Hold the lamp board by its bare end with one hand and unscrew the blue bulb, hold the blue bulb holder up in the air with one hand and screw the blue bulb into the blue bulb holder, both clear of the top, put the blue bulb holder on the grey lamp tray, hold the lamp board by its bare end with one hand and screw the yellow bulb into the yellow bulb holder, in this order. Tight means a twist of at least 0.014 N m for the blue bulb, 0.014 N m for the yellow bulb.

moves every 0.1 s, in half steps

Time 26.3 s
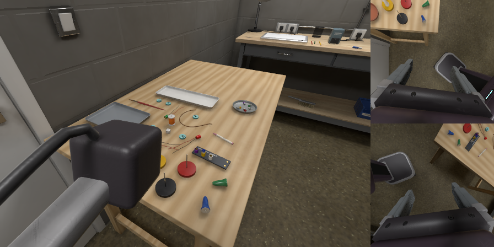C536 R590543270473595517481478596094e594450203 L491554250521594528579500439094e500454186

R500498498 L500498498
B500499501
B502495504
L500500500 B504490507
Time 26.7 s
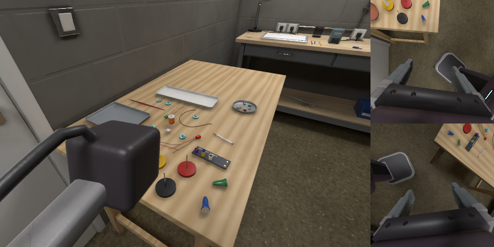C536 R590543270473595517480477595094e595450204 L491553250521593529580500440094e500454187

B505485511
R503502505 B507480515
B509475519
B511470522
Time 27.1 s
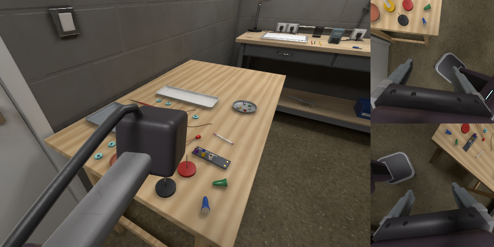C536 R592543279472595515476477594094e600450211 L495554254520593529583500444094e506454190

B513465526
B515462529
B516458532
B517454535
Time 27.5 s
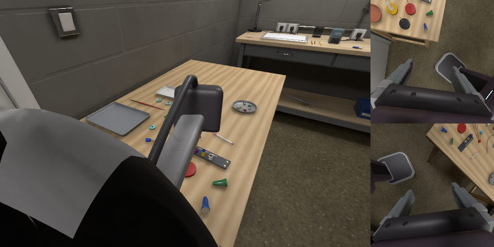C536 R596543294471595513468477592094e609450226 L501554260517593531587500451094e517454198

B519449538
B521447540
B523442544
B524440546
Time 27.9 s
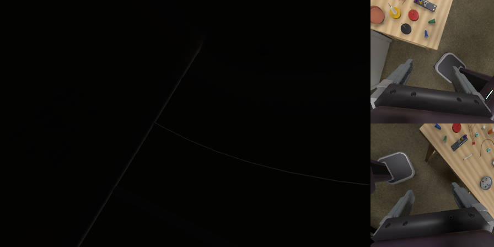C536 R598543315469595509457477587094e619450249 L508554270513593533593500462094e531454210

B525437548
B525436548
B527433551
B527432552
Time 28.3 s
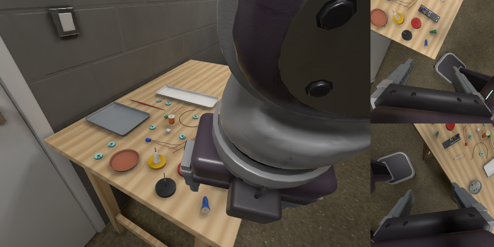C536 R598543341468595505444477580094e628450278 L515554284508593535597500476094e547454226

B528430553
B529429554
B529429554
B529428555
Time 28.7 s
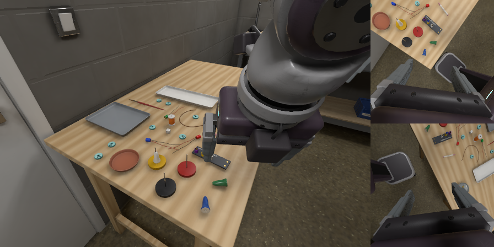C536 R593543369468595500432477570094e633450311 L521554299503594535600500492094e561454247

B529428555
B528430553
B528429554
B528432552
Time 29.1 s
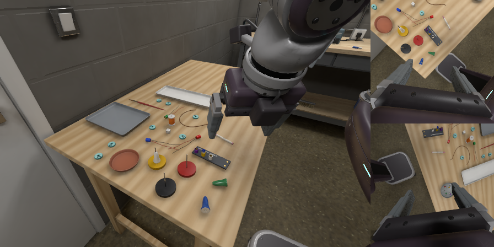C536 R584543395468595494422478559094e633450345 L524554315497594535600500508094e572454270

B527433551
B526435549
B525437548
B524439547
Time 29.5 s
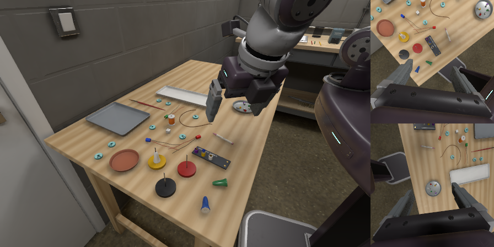C536 R572543418470595490414478547094e627450376 L524554330492594534598500522094e578454293

B522443544
B521445541
B521448539
B519452537
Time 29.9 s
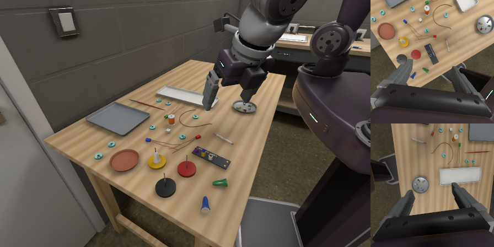C536 R560543436471595486409478536094e620450400 L523554342488594533594500534094e581454312

B517456533
B515460530
B513464527
B512468524
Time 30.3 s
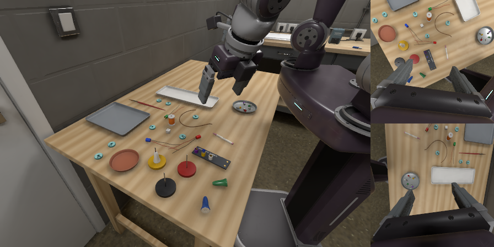C536 R550543447472595484407478528094e612450418 L521554351485594532591500542094e581454327

B510473520
B508478516
B506483513
B504489509
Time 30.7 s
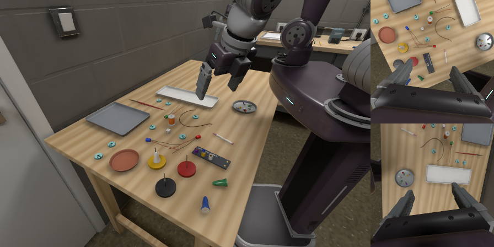C536 R544543453473595482405478524094e607450428 L519554355484594531589500546094e581454335

B502494505
hold
hold
hold
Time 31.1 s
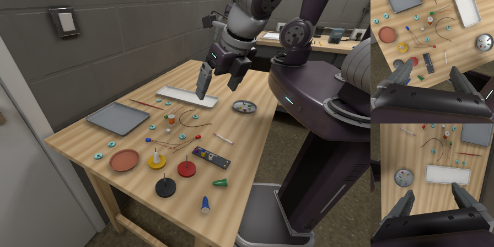C536 R544543453473595482405478523094e606450429 L520554355483594531589500546094e581454336

hold
hold
L502504498495506503497
L505508497491514507495
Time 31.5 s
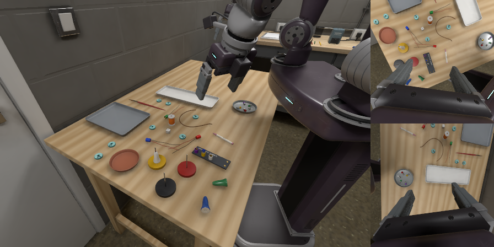C536 R544543453473595482405478523094e606450429 L520554355483594530590503544094e581454336

L507512495487522508500
L507516495483528507500
L507516495479532507500
L507514495479534507500
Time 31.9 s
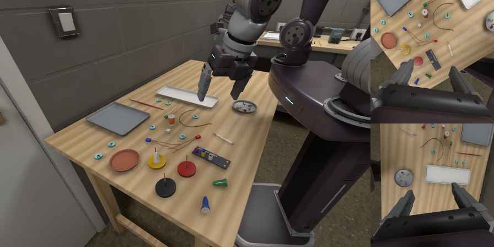C536 R544543453473595482405478523094e606450429 L521558354483596521597512523089e581454337

L507514497481534507494
L507514495483534505491
L507514495483534505500
L505514495483536507500
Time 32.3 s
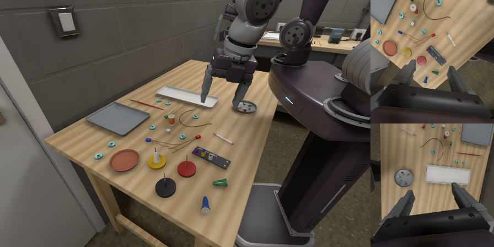C536 R544543453473595482405478523094e606450429 L522561353483598512598518495080e580454339

L507514495483534507500
R500500498500500500491 L507514495483534507495
R492508485500502498500 L507516495484536510500
R481518467501504496483 L507518493486536510497
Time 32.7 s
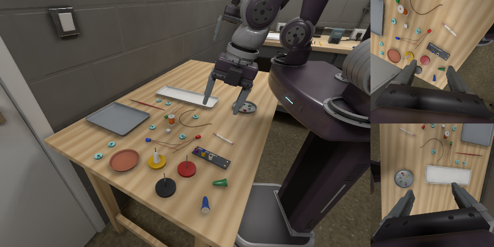C536 R542544451474595483405479524094e606450429 L523564352479598506592522468072e579455340

R470532447501506494500 L507518493489536508500
R462540431501508492474 L507518493491536507500
R462544423501510492500 L507518493491536509500
R462544421503510492491 L507518493491536509495
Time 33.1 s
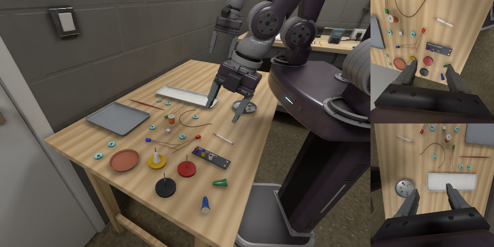C536 R534553437479597486406484530059e598451432 L524569351474596505578524442067e578456340

R464544419501510494500 L507518493491538509500
R467542418501510494491 L507518493491536509497
R469544416501510494500 L509518493491536509500
R469544416501510494492 L507518495489536508500
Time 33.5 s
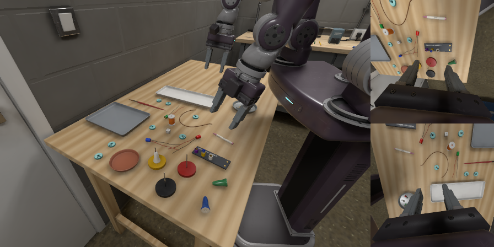C536 R526563419484598490408488536042e584453429 L525573350470595506558523422064e577457340

R471544414501510494500 L509520493489536508500
R473542413501510494491 L509520493489536508496
R476542411501510494500 L509518495489536508500
R479542414501510494493 L509518495487536508500
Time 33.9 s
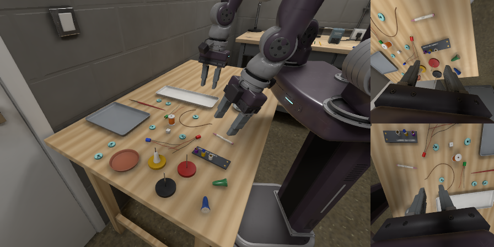C536 R520573401488599493410492543026e570460420 L527577349466594507534519408060e574459340

R486536425501510494500 L507516495489532508500
R488530435501508496500 L507512497491526507500
R489528440501506496500 L507510497491524505500
R489532429501506494500 L509514497489528506500
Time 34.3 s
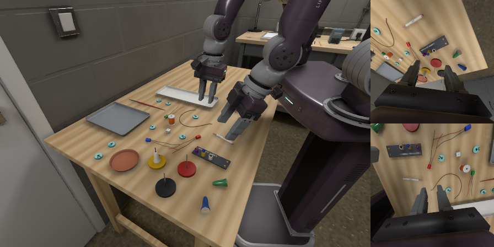C536 R517580387492600496412495548026e562467410 L528580348463592507513513402060e573461340

R489538419501508494500 L509518495486532510500
R490542411503510494500 L509520493488534510500
R490544409503510494500e482532461 L509522493491536509500e525532486
R492546410501510494500e475560439 L509524491494538509500e507530481
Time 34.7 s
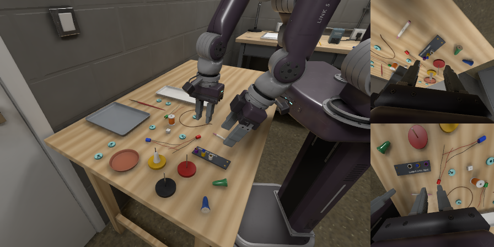C536 R514589369497600498416498554026e555477398 L529585347458590510487505401060e572465339

R495550414503508494500e477568440 L514526490496538512500e465524478
R495554428503506496500e480566446 L511532492502536512500e440530468
R496552449500506498500e486558459 L509540493506536513500e442544456
R499540469e493530481 L509546495506536515500e448558447
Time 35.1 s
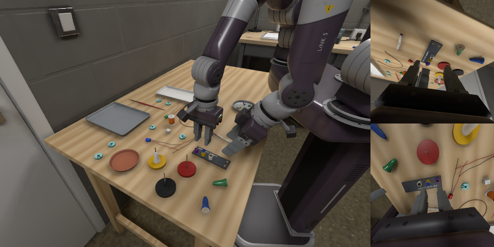C536 R513600355500600501419500558026e551491387 L531593345455586524460505409060e563473333

R502526488 L506550499505534517500
R502512500 L499548504502526514500
L493548509498520512500
L490538511497512508500
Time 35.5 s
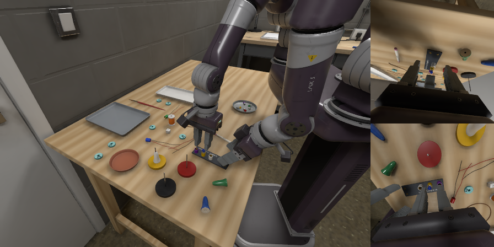C536 R513602355500600500419500558026e550493385 L530604346452581534443501418060e554487325

L493526509
L495512505
L500502502
hold
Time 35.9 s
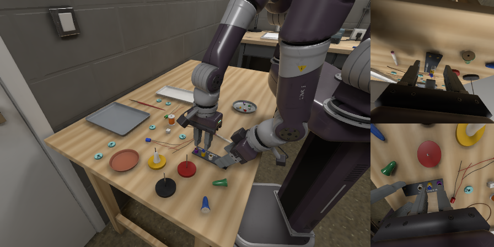C536 R513602355500600500419500558026e550493385 L529606346452581534443500418060e551491325

hold
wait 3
R504498503 L502496502
hold
hold
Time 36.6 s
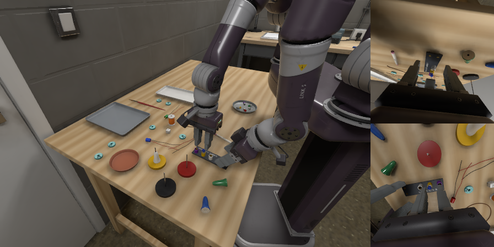C536 R513602355500600500419500558026e550493385 L529606346452581534443500418060e551490326

hold
R507502497 L504508501
R511510492500500500497 L506516501500502500495
R509518493 L506520501
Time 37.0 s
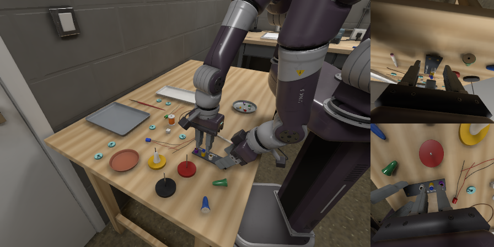C536 R514604353500600500419500558023e550494384 L529608346452581534442500419055e550492325

R504520499500500500495 L506520501500500502492
R502516500 L504516501
R502510502 L502508500498500500500
hold
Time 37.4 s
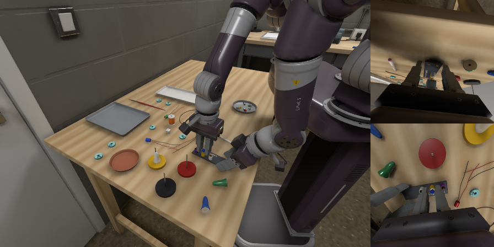C536 R514607353500600500419500558020e549497383 L530612346452581534442500419050e549496324

hold
hold
L502498502500500500460
L502498502500500500460
L502500502500500500460
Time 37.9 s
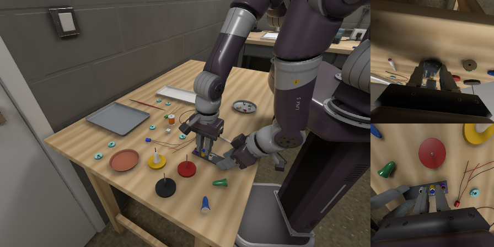C536 R514607353500600500419500558020e549497383 L530612346452581534442500419039e549496325

L502500500500500500490
L502498500500500500490
L502498502500500500490
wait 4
R502500500
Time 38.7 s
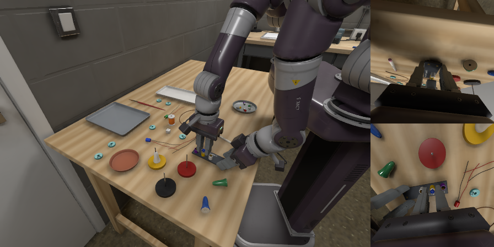C536 R514607353500600500419500558020e549497383 L530612346452581534442500419039e549496325

R500500500500500500497
hold
hold
R502498500498500500497
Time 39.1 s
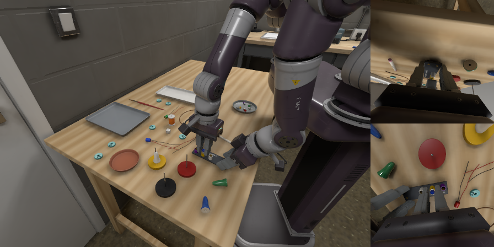C536 R514608353500600500419500558014e549497383 L530612346452581534442500419039e549496325

hold
R502498502500500500497
hold
R502498502500500500497
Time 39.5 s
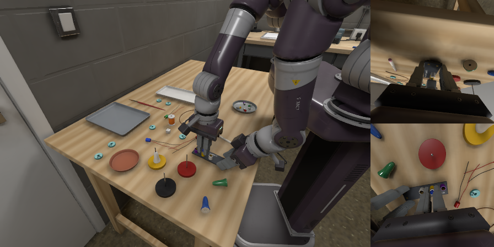C536 R514608353500600500419500558010e549497383 L530612346452581534442500419039e549496325

hold
hold
R502498500500492502500
R502498500500454502500
R502498502500412500500
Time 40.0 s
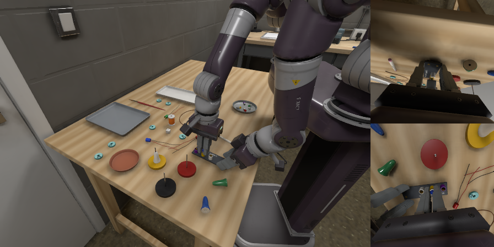C536 R514607353500600500412500547010e549497383 L530612346452581534442500418039e549496325

R502498502500390500500
R502498502498386500500
R502498500498386500500
R502498502500386500500
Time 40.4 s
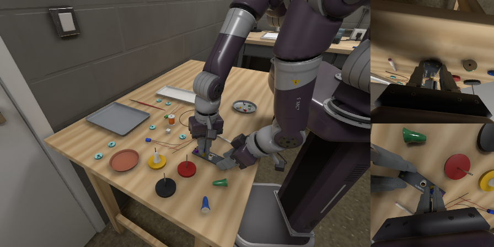C536 R514607353500600500405500468010e549497383 L530612346452581534442500419039e549496325

R502498502500386500500
R502498502500388500500
R502498500500386500500
R502498500500386500500
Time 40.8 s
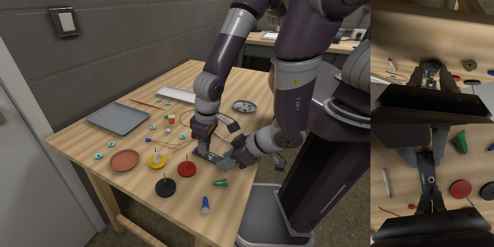C536 R514607353500600500461500408010e549497383 L530612346452581534442500419039e549496325

R502498500498388500500
R502498502498386500500
R502498502500386500500
R502498502500384500500
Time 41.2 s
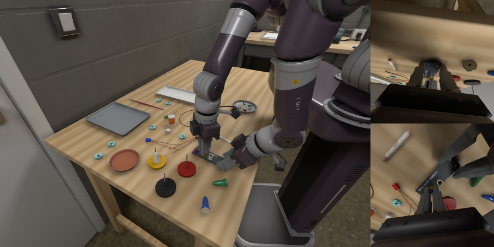C536 R514607353500600500541500409010e549497383 L530612346452581534442500419039e549496325

R502498500500386500500
R502498500500388500500
R502498500500388500500
R502498502498386500500
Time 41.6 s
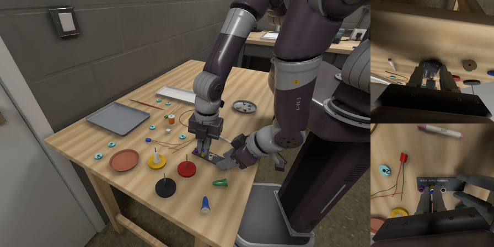C536 R514607353500600501595500469010e549497383 L530612346452581534442500418039e549496325

R502498502498388500500
R502498502498386500500
R502498500500384500500
R502498500500386502500
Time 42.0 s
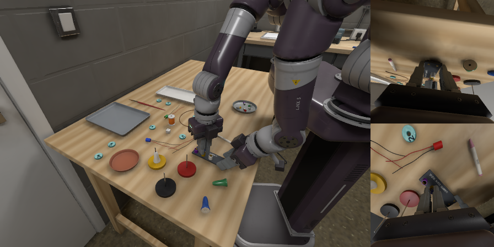C536 R514607353500600500587499550010e549497383 L530612346452581534442500418039e549496325

R502498500498386502500
R502498502498386500500
R502498502500388500500
R502498502500386500500
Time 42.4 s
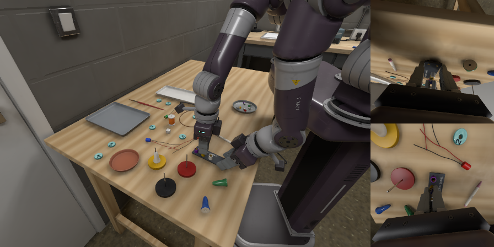C536 R514607353500600500521500598010e550497383 L530612346452581534442500419039e549496325

R502498500498388500500
R502498500498394500500
R502498500498432502500
hold
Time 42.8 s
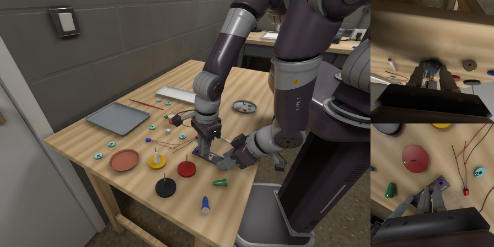C536 R514607353500600500454500589010e550497383 L530612346452581534442500418039e549496325

R502498502500496500500
hold
hold
R502500500500500500507
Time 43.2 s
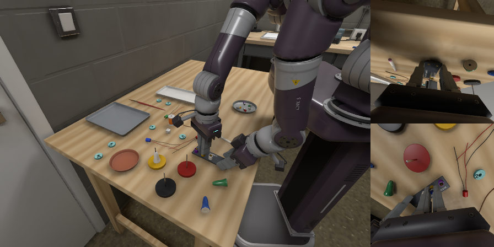C536 R514607353500600500452500588010e550497383 L530612346452581534442500419039e549496325

hold
R502498502500508500500
R502496502500548500500
R504498503500590500500
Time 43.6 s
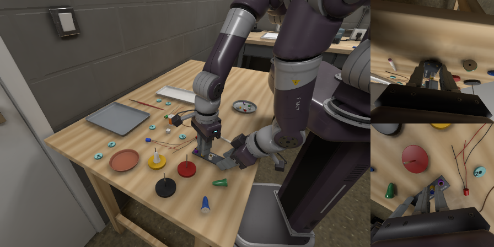C536 R514607353500600500464500593017e550497383 L530612346452581534442500419039e549496325

R502498502500610502500
R502498502500612502500
R502498500500614500500
R502498500500614500500
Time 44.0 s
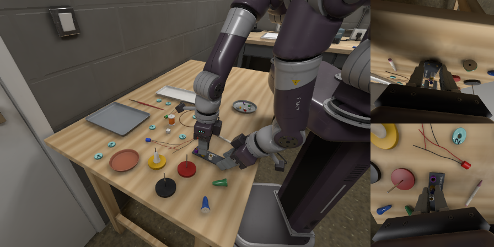C536 R514607353500600500543500590017e550497384 L530612346452581534442500419039e549496325

R502498502500614500500
R504498503500614500500
R502498502500612500500
R502498502500612500500
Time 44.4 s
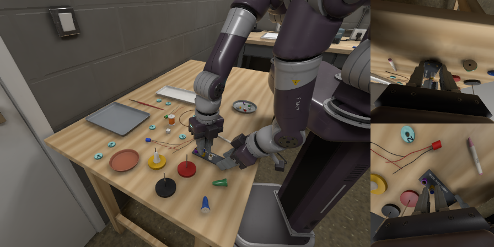C536 R514607353499600500596501528017e550497384 L530612346452581534442500419039e549496325

R502498502500614498500
R502498500500614498500
R502498500502614500500
R502498502502612500500
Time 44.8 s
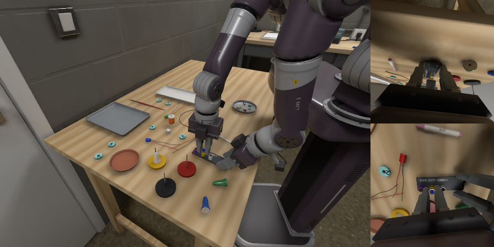C536 R514607353500600500585500448017e550497383 L530612346452581534442500419039e549496325

R502498502500614500500
R502498502500614500500
R502498502500614500500
R502498500500614500500
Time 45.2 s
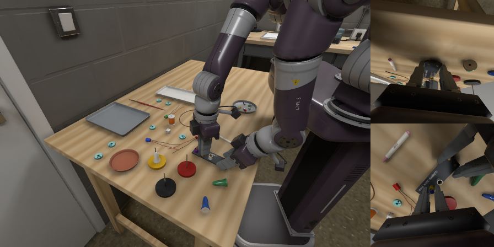C536 R514607353500600500520500402017e550498384 L530612346452581534442500419039e549496325

R502498500500614500500
R504498503500614500500
R502498502500614502500
R502500502500614500500
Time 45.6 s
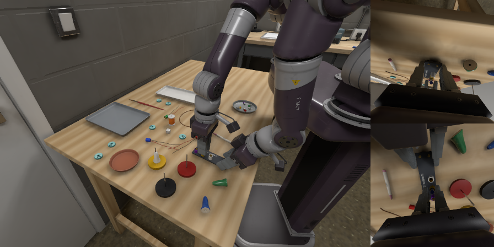C536 R514607353500600500440500420017e550497384 L530612346452581534442500419039e549496325

R502500500500612500500
R502498502502614500500
R502498502502614500500
R502498502500612500500
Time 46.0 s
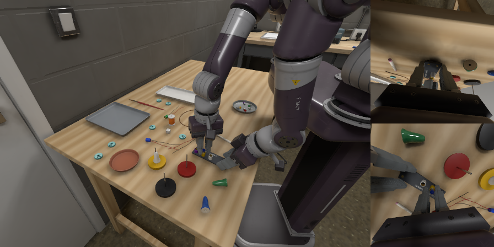C536 R514607353501600500400501490017e550498384 L530612346452581534442500419039e549496325

R502498500500614502500
R502498500500606502500
R502498500500568500500
R502498502500526500500
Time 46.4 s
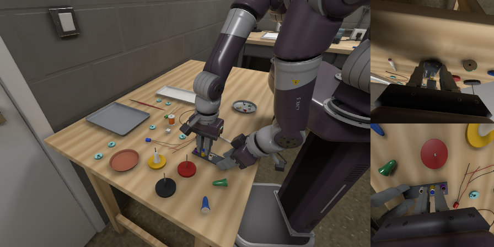C536 R514607353500600500418500557017e550498384 L530612346452581534442500419039e549496325

hold
hold
hold
hold
R502496502500500500497
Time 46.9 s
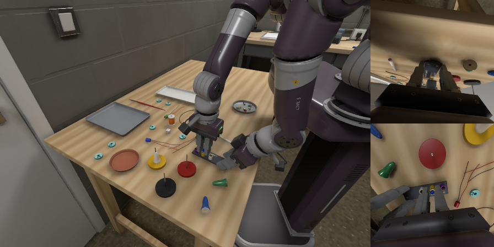C536 R514607353500600500419500558017e550498384 L530612346452581534442500419039e549496325

hold
R502498500500500500497
hold
R502498500500500502497
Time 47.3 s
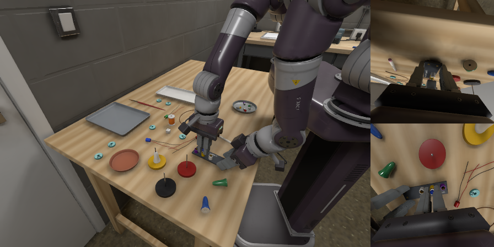C536 R514607353500600500419500558011e550498384 L530612346452581534442500418039e549496325

R502498502
R502498502500492500500
R502498502500454500500
R502498502498412500500
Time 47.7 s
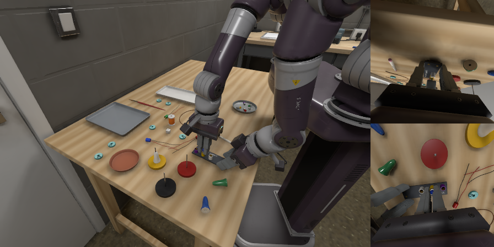C536 R514607353500600500412500547010e550497384 L530612346452581534442500419039e549496325

R502498500498390500500
R502498500500388500500
R502498502500386500500
R502498502500386500500
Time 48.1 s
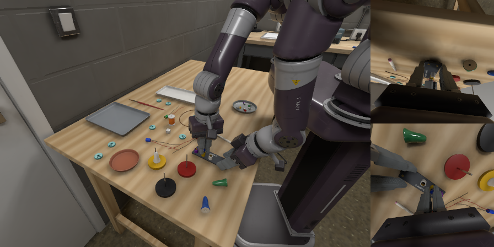C536 R514607353500600500406500467010e550498384 L530612346452581534442500418039e549496325

R502498502498388500500
R502498502498386500500
R502498502500386500500
R502498500500388500500
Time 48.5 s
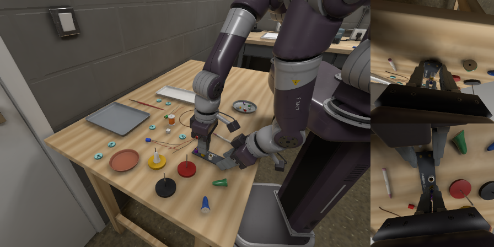C536 R514607353500600500461500408010e550498384 L530612346452581534442500419039e549496325

R502498500500388500500
R502498502500386500500
R502498502498384500500
R502498502498386500500
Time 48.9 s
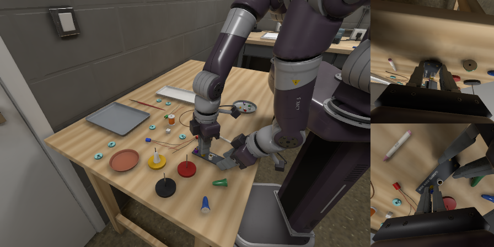C536 R514607353501600500542500409010e550498384 L530612346452581534442500419039e549496325

R502498502500388500500
R502498500500386502500
R502498500500384500500
R502498502500386500500
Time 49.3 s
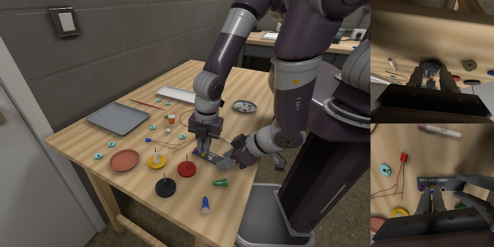C536 R514607353500600500595500469010e550498384 L530612346452581534442500418039e549496325

R502498502500386500500
R502498502498386500500
R502498502498388500500
R502498502498388502500
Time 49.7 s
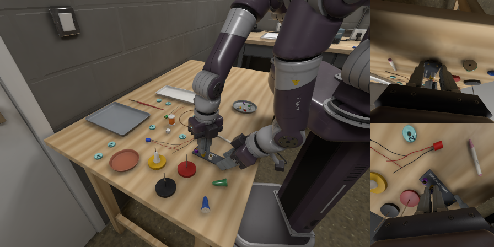C536 R514607353501600500587499550010e550498384 L530612346452581534442500419039e549496325

R502498502500386502500
R502498500500386500500
R502498500500388500500
R502498502498388500500
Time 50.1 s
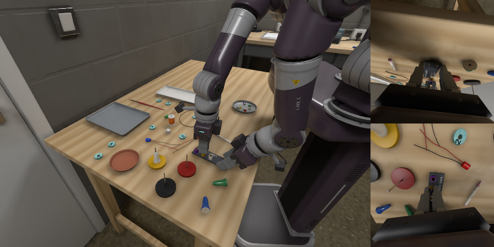C536 R514607353500600501522499598010e550498384 L530612346452581534442500419039e549496325

R502498502498386502500
R502498502498394502500
R502498500500432500500
hold
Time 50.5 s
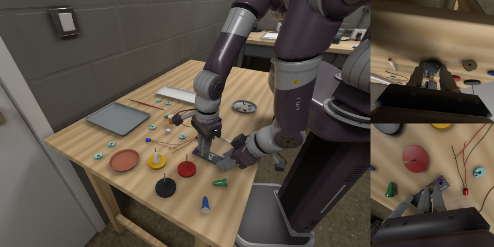C536 R514607353500600500453500588010e551498384 L530612346452581534442500419039e549496325

hold
hold
R502498502498500500507
hold
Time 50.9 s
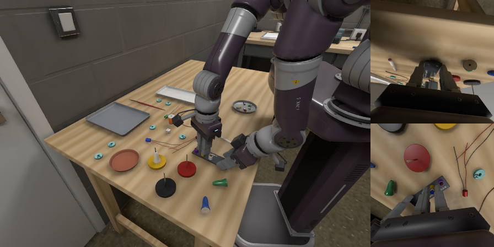C536 R514607353500600500452500588017e550498384 L530612346452581534442500419039e549496325

hold
hold
R502500502500526500500
R502500502502570500500
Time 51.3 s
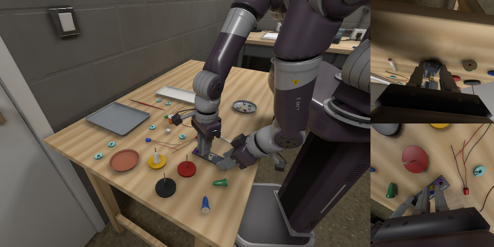C536 R514607353500600500465500594017e550498384 L530612346452581534442500419039e549496325

R502498502502600500500
R502498500500610502500
R502498500500614502500
R504498503500616500500
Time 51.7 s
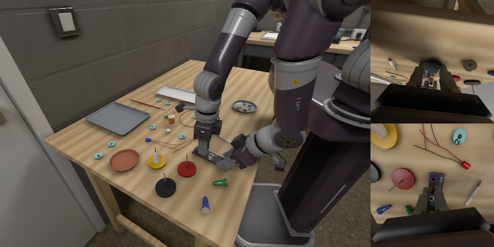C536 R514607353500600500543500590017e551498384 L530612346452581534442500419039e549496325

R502498502500616500500
R502498502500614500500
R502498500500614500500
R502498500500612500500
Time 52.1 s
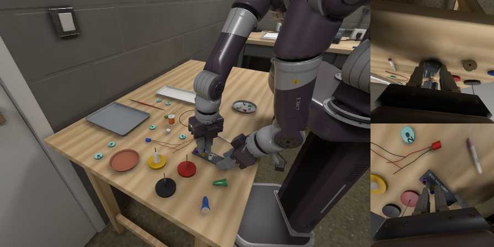C536 R514607353500600500596501528017e551498384 L530612346452581534442500419039e549496325

R502498502500612498500
R502498502500614498500
R502498502502614500500
R502498500502614500500
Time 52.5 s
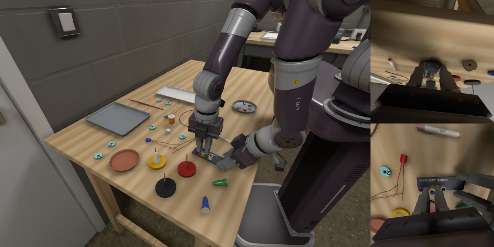C536 R514607353500600501586500448017e551498384 L530612346452581534442500419039e549496325

R502498500500612500500
R502498502500614500500
R502498502500614500500
R502498502500614500500
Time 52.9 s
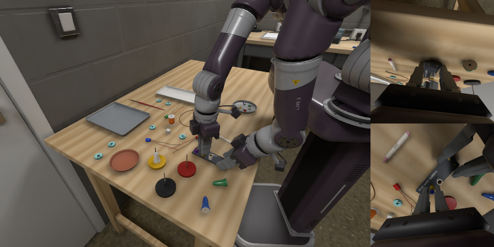C536 R514607353501600500519500402017e551498384 L530612346452581534442500419039e549496325

R502498502500612500500
R502498500500612500500
R502498500500612500500
R504500503500614500500
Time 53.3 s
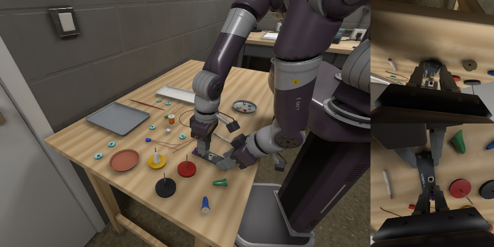C536 R514607353501600500440500420017e551498384 L530612346452581534442500419039e549496325

R502498502502614502500
R502498502502612500500
R502498500500612500500
R502498502500614500500
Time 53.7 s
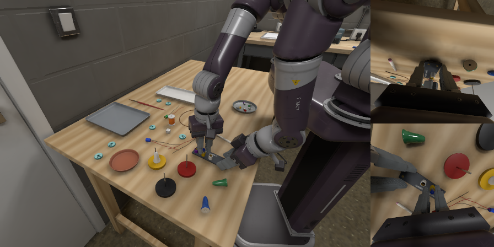C536 R514607353501600500400501490017e551498384 L530612346452581534442500419039e549496325

R502498502500612502500
R502498502500612502500
R502498500500590500500
R502498500500544500500
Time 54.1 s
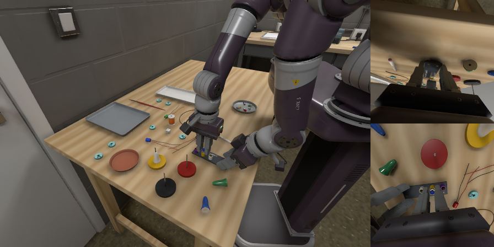C536 R514607353500600500418500557017e551498385 L530612346452581534442500419039e549496325

hold
hold
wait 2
R502496502
R502496502500500500497
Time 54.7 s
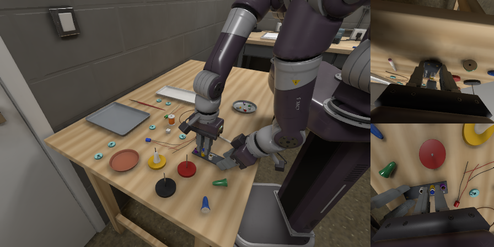C536 R514607353500600500418500558015e551498385 L530612346452581534442500419039e549496325

hold
R502498502500500500497
hold
R502498500500500500497
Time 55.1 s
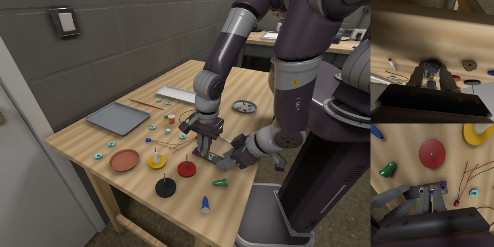C536 R514607353500600500418500558010e551498385 L530612346452581534442500419039e549496325

hold
R502498500500492500500
R502498502500454500500
R502498502500412500500
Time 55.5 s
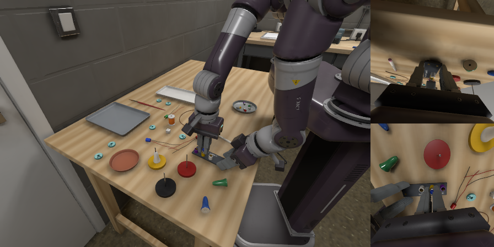C536 R514607353500600500408500539010e551498384 L530612346452581534442500419039e549496325

R502498502498392500500
R502498500498386500500
R502498500500386500500
R502498500500386500500
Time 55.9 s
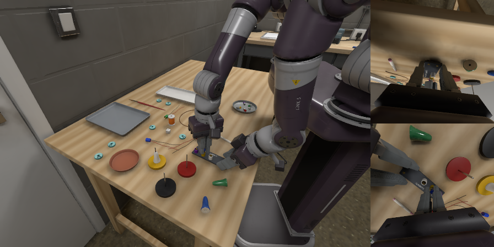C536 R514606353500600501409500458010e551498384 L530612346452581534442500418039e549496325

R502498502498384500500
R502498502498388500500
R502498502498386500500
R502498500500388500500
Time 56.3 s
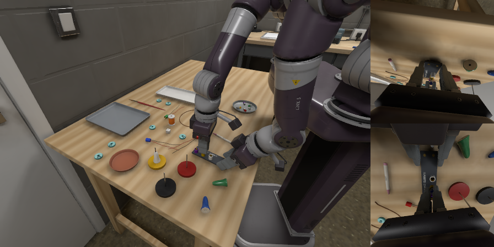C536 R514606353500600500470500404010e551498385 L530612346452581534442500419039e549496325

R502498500500388500500
R502498502500386500500
R502498502498388500500
R502498502498386500500
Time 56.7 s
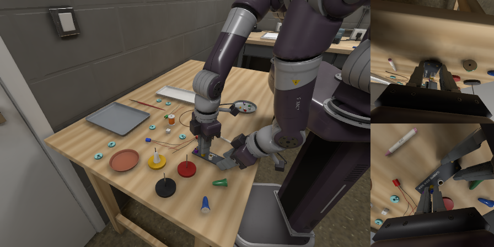C536 R514606353500600500550500413010e551498385 L530612346452581534442500419039e549496325

R502498502500386500500
R502498502500386500500
R502498500500386500500
R502498500498386500500
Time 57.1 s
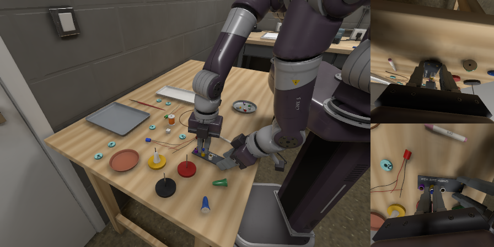C536 R514606353501600500598500479010e551498385 L530612346452581534442500418039e549496325

R502498502498386500500
R502498502498386502500
R502498502500386502500
R502498502500386502500
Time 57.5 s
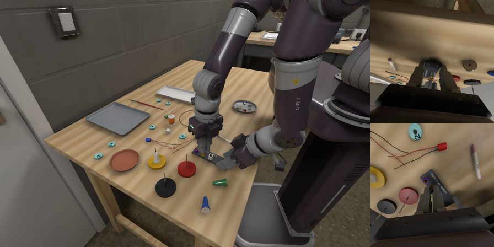C536 R514606353500600500581500558010e551498385 L530612346452581534442500419039e549496325

R502498502500384500500
R502498502500388500500
R502498500498388500500
R502498500498386500500
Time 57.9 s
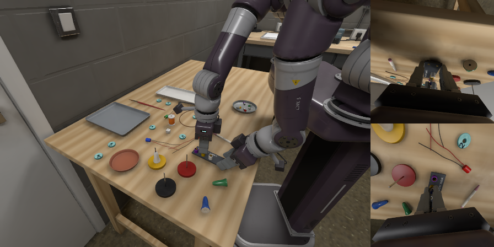C536 R514606353501600500512500599010e551498385 L530612346452581534442500418039e549496325

R502498502498386502500
R502498502500394502500
R502498502500432500500
hold
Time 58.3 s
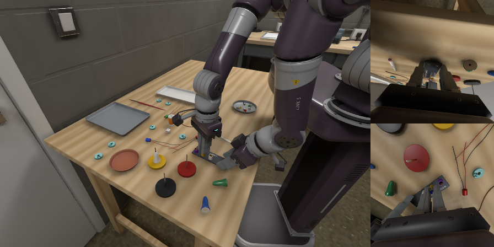C536 R514606353500600501452500588010e551498385 L530612346452581534442500419039e549496325

hold
hold
R502500500500500500507
Re496494497
hold
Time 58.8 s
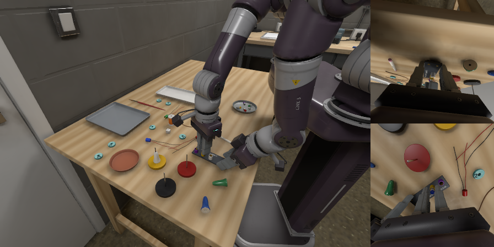C536 R514606353500600501452500588017e551498384 L530612346452581534442500419039e549496325

R502498502
R502496502500526502500
R502498502500570502500
R502498500500602500500
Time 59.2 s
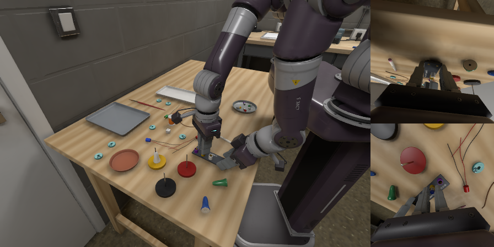C536 R514606353500600500473500596017e551498384 L530612346452581534442500419039e549496325

R502498502500612500500
R502498502500612500500
R502498502500614500500
R502498500500614500500
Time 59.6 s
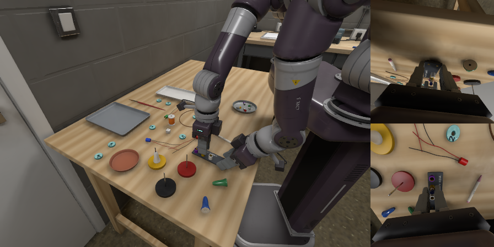C536 R514606353500600500552500585017e551498385 L530612346452581534442500419039e549496325

R502498500502614500500
R502498502502614500500
R502498502500614500500
R502498502500616500500
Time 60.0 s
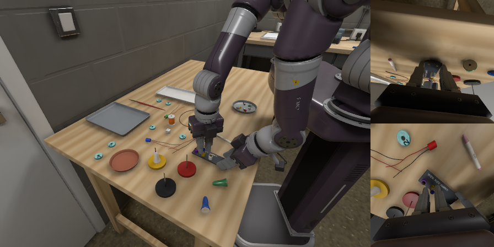C536 R514606353500600500598500519017e551498385 L530612346452581534442500419039e549496325

R502498502500614500500
R502498500500612500500
R502498500500614500500
R502498502502612500500
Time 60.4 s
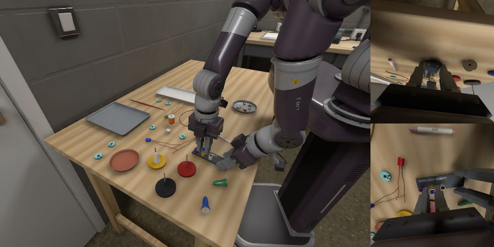C536 R514606353500600500579500439017e551498385 L530612346452581534442500419039e549496325

R502498502500612500500
R502498502500614500500
R502498502500612500500
R502498500500612500500
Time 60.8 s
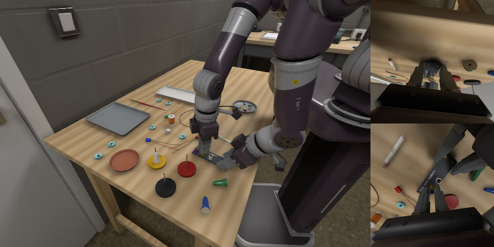C536 R514606353500600500509500400017e551498385 L530612346452581534442500419039e549496325

R502498500500614500500
R502498502500616500500
R504500503500612500500
R502498502500612500500
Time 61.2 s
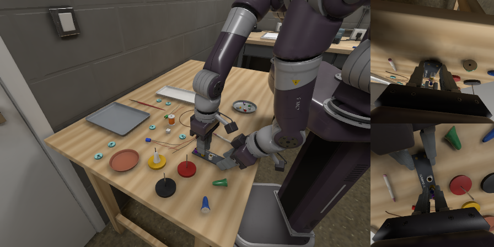C536 R514606353500600500432500427017e551498385 L530612346452581534442500419039e549496325

R502498500500612500500
R502498500500612500500
R502498502502612500500
R502498502502614500500
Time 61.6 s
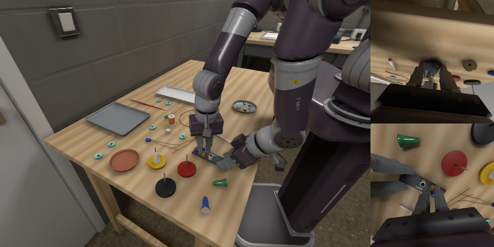C536 R514606353500600500400500500017e551498385 L530612346452581534442500419039e549496325

R502498502500614502500
R502498502500590502500
R502498502500546500500
hold
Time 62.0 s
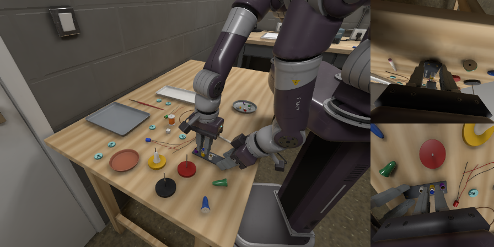C536 R514606353500600500418500558017e551498385 L530612346452581534442500419039e549496325

hold
hold
hold
hold
R502498500500500502497
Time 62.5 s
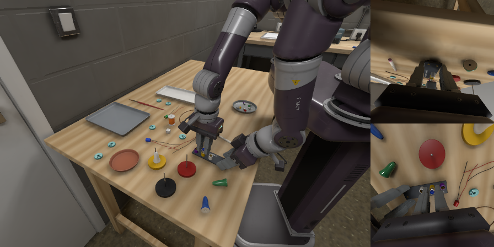C536 R514606353500600500419500558017e551498385 L530612346452581534442500419039e549496325

hold
R504498501500500500497
hold
R502498502500500500497
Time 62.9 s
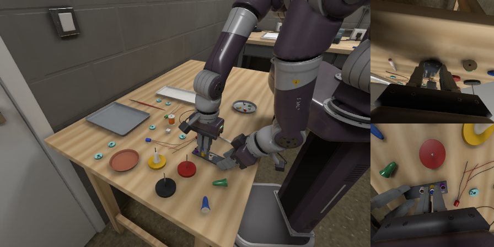C536 R514606353500600500419500558010e551498385 L530612346452581534442500419039e549496324

hold
R502498502500492500500
R502498502500454500500
R502498500500414500500
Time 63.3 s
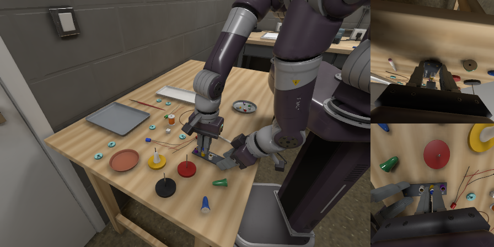C536 R514606353500600500408500539010e551498385 L530612346452581534442500419039e549496324

R502498500500392500500
R502498502498388500500
R502498502498386500500
R502498502500390500500
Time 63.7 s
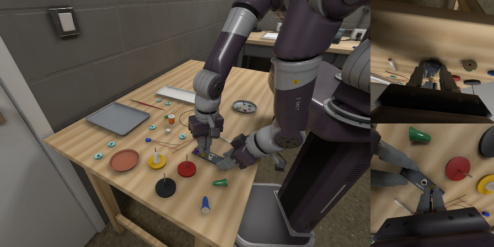C536 R514606353500600500408500460010e551498385 L530612346452581534442500419039e549496325

R502498502500388500500
R502498502498388500500
R502498500498388500500
R502498500500390500500
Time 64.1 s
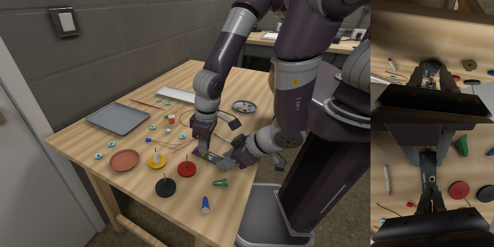C536 R514606353500600500467500406010e551498385 L530612346452581534442500418039e549496325

R502498502500388500500
R502498502498388500500
R502498502498388500500
R502498502500388502500
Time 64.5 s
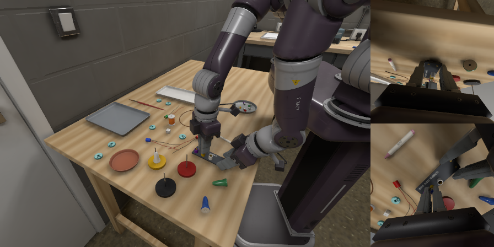C536 R514606353501600500546500411010e551498385 L530612346452581534442500418039e549496325

R502498500500388502500
R502498500500388500500
R502498500500388500500
R502498502498388500500
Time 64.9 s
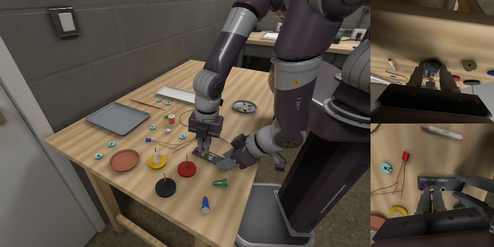C536 R514606353500600500596500473010e551498385 L530612346452581534442500418039e549496325

R502498502498390500500
R502498500500388500500
R502498500500388500500
R502498500498390500500
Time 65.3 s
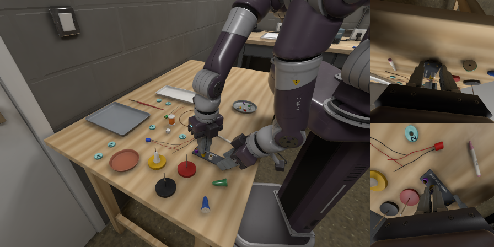C536 R514606353501600501586499552010e551498385 L530612346452581534442500418039e549496325

R502498502498388500500
R502498502498388502500
R502498500498390502500
R502498500500388500500
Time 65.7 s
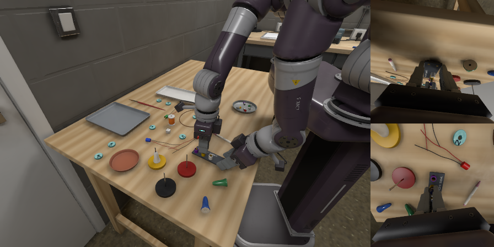C536 R514606353500600500521500598010e551498385 L530612346452581534442500419039e549496325

R502498500500388500500
R502498502498396500500
R502496502498432500500
R502494502
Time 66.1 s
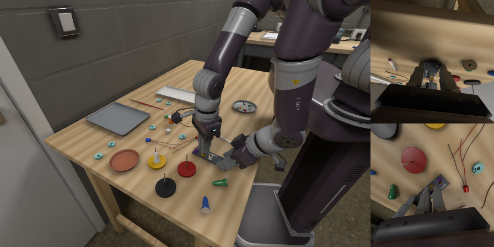C536 R514606353500600500462500592010e551498385 L530612346452581534442500419039e549496325

R502490500
R504488501
R504486503
R502488502
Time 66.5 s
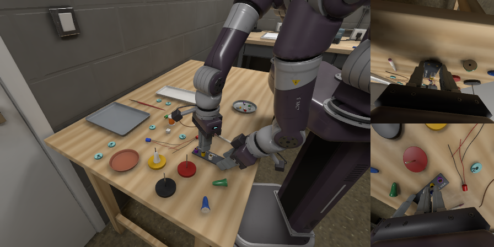C536 R514603353500600500462500592010e552497385 L530612346452581534442500419039e549496325

Re496488497
hold
hold
hold
R503478505 L502498500500500500515
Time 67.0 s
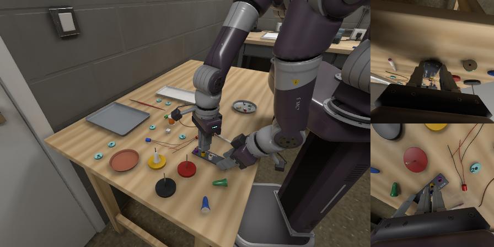C536 R514603353500600500462500593010e552496385 L530612346452581534442500419039e549496325

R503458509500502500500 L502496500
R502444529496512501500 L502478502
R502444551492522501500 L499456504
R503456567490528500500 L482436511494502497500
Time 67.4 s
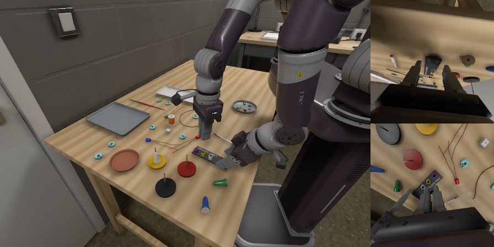C536 R514593358499600497470503595010e554486391 L530607346452581534442500419054e551491325

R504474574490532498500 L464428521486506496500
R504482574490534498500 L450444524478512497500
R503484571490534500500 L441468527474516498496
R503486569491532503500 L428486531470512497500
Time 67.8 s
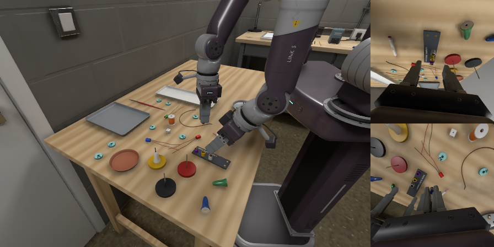C536 R515588373498599489493511599010e556478403 L520596350456586525436490424050e556478336

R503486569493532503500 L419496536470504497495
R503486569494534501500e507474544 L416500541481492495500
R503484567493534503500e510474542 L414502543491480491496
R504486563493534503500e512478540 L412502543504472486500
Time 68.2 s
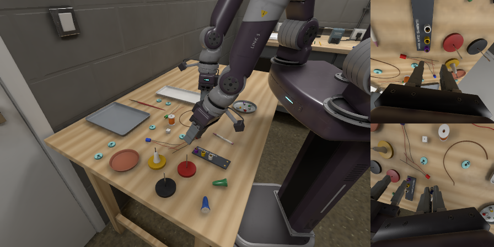C536 R515586388492598484517517597010e558472412 L502596358460591510439481423041e553481347

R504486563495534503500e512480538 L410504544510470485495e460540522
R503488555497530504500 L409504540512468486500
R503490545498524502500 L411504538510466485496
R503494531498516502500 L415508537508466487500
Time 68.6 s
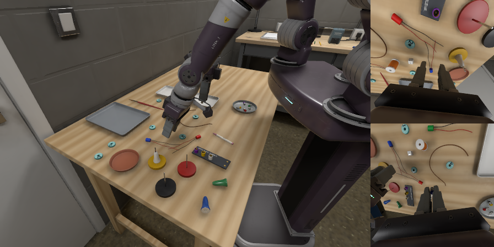C536 R516583399486598483537521590010e561469419 L482598368469595508457494410032e544489351

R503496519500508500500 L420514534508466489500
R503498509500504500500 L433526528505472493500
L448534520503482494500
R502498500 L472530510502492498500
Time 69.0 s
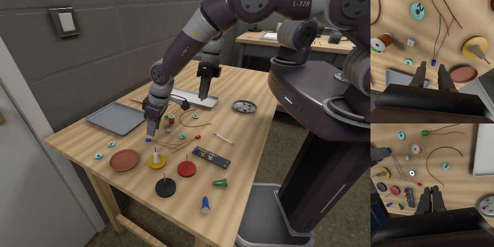C536 R516583402485597482541522588010e562468421 L468603374475597506475499403032e534502356

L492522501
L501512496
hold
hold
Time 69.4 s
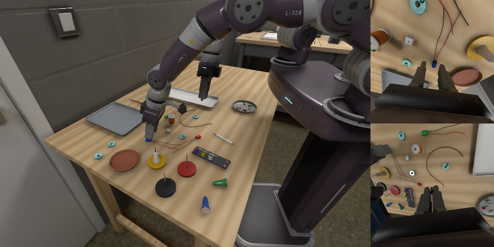C536 R516583402485597482541522588010e562468421 L467606375475597506476500403032e533505356

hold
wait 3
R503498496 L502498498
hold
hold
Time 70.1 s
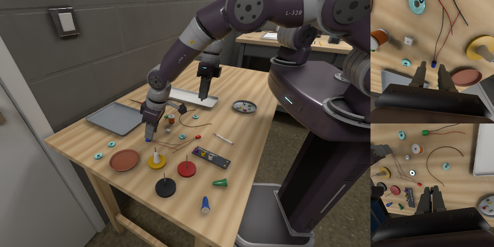C536 R516583402485597483541522588010e562468420 L467606374475597506476500403032e533505356

hold
L501506494500498500500
L502516490500498500497
L504522490
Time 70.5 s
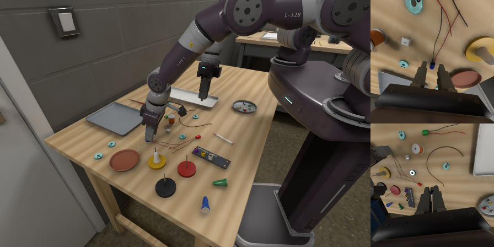C536 R516583402485597482541522588010e562468420 L467608373475597506477500403029e532507356

L503522494
L503518496
L502514498500500500495
L502510500
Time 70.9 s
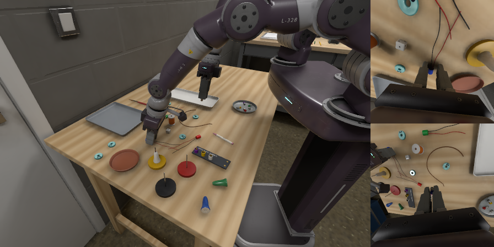C536 R516583402485597482541522588010e562468421 L467613373475597506477500403024e531509356

L502506500
hold
hold
L502498500500500500476
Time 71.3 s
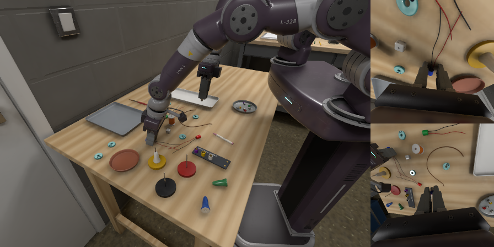C536 R516583402485597482541522588010e562468421 L467613373475597506477500403013e531510356

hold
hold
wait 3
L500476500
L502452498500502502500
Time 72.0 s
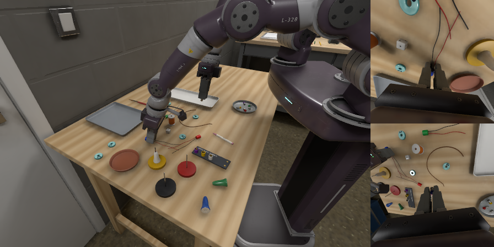C536 R516583402485597482541522588010e562468421 L466610373475597506477500403013e531509356

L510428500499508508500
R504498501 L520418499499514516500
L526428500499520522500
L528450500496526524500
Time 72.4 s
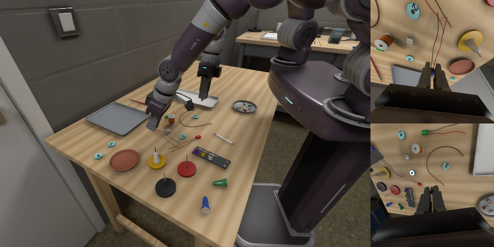C536 R516583402485597482541522588010e562468421 L471595373463593509466496406013e539495354

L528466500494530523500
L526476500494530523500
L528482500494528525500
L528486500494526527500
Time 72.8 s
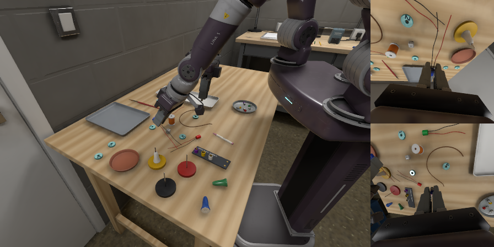C536 R516583402486597482541522588010e562468421 L476591373450585515448484416013e546487352

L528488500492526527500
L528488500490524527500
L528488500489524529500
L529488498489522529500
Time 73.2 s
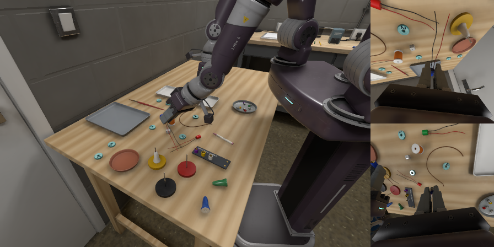C536 R516583402485597482541522588010e562468421 L482588373436575520439467428013e552485351

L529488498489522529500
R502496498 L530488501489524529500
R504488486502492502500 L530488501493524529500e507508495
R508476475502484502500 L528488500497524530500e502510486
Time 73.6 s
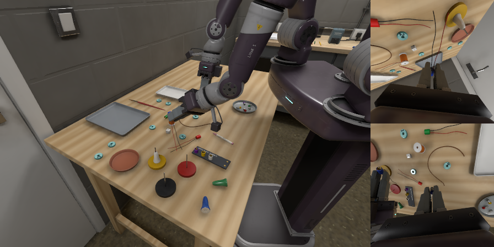C536 R516581400485597483538522590010e562467420 L488586373426561528436450441013e555486350

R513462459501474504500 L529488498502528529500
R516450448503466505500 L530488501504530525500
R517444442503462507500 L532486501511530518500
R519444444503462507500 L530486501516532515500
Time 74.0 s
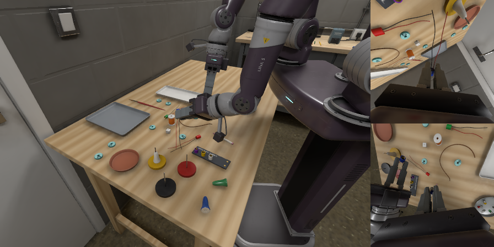C536 R519571389486597482514520597010e569463417 L494583373425547546434442452013e555489345

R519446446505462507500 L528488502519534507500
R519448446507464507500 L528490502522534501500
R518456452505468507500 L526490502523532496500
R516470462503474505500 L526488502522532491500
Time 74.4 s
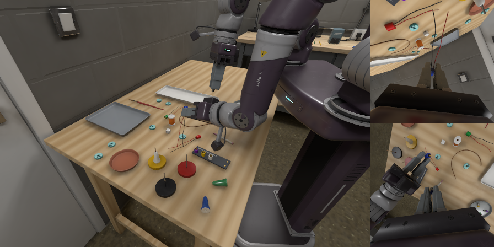C536 R522561379485597483489516598010e576459415 L500581373439538569424449461013e552492335

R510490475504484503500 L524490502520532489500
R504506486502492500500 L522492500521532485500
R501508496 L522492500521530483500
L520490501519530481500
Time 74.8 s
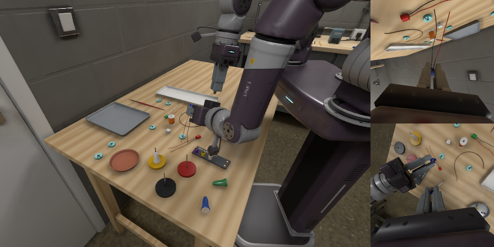C536 R523562376485598483483514598010e576459413 L505579373460532586411463472013e547494327

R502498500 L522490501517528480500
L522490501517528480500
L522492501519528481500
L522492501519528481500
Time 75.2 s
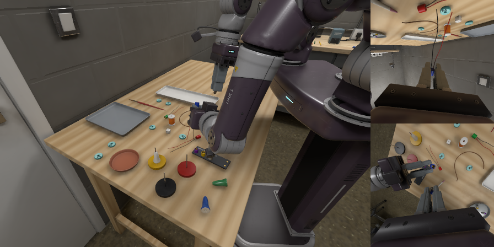C536 R523562376485597483483514598010e576459413 L510578373483525595403479488013e543498323

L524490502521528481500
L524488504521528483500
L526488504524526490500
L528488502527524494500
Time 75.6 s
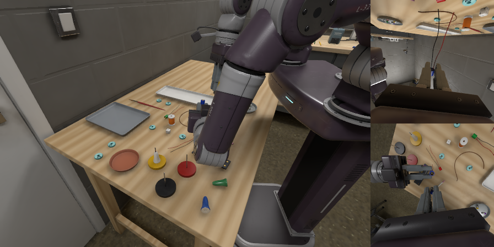C536 R523562376485597483483514598010e576459413 L514576373504510599401490505013e537505321

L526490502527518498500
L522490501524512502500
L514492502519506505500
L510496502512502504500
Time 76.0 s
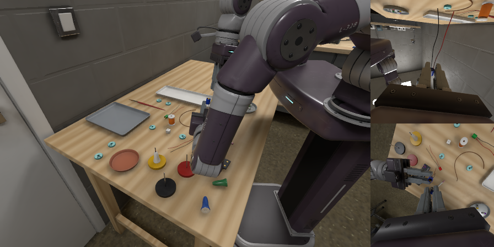C536 R523562376485597483483514598010e576459413 L518574373512494599401488511013e535513321

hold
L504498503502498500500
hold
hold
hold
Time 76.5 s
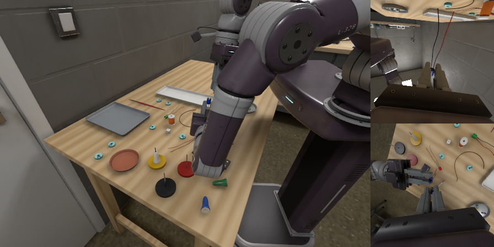C536 R523562376485597483483514598010e576459413 L518574374511493599401488510013e534514321

hold
hold
R501498504 L502498502
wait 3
R498500500
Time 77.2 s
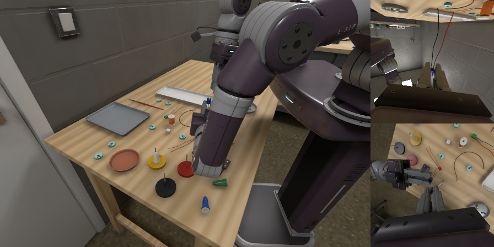C536 R523562376485597483483514598010e576459413 L518574374511493599401488510013e534514321

R492500497
R485500496
R481500495
R486504496498500500500
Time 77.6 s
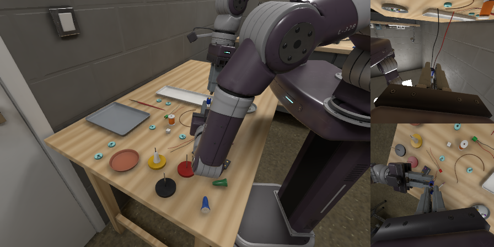C536 R520562375486598483483514598010e574460412 L518574374511493599401488510013e534514321

R494506497
R498504500
hold
hold
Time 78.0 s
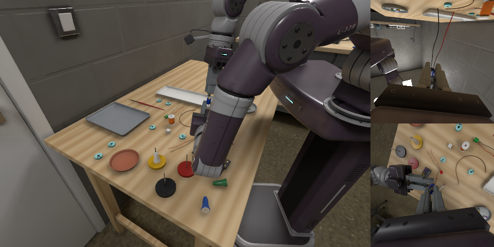C536 R518563374486597482483515597010e572461411 L518574374511493599401488510013e535514321

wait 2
R502498500505500495500
R502498498510500487500
R500498498517502480500
R500498498520502477500
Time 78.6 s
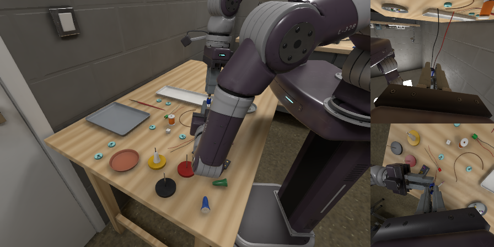C536 R518563374494599489485510598010e569463409 L518574374511493599401488510013e534514321

R500498498520500479500
R502498498515500484500
R502498500507502491500
L504498503
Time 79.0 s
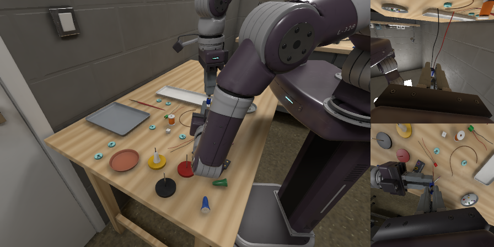C536 R518563373506600500486501599010e564467405 L518574374511493599401488510013e535514321

hold
hold
hold
R504502503
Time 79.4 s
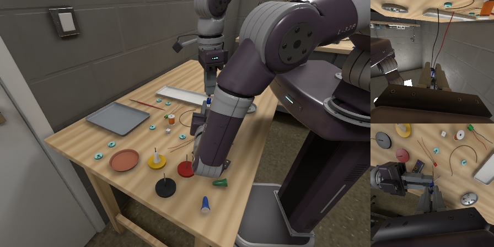C536 R518563374506600500487501599010e564467405 L518574374511493599401488510013e535514321

R506502503
R506504501
R504504501
R502504502
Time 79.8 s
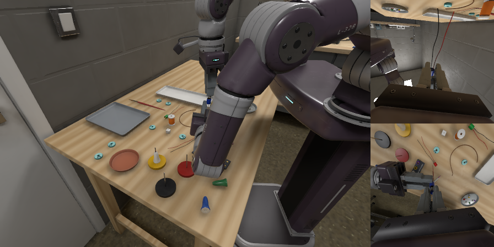C536 R519564374506600500486501599010e564467405 L518574374511493599401488510013e535514321

hold
R502502502
R502504500
R502504500
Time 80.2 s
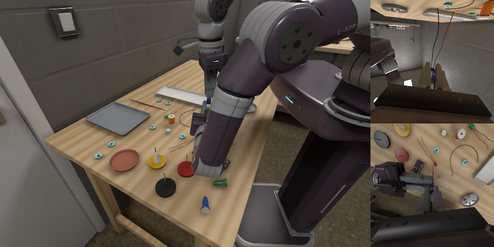C536 R518565373506600500486501599010e564468404 L518574374511493599401488510013e535514321

R502504502
R502502502
R502502502
hold
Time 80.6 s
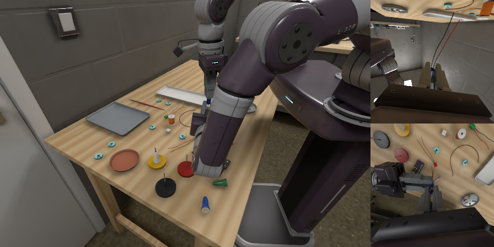C536 R518566374506600500486501599010e563468404 L518574374511493599401488510013e535514321

hold
hold
hold
hold
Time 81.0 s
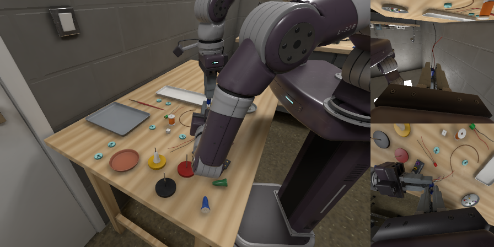C536 R518566374506600500486501599010e563468404 L518574374511493599401488510013e535514321

hold
hold
hold
hold
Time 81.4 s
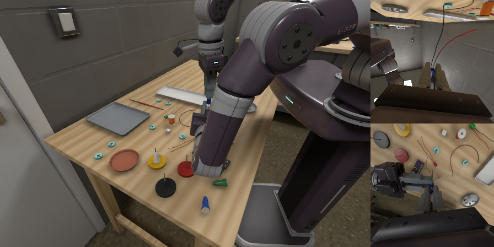C536 R518566374506600500486501599010e563468404 L518574374511493599401488510013e535514321

hold
R502500502498516500500
R502500502496532499500
R502500502496538499500
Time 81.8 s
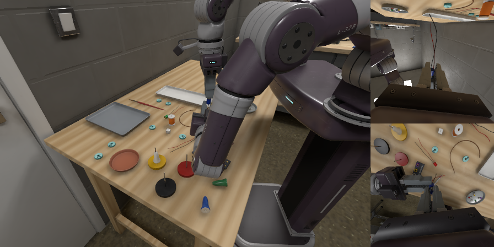C536 R518566374506600497501503600010e563468405 L518574374511493599401488510013e535514321

R504500501496540499500
R504500501496540499500
R502500500496538499500
R502500502496538499500
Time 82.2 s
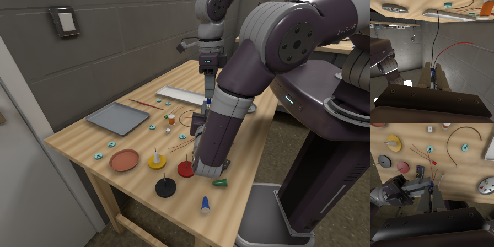C536 R518566373506600492529506596010e564467406 L518574374511493599401488510013e535514321

R502500502496540499500
R504500503496540499500
R504500503496538499500
R502500500496538499500
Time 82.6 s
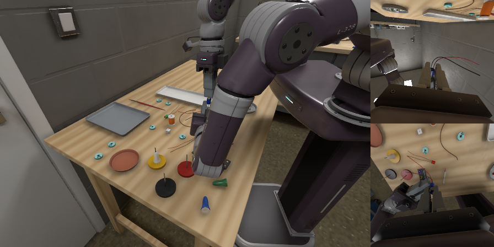C536 R518566374503599488555509583010e565466408 L519574374511493599401487510013e535514321

R502500500496538497500
R502500500496540497500
R504500503496536499500
R504500503498524500500
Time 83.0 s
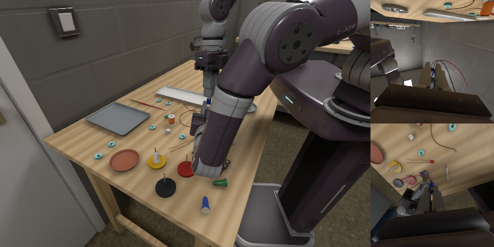C536 R518566373500599484575510565010e566465409 L519574374511493599401487511013e535514321

hold
hold
hold
R502500502500498500512
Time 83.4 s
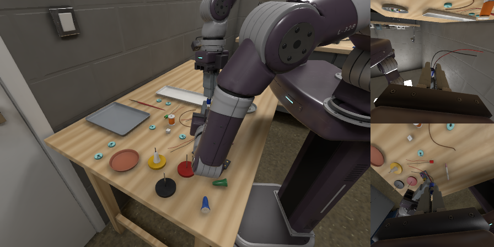C536 R518566373500599484576510564010e566465409 L519574374511493599401487510013e535514321

hold
hold
R502498500
hold
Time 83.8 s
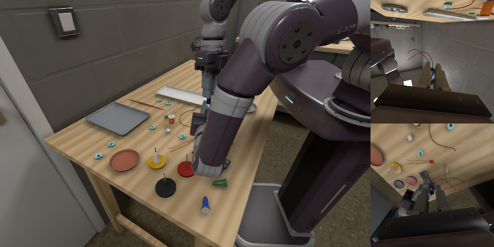C536 R519566374501599484576510564022e566465409 L518574374511493599401488510013e535514321

R502492500
R504486503500496502500
R504484503501484504500
R504486503503472507500
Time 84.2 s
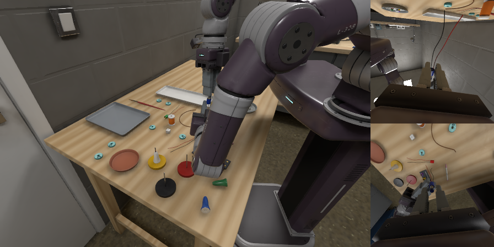C536 R519564374500599485571511570022e567464409 L518574374511493599401488510013e535514321

R502490500503464509500
R502494500503464509500
R504498503505464509500
R504498503505462509500
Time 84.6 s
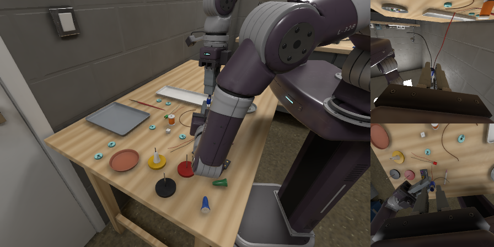C536 R519563374497599488549512587022e568464409 L518574374511493599401488510013e535514321

R502498500505462509500
R502498502505464509500
R502498502505464507500
R502498500507462507500
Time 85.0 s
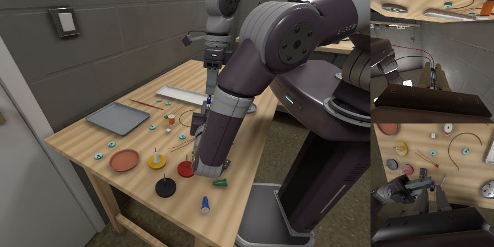C536 R519563374495599491523510597022e569463409 L518574374511493599401488510013e535514321

R502498500507464507500
R502500500505464507500
R502498502505464507500
R502498502507462507500
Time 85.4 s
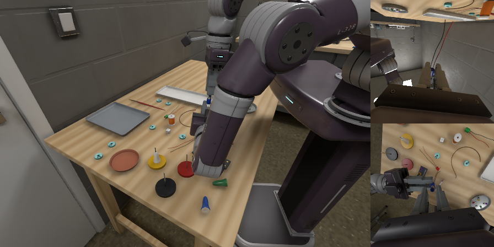C536 R519563374492599494495506600022e570463408 L518574374511493599401488510013e535514321

R502498502507462507500
R502498500507464505500
R502498500505468505500
R502500502505472505500
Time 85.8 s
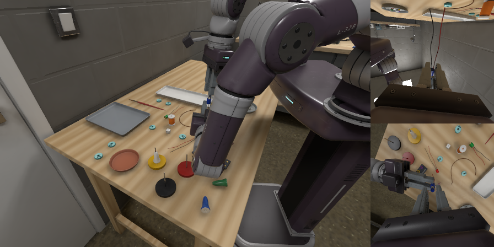C536 R519563373489599496470501595022e571463407 L518574374511493599401488510013e535514321

R504500503504478503500
R504498503502486500500
R502498502502494500500
hold
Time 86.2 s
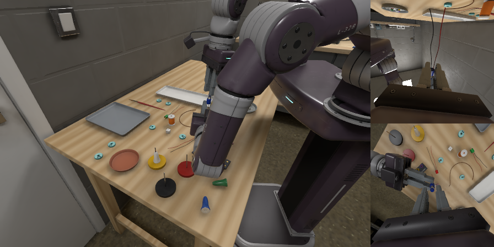C536 R519563374489599497461498592022e571463407 L518574374511493599401488510013e535514321

hold
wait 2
R502502500
R502504500500500502497
R502508500
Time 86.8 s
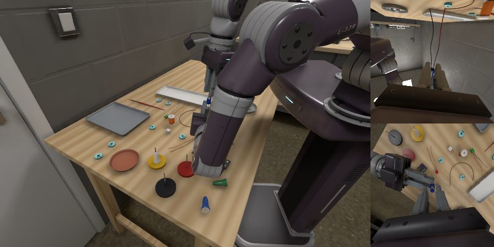C536 R519564373488599497461498592019e571464406 L518574374511493599401488510013e535514321

R502508500
R502508502
R502504502
R502502502
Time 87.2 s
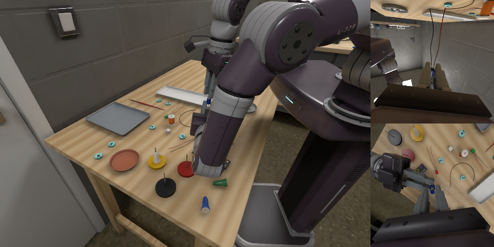C536 R518566373488599497461498592019e570464406 L518574374511493599401488510013e535514321

hold
hold
hold
R502498502500500500497
hold
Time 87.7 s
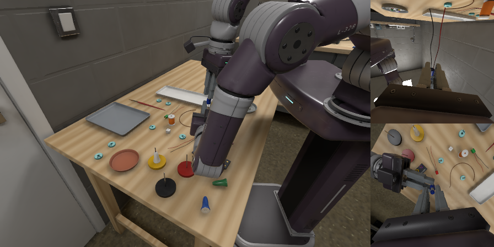C536 R518566373488599497461498592016e570464406 L518574374511493599401488510013e535514321

R502498500500500500497
hold
R504498503500500500497
hold
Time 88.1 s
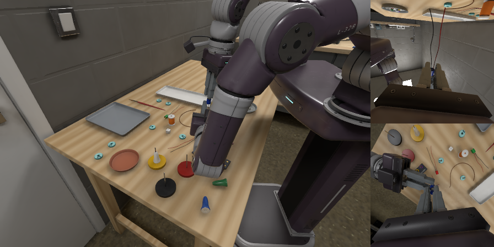C536 R518566373488599497461498592010e570464406 L518574374511493599401488510013e535514321

hold
R502498502500500500497
R502498500498526500500
R502500500492570499500
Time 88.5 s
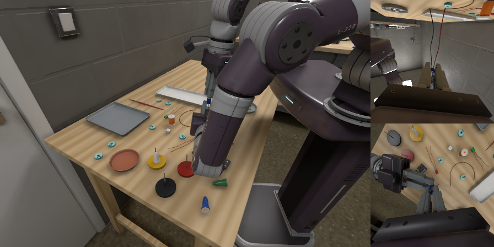C536 R518566373488599498468498595010e570464406 L518574374511493599401488510013e535514321

R502500502488600498500
R502498502488610498500
R504498503488614496500
R504498501486614496500
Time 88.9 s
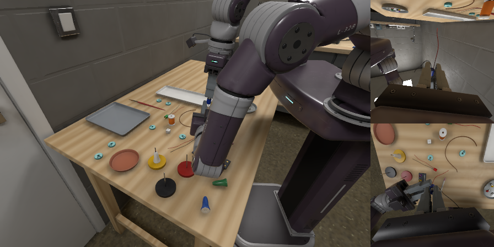C536 R518566373488599498543507590010e570464406 L519574374511493599401487511013e534514321

R502498500486612498500
R502498502488612498500
R502498502488612496500
R504498503486612496500
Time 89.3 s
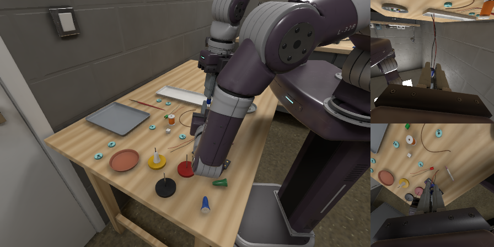C536 R518566373488599498595512529010e570465406 L519574374511493599401488510013e534514321

R504498501486614496500
R504498501486614496500
R502498500486612496500
R502498502486612498500
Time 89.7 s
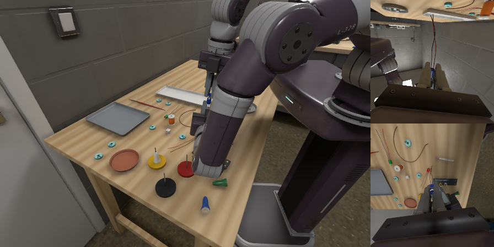C536 R518566373489599497585509448010e570465406 L519574374511493599401488510013e534514321

R502500502488614498500
R504498503486614496500
R504498501486612496500
R502498500486612496500
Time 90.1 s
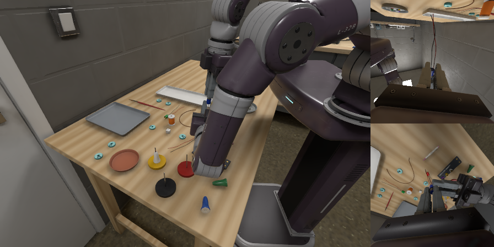C536 R518566373488599498519500402010e570465406 L519574374511493599401488510013e535514321

R502498500486612498500
R502498502486612498500
R502498502486612498500
R502498502486612496500
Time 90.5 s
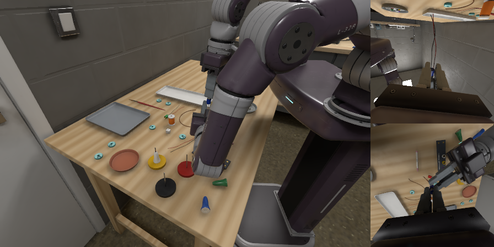C536 R518566373488599497441491420010e570465406 L518574374511493599401488510013e535514321

R502498502486612496500
R502498502488612498500
R504498503488614498500
R504498501486612498500
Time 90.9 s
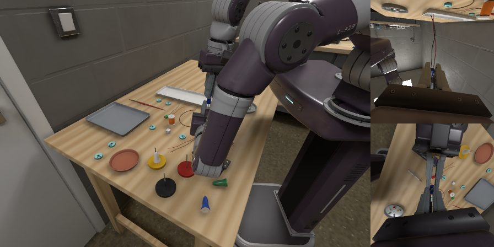C536 R518566373488599498401488490010e570465406 L519574374511493599401488510013e534514321

R504498503486614496500
R502498502486614496500
R502500502490588498500
R504498501496542499500
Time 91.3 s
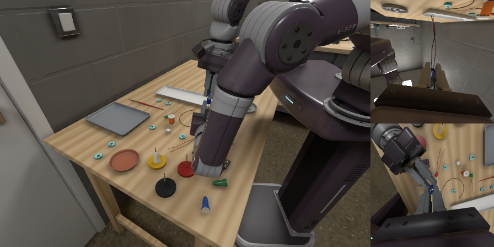C536 R518566373488599497422492562010e570465406 L518574374511493599401488510013e535514321

R504498501
R504498503500500500500
hold
hold
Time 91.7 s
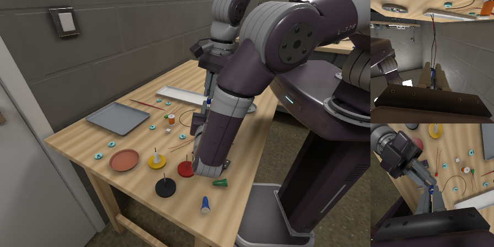C536 R518566373488599498425492566010e570465406 L519574374511493599401487510013e534514321

R502498502500500500507
hold
R502498500
hold
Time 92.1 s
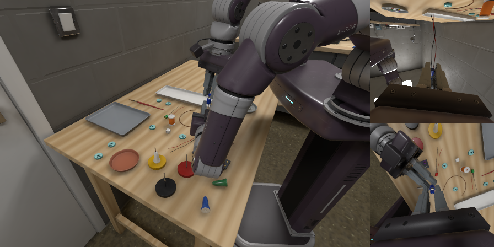C536 R518566373488599498425492566017e570465406 L518574374511493599401488510013e535514321

R502498500502476500500
R502498502508436501500
R502500502510406502500
R504500503512396502500
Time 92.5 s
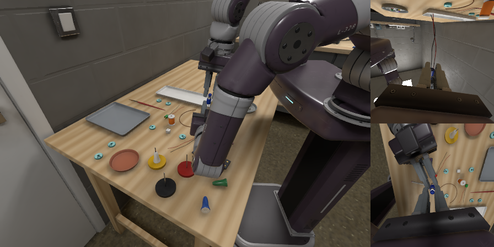C536 R518566373488599497403489522017e570465406 L518574374511493599401488510013e535514321

R504498503512396504500
R502498500512394504500
R502498500512394502500
R502498502512394502500
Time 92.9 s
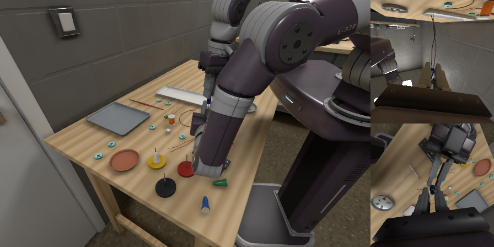C536 R518566373488599498416489447017e570465406 L519574374511493599401488510013e535514321

R502498502512396504500
R502498502512396504500
R504498501512394502500
R502498502512394502500
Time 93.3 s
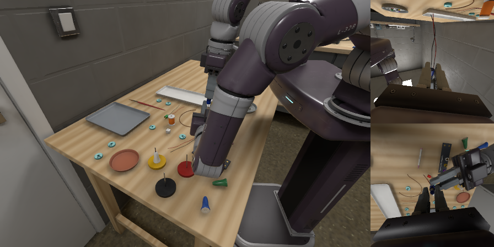C536 R519566373488599497477495403017e570465406 L519574374511493599401488510013e535514321

R502498502512394502500
R502498502512394504500
R502498500512394504500
R502498500512396502500
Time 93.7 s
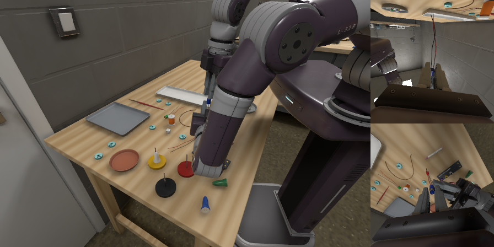C536 R518566373488599497552504415017e570465406 L518574374511493599401488510013e535514321

R502498502512394502500
R502498502512394504500
R502500502512394504500
R504498501512394504500
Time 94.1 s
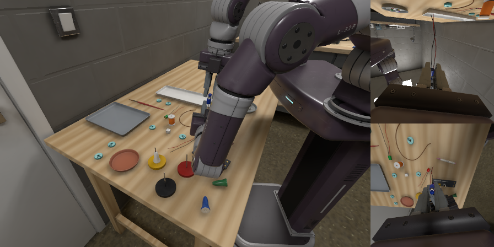C536 R518566373489599497596510475017e570465406 L518574374511493599401488510013e535514321

R502498500512394504500
R502498502512394504500
R502498502512396504500
R502498502512396504500
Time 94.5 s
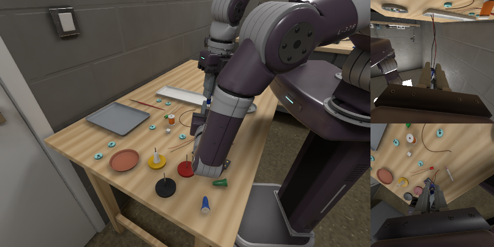C536 R518566373488599497586511550017e570465406 L518574374511493599401488510013e535514321

R502498502514394504500
R502500502514394504500
R502500500512394502500
R504498501512394502500
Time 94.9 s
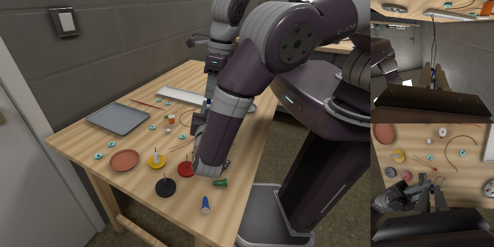C536 R518566373489599498525505597017e570465406 L518574374511493599401488510013e535514321

R502498502512396504500
R502498502512394504500
R502498502508418501500
R504498503504458501500
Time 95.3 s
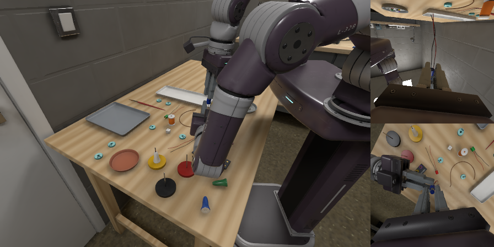C536 R518566373488599498461498592017e570465406 L518574374511493599401488510013e535514321

hold
hold
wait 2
R502500500502500500500
R502500500504500501497
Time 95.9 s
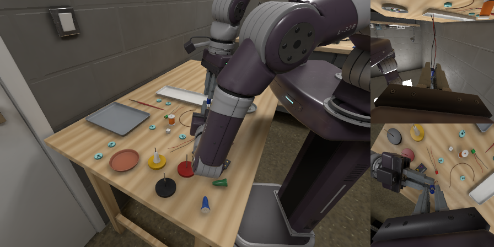C536 R518566373488599498460497592017e570465406 L518574374511493599401488510013e535514321

hold
R502498502500500500497
hold
R502498502500500500497
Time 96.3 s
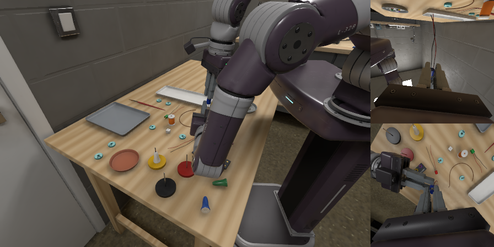C536 R518566373488599499460496592011e570465405 L518574374511493599401488510013e535514321

hold
R502500500500508502500
R502500500494546501500
R502500502490588500500
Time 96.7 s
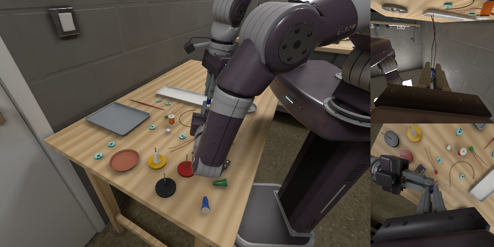C536 R518566373488599499473497596010e570465405 L518574374511493599401488510013e535514321

R502498502488608498496
R502498502486612498508
R502500502486612500500
R502500502488612500500
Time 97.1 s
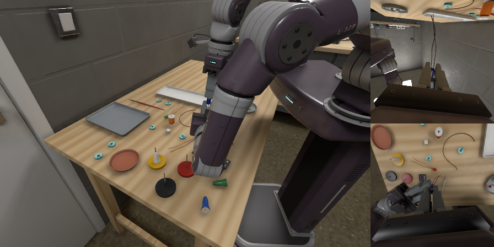C536 R518566373488599499551507586010e570465406 L518574374511493599401488510013e535514321

R504498501488612498500
R502498500486614498500
R502500502486614500500
R502500502488612500500
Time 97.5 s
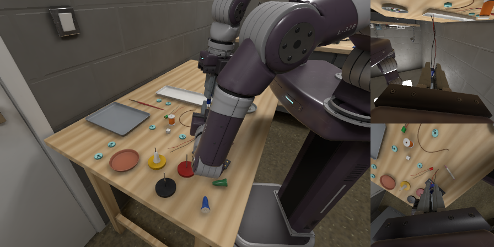C536 R518566373488599499597512520010e570466405 L518574374511493599401488510013e534514321

R504500503488614498500
R504498503486614498500
R504498503486612498500
R502498502486612498500
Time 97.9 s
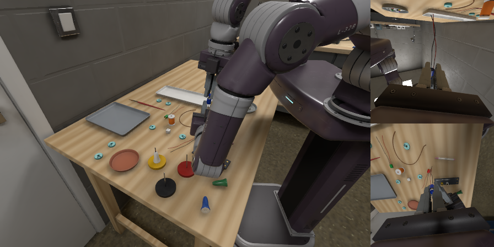C536 R518566373488599499580509441010e570466406 L519574374512493599401487511013e535514321

R502500502486614500500
R504500501488612500500
R504498501488610498500
R504498501486612498500
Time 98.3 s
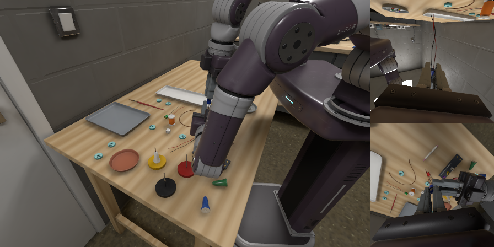C536 R518566373488599500511501401010e570466405 L519574374512493599401487511013e535514321

R504500503486614500500
R504500503486614500500
R504500501486612500500
R502498500486614498500
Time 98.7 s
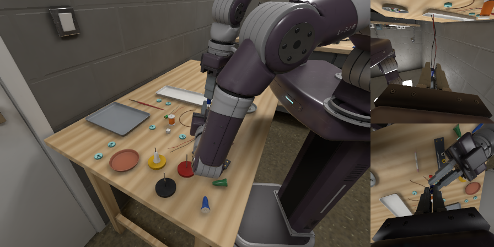C536 R518567373488599500434492425010e570466406 L519574374512493599401487511013e534514321

R502498500486612498500
R502500502486612500500
R504500503486612500500
R504498503486614500500
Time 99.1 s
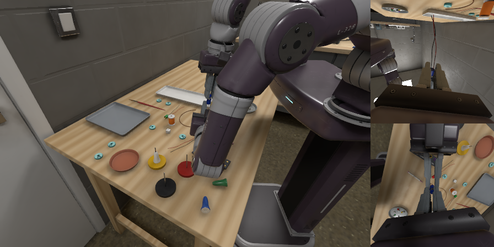C536 R518567373488599499401488498010e570466406 L518574374511493599401488510013e534514321

R504498501488614500500
R502498500488604498500
R502498500492566499500
hold
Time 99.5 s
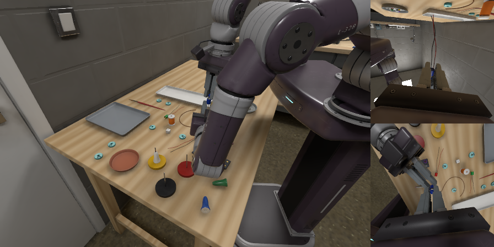C536 R518567373488599499423491564010e570466406 L518574374511493599401488510013e535514321

R502498502500504500500
hold
R502498502500500500510
R502498500500500502507
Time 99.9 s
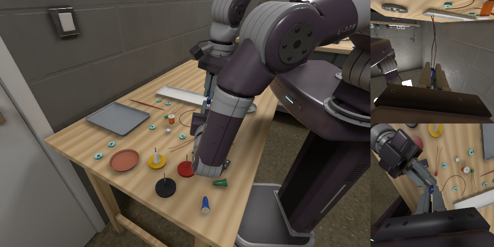C536 R518567373488599499425491565019e570467406 L518574374511493599401488510013e534514321

hold
hold
R504500503500492500500
R502500502504456501500
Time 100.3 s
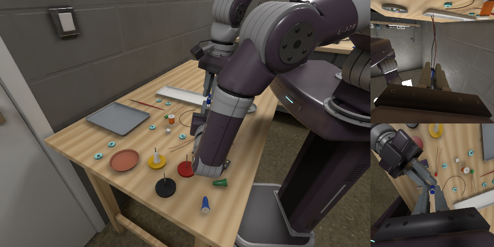C536 R518567373488599499423491564017e571466406 L518574374511493599401488510013e535514321

R502498502510418500500
R502498502512398500500
R502498502512396502500
R502498502512396502500
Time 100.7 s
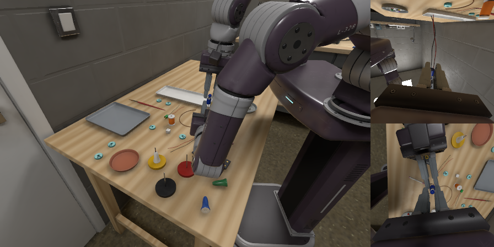C536 R518567373488599499401488502017e570466406 L518574374511493599401488510013e535514321

R504498501512394502500
R504498501512394500500
R502498502512394500500
R502498502512394500500
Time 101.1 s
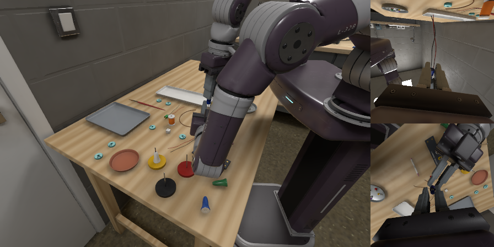C536 R518566373488599499429491430017e570466406 L518574374511493599401488510013e535514321

R502500502512396502500
R502500502512394502500
R502498502512394500500
R502498500512394500500
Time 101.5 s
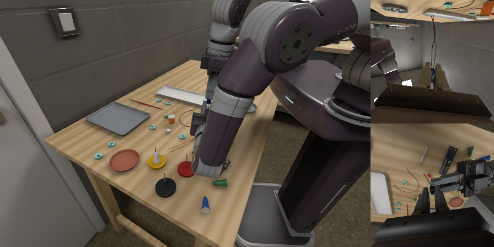C536 R518567373488599499498499400017e570466406 L519574374511493599401488510013e535514321

R502498500512396502500
R504498503512396502500
R504498503512394502500
R502498502512396502500
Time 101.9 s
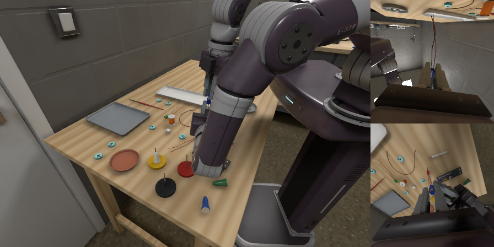C536 R518567373488599499568507427017e570466406 L518574374511493599401488510013e535514321

R502498502514394502500
R502500502514394500500
R502500500512394500500
R502498500512396502500
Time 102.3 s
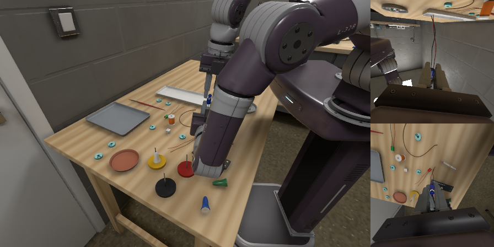C536 R518567373489599499599511497017e570466405 L518574374511493599401488510013e535514321

R502498502512396502500
R502498502512394502500
R502498502512394502500
R502498502512394502500
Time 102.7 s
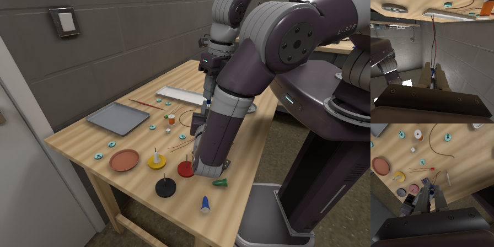C536 R518567373488599500573509568017e570466405 L518574374511493599401488510013e535514321

R502498500512394502500
R502498500512394500500
R502498502512394500500
R502498502512396502500
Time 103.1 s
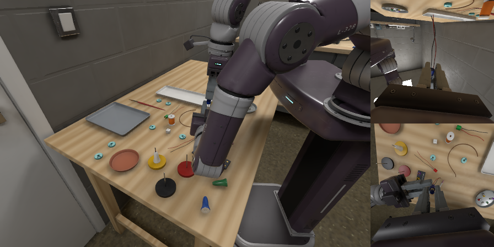C536 R518567373488599500505501600017e570466405 L518574374511493599401488510013e535514321

R504498503512402502500
R504498503506436501500
hold
R502500502500496500500
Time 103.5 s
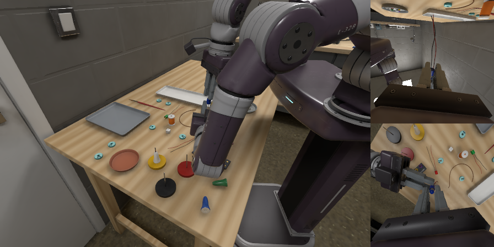C536 R518567373488599499458496591017e570466405 L519574374511493599401488510013e535514321

hold
R502498500
hold
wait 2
R502498502504502501500
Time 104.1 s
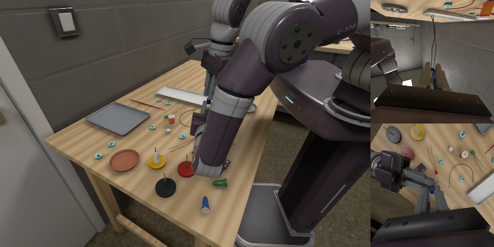C536 R518567373488599499458496591017e570466405 L518574374511493599401488510013e535514321

R502498500508502503497
hold
hold
R502498502500500500497
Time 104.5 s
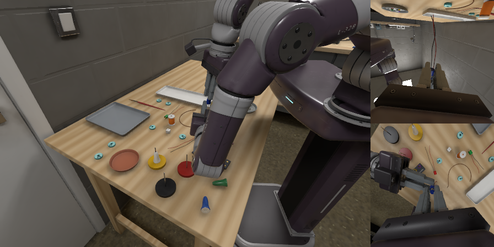C536 R518567373487599503459492591014e570466404 L518574374511493599401488510013e535514321

hold
R502498502500500500497
hold
hold
R502500500498508500500
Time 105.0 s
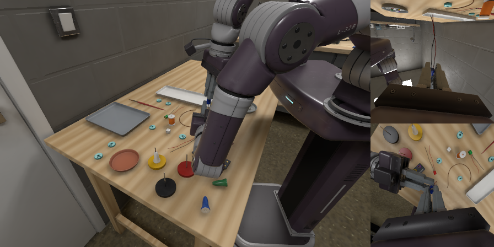C536 R518567373487599503459492591010e570466404 L518574374511493599401488510013e535514321

R502500500494546501500
R502500502489586502500
R504498503487606504500
R504498503485612504500
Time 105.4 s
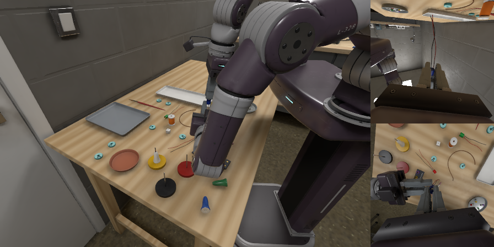C536 R518567373487599503510498600010e570466404 L518574374511493599401488510013e534514321

R504500501485614504500
R502500500486614502500
R502498502486612502500
R502498502485614504500
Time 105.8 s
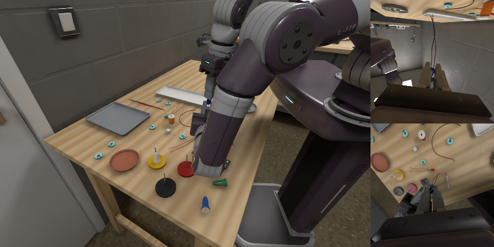C536 R518567373487599503580509559010e570466404 L519574374511493599401488510013e535514321

R502498502487612504500
R504500503488610502500
R504500501486612502500
R504500501485614504500
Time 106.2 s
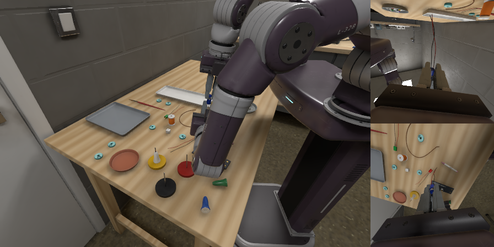C536 R518567373487599503597513480010e570467404 L519574374511493599401488511013e534514321

R502498502485612504500
R504498503486612502500
R504500503486614502500
R504500501486612502500
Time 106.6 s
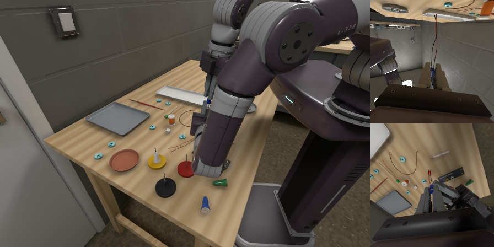C536 R518567373487599503551509415010e570467404 L519574374511493599401487511013e535514321

R504500501485614504500
R502498500485612504500
R502498502486612502500
R502498502484612501500
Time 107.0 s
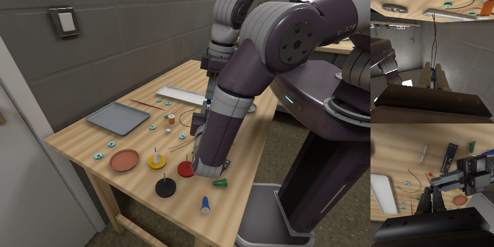C536 R518567373487599503471499404010e570467404 L519574374511493599401487510013e535514321

R504500503485610504500
R504500501487612504500
R504498501485612504500
R502498500485612504500
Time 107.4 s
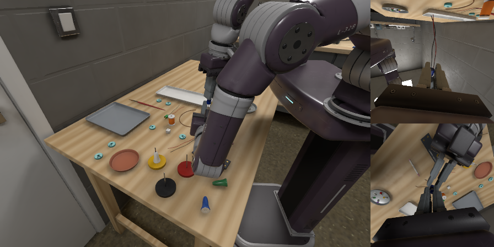C536 R518567373487599503410490457010e571467405 L519574374512493599401487511013e535514321

R502500500485612504500
R504500501485612504500
R504498503485612504500
R504498503486606502500
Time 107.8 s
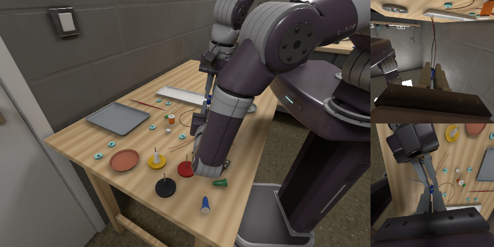C536 R518567373487599503408487537010e571468405 L519574374512493599401487511013e535514321

R502498502492568501500
hold
hold
hold
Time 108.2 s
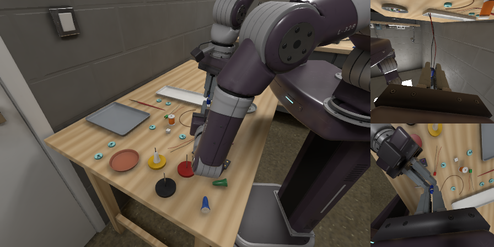C536 R518567373487599503423488563010e571468405 L518574374511493599401487510013e534514321

hold
R504498501498500500507
hold
hold
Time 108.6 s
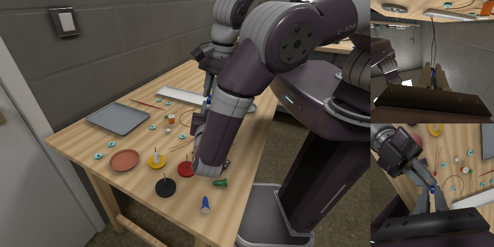C536 R519567373488599503423489563017e571468405 L518574374511493599401488510013e535514321

hold
R502498502502488500500
R502500502506448499500
R502500502511412498500
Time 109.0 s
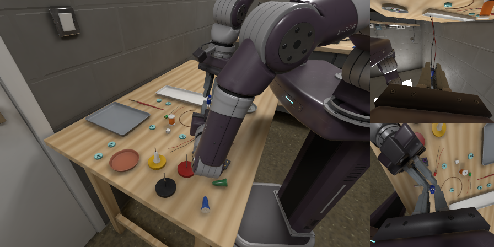C536 R518567373488599503414488550017e571468405 L518574374511493599401488510013e535514321

R502498502512396498500
R502498502512394498500
R502498500512396498500
R502498500512394498500
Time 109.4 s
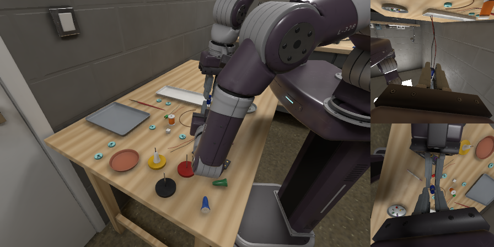C536 R518567373487599503404488475017e571467405 L518574374511493599401488510013e535514321

R502498502512394498500
R502498502515394496500
R504500503515394496500
R502498500512394498500
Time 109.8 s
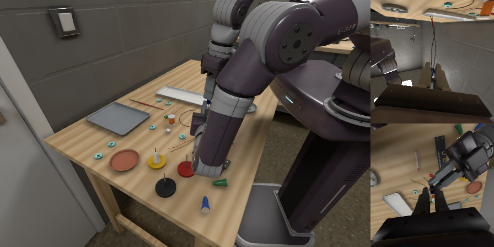C536 R518567373487599503449496414017e570467404 L518574374511493599401488510013e535514321

R502498502512394498500
R502498502513394496500
R502498502513396496500
R502498502512394498500
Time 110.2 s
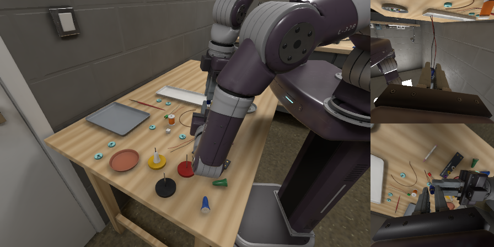C536 R518567373488599503524506403017e570467405 L518574374511493599401488510013e535514321

R504498503512394498500
R502498500514394498500
R502498500514394498500
R502500502513394496500
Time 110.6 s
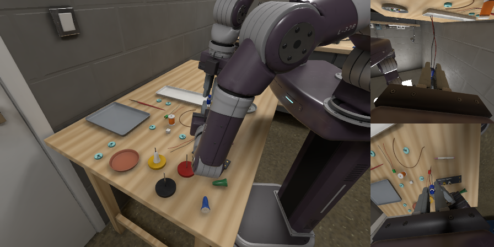C536 R518567373487599503585513449017e570467404 L518574374511493599401488510013e535514321

R504500503513394496500
R502500502512392498500
R502498502512392498500
R502498502514394498500
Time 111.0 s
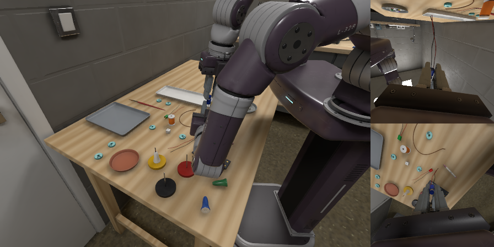C536 R518567373488599503596511525017e570467404 L518574374511493599401488510013e535514321

R502498500514396498500
R502498500512396498500
R502498502512394498500
R502498502512394498500
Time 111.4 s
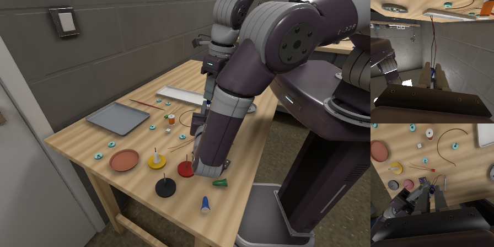C536 R518567373487599503551504586017e570467404 L518574374511493599401488510013e535514321

R504498501513396496500
R504498501513394496500
R502498502512394498500
R502498502511406498500
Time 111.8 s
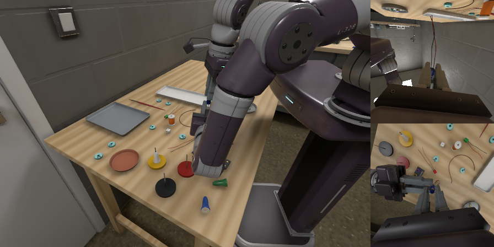C536 R518567373487599503476494597017e570466404 L518574374511493599401488510013e535514321

R502498502506446499500
hold
hold
hold
hold
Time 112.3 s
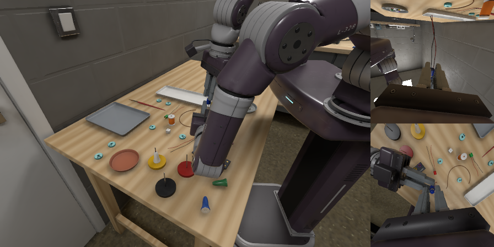C536 R518567373487599503453491588017e570466404 L518574374511493599401488510013e535514321

R502500502502500500500
R502500500506500501497
R502500500
R502498502502502502497
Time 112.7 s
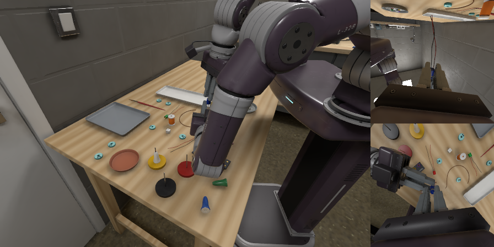C536 R518567373487599506453489588014e570467403 L518574374511493599401488510013e535514321

hold
R502498502500500500497
hold
R502500502498508500500
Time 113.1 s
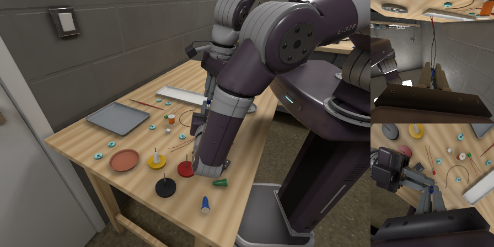C536 R518567373487599506454488588010e570467403 L518574374511493599401488510013e535514321

R502500502493544503500
R504498503489584506500
R504498501487604506500
R502500500485610506500
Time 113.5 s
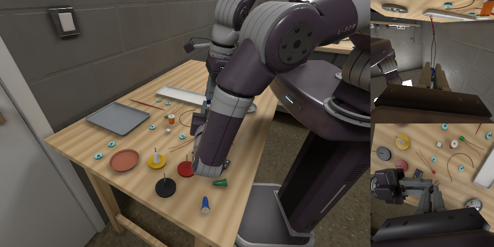C536 R518567373486599506503495600010e570467403 L519574374511493599401487510013e535514321

R502500502485610506500
R502500502485610506500
R502498502487610506500
R502498502487608506500
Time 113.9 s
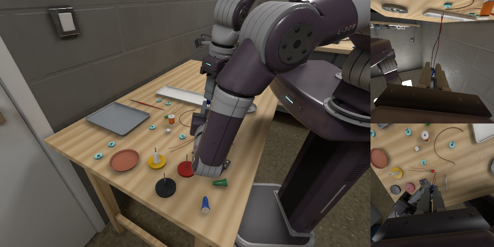C536 R518567373487599506574506567010e570467403 L518574374511493599401488510013e535514321

R504500503485608506500
R504500503485610508500
R502498502487610506500
R502498500487608506500
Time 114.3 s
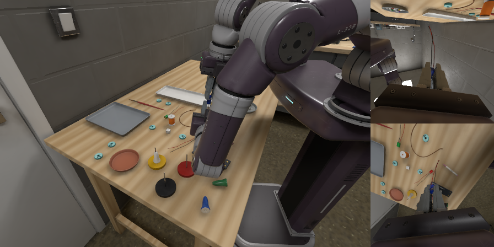C536 R518567373486599506599514493010e570467403 L519574374511493599401487510013e535514321

R502500500485610506500
R504500501485610506500
R504500503485610506500
R504500503485608506500
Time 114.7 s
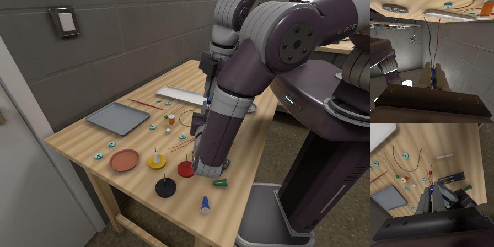C536 R518567373486599506562514423010e570468403 L519574374512493599401487511013e535514321

R504500503485610506500
R504500501485610506500
R504500501485608506500
R502498500485610506500
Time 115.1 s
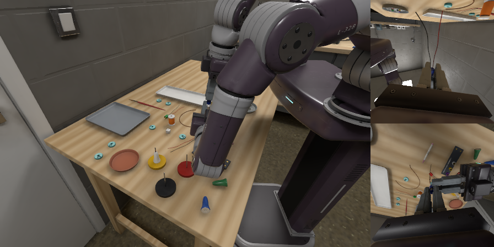C536 R518567373487599506486504401010e570468403 L519574374512493599401487511013e535514321

R502498500485608506500
R504500501485608508500
R504500501485610508500
R504498501485610506500
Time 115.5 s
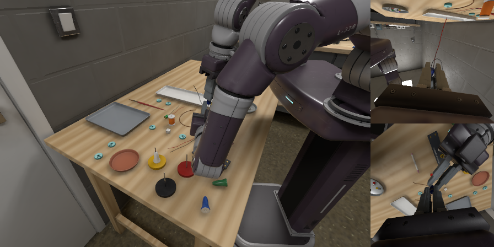C536 R518567373486599506420493441010e570468404 L519574374512493599401487511013e535514321

R502498500485610506500
R502500500485610508500
R502500500485610508500
R504498503485602506500
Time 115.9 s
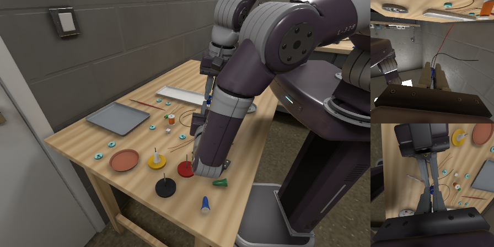C536 R518568373486599506403485517010e571469404 L518574374511493599401487511013e534514321

R504498503489564504500
R504500503496526501500
hold
hold
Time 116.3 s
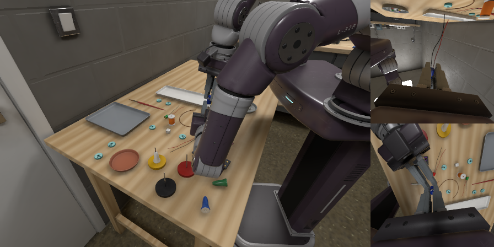C536 R518568373486599506412485546010e571469404 L519574374512493599401487511013e535514321

hold
R504498503500498500507
hold
R504498503500500500500
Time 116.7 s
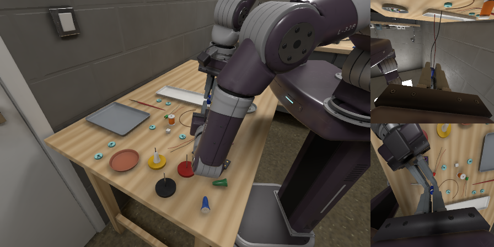C536 R518567373486599505412485545010e571469404 L519574374512493599401487511013e535514321

hold
hold
hold
hold
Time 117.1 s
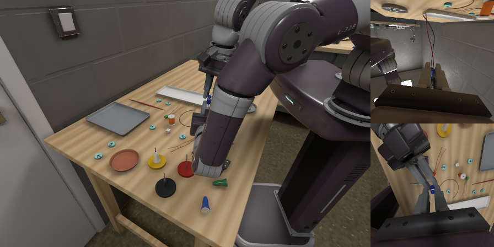C536 R518567373486599506412485545017e571469404 L518574374511493599401488510013e535514321

hold
hold
hold
hold
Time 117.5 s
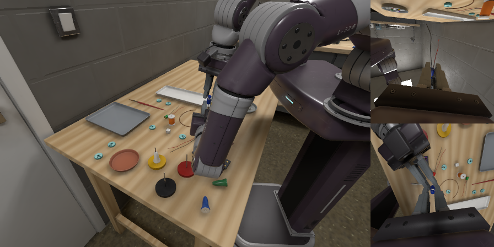C536 R518567373487599506412485545017e571469404 L518574374511493599401488510013e534514321

hold
hold
hold
hold
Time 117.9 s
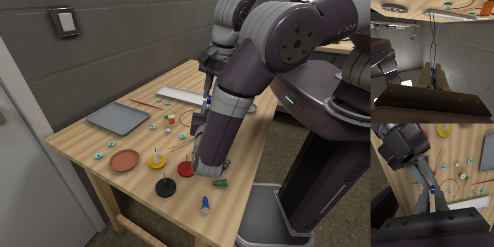C536 R518567373486599506412485545017e571469404 L518574374511493599401488510013e535514321

hold
hold
hold
hold
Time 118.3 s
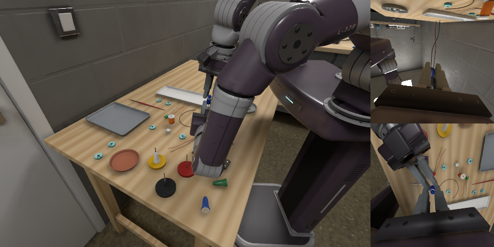C536 R518567373486599506412485545017e571469404 L518574374511493599401488510013e535514321

hold
hold
hold
hold
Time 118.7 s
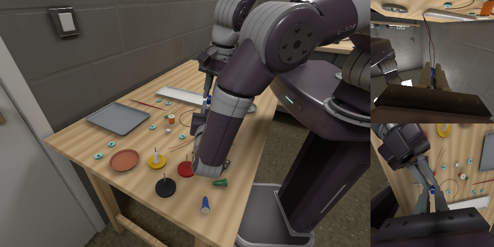C536 R518567373486599506412485545017e571469404 L518574374511493599401488510013e535514321

R502500502505500497500
R500500502509494495500
R500500500511458494500
R502498500511418492500
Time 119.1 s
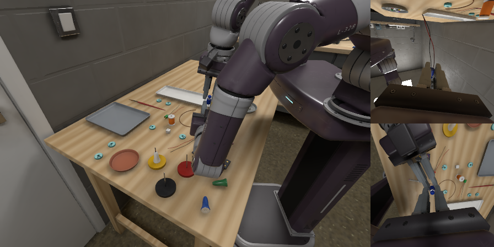C536 R518568373489599510404487526017e569470403 L518574374511493599401488510013e535514321

R504498503509400491500
R504498503509400491500
R502498502507436495500
hold
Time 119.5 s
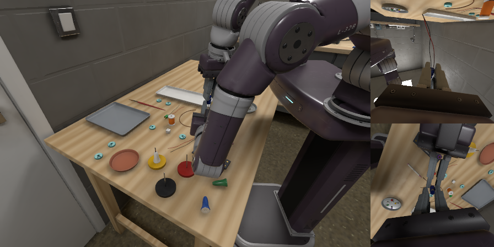C536 R518568373488599509405492469017e569469403 L519574374511493599401488510013e535514321

hold
hold
R502498502500500500496
hold
R502498502500500500497
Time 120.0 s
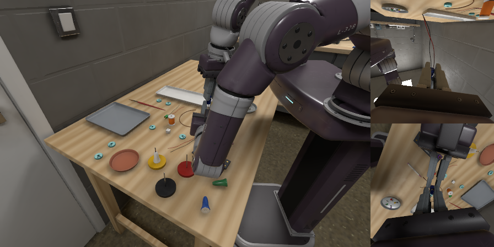C536 R518568373489599509405492469013e569469403 L518574374511493599401488510013e535514321

hold
R502498500500500500497
hold
hold
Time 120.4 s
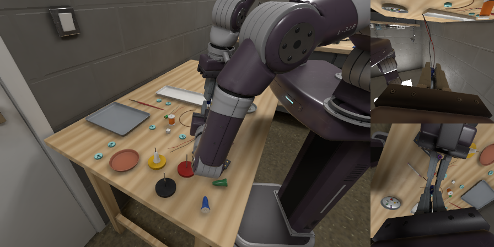C536 R518568373489599510405492469010e569470402 L518574374511493599401488510013e535514321

hold
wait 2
L502498502500500500510
L502498502500500500505
hold
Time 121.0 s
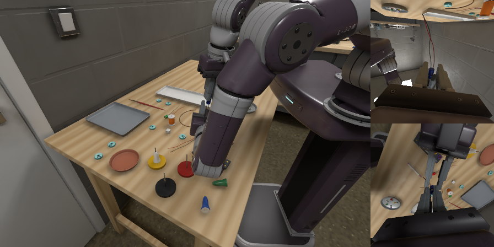C536 R518568373489599510405492469010e569470402 L518574374511493599401488510018e534514321

hold
hold
L503498507
L503496509
L503496509
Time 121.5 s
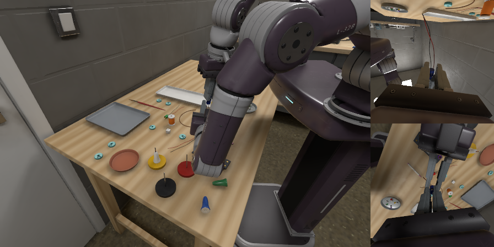C536 R518568373489599510405492469010e569470402 L518574374511493599401488510018e534513322

L503496507
hold
hold
L502498500500500500482
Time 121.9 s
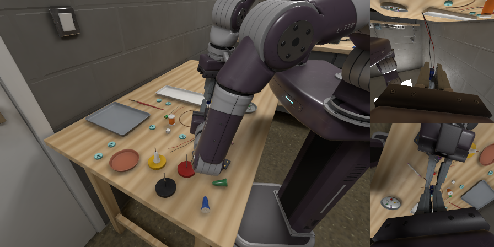C536 R518568373489599510405492469010e569470402 L519574375511493599401488510018e534513322

hold
hold
hold
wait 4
R502500502495530503500
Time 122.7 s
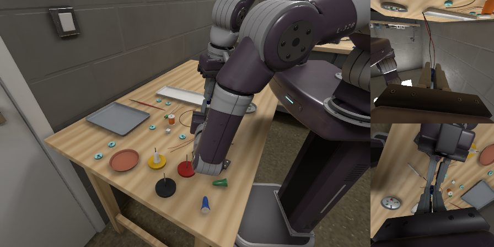C536 R518568373489599509405492471010e569470402 L519574375511493599401488510013e534513322

R502500502493558505500
R504498503493570507500 L502498502
R504498503493570507500
R502498502491570507500
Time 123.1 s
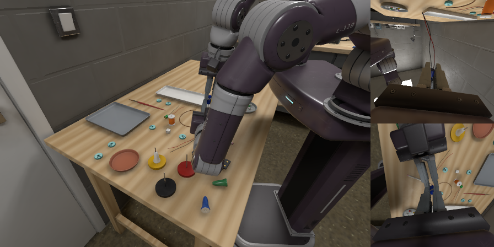C536 R518568373489599509403487521010e569470403 L519574375512492599401488511013e534513322

R502498502493566505500
R502498502495542503500
R504500501498516502507
hold
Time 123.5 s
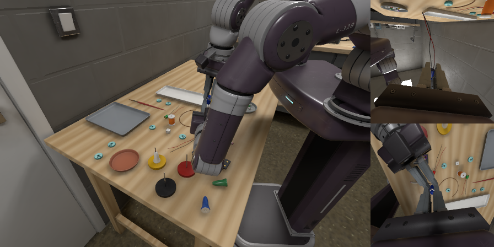C536 R518568373489599509412486545017e569470403 L519574375511493599401488510013e534513322

hold
R502498502
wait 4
R504476501500500500505
R508456501498500502511
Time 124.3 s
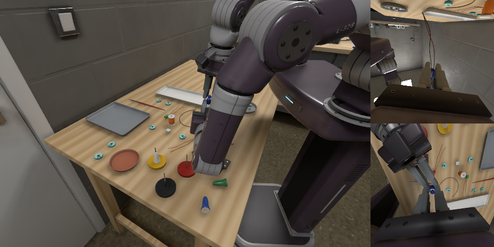C536 R518566373489599509412486545022e570469403 L518574375511492599401488510013e534513322

R517450521491498509500
R524460542481496515500 L504496503
R531480562474496520500 L504486503
R532500566473496520500e561466564 L503474505e504490501
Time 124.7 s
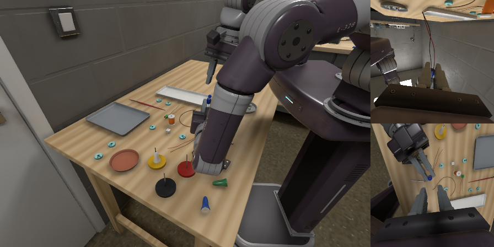C536 R522559380479598497412483545028e581461414 L519573375511493599401488510013e535512322

R530508555477496517500 L502458502
R522508538484498514503 L502448500
R513504520 L502452498
R507500507 L502464500
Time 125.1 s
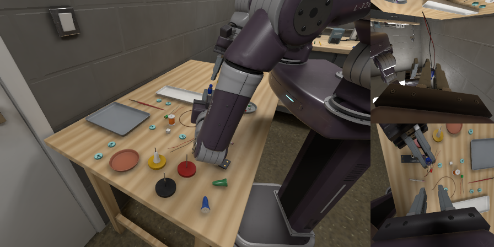C536 R527560389470594484413480545031e589458422 L519564375511493599401488510013e538504323

L500480500
hold
hold
hold
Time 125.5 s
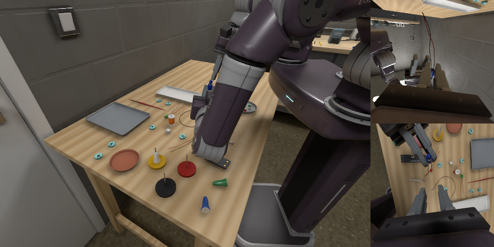C536 R527560389470594484413480546031e589458422 L519561375511493599401488510013e538502323

hold
B502500497
B508500487
B516500472
B524501458
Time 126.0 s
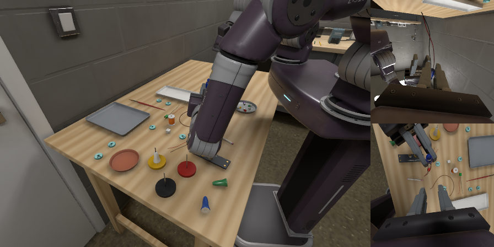C536 R525560392469594486415480549031e588458423 L516561379515493599402487514013e533502326

B531501445
B537500436
B541500429
B543500425
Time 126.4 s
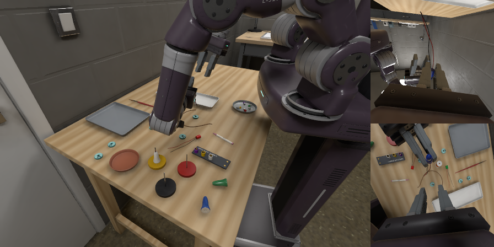C536 R513560410467594491425480563031e581458429 L502561398533492594406488532013e509502344

B542499426
B541499429
L506496501500500502500 B537500436
B531500444
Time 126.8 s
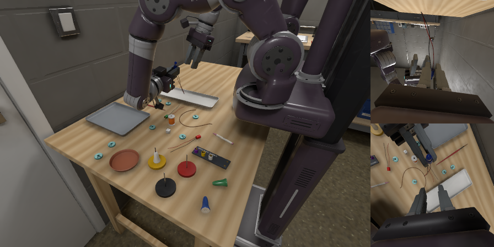C536 R503560433466594498440480578031e574458437 L490561424552493585415488551013e486502368

B525500456
L506498499 B518501469
B509501485
hold
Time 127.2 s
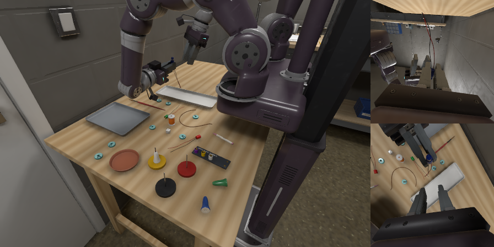C536 R501560444466594501448480583031e572458441 L487561437560493580420487559013e478502381

hold
hold
hold
hold
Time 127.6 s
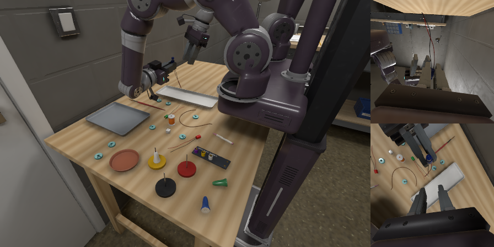C536 R501560444466594501448480583031e572458441 L487561436560493580420487558013e478502381

hold
hold
hold
hold
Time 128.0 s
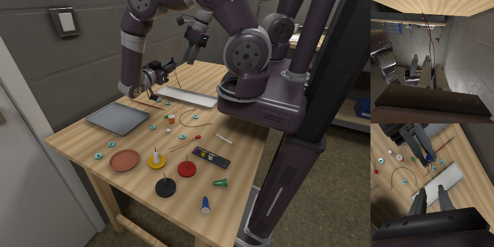C536 R501560444466594501448480583031e572458441 L487561436560493580420487558013e478502381

hold
L496498497497498508500
L493498495496494515500
L489498492494490525500
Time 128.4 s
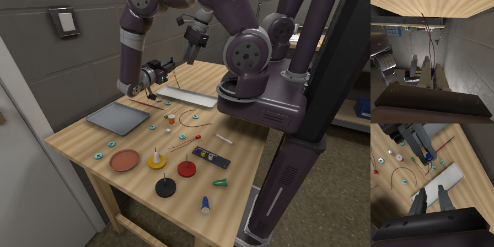C536 R501560444466594501448480583031e572458441 L486561436558497581419484557013e479500380

L487498492495484532500
L485498492497482534500
L487498492499482534500
L487500492499482534500
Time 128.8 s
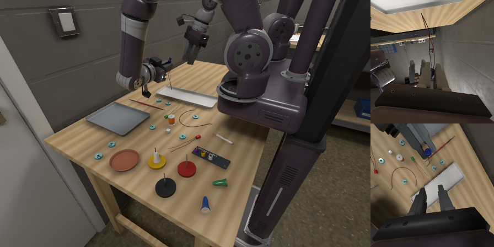C536 R501560444466594501448480583031e572458441 L483561434547511588419465547013e483492376

L487500492501482535500
L489498492500482536500
L489498492502482537500
L491498493501482535500
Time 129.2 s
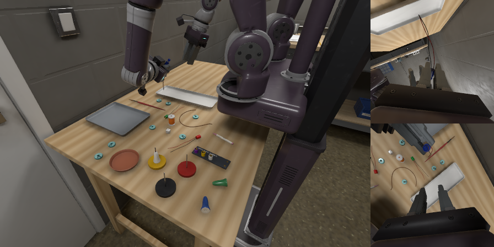C536 R501560444466594501448480583031e572458441 L480561433530520593425444536013e489486372

L489498494501484535500
L489498494498484536500
L489498494498482536500
L489498492498482536500
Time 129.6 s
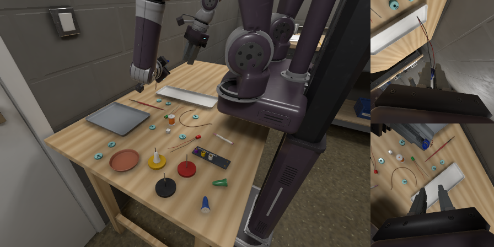C536 R501560444466594501448480583031e572458441 L477561432512525596438426527013e495483370

L491498493497484534500
L491500493495484534500
L489500494494482536500
L489498494492482535500e526490502
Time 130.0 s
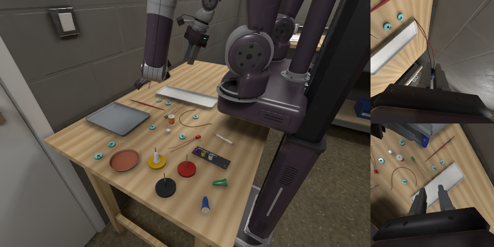C536 R501560444466594501448480583031e572458441 L474561430494528596456413523013e501480369

Re496498499 L489498494490482535500e515484504
L489500492488484535500
L487500492486482534500
L487498492485482530500
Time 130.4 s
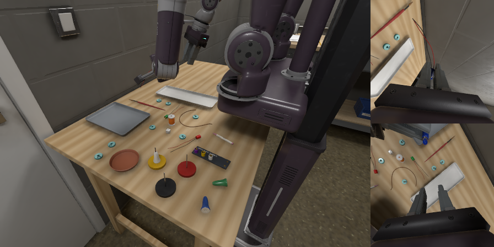C536 R501560444466594501448480583031e571458441 L471561429474531591477406525013e506477370

L489498492481482529500
L487498492479482529500
L485500492478482527500
L485498492474484524500
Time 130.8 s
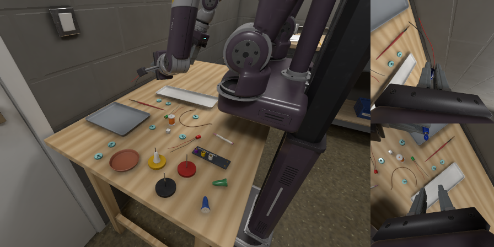C536 R501560444466594501448480583031e571458441 L468561427456536582493407537013e514475371

L485498490470484522500
L483500489469484517500
L480500489465486515500
L478498488464488510500
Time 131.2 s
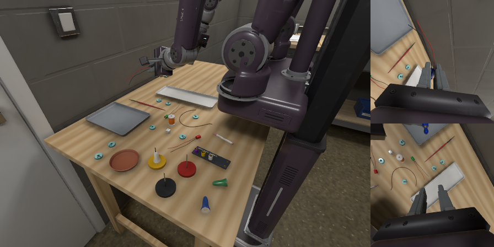C536 R501560444466594501448480583031e571458441 L464561425442546568500417556013e519470373

L476498488463488504500
L474498488462490496500
L472498487463494490500
L470498487464498482500
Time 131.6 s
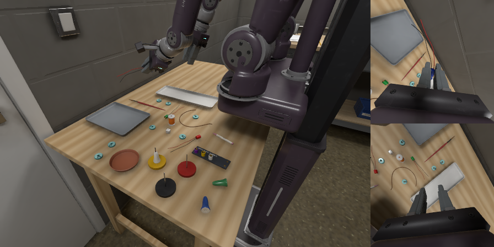C536 R501560444466594501448480583031e571458441 L458561423439562549496435576013e521465374

L468498485467500479500
L468498483470502475500
L466498482470502473500
L465498480472502473500
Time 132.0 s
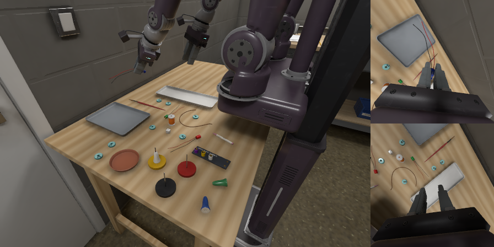C536 R501560444466594501448480583031e571458441 L451561419452581533487457589013e517462375

L464498482474504474500
L466498482474506472500
L467500481474506470500
L467506481476504470500
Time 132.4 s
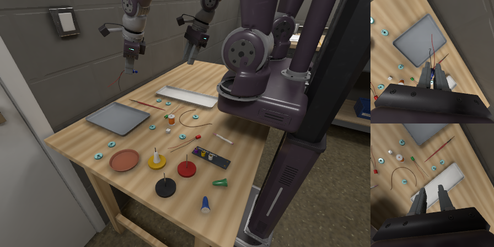C536 R501560444466594501448480583031e571458441 L443561416471594517484478596013e507463379

L466518482479504468500
L468536485479506468500
L470554485482510471500
L480566489487508480500
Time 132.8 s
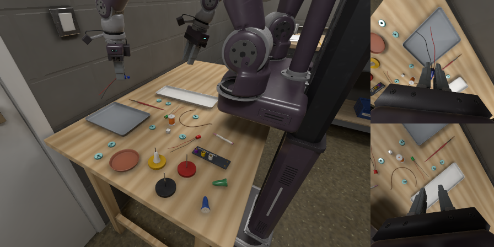C536 R501560444466594501448480583031e571458441 L436569412494600502486497599013e491473385

L493566495
L502540498498500500500
L504512499
hold
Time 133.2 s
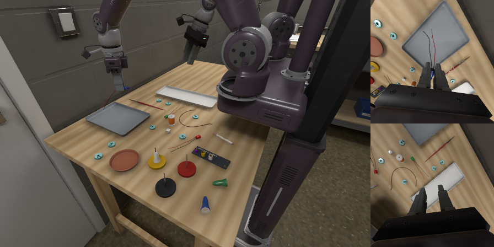C536 R501560444466594501448480583031e572458441 L434578411498600499487500599013e486479387

hold
hold
Re510512500 L502508500e502514498
L502516500
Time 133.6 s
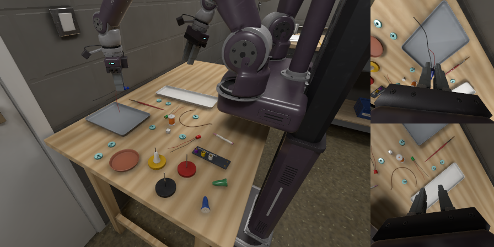C536 R501560444466594501448480583031e572458441 L434579411498600499487500599013e486480387

L504512499
hold
hold
hold
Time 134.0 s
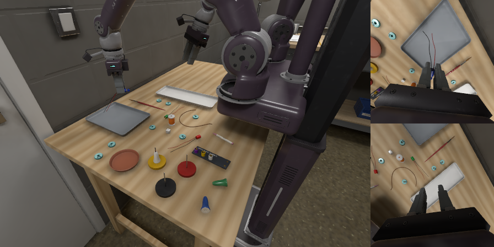C536 R501560444466594501448480583031e573459441 L435580411498600499487500599013e486482387

hold
L502498500
hold
hold
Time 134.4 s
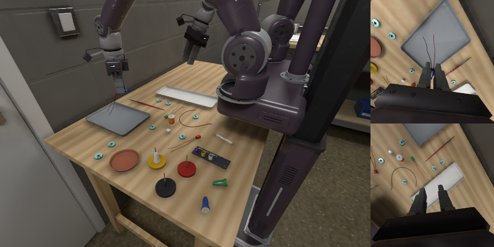C536 R501560444466594501448480583031e573459441 L435580411498600499487500599013e486482387

hold
hold
hold
hold
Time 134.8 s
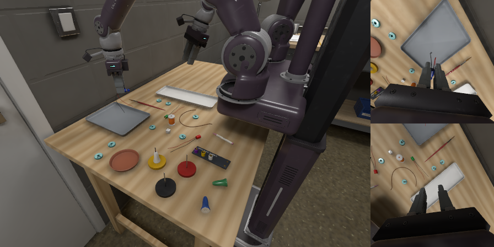C536 R501560444466594501448480583031e573459441 L435580411498600499487500599013e486482387

hold
hold
hold
hold
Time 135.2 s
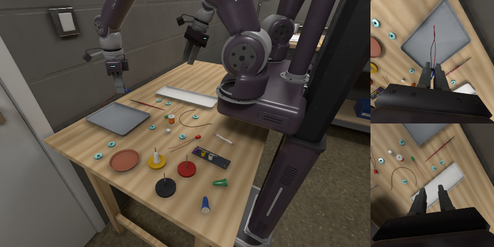C536 R501560444466594501448480583031e573459441 L435580411498600499487500599013e486482387

hold
L502510500
L502526500
L500542500
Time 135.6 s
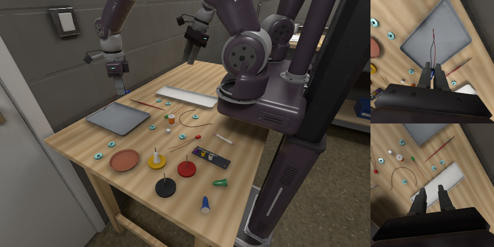C536 R501560444466594501448480583031e573459441 L435583411498600499487500599013e485483388

L500552498
L500558498
L502558498
L504558501
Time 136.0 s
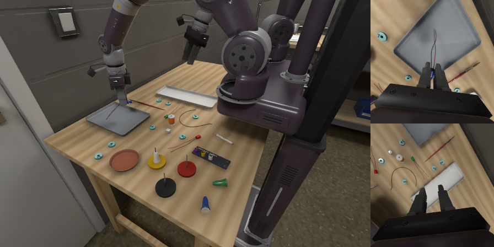C536 R501560444466594501448480583031e573459441 L434595411498600499487500599013e481490390

L502558500
L500556500
L502552498
L502542498
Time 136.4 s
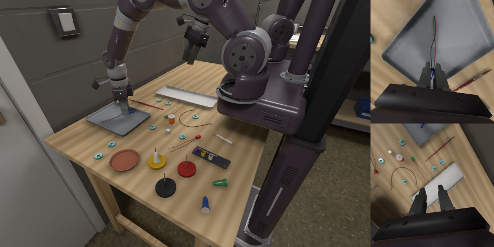C536 R501560444466594501448480583031e573459441 L434608411499600499487500599013e478499391

L502528500
L502516500
L502508500
hold
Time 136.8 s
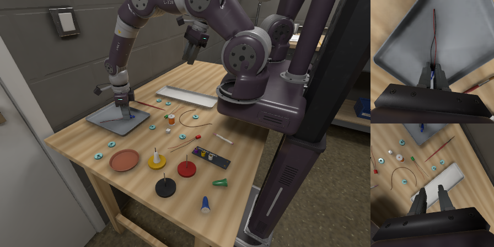C536 R501560444466594501448480583031e573459441 L434613411498600500487500599013e477502392

hold
hold
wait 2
L502500500500500500511
hold
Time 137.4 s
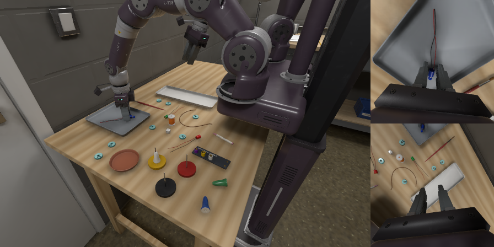C536 R501560444466594501448480583031e573459441 L435613411498600500487500599024e477502392

hold
hold
L502488498
L502472498
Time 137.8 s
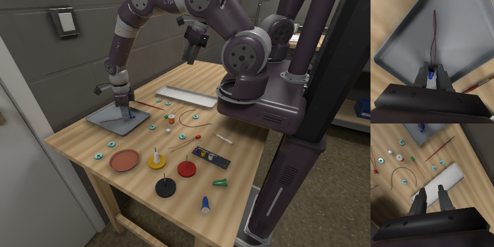C536 R501560444466594501448480583031e573459441 L435611411498600500487500599024e477502392

L502460500
L502456500
L502466500
L500482500
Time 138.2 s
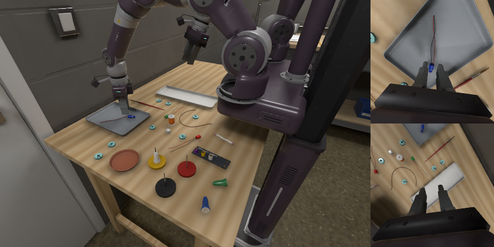C536 R501560444466594501448480583031e573459441 L434604411498600500487500599024e479496391

hold
hold
hold
hold
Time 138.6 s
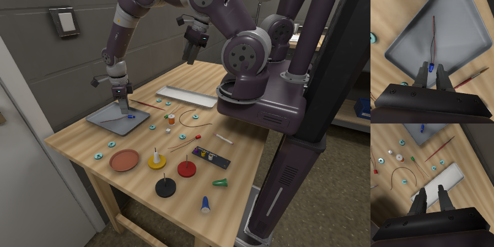C536 R501560444466594501448480583031e573459441 L434604411498600500487500599024e479496391

L504478499
L503456496501500504500
L504440486506500513500
L506434477508500524503
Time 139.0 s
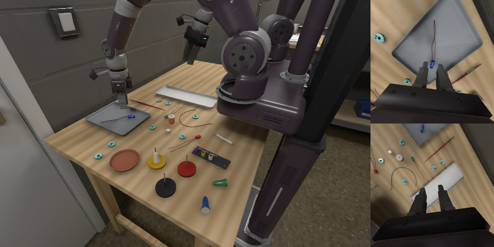C536 R501560444466594501448480583031e573459441 L435595409492600503488496599024e482489389

L507442469511500530500
L509456467511500532500
L509464467511500532500
L511466469511500532503
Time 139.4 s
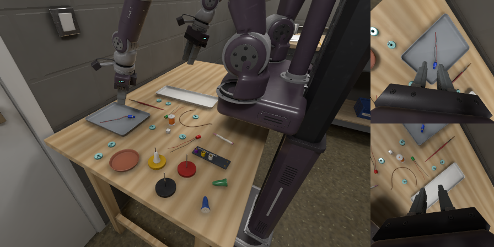C536 R501560444466594501448480583031e573459441 L436586403469594512490485598030e493477381

L512470474511500530500
Re500498500 L510474477508500526500e545488473
Re500496500 L507482483505500517500e538500478
L506488491503500509500
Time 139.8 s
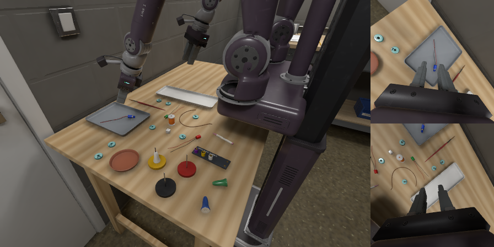C536 R501560444466594501448480583031e573459441 L438581399454587518493477597030e502474375

L503494496501500504500
L502498498
hold
hold
B499500501
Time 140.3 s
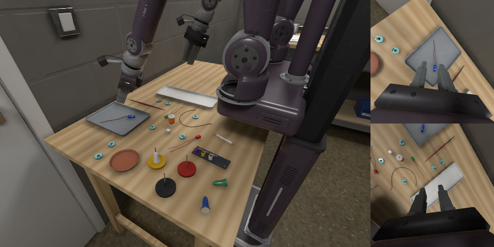C536 R501560444466594501448480583031e572459441 L438581399453586518494477597030e503474374

B494501509
B483502524
B472502540
B461502554
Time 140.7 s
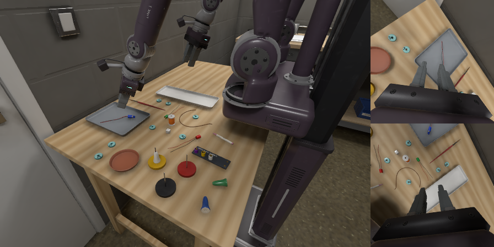C536 R502561436466594499442480579031e575459437 L442581386452587514487477596030e510474366

B454503564
B451503569
B450502570
B454502565
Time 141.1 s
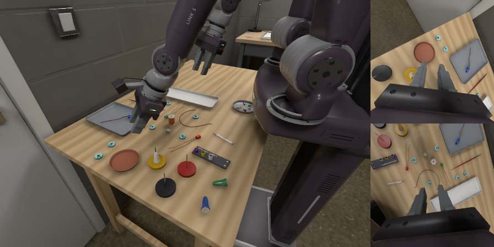C536 R513560408467594493428480567031e583459425 L464581348450586505469476592030e533474342

L499498504 B460503556
B470502543
B481501528
B492501513
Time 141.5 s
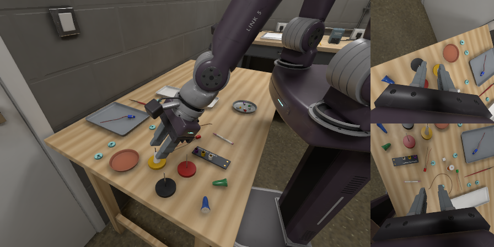C536 R524560392468594489420479557031e589459418 L482580326449586499457476587030e551474329

B495506512
B491513525
B485520542
B479525555
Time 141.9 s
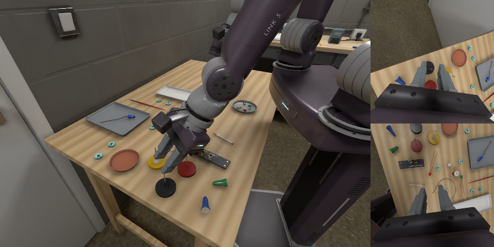C536 R523561382470594486416481551031e589459410 L487581313450587494451477584030e558474320

B475529564
B472532569
B473531569
B475529566
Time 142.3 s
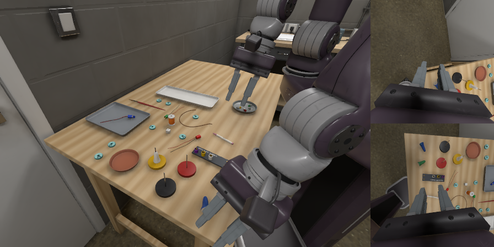C536 R534560349472594480408480533031e592459391 L512581275452587485435477573030e578474296

B479524555
B483520543
B490512526
hold
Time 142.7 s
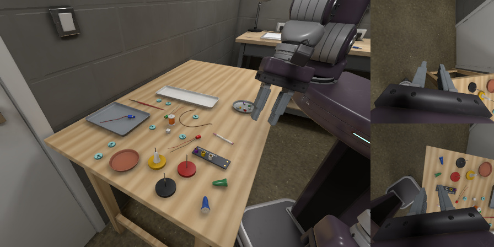C536 R544560330475594477404480521031e595459379 L532581253454586480427476564030e594474283

hold
hold
hold
hold
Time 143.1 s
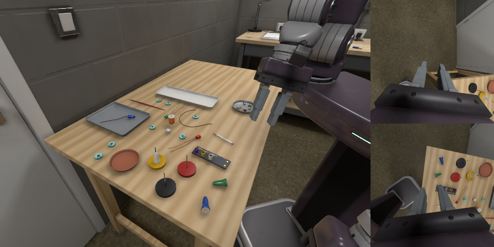C536 R543560330475594477404480521031e595459379 L531581254455587479426477564030e594474283

hold
hold
hold
R487502518500504500500 L501500516506494501503
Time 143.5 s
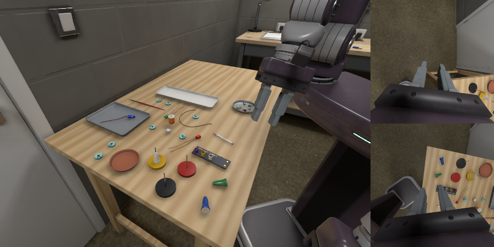C536 R544560330475594477404480521031e595459379 L531581253454587479426477564030e594474283

R472508536498510502497e486494502 L501502531512488504507e499496504
R458514560495516503500 L503506547519482507500
R449516579497520504500 L500508561523476508503
R447520593497524504500 L503510569527474506500
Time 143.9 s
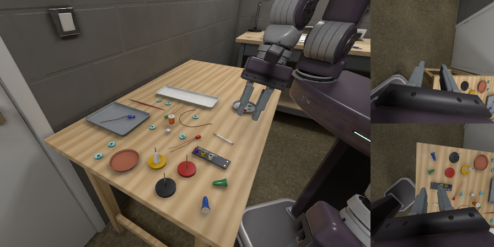C536 R535563341472593477407480531028e592459381 L532582262454587484420467550040e593473285

R452522598497524506500 L501508569527474506503
R460522599497524506500 L503510569528474504500
R466522602497524506500 L503510569528474504504e473492516
R473522605495526505500 L503508569530474505500
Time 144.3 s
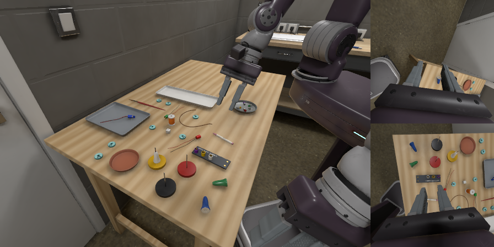C536 R526567361466592479414479547028e591463386 L532584276453588492414456526047e589471288

R481524606495526505497 L503510569530474505503
R491524606495526503500 L501510567530474503500
R499526607495526503500 L501510567528474502503
R508526605495526505500 L503508567528474500500
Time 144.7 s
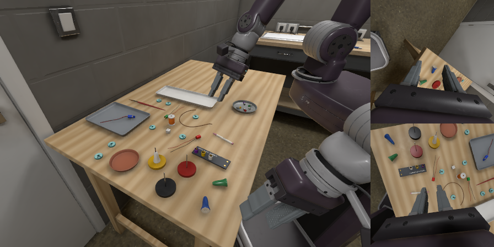C536 R524572383460589480425480562025e590466392 L532586290452588501412452499053e585471293

R516526602493528505500 L503508567530474501504
R524526601491528505500 L503508567530474501500
R533528596491528505500 L501510567529474498503
R544528592491530507500e497514542 L503510567529474497500e491506517
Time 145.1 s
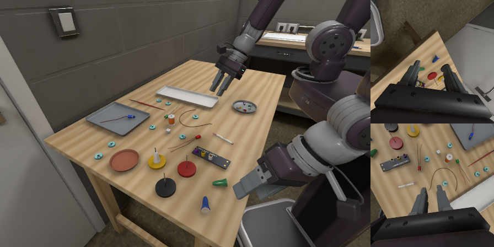C536 R528578405453586483439482577025e589469399 L533589304451587509415455472060e583472299

R551528587491530507500 L503510567531474497500e485510528
R560528580489530506500 L503508567531474497500e483510530
R568528572487532506500 L501508567529474497500
R575530563485532508500 L502508565529474497500
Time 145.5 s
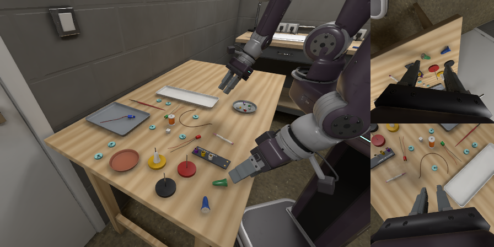C536 R540584422445582486458487590025e591473409 L533591318451585518422466448060e580474305

R581534553485532508500 L504510565529474495500
R583542540485532508500 L502510565530476493500
R581550527485530506500 L501514567530476493500
R563554512487522504500 L497520568530476493500
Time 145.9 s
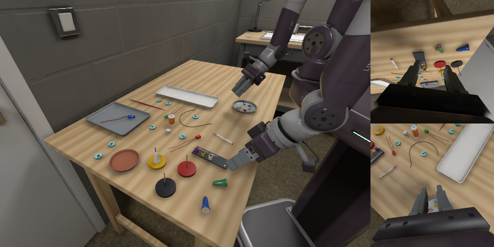C536 R558593431437577489479496598025e599481421 L533593332452584526432483429060e578478313

R542556505491516503500 L493528568530476493500
R522546500496508501500e504540588 L487538559523482494500e488524522
R509530497 L485544546517488495500
R502516498 L485538528
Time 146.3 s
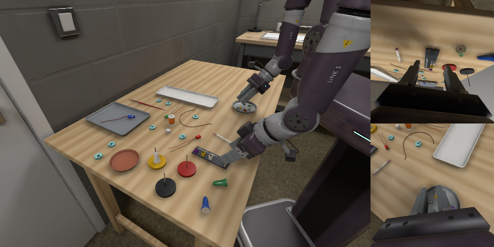C536 R563603432435575490486501599025e602490435 L531601345452581533442499418060e574486320

L490526511
L496512499502500500500
hold
hold
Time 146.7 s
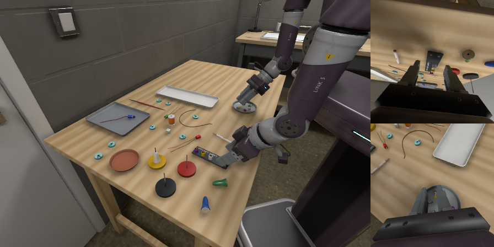C536 R563603432435576491486500599025e602490435 L530605346452581534443500418060e572490321

L500498500
hold
hold
hold
hold
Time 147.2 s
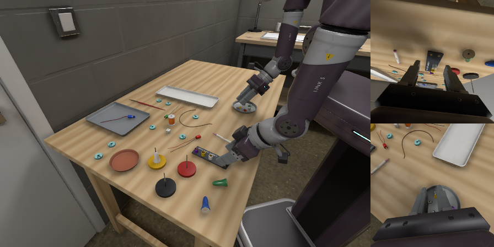C536 R563603432435576491486500599025e602490435 L530605347452581534443500418060e572490321

hold
R501498496 L501498496
hold
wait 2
R502508502500502500500 L501512496
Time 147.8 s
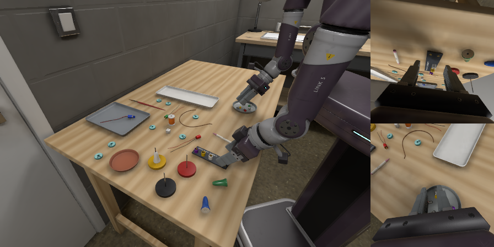C536 R563603431435576491486500599025e602490435 L530605346452581534443500418060e572490321

R501518504500504500497 L501524494500500500495
R501522504500504500500 L501528494
R501522504502502500497 L501528496500502502495
R502518502 L500520498
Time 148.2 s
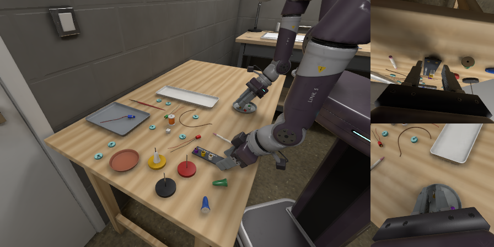C536 R563608433435575492488500599020e602495437 L529610345452581534442500418050e569495321

R502514500500502498500 L502512498500500500500
R502508498
R500506498500500500500
L500498498
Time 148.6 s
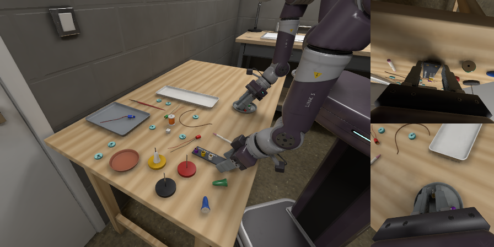C536 R563610433435576492489500599020e601497438 L530612345452581534442500418050e569497322

R502500498500500500497
R502498498500500500497
L502498498500500500496
hold
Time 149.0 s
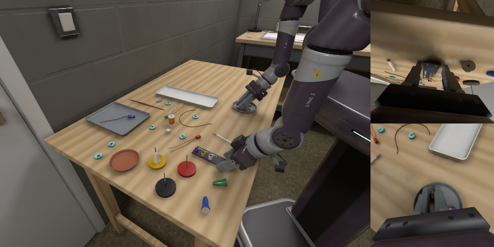C536 R563611433435576492489500599017e602497438 L530612345452581534442500418049e569497321

L500500498500500500496
L500500498500500500496
L500498498500500500496
L502498498500500500496
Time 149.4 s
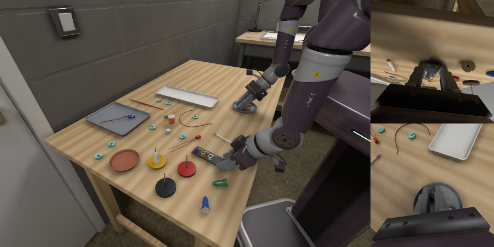C536 R563611433435576492489500599017e602497438 L529612345452581534442500418041e569497321

L502498500500500500496
hold
L500498498500500500496
R500498498500500500496 L500500498502500500505
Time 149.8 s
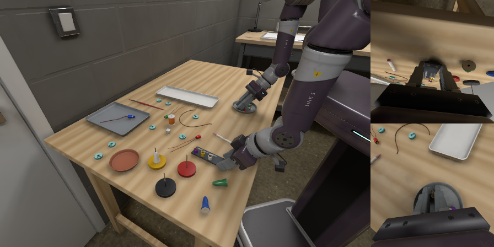C536 R563611433435576492489500599017e602497438 L530612345452581533442500418039e569497322

hold
R502498498500500500497
hold
R500498498500500500497
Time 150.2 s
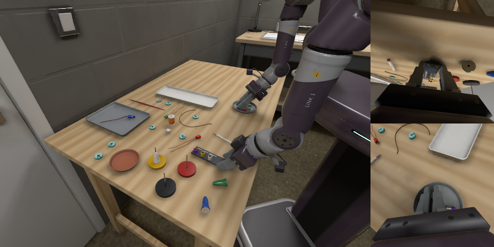C536 R563611433435576492489500599010e602497438 L529612345452581534442500418039e569497321

R500498498
hold
hold
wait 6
R500478498
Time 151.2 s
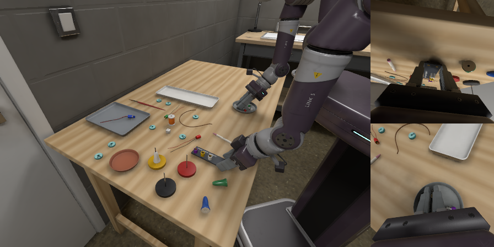C536 R563610433435576492489501599010e602497438 L529612345452581534442500418039e569497321

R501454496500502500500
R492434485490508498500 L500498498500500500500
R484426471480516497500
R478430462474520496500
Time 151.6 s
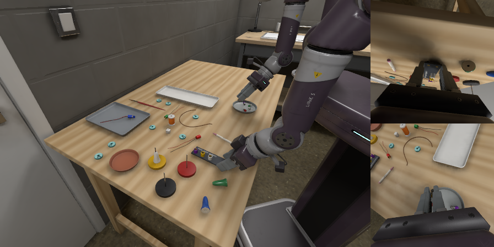C536 R561597429436576491497509600010e600485432 L529612345452581534442500418039e569497321

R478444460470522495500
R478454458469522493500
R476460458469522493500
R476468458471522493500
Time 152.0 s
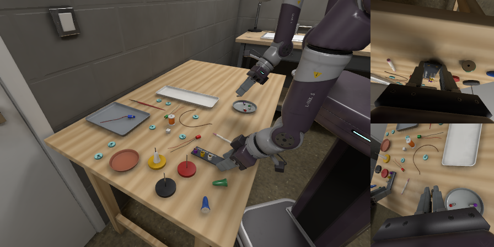C536 R556587421438577484514530594010e595475426 L529612345452581534442500418039e569497321

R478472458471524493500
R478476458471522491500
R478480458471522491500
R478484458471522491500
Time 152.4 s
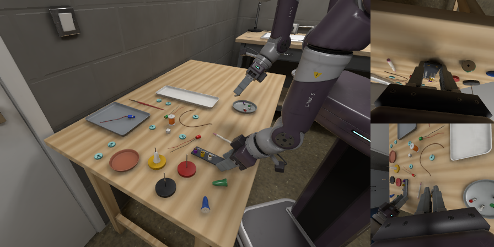C536 R550583412440577479532548582010e590470421 L529612345452581534442500418039e569497321

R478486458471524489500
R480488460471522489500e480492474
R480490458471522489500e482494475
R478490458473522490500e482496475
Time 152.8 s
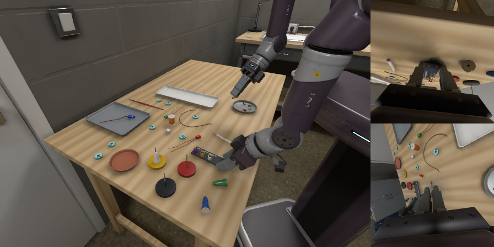C536 R545581404442577472548560564010e585468416 L529612345452581534442500418039e569497321

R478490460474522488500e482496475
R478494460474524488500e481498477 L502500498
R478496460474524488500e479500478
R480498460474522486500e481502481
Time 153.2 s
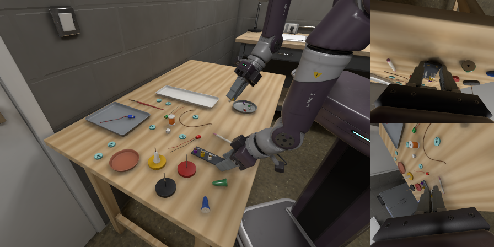C536 R540580395444576467564565542010e580467410 L529612345452581534442500418039e569497321

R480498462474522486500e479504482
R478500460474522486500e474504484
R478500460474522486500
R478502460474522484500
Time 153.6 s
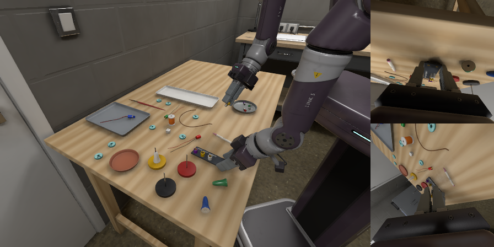C536 R535581387447575461576563518010e575468406 L529612345452581534442500418039e569497321

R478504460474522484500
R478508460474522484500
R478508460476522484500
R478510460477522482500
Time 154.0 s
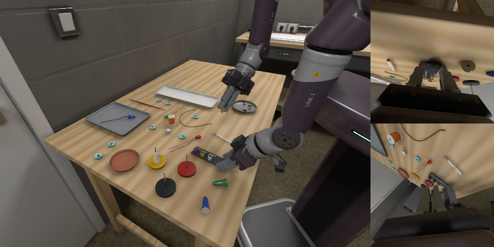C536 R529583378450574456584554494010e568470403 L529612345452581534442500418039e569497321

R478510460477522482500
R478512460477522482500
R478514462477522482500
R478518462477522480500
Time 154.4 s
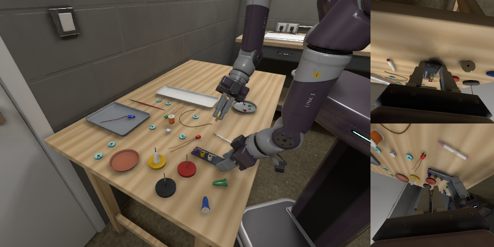C536 R524586370453573451588538472010e560474399 L529612345452581534442500418039e569497321

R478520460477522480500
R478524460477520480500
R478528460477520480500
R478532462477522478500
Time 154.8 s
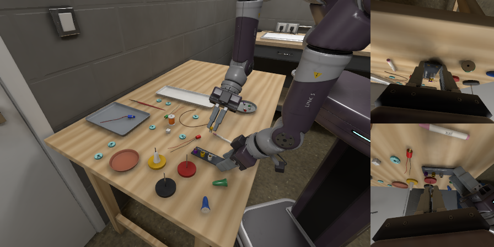C536 R519592361456571445587518454010e552480394 L529612345452581534442500418039e569497321

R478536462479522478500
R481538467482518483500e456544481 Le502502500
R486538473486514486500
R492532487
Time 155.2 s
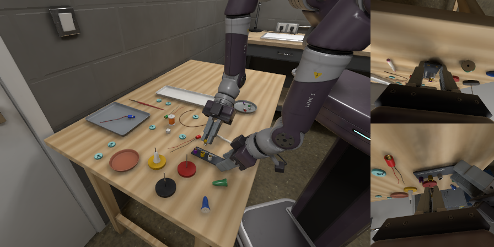C536 R515600355459570442582500442010e543489390 L529612345452581534442500418039e569497321

R499524496496502497500
R502512500
hold
hold
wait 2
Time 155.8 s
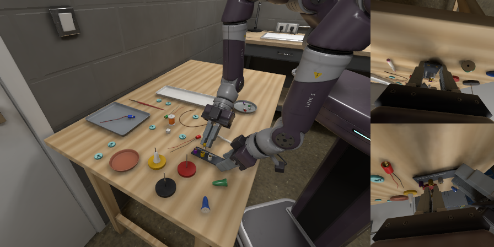C536 R515603355459569441582499442010e541493390 L529612345452581534442500418039e569497321

R500502498508504499500
R500506498515508496500
R501506496517512495500
R501506496517512495500
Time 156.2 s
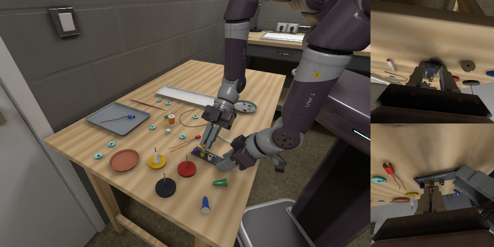C536 R514604355458575449579502438010e542491385 L529612345452581534442500418039e569497321

R501506496517510495500
R500506498515508496500
R500502498509506497500
hold
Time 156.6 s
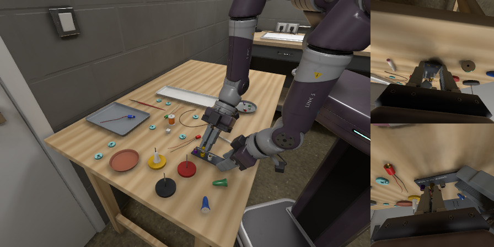C536 R514606354457581459575506434010e544489379 L529612345452581534442500418039e569497321

R502498500500500500500
R502498500
hold
hold
R502500498
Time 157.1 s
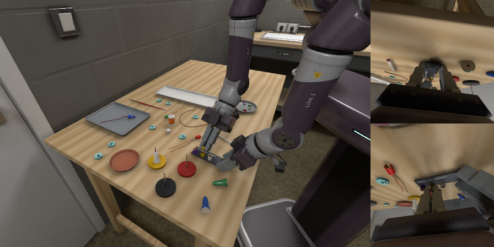C536 R514605354458581459575506434010e544489379 L529612345452581534442500418039e569497321

hold
R502502498
hold
R502502498
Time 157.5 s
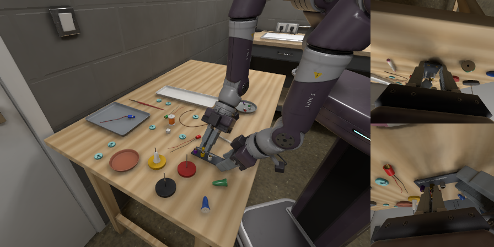C536 R514606354458581459575506434010e544490379 L529612345452581534442500418039e569497321

R502504500
R502504500
hold
R502500498
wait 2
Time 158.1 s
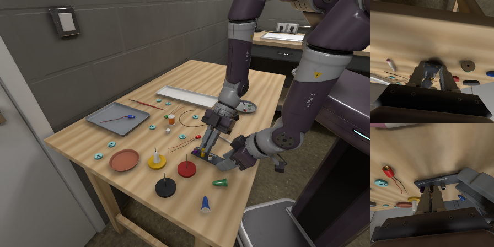C536 R514607354457580459575506434010e544491379 L529612345452581534442500418039e569497321

R502500500500500500506
hold
hold
hold
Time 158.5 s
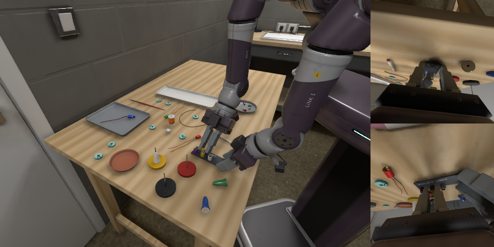C536 R514607354458581459575505434016e543491379 L529612345452581534442500418039e569497321

R502492498502498502500
R502480498502494502500
R502478498505484505500
R502484498509474509500
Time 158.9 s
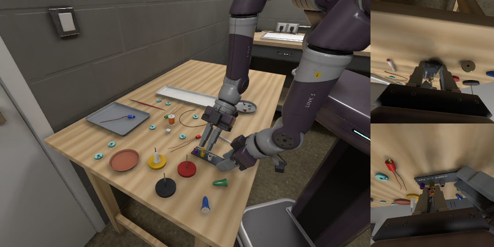C536 R514604354459581458580510440016e545488380 L529612345452581534442500418039e569497321

R502490500510466514500
R500492500510464514500
R500492498510464514500
R500492498510466516500
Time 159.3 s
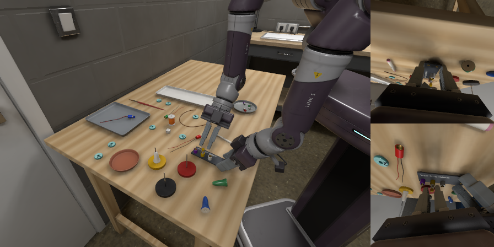C536 R514603354462580454591522464016e545487382 L529612345452581534442500418039e569497321

R502494498510466516500
R502494498510466516500
R502496498511466518500
R502496500511468518500
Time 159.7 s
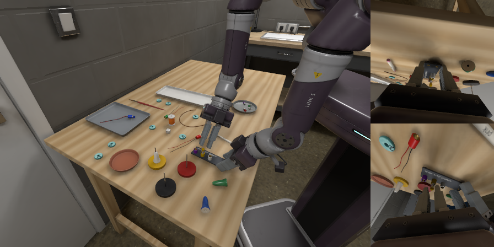C536 R514602354464579451593536489016e545487384 L529612345452581534442500418039e569497321

R502496500512468516500
R502496498511468518500
R500496498509468518500
R500496498509468518500
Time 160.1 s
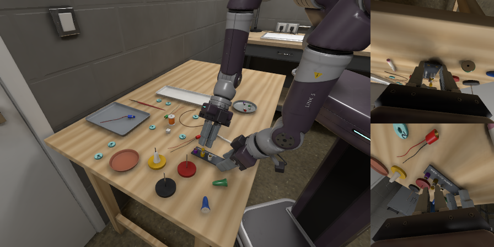C536 R514602354466579449587547514016e546487385 L529612345452581534442500418039e569497321

R502496500511466518500
R502496498511466518500
R502496498509466518500
R502496498509466518500
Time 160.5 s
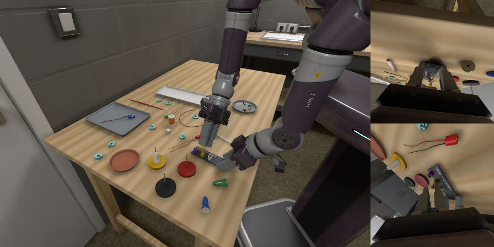C536 R514601354468578447574556538016e546487386 L529612345452581534442500418039e569497321

R502498500509468518500
R500498500509468518500
R500498498509466518500
R502496498509466518500
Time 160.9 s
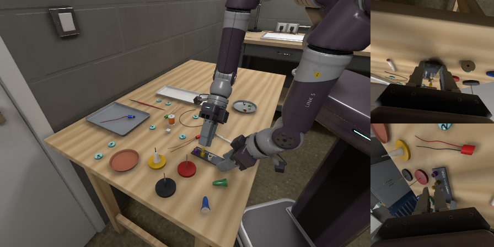C536 R514601354471579445554561559016e546487387 L529612345452581534442500418039e569497321

R502498498509468518500
R502498498509468518500
R502498498509466518500
R502498498509466518500
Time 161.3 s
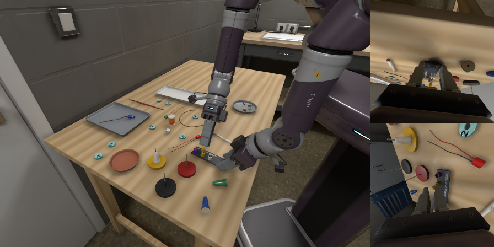C536 R514601354474579444529561573016e546488387 L529612345452581534442500418039e569497321

R502498498507466517500
R502498500507466517500
R500498500507468517500
R500498498507468519500
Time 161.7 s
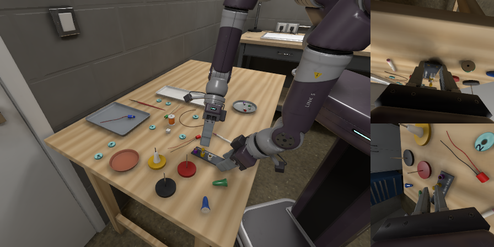C536 R514601354478579443502559581016e546488388 L529612345452581534442500418039e569497321

R502498498507466519500
R502498500507466517500
R502498500507466517500
R500498498507468519500
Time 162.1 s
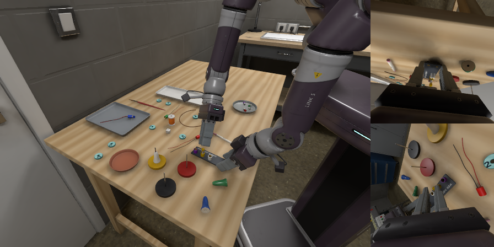C536 R514601354482580442474553581016e546488388 L529612345452581534442500418039e569497321

R502498498507468519500
R502498498507466519500
R500498498507466517500
R502498498505466517500
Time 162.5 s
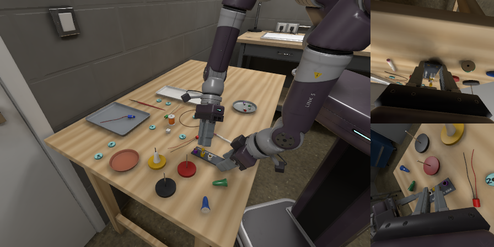C536 R514601353485581443449543574016e546489388 L529612345452581534442500418039e569497321

R502498498505466519500
R502498500505466519500
R502496498507466517500
R500498498505466517500
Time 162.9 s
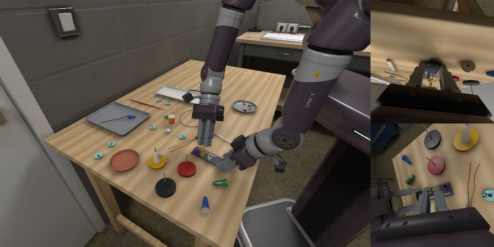C536 R514601353489581443426531560016e546489388 L529612345452581534442500418039e569497321

R500498498505466519500
R502498500505466519500
R502498498504474515500
R502498498501488506500
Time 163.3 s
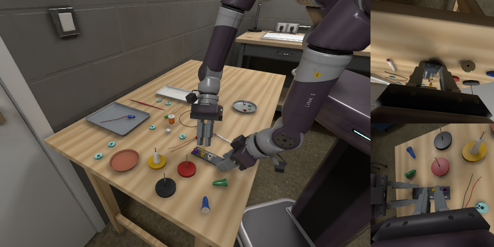C536 R514601353491582443412521544016e546489388 L529612345452581534442500418039e569497321

hold
hold
hold
R502498498503486507500
R502498498504472515500
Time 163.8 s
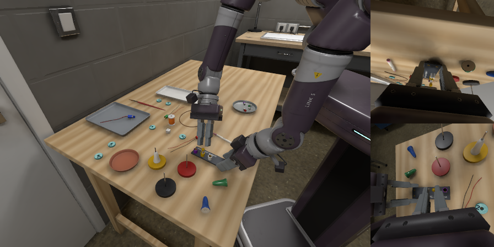C536 R514601353492582443410519540016e546489388 L529612345452581534442500418039e569497321

R500498498505464519500
R500498500505464519500
R502498500505466517500
R502498498503466517503
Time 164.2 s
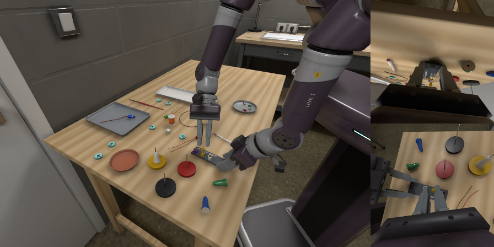C536 R514601354495583445401505516016e546489388 L529612345452581534442500418039e569497321

R500498498503466517500
R502498498503464519500
R502498498503464517500
R500498498503464517500
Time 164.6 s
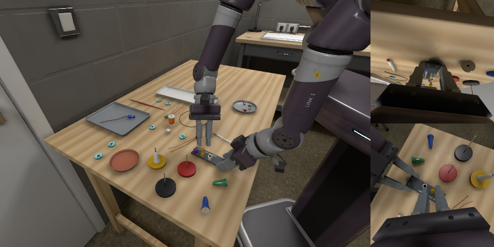C536 R513601353499584446401492490019e546490387 L529612345452581534442500418039e569497321

R500498498503466517500
R502498498501466516500
R502498498501466516500
R502498498503464517500
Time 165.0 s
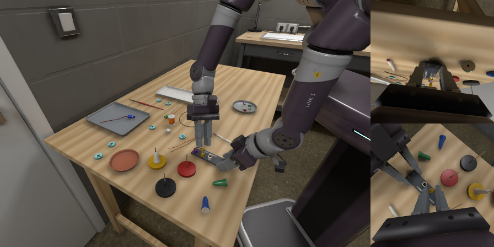C536 R513601353502585448408481466019e546490386 L529612345452581534442500418039e569497321

R502498498503464517500
R502498500501466516500
R502498500501464516500
R502498498501464516500
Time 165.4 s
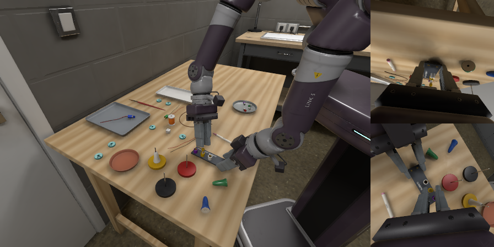C536 R513601353505587450423471443019e546490386 L529612345452581534442500418039e569497321

R500498498501464516500
R500498498502466514500
R502498498502464514500
R502496498502464514500
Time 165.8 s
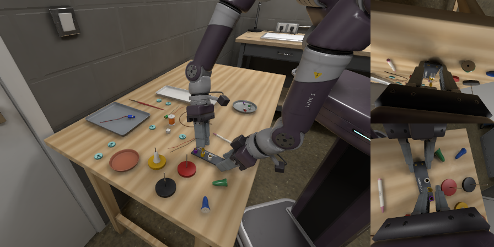C536 R513601353508588453445465425019e546491385 L529612345452581534442500418039e569497321

R502496498501464516500
R502498498501464516500
R502500500502464514500
R502498498502464514500
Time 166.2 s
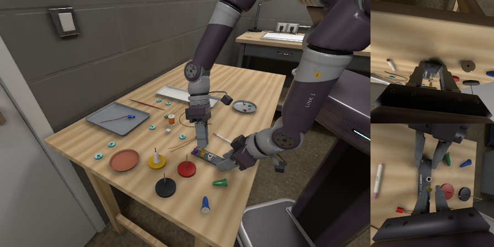C536 R513601353509590456471461413019e546491383 L529612345452581534442500418039e569497321

R502498498500464514500
R502498498500464514500
R502498500500464512500
R500498500502464512500
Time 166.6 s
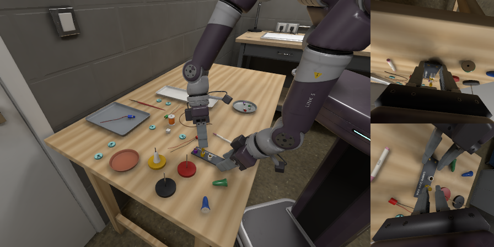C536 R513600353512591460499459409019e547491382 L529612345452581534442500418039e569497321

R502498498500464512500
R502498498500464514500
R502498498500464514500
R500498498500464514500
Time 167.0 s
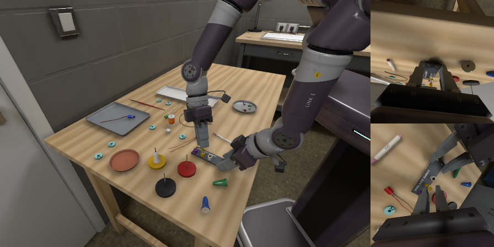C536 R513601353513592463527461412019e547491381 L529612345452581534442500418039e569497321

R502498498500462512500
R502498498500464512500
R502498500500464512500
R500498500500462512503
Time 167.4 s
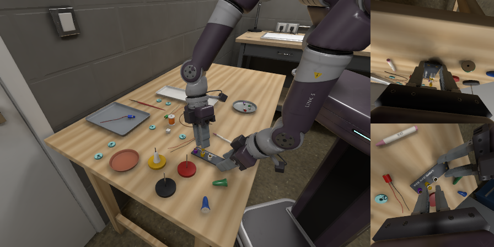C536 R513600353514593467553464423019e547491380 L529612345452581534442500418039e569497321

R502498498500462512500
R502498498500464512500
R502498498500464512500
R502498500500462510500
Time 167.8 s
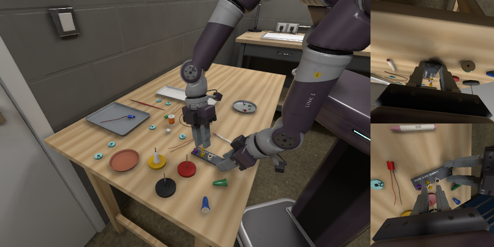C536 R513600353514595471575470441022e548491379 L529612345452581534442500418039e569497321

R502498500500462510500
R500498498500462510500
R502498498498462510500
R502498498498462510500
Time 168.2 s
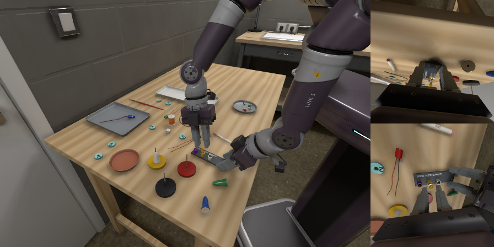C536 R513600353515596475591476465022e548492377 L529612345452581534442500418039e569497321

R502498498500464510500
R502498500500466510500
R502498500499478506500
hold
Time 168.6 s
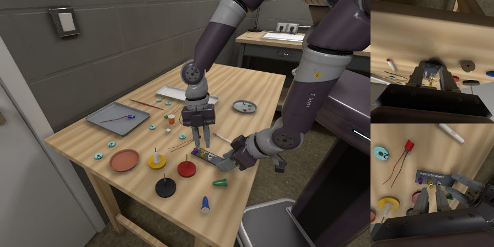C536 R513600353515596478597482487022e549492377 L529612345452581534442500418039e569497321

hold
R502498498501484504500
R502498498501468508500
R500498498498464510500
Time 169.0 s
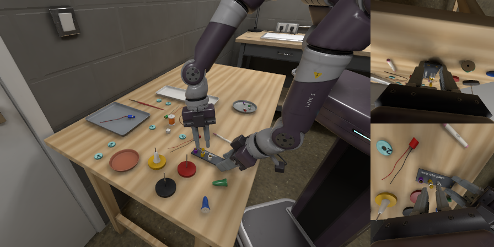C536 R513600353515597480599485498022e549492376 L529612345452581534442500418039e569497321

R502498500498462510500
R502498500500462510500
R502498498501462508500
R502498498501462508500
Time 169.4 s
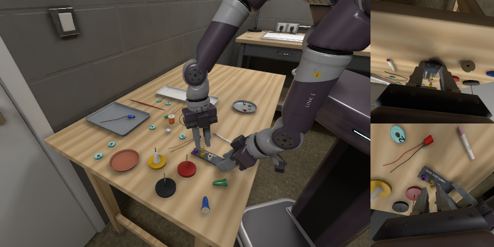C536 R513600353513598484596491526022e550491375 L529612345452581534442500418039e569497321

R502498500501462508500
R502498500501462508500
R500498498501462508500
R500498498501462508500
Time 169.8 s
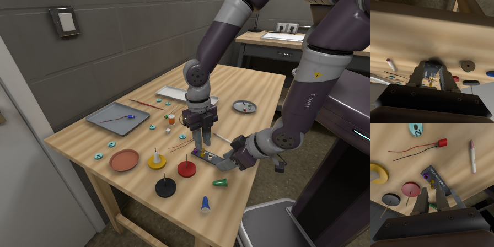C536 R513600353512599488585497552022e550491373 L529612345452581534442500418039e569497321

R502498498499462508500
R502500500499462506500
R502500500501462506500
R502498498501462506500
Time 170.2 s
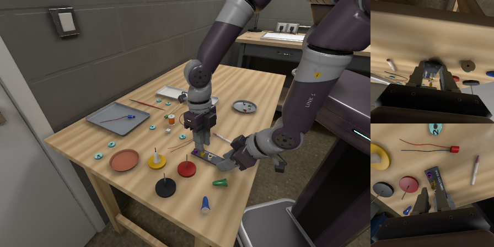C536 R513601353510599491567500574022e551491372 L529612345452581534442500418039e569497321

R502498498501462506500
R502498500501462508500
R502498500501462508500
R502498500501462506500
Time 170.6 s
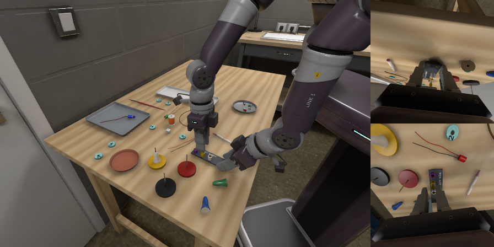C536 R513600353507600494544503590022e552490371 L529612345452581534442500418039e569497321

R502500500503462507500
R502500498503462507500
R502498498503462507500
R502498500501462506500
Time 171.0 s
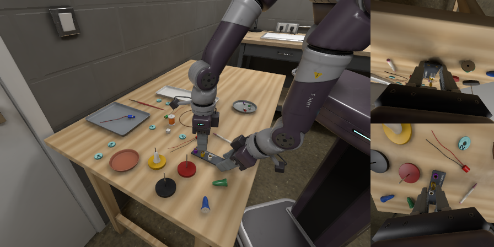C536 R513601352504600497517502599022e553490370 L529612345452581534442500418039e569497321

R502500500501464504500
R500500500503468505500
R500498498503472505500
R502498498502480502500
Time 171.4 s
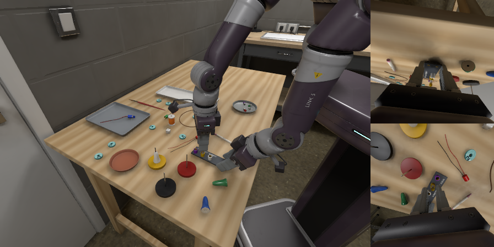C536 R513601352501600500492500600022e554490369 L529612345452581534442500418039e569497321

R502500500500490502500
R502502500500496502500
hold
hold
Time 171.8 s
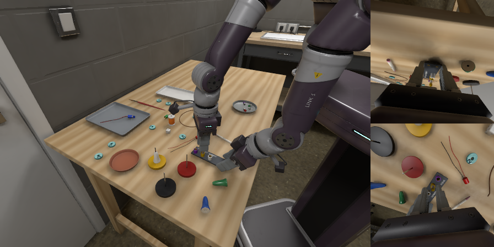C536 R513601352500600500487500599022e554490369 L529612345452581534442500418039e569497321

hold
hold
R502504500
R504512501500500500497
R506516501
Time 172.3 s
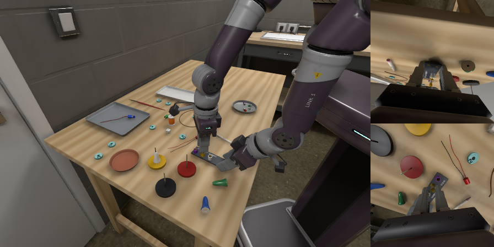C536 R513603353500600500487500599019e554491369 L529612345452581534442500418039e569497321

R506516501
R504512501
R502506500
hold
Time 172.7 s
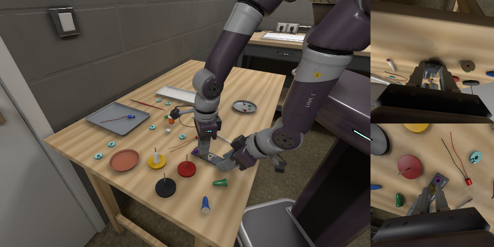C536 R513606353500600500487500599019e553492369 L529612345452581534442500418039e569497321

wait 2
R500500500
R500502500500500500497
hold
R502500500502500500497
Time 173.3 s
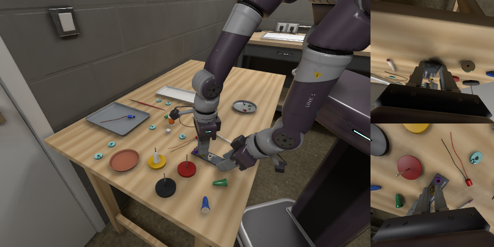C536 R513606353500600500487500599016e553493369 L529612345452581534442500418039e569497321

hold
R502498498500500500497
hold
R502498500500500500497
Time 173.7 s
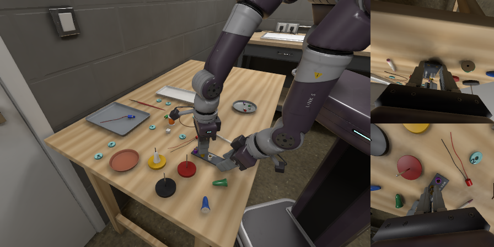C536 R513606353500600500487500599010e553493369 L529612345452581534442500418039e569497321

hold
R502498498500508500500
R502498498500546500500
R504498501500588500500
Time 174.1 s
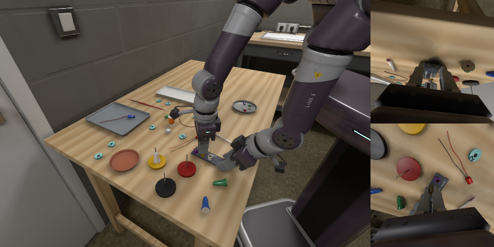C536 R513606353500600500501500600010e553493369 L529612345452581534442500418039e569497321

R504498501500610500500
R502498498500614500500
R502498498502614500500
R502498498502614500500
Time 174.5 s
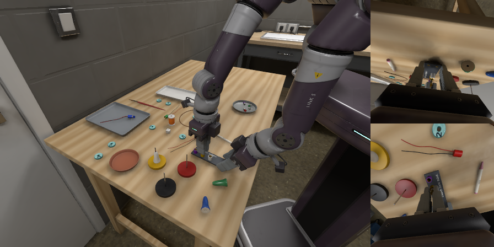C536 R513606353500600500573500568010e553493369 L529612345452581534443500418039e569497321

R502498498500614500500
R502498498500614500500
R502498498500614500500
R502498498500614500500
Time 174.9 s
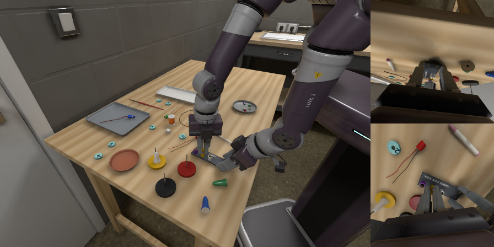C536 R513606353500600500600500492010e552493369 L529612345452581534443500418039e569497321

R502498498500614500500
R500498498500614500500
R500498498500614500500
R500498500500612500500
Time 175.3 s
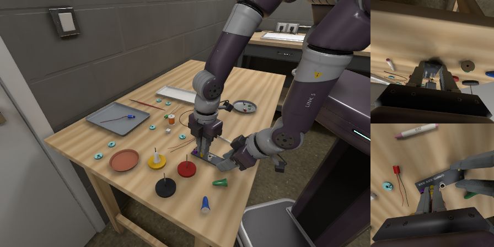C536 R513606353500600501560500420010e552493368 L529612345452581534443500418039e569497321

R502498500498612500500
R502498498498614500500
R500498498500614500500
R500498498500614500500
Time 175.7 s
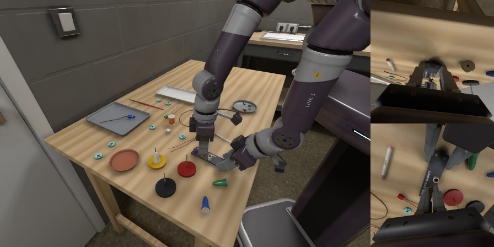C536 R513606353500600500482500402010e552493368 L529612345452581534443500418039e569497321

R500498500500614500500
R500498500500614500500
R500498500502612500500e506506501 Le496500499
R502498500502614502500
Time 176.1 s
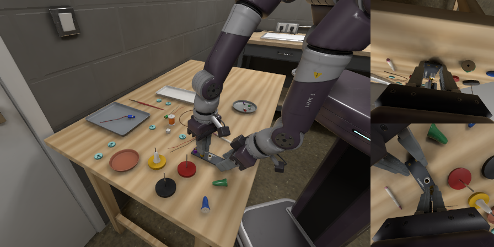C536 R513606353501600500415500447010e552493369 L529612345452581534442500418039e569497321

R502498500500612502500
R502498500500614500500
R502498500500614500500
R502498500502614500500
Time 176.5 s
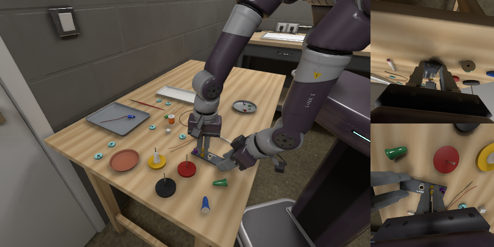C536 R513607353500600500404500528010e553493369 L529612345452581534442500419039e569497321

R502498500502612500500
R502498500500606500500
R502498500500566500500
R502498498500526500500
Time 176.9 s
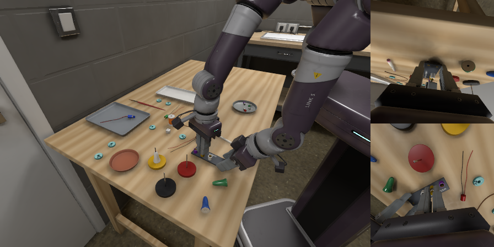C536 R513607353500600500444500583010e552493369 L529612345452581534442500419039e569497321

hold
hold
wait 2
R504498501
hold
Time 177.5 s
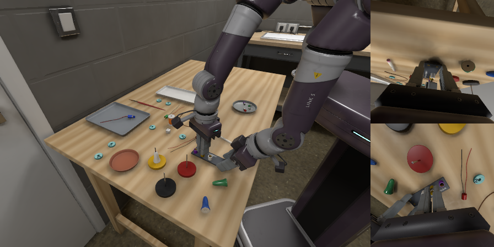C536 R513607353500600500445500584010e552493369 L529612345452581534442500418039e569497321

hold
hold
R504498501500500500507
hold
hold
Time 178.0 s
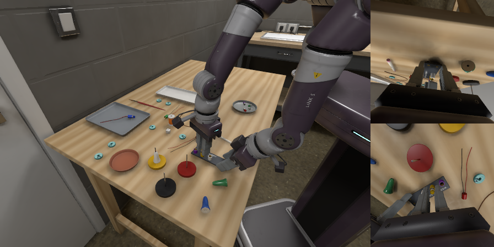C536 R514607353500600500445500584017e553493369 L529612345452581534442500418039e569497321

hold
R500498498500476500500
R500498498500430500500
R502498500500398500500
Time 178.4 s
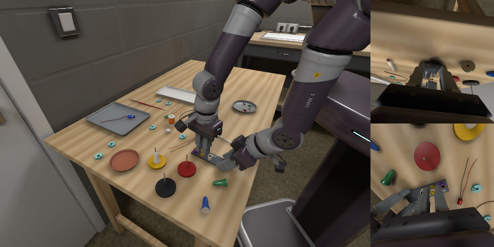C536 R513607353500600500422500562017e552493369 L529612345452581534442500418039e569497321

R502498500500388500500
R502498500500386500500
R502498498500386500500
R502498500498386500500
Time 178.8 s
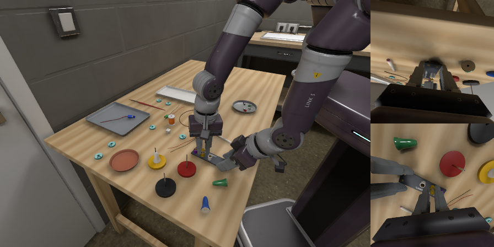C536 R513606353500600500401500484017e552493368 L529612345452581534442500418039e569497321

R502498500498388500500
R502498500500386500500
R502498498500384500500
R502498498500388500500
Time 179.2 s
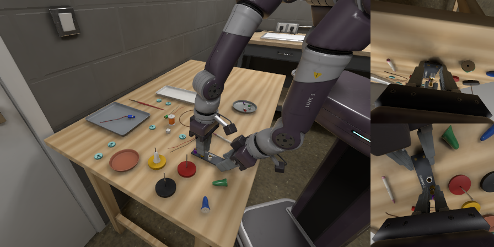C536 R513607353500600500446500416017e552493368 L529612345452581534442500418039e569497321

R502498500498388500500
R502498500498388500500
R502498500500386500500
R500498500500384502500
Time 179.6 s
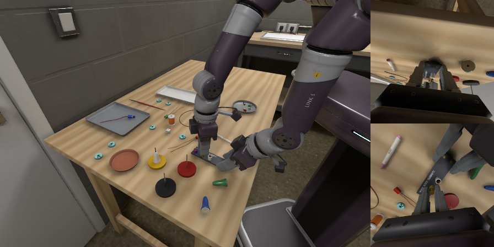C536 R513606353500600500526500403017e552493369 L529612345452581534442500418039e569497321

R500498500500386500500
R502498500500388500500
R502498498500386500500
R502498498500388500500
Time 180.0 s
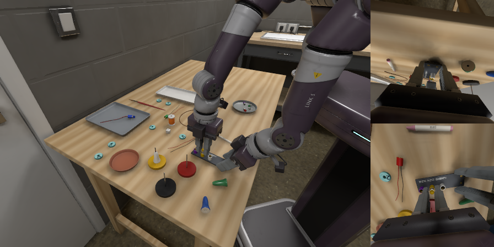C536 R513606353500600500589500454017e552493368 L529612345452581534442500418039e569497321

R502498500500386500500
R502498500500386500500
R502498500500388502500
R502498500498386500500
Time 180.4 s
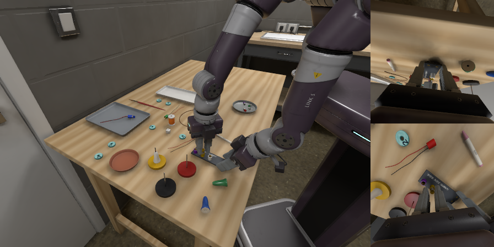C536 R513606353500600500594500535017e552493368 L529612345452581534442500418039e569497321

R502498500498386500500
R502498500500388500500
R502500498500386502500
R502500498500386502500
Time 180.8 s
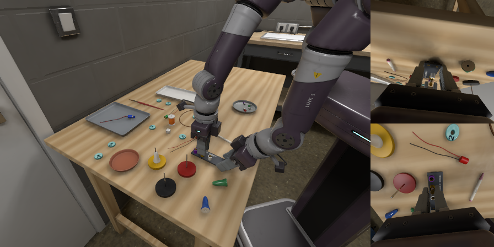C536 R513607353500600500538500593017e552493368 L529612345452581534442500418039e569497321

R502498500500386500500
R502498500500410500500
R502498500498456500500
hold
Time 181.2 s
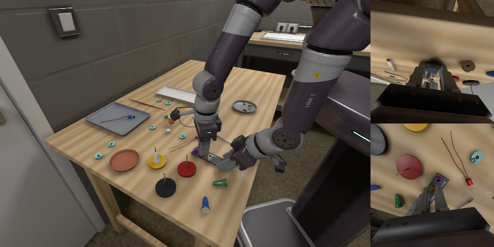C536 R513607353500600500487500599017e552493368 L529612345452581534442500418039e569497321

hold
hold
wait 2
R500498498502500502497
R500498498502500502496
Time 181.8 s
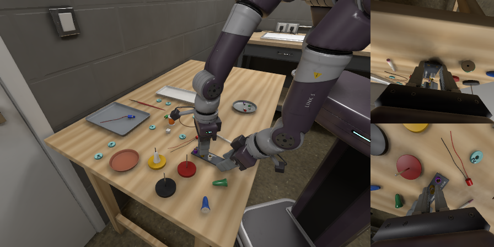C536 R513606353500600500488500599016e552492368 L529612345452581534442500418039e569497321

R502498500500500500500
R502498500500500500497
hold
hold
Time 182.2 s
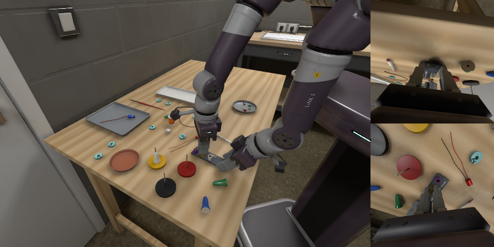C536 R513606353500600500488499599010e552492368 L529612345452581534442500418039e569497321

R502498500500508500497
R502498500500546500500
R502498498500588500500
R502498498500608500500
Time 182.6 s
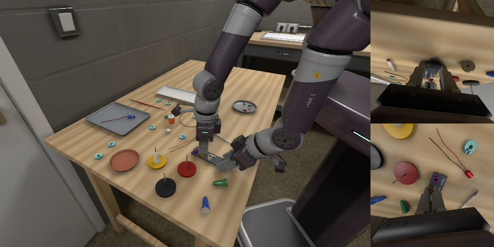C536 R513606353500600500520500598010e552492368 L529612345452581534442500418039e569497321

R502498498500612500500
R502498500500616500500
R502498500500616500500
R502498498500612500500
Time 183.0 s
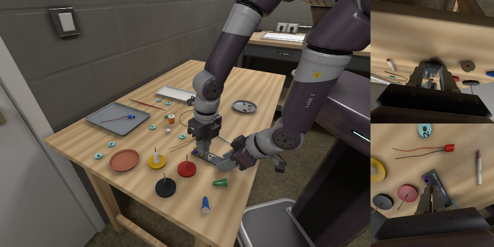C536 R513607353500600500586500551010e552492368 L529612345452581534442500418039e569497321

R502498498500612498500
R502498498500612498500
R502498500502614500500
R502498500502612500500
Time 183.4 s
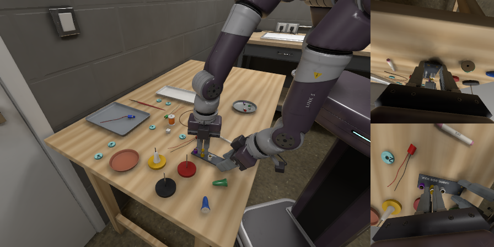C536 R513607353500600500596500471010e552492368 L529612345452581534442500418039e569497321

R502498498500614500500
R502498498500614500500
R502498498500614500500
R502498498500614500500
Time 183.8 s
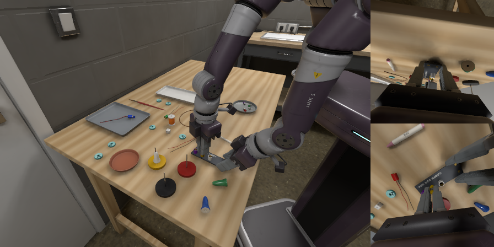C536 R513607353500600500543500410010e551492368 L529612345452581534443500418039e569497321

R502498500498614500500
R502498500498614500500
R502498498500614500500
R502498498500614500500
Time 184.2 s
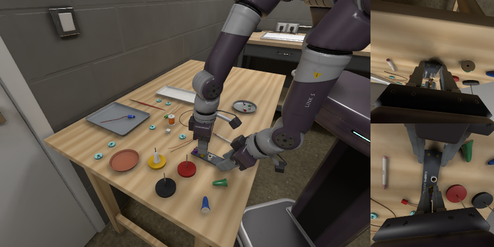C536 R513607353500600500463500407010e551492368 L529612345452581534442500418039e569497322

R502498498500614500500
R502498500500614500500
R502498500500614500500
R502498498500614500500
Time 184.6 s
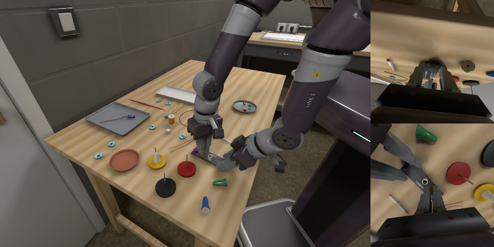C536 R513607353500600500406500466010e551492368 L529612345452581534442500418039e569497321

R502498498500614500500
R502498498500614500500
R502498500500612500500
R502498500502612500500
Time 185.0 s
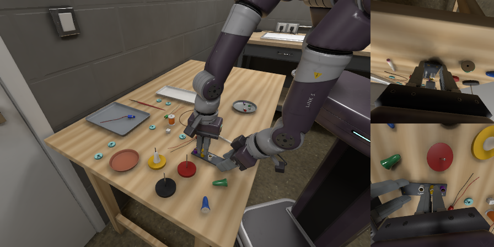C536 R513607353500600500412500547010e551492368 L529612345452581534442500418039e569497321

R502498500502606500500
R502498498500568500500
R502498498500526500500
hold
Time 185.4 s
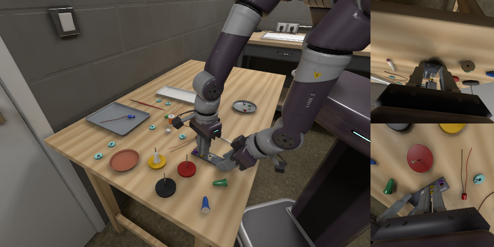C536 R513607353500600500446500584010e551492368 L529612345452581534442500418039e569497321

hold
R502498500500498500507
hold
hold
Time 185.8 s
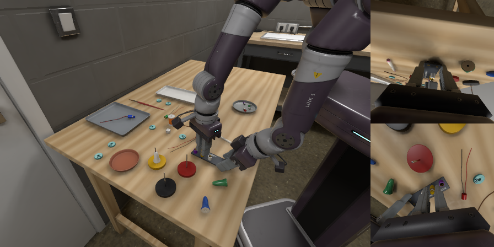C536 R513607353500600501445499584017e551492368 L529612345452581534442500418039e569497322

hold
R502498498500494500500
R502498498500454500500
R502498500498412500500
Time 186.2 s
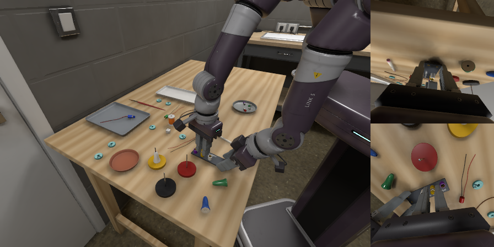C536 R513607353500600500428500569017e551492368 L529612345452581534442500418039e569497321

R502498500498390500500
R502498500500386500500
R502498498500386502500
R502498498498386500500
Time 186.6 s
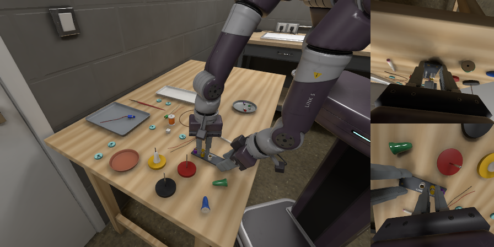C536 R513607353499600500400499494017e551492368 L529612345452581534442500418039e569497321

R502498500500386500500
R502498500500386500500
R502498500500388500500
R502498500500386500500
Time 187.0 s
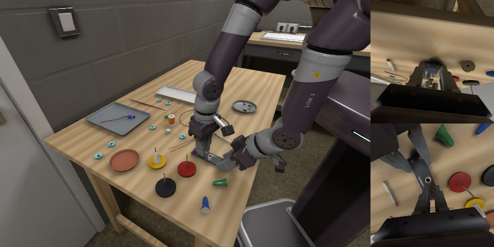C536 R513607353500600500437500422017e551492368 L529612345452581534442500418039e569497321

R502498500500386500500
R502498498498386500500
R502500500500386500500
R502500500500386500500
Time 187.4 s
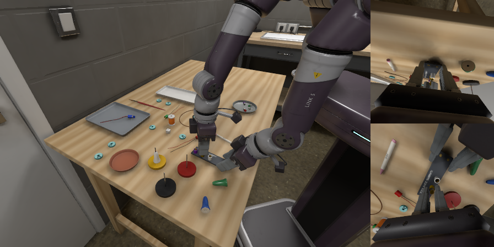C536 R513607353500600500515500401017e551492368 L529612345452581534442500418039e569497321

R502498500500386500500
R502498500500386500500
R502498500500386500500
R502498498500386500500
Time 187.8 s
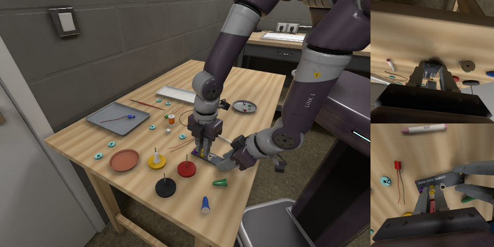C536 R513607353501600500584499446017e551492368 L529612345452581534442500418039e569497321

R502498498500388500500
R502498500500388500500
R502498500500388500500
R502498500500386500500
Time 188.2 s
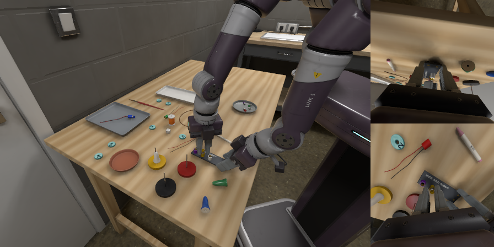C536 R513607353501600501597499525017e551492368 L529612345452581534442500418039e569497321

R502498500498388502500
R502498500498386502500
R502498500500388500500
R500498498500386500500
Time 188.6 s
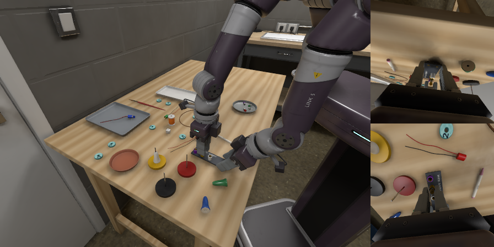C536 R513607353500600501547499588017e551492368 L529612345452581534442500418039e569497321

R500498498500388500500
R502498500500394500500
R502498500500434500500
R502498500498474502500
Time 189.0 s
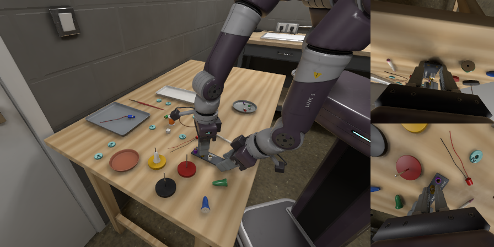C536 R513607353500600501488499599017e551492368 L529612345452581534442500418039e569497321

hold
hold
hold
R500498498502502500497
R502498498502500500496
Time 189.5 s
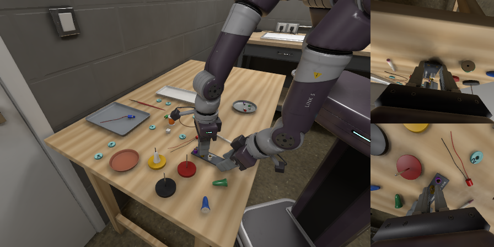C536 R513607353500600500488500599014e551492368 L529612345452581534442500418039e569497321

R502498500500500500500
R502498500500500500497
hold
hold
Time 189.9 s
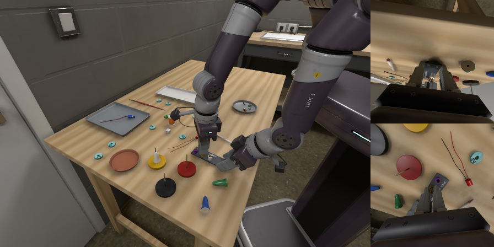C536 R513607353500600501487499599010e551492368 L529612345452581534442500418039e569497321

R502498500500526500497
R502500500500570500500
R502500500500602500500
R502498498500610500500
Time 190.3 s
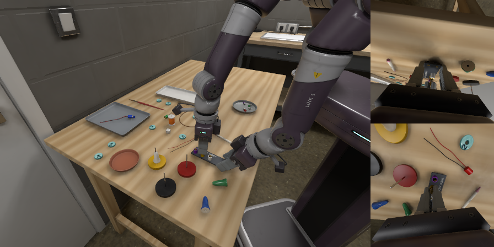C536 R513607353500600500530500595010e551492368 L529612345452581534442500418039e569497321

R502500498500612500500
R502500498500614500500
R502498500500616500500
R502498500500614500500
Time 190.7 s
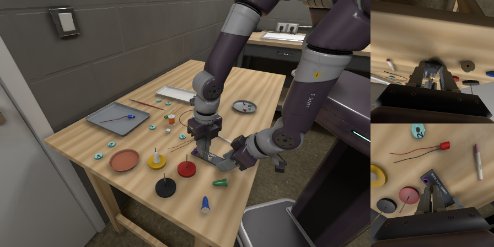C536 R513607353500600500591500541010e551492368 L529612345452581534442500418039e569497322

R502500498500612500500
R502498498500612500500
R502498498500614500500
R502498498500612498500
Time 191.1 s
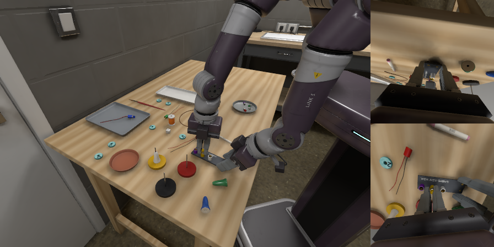C536 R513607353500600500592500461010e551492368 L529612345452581534442500418039e569497321

R502498498500612498500
R502498500500612500500
R502498500500616500500
R502498500500614500500
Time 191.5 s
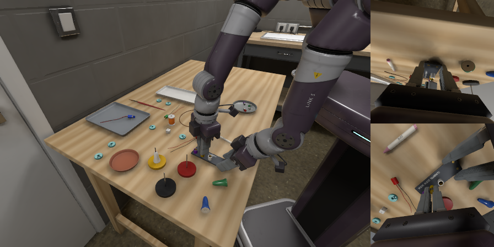C536 R513607353500600500533500406010e550492368 L529612345452581534442500418039e569497321

R502498498500612500500
R502498498500614500500
R502498498500614500500
R502498500500614500500
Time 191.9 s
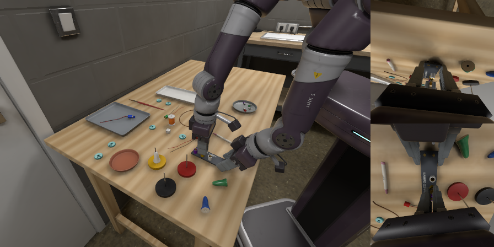C536 R513607353500600500452500412010e550492368 L529612345452581534442500418039e569497321

R502498498500612500500
R502498498500614502500
R502498498500614502500
R502498500500614500500
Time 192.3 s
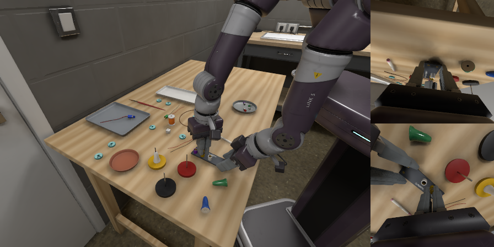C536 R513607353499600500403499476010e550492368 L529612345452581534443500418039e569497321

R502498500500614500500
R502498500500614500500
R502498498500614500500
R502498498500612500500
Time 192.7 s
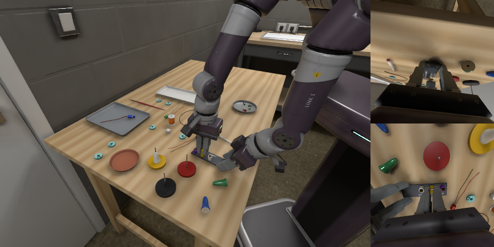C536 R513607353500600500417500555010e550492368 L529612345452581534442500418039e569497321

R502498498500588502500
R502498500500544502500
hold
hold
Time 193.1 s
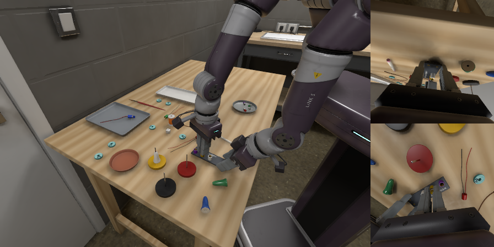C536 R513607353499600500446499584010e550492368 L529612345452581534442500418039e569497322

hold
R502498498500500500507
hold
hold
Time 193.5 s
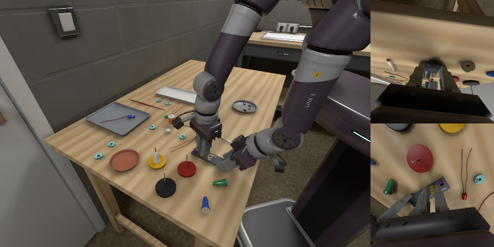C536 R513607353499600500445499584017e550492368 L529612345452581534442500418039e569497322

hold
R502498500500474500500
R502498500500430500500
R502498500500400500500e504506503 Le498500500
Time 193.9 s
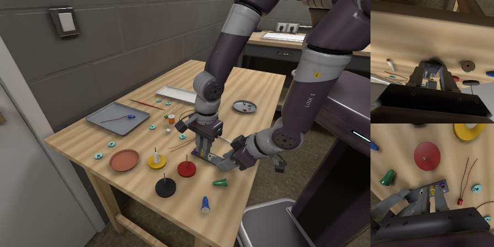C536 R513607353499600500421499562017e550492368 L529612345452581534442500418039e569497321

R502498500500388500500
R502500500500388500500
R500498498500386500500
R500498498500386500500
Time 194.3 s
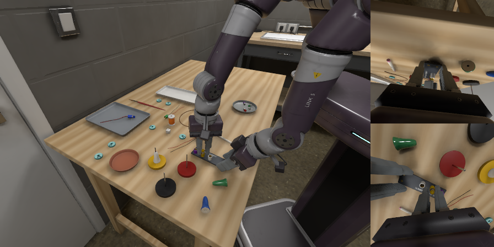C536 R513607353499600500401499484017e551492368 L529612345452581534442500418039e568497322

R502498500500386500500
R502500500500386500500
R502498500500386500500
R502498498500386500500
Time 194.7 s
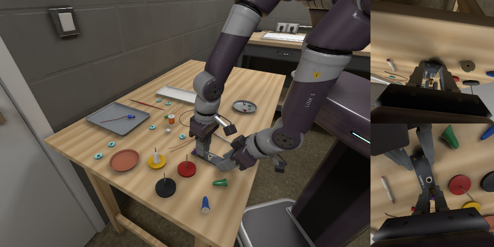C536 R513607353499600500446500416017e551492368 L529612345452581534442500418039e568497322

R502498500500386500500
R502498500500388500500
R502498500500386500500
R502498498500388500500
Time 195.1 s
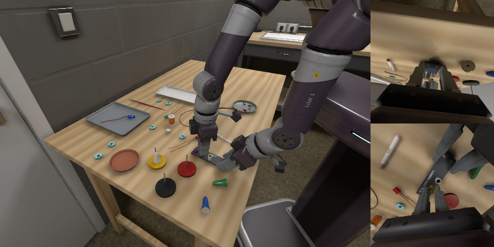C536 R513607353500600499525500403017e551492368 L529612345452581534442500418039e568497322

R502500500500386500500
R502500500500386500500
R502498500500386500500
R502498498500388500500
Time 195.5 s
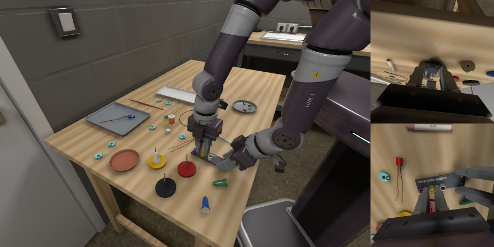C536 R513607353500600499589499454017e551492368 L529612345452581534442500418039e568497322

R502498498500386500500
R502498500500386500500
R502498500500388502500
R502498500500388502500
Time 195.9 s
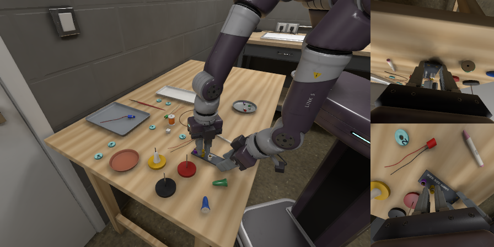C536 R513607353500600500594500534017e551492368 L529612345452581534442500418039e568497322

R502498500500386500500
R502498500500386500500
R502498500500388500500
R502498500500388502500
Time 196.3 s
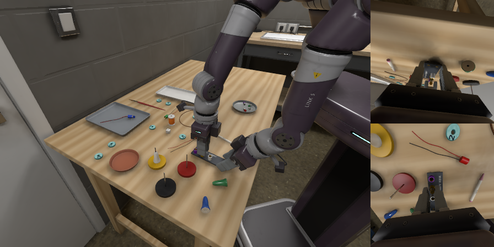C536 R513607353500600501537499593017e551492368 L529612345452581534442500418039e568497322

R502498498500386502500
R502498498500412500500
R500498500500454500500
hold
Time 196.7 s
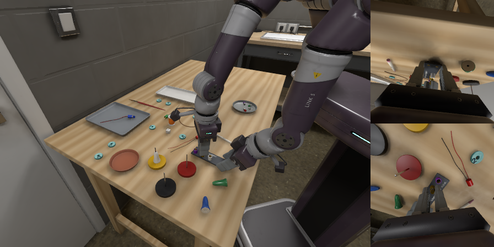C536 R513607353500600501487499599017e551492368 L529612345452581534442500418039e568497322

R502498500
hold
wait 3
R502500500500500500497
hold
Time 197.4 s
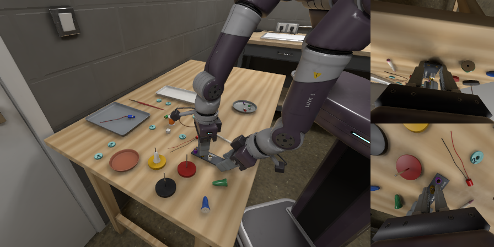C536 R513607353500600500487500599014e551492368 L529612345452581534442500418039e568497322

R502498498498500500497
hold
R502498500500500500497
hold
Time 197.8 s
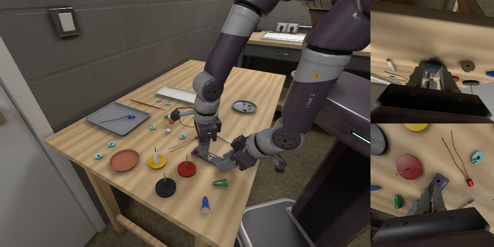C536 R513607353500600500487500599010e551492368 L529612345452581534442500418039e568497322

R502498498500508500500
R502498498500546500500
R502498500500588500500
R502498500500610500500
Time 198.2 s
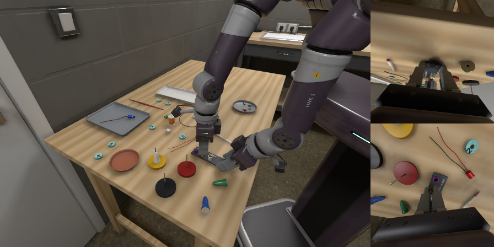C536 R513607353500600500520500598010e551492368 L529612345452581534442500418039e568497322

R502498500502614500500
R502498498502614498500
R502498498500614498500
R502498498500614500500
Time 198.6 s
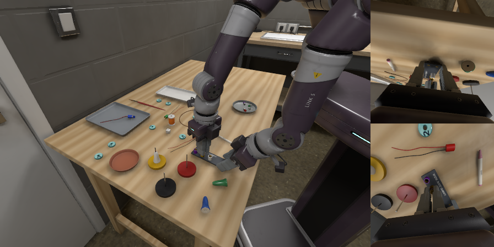C536 R513607353500600500586500552010e550492368 L529612345452581534442500418039e568497322

R502498500500614500500
R502498500500614500500
R502498500502614500500
R502498498502614500500
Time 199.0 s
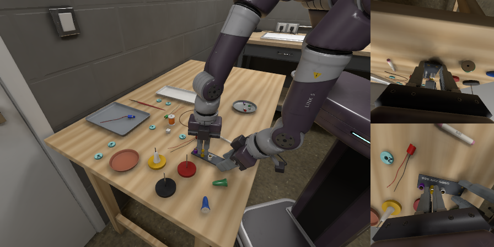C536 R513607353500600500596500470010e550492368 L529612345452581534442500418039e568497322

R502498498500612500500
R502498500500612500500
R502498500500612500500
R502498498500614500500
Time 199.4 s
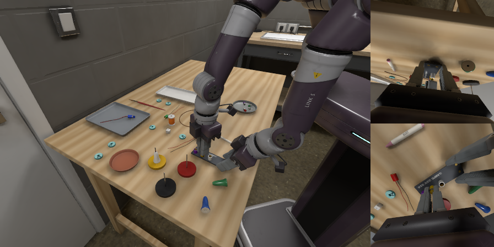C536 R513607353500600501543501410010e550492368 L529612345452581534442500418039e568497322

R502498498498614500500
R502498498498614500500
R502498500500614500500
R502498500500612500500
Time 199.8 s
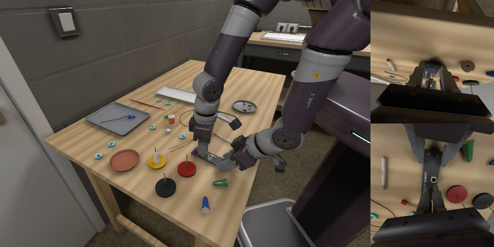C536 R513607353500600500463500407010e550492368 L529612345452581534442500418039e569497322

R502498498500614500500
R502498498500614500500
R502498498500614500500
R502498500500614500500
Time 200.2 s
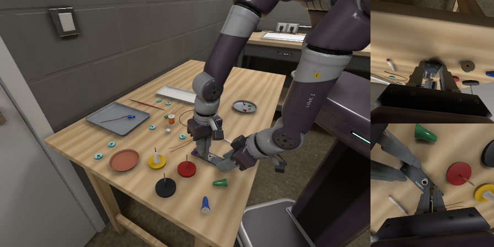C536 R513608353500600500406500466010e550492368 L529612345452581534442500418039e568497322

R502498500500612500500
R502498500500612500500
R502498498500614500500
R502498498502614500500
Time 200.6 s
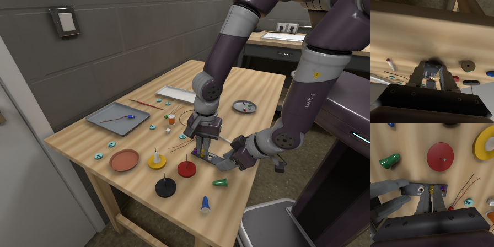C536 R513607353501600500411501546010e550492368 L529612345452581534442500418039e568497322

R502498500502606500500
R502498500500568500500
R502498500500528502500
hold
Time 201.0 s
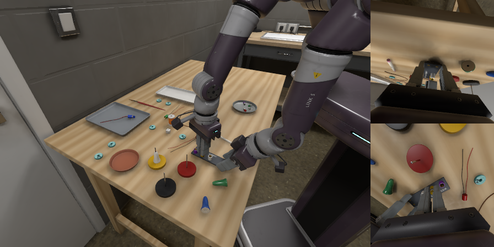C536 R513607353500600500446500584010e550492368 L529612345452581534442500418039e568497322

hold
R502498498500498500507
hold
hold
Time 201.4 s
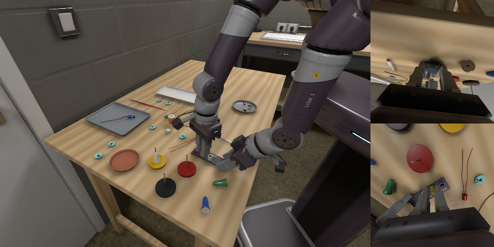C536 R513607353500600500445500584017e550492368 L529612345452581534442500418039e568497322

hold
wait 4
R504478501 L502498500500500500515
R504454503500500502500
R506434513496498514500
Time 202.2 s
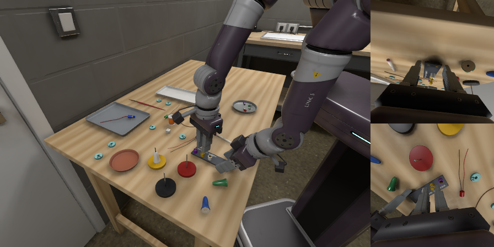C536 R513601353498600499445499584017e552489368 L529612345452581534442500418054e569497322

R512428526494494523504 L502496500
R517436533493492531500 L504476499
R519448533492490535504e571452540 L507452495498500502500e507482495
R519454533492490537500e575464540 L515430482494498501500
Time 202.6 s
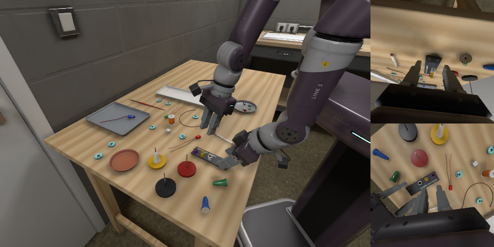C536 R516589360474596493441490580024e566476376 L530606344452581533442499418054e570492321

R519456531492492535503e541482523 L527416468488496498500e560418479
R520460527493492531500 L540414454482494497500
R517466521496494526503 L545424444483492495500
R512478516499496518500 L542440450487492494500
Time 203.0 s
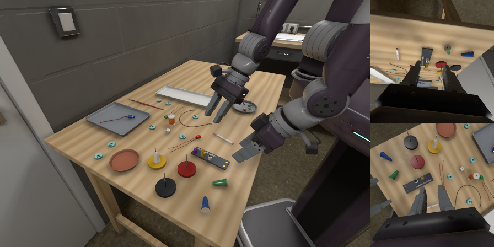C536 R520581365455588487440481578030e582472383 L538589335452585522446491416054e584475316

R507484509500498512500 L530456464491492494500
R501492504 L513478480
hold
L498498498498500500500
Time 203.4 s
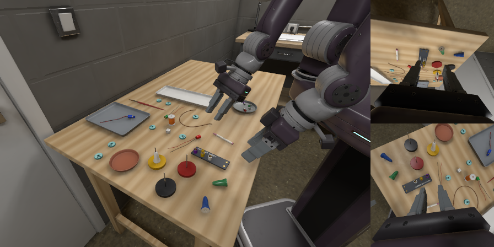C536 R520580366452587486440479577030e586472385 L540585331453586518448490415054e590469313

hold
hold
hold
hold
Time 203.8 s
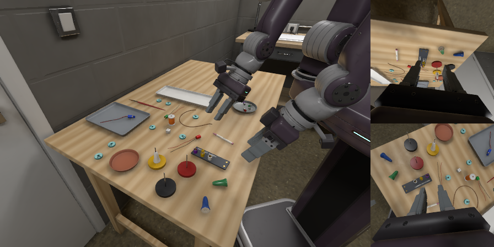C536 R520580366452587486440479577030e586472385 L540585331453587518448489415054e590469313

hold
hold
hold
hold
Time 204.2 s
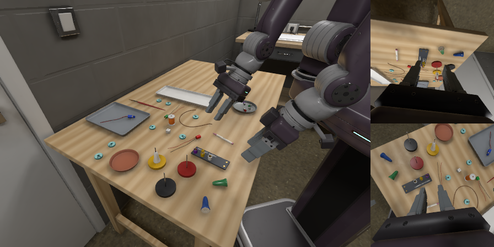C536 R520580366452587486440479577030e586472385 L540585331453587518448489415054e590469313

hold
hold
hold
hold
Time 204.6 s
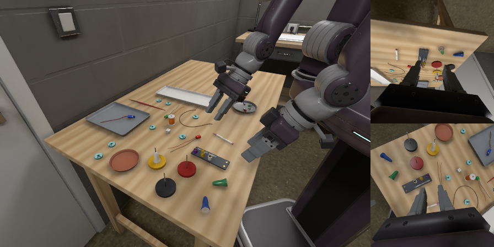C536 R520580366452587486440479577030e586472385 L540585331453587518448489415054e590469313

done
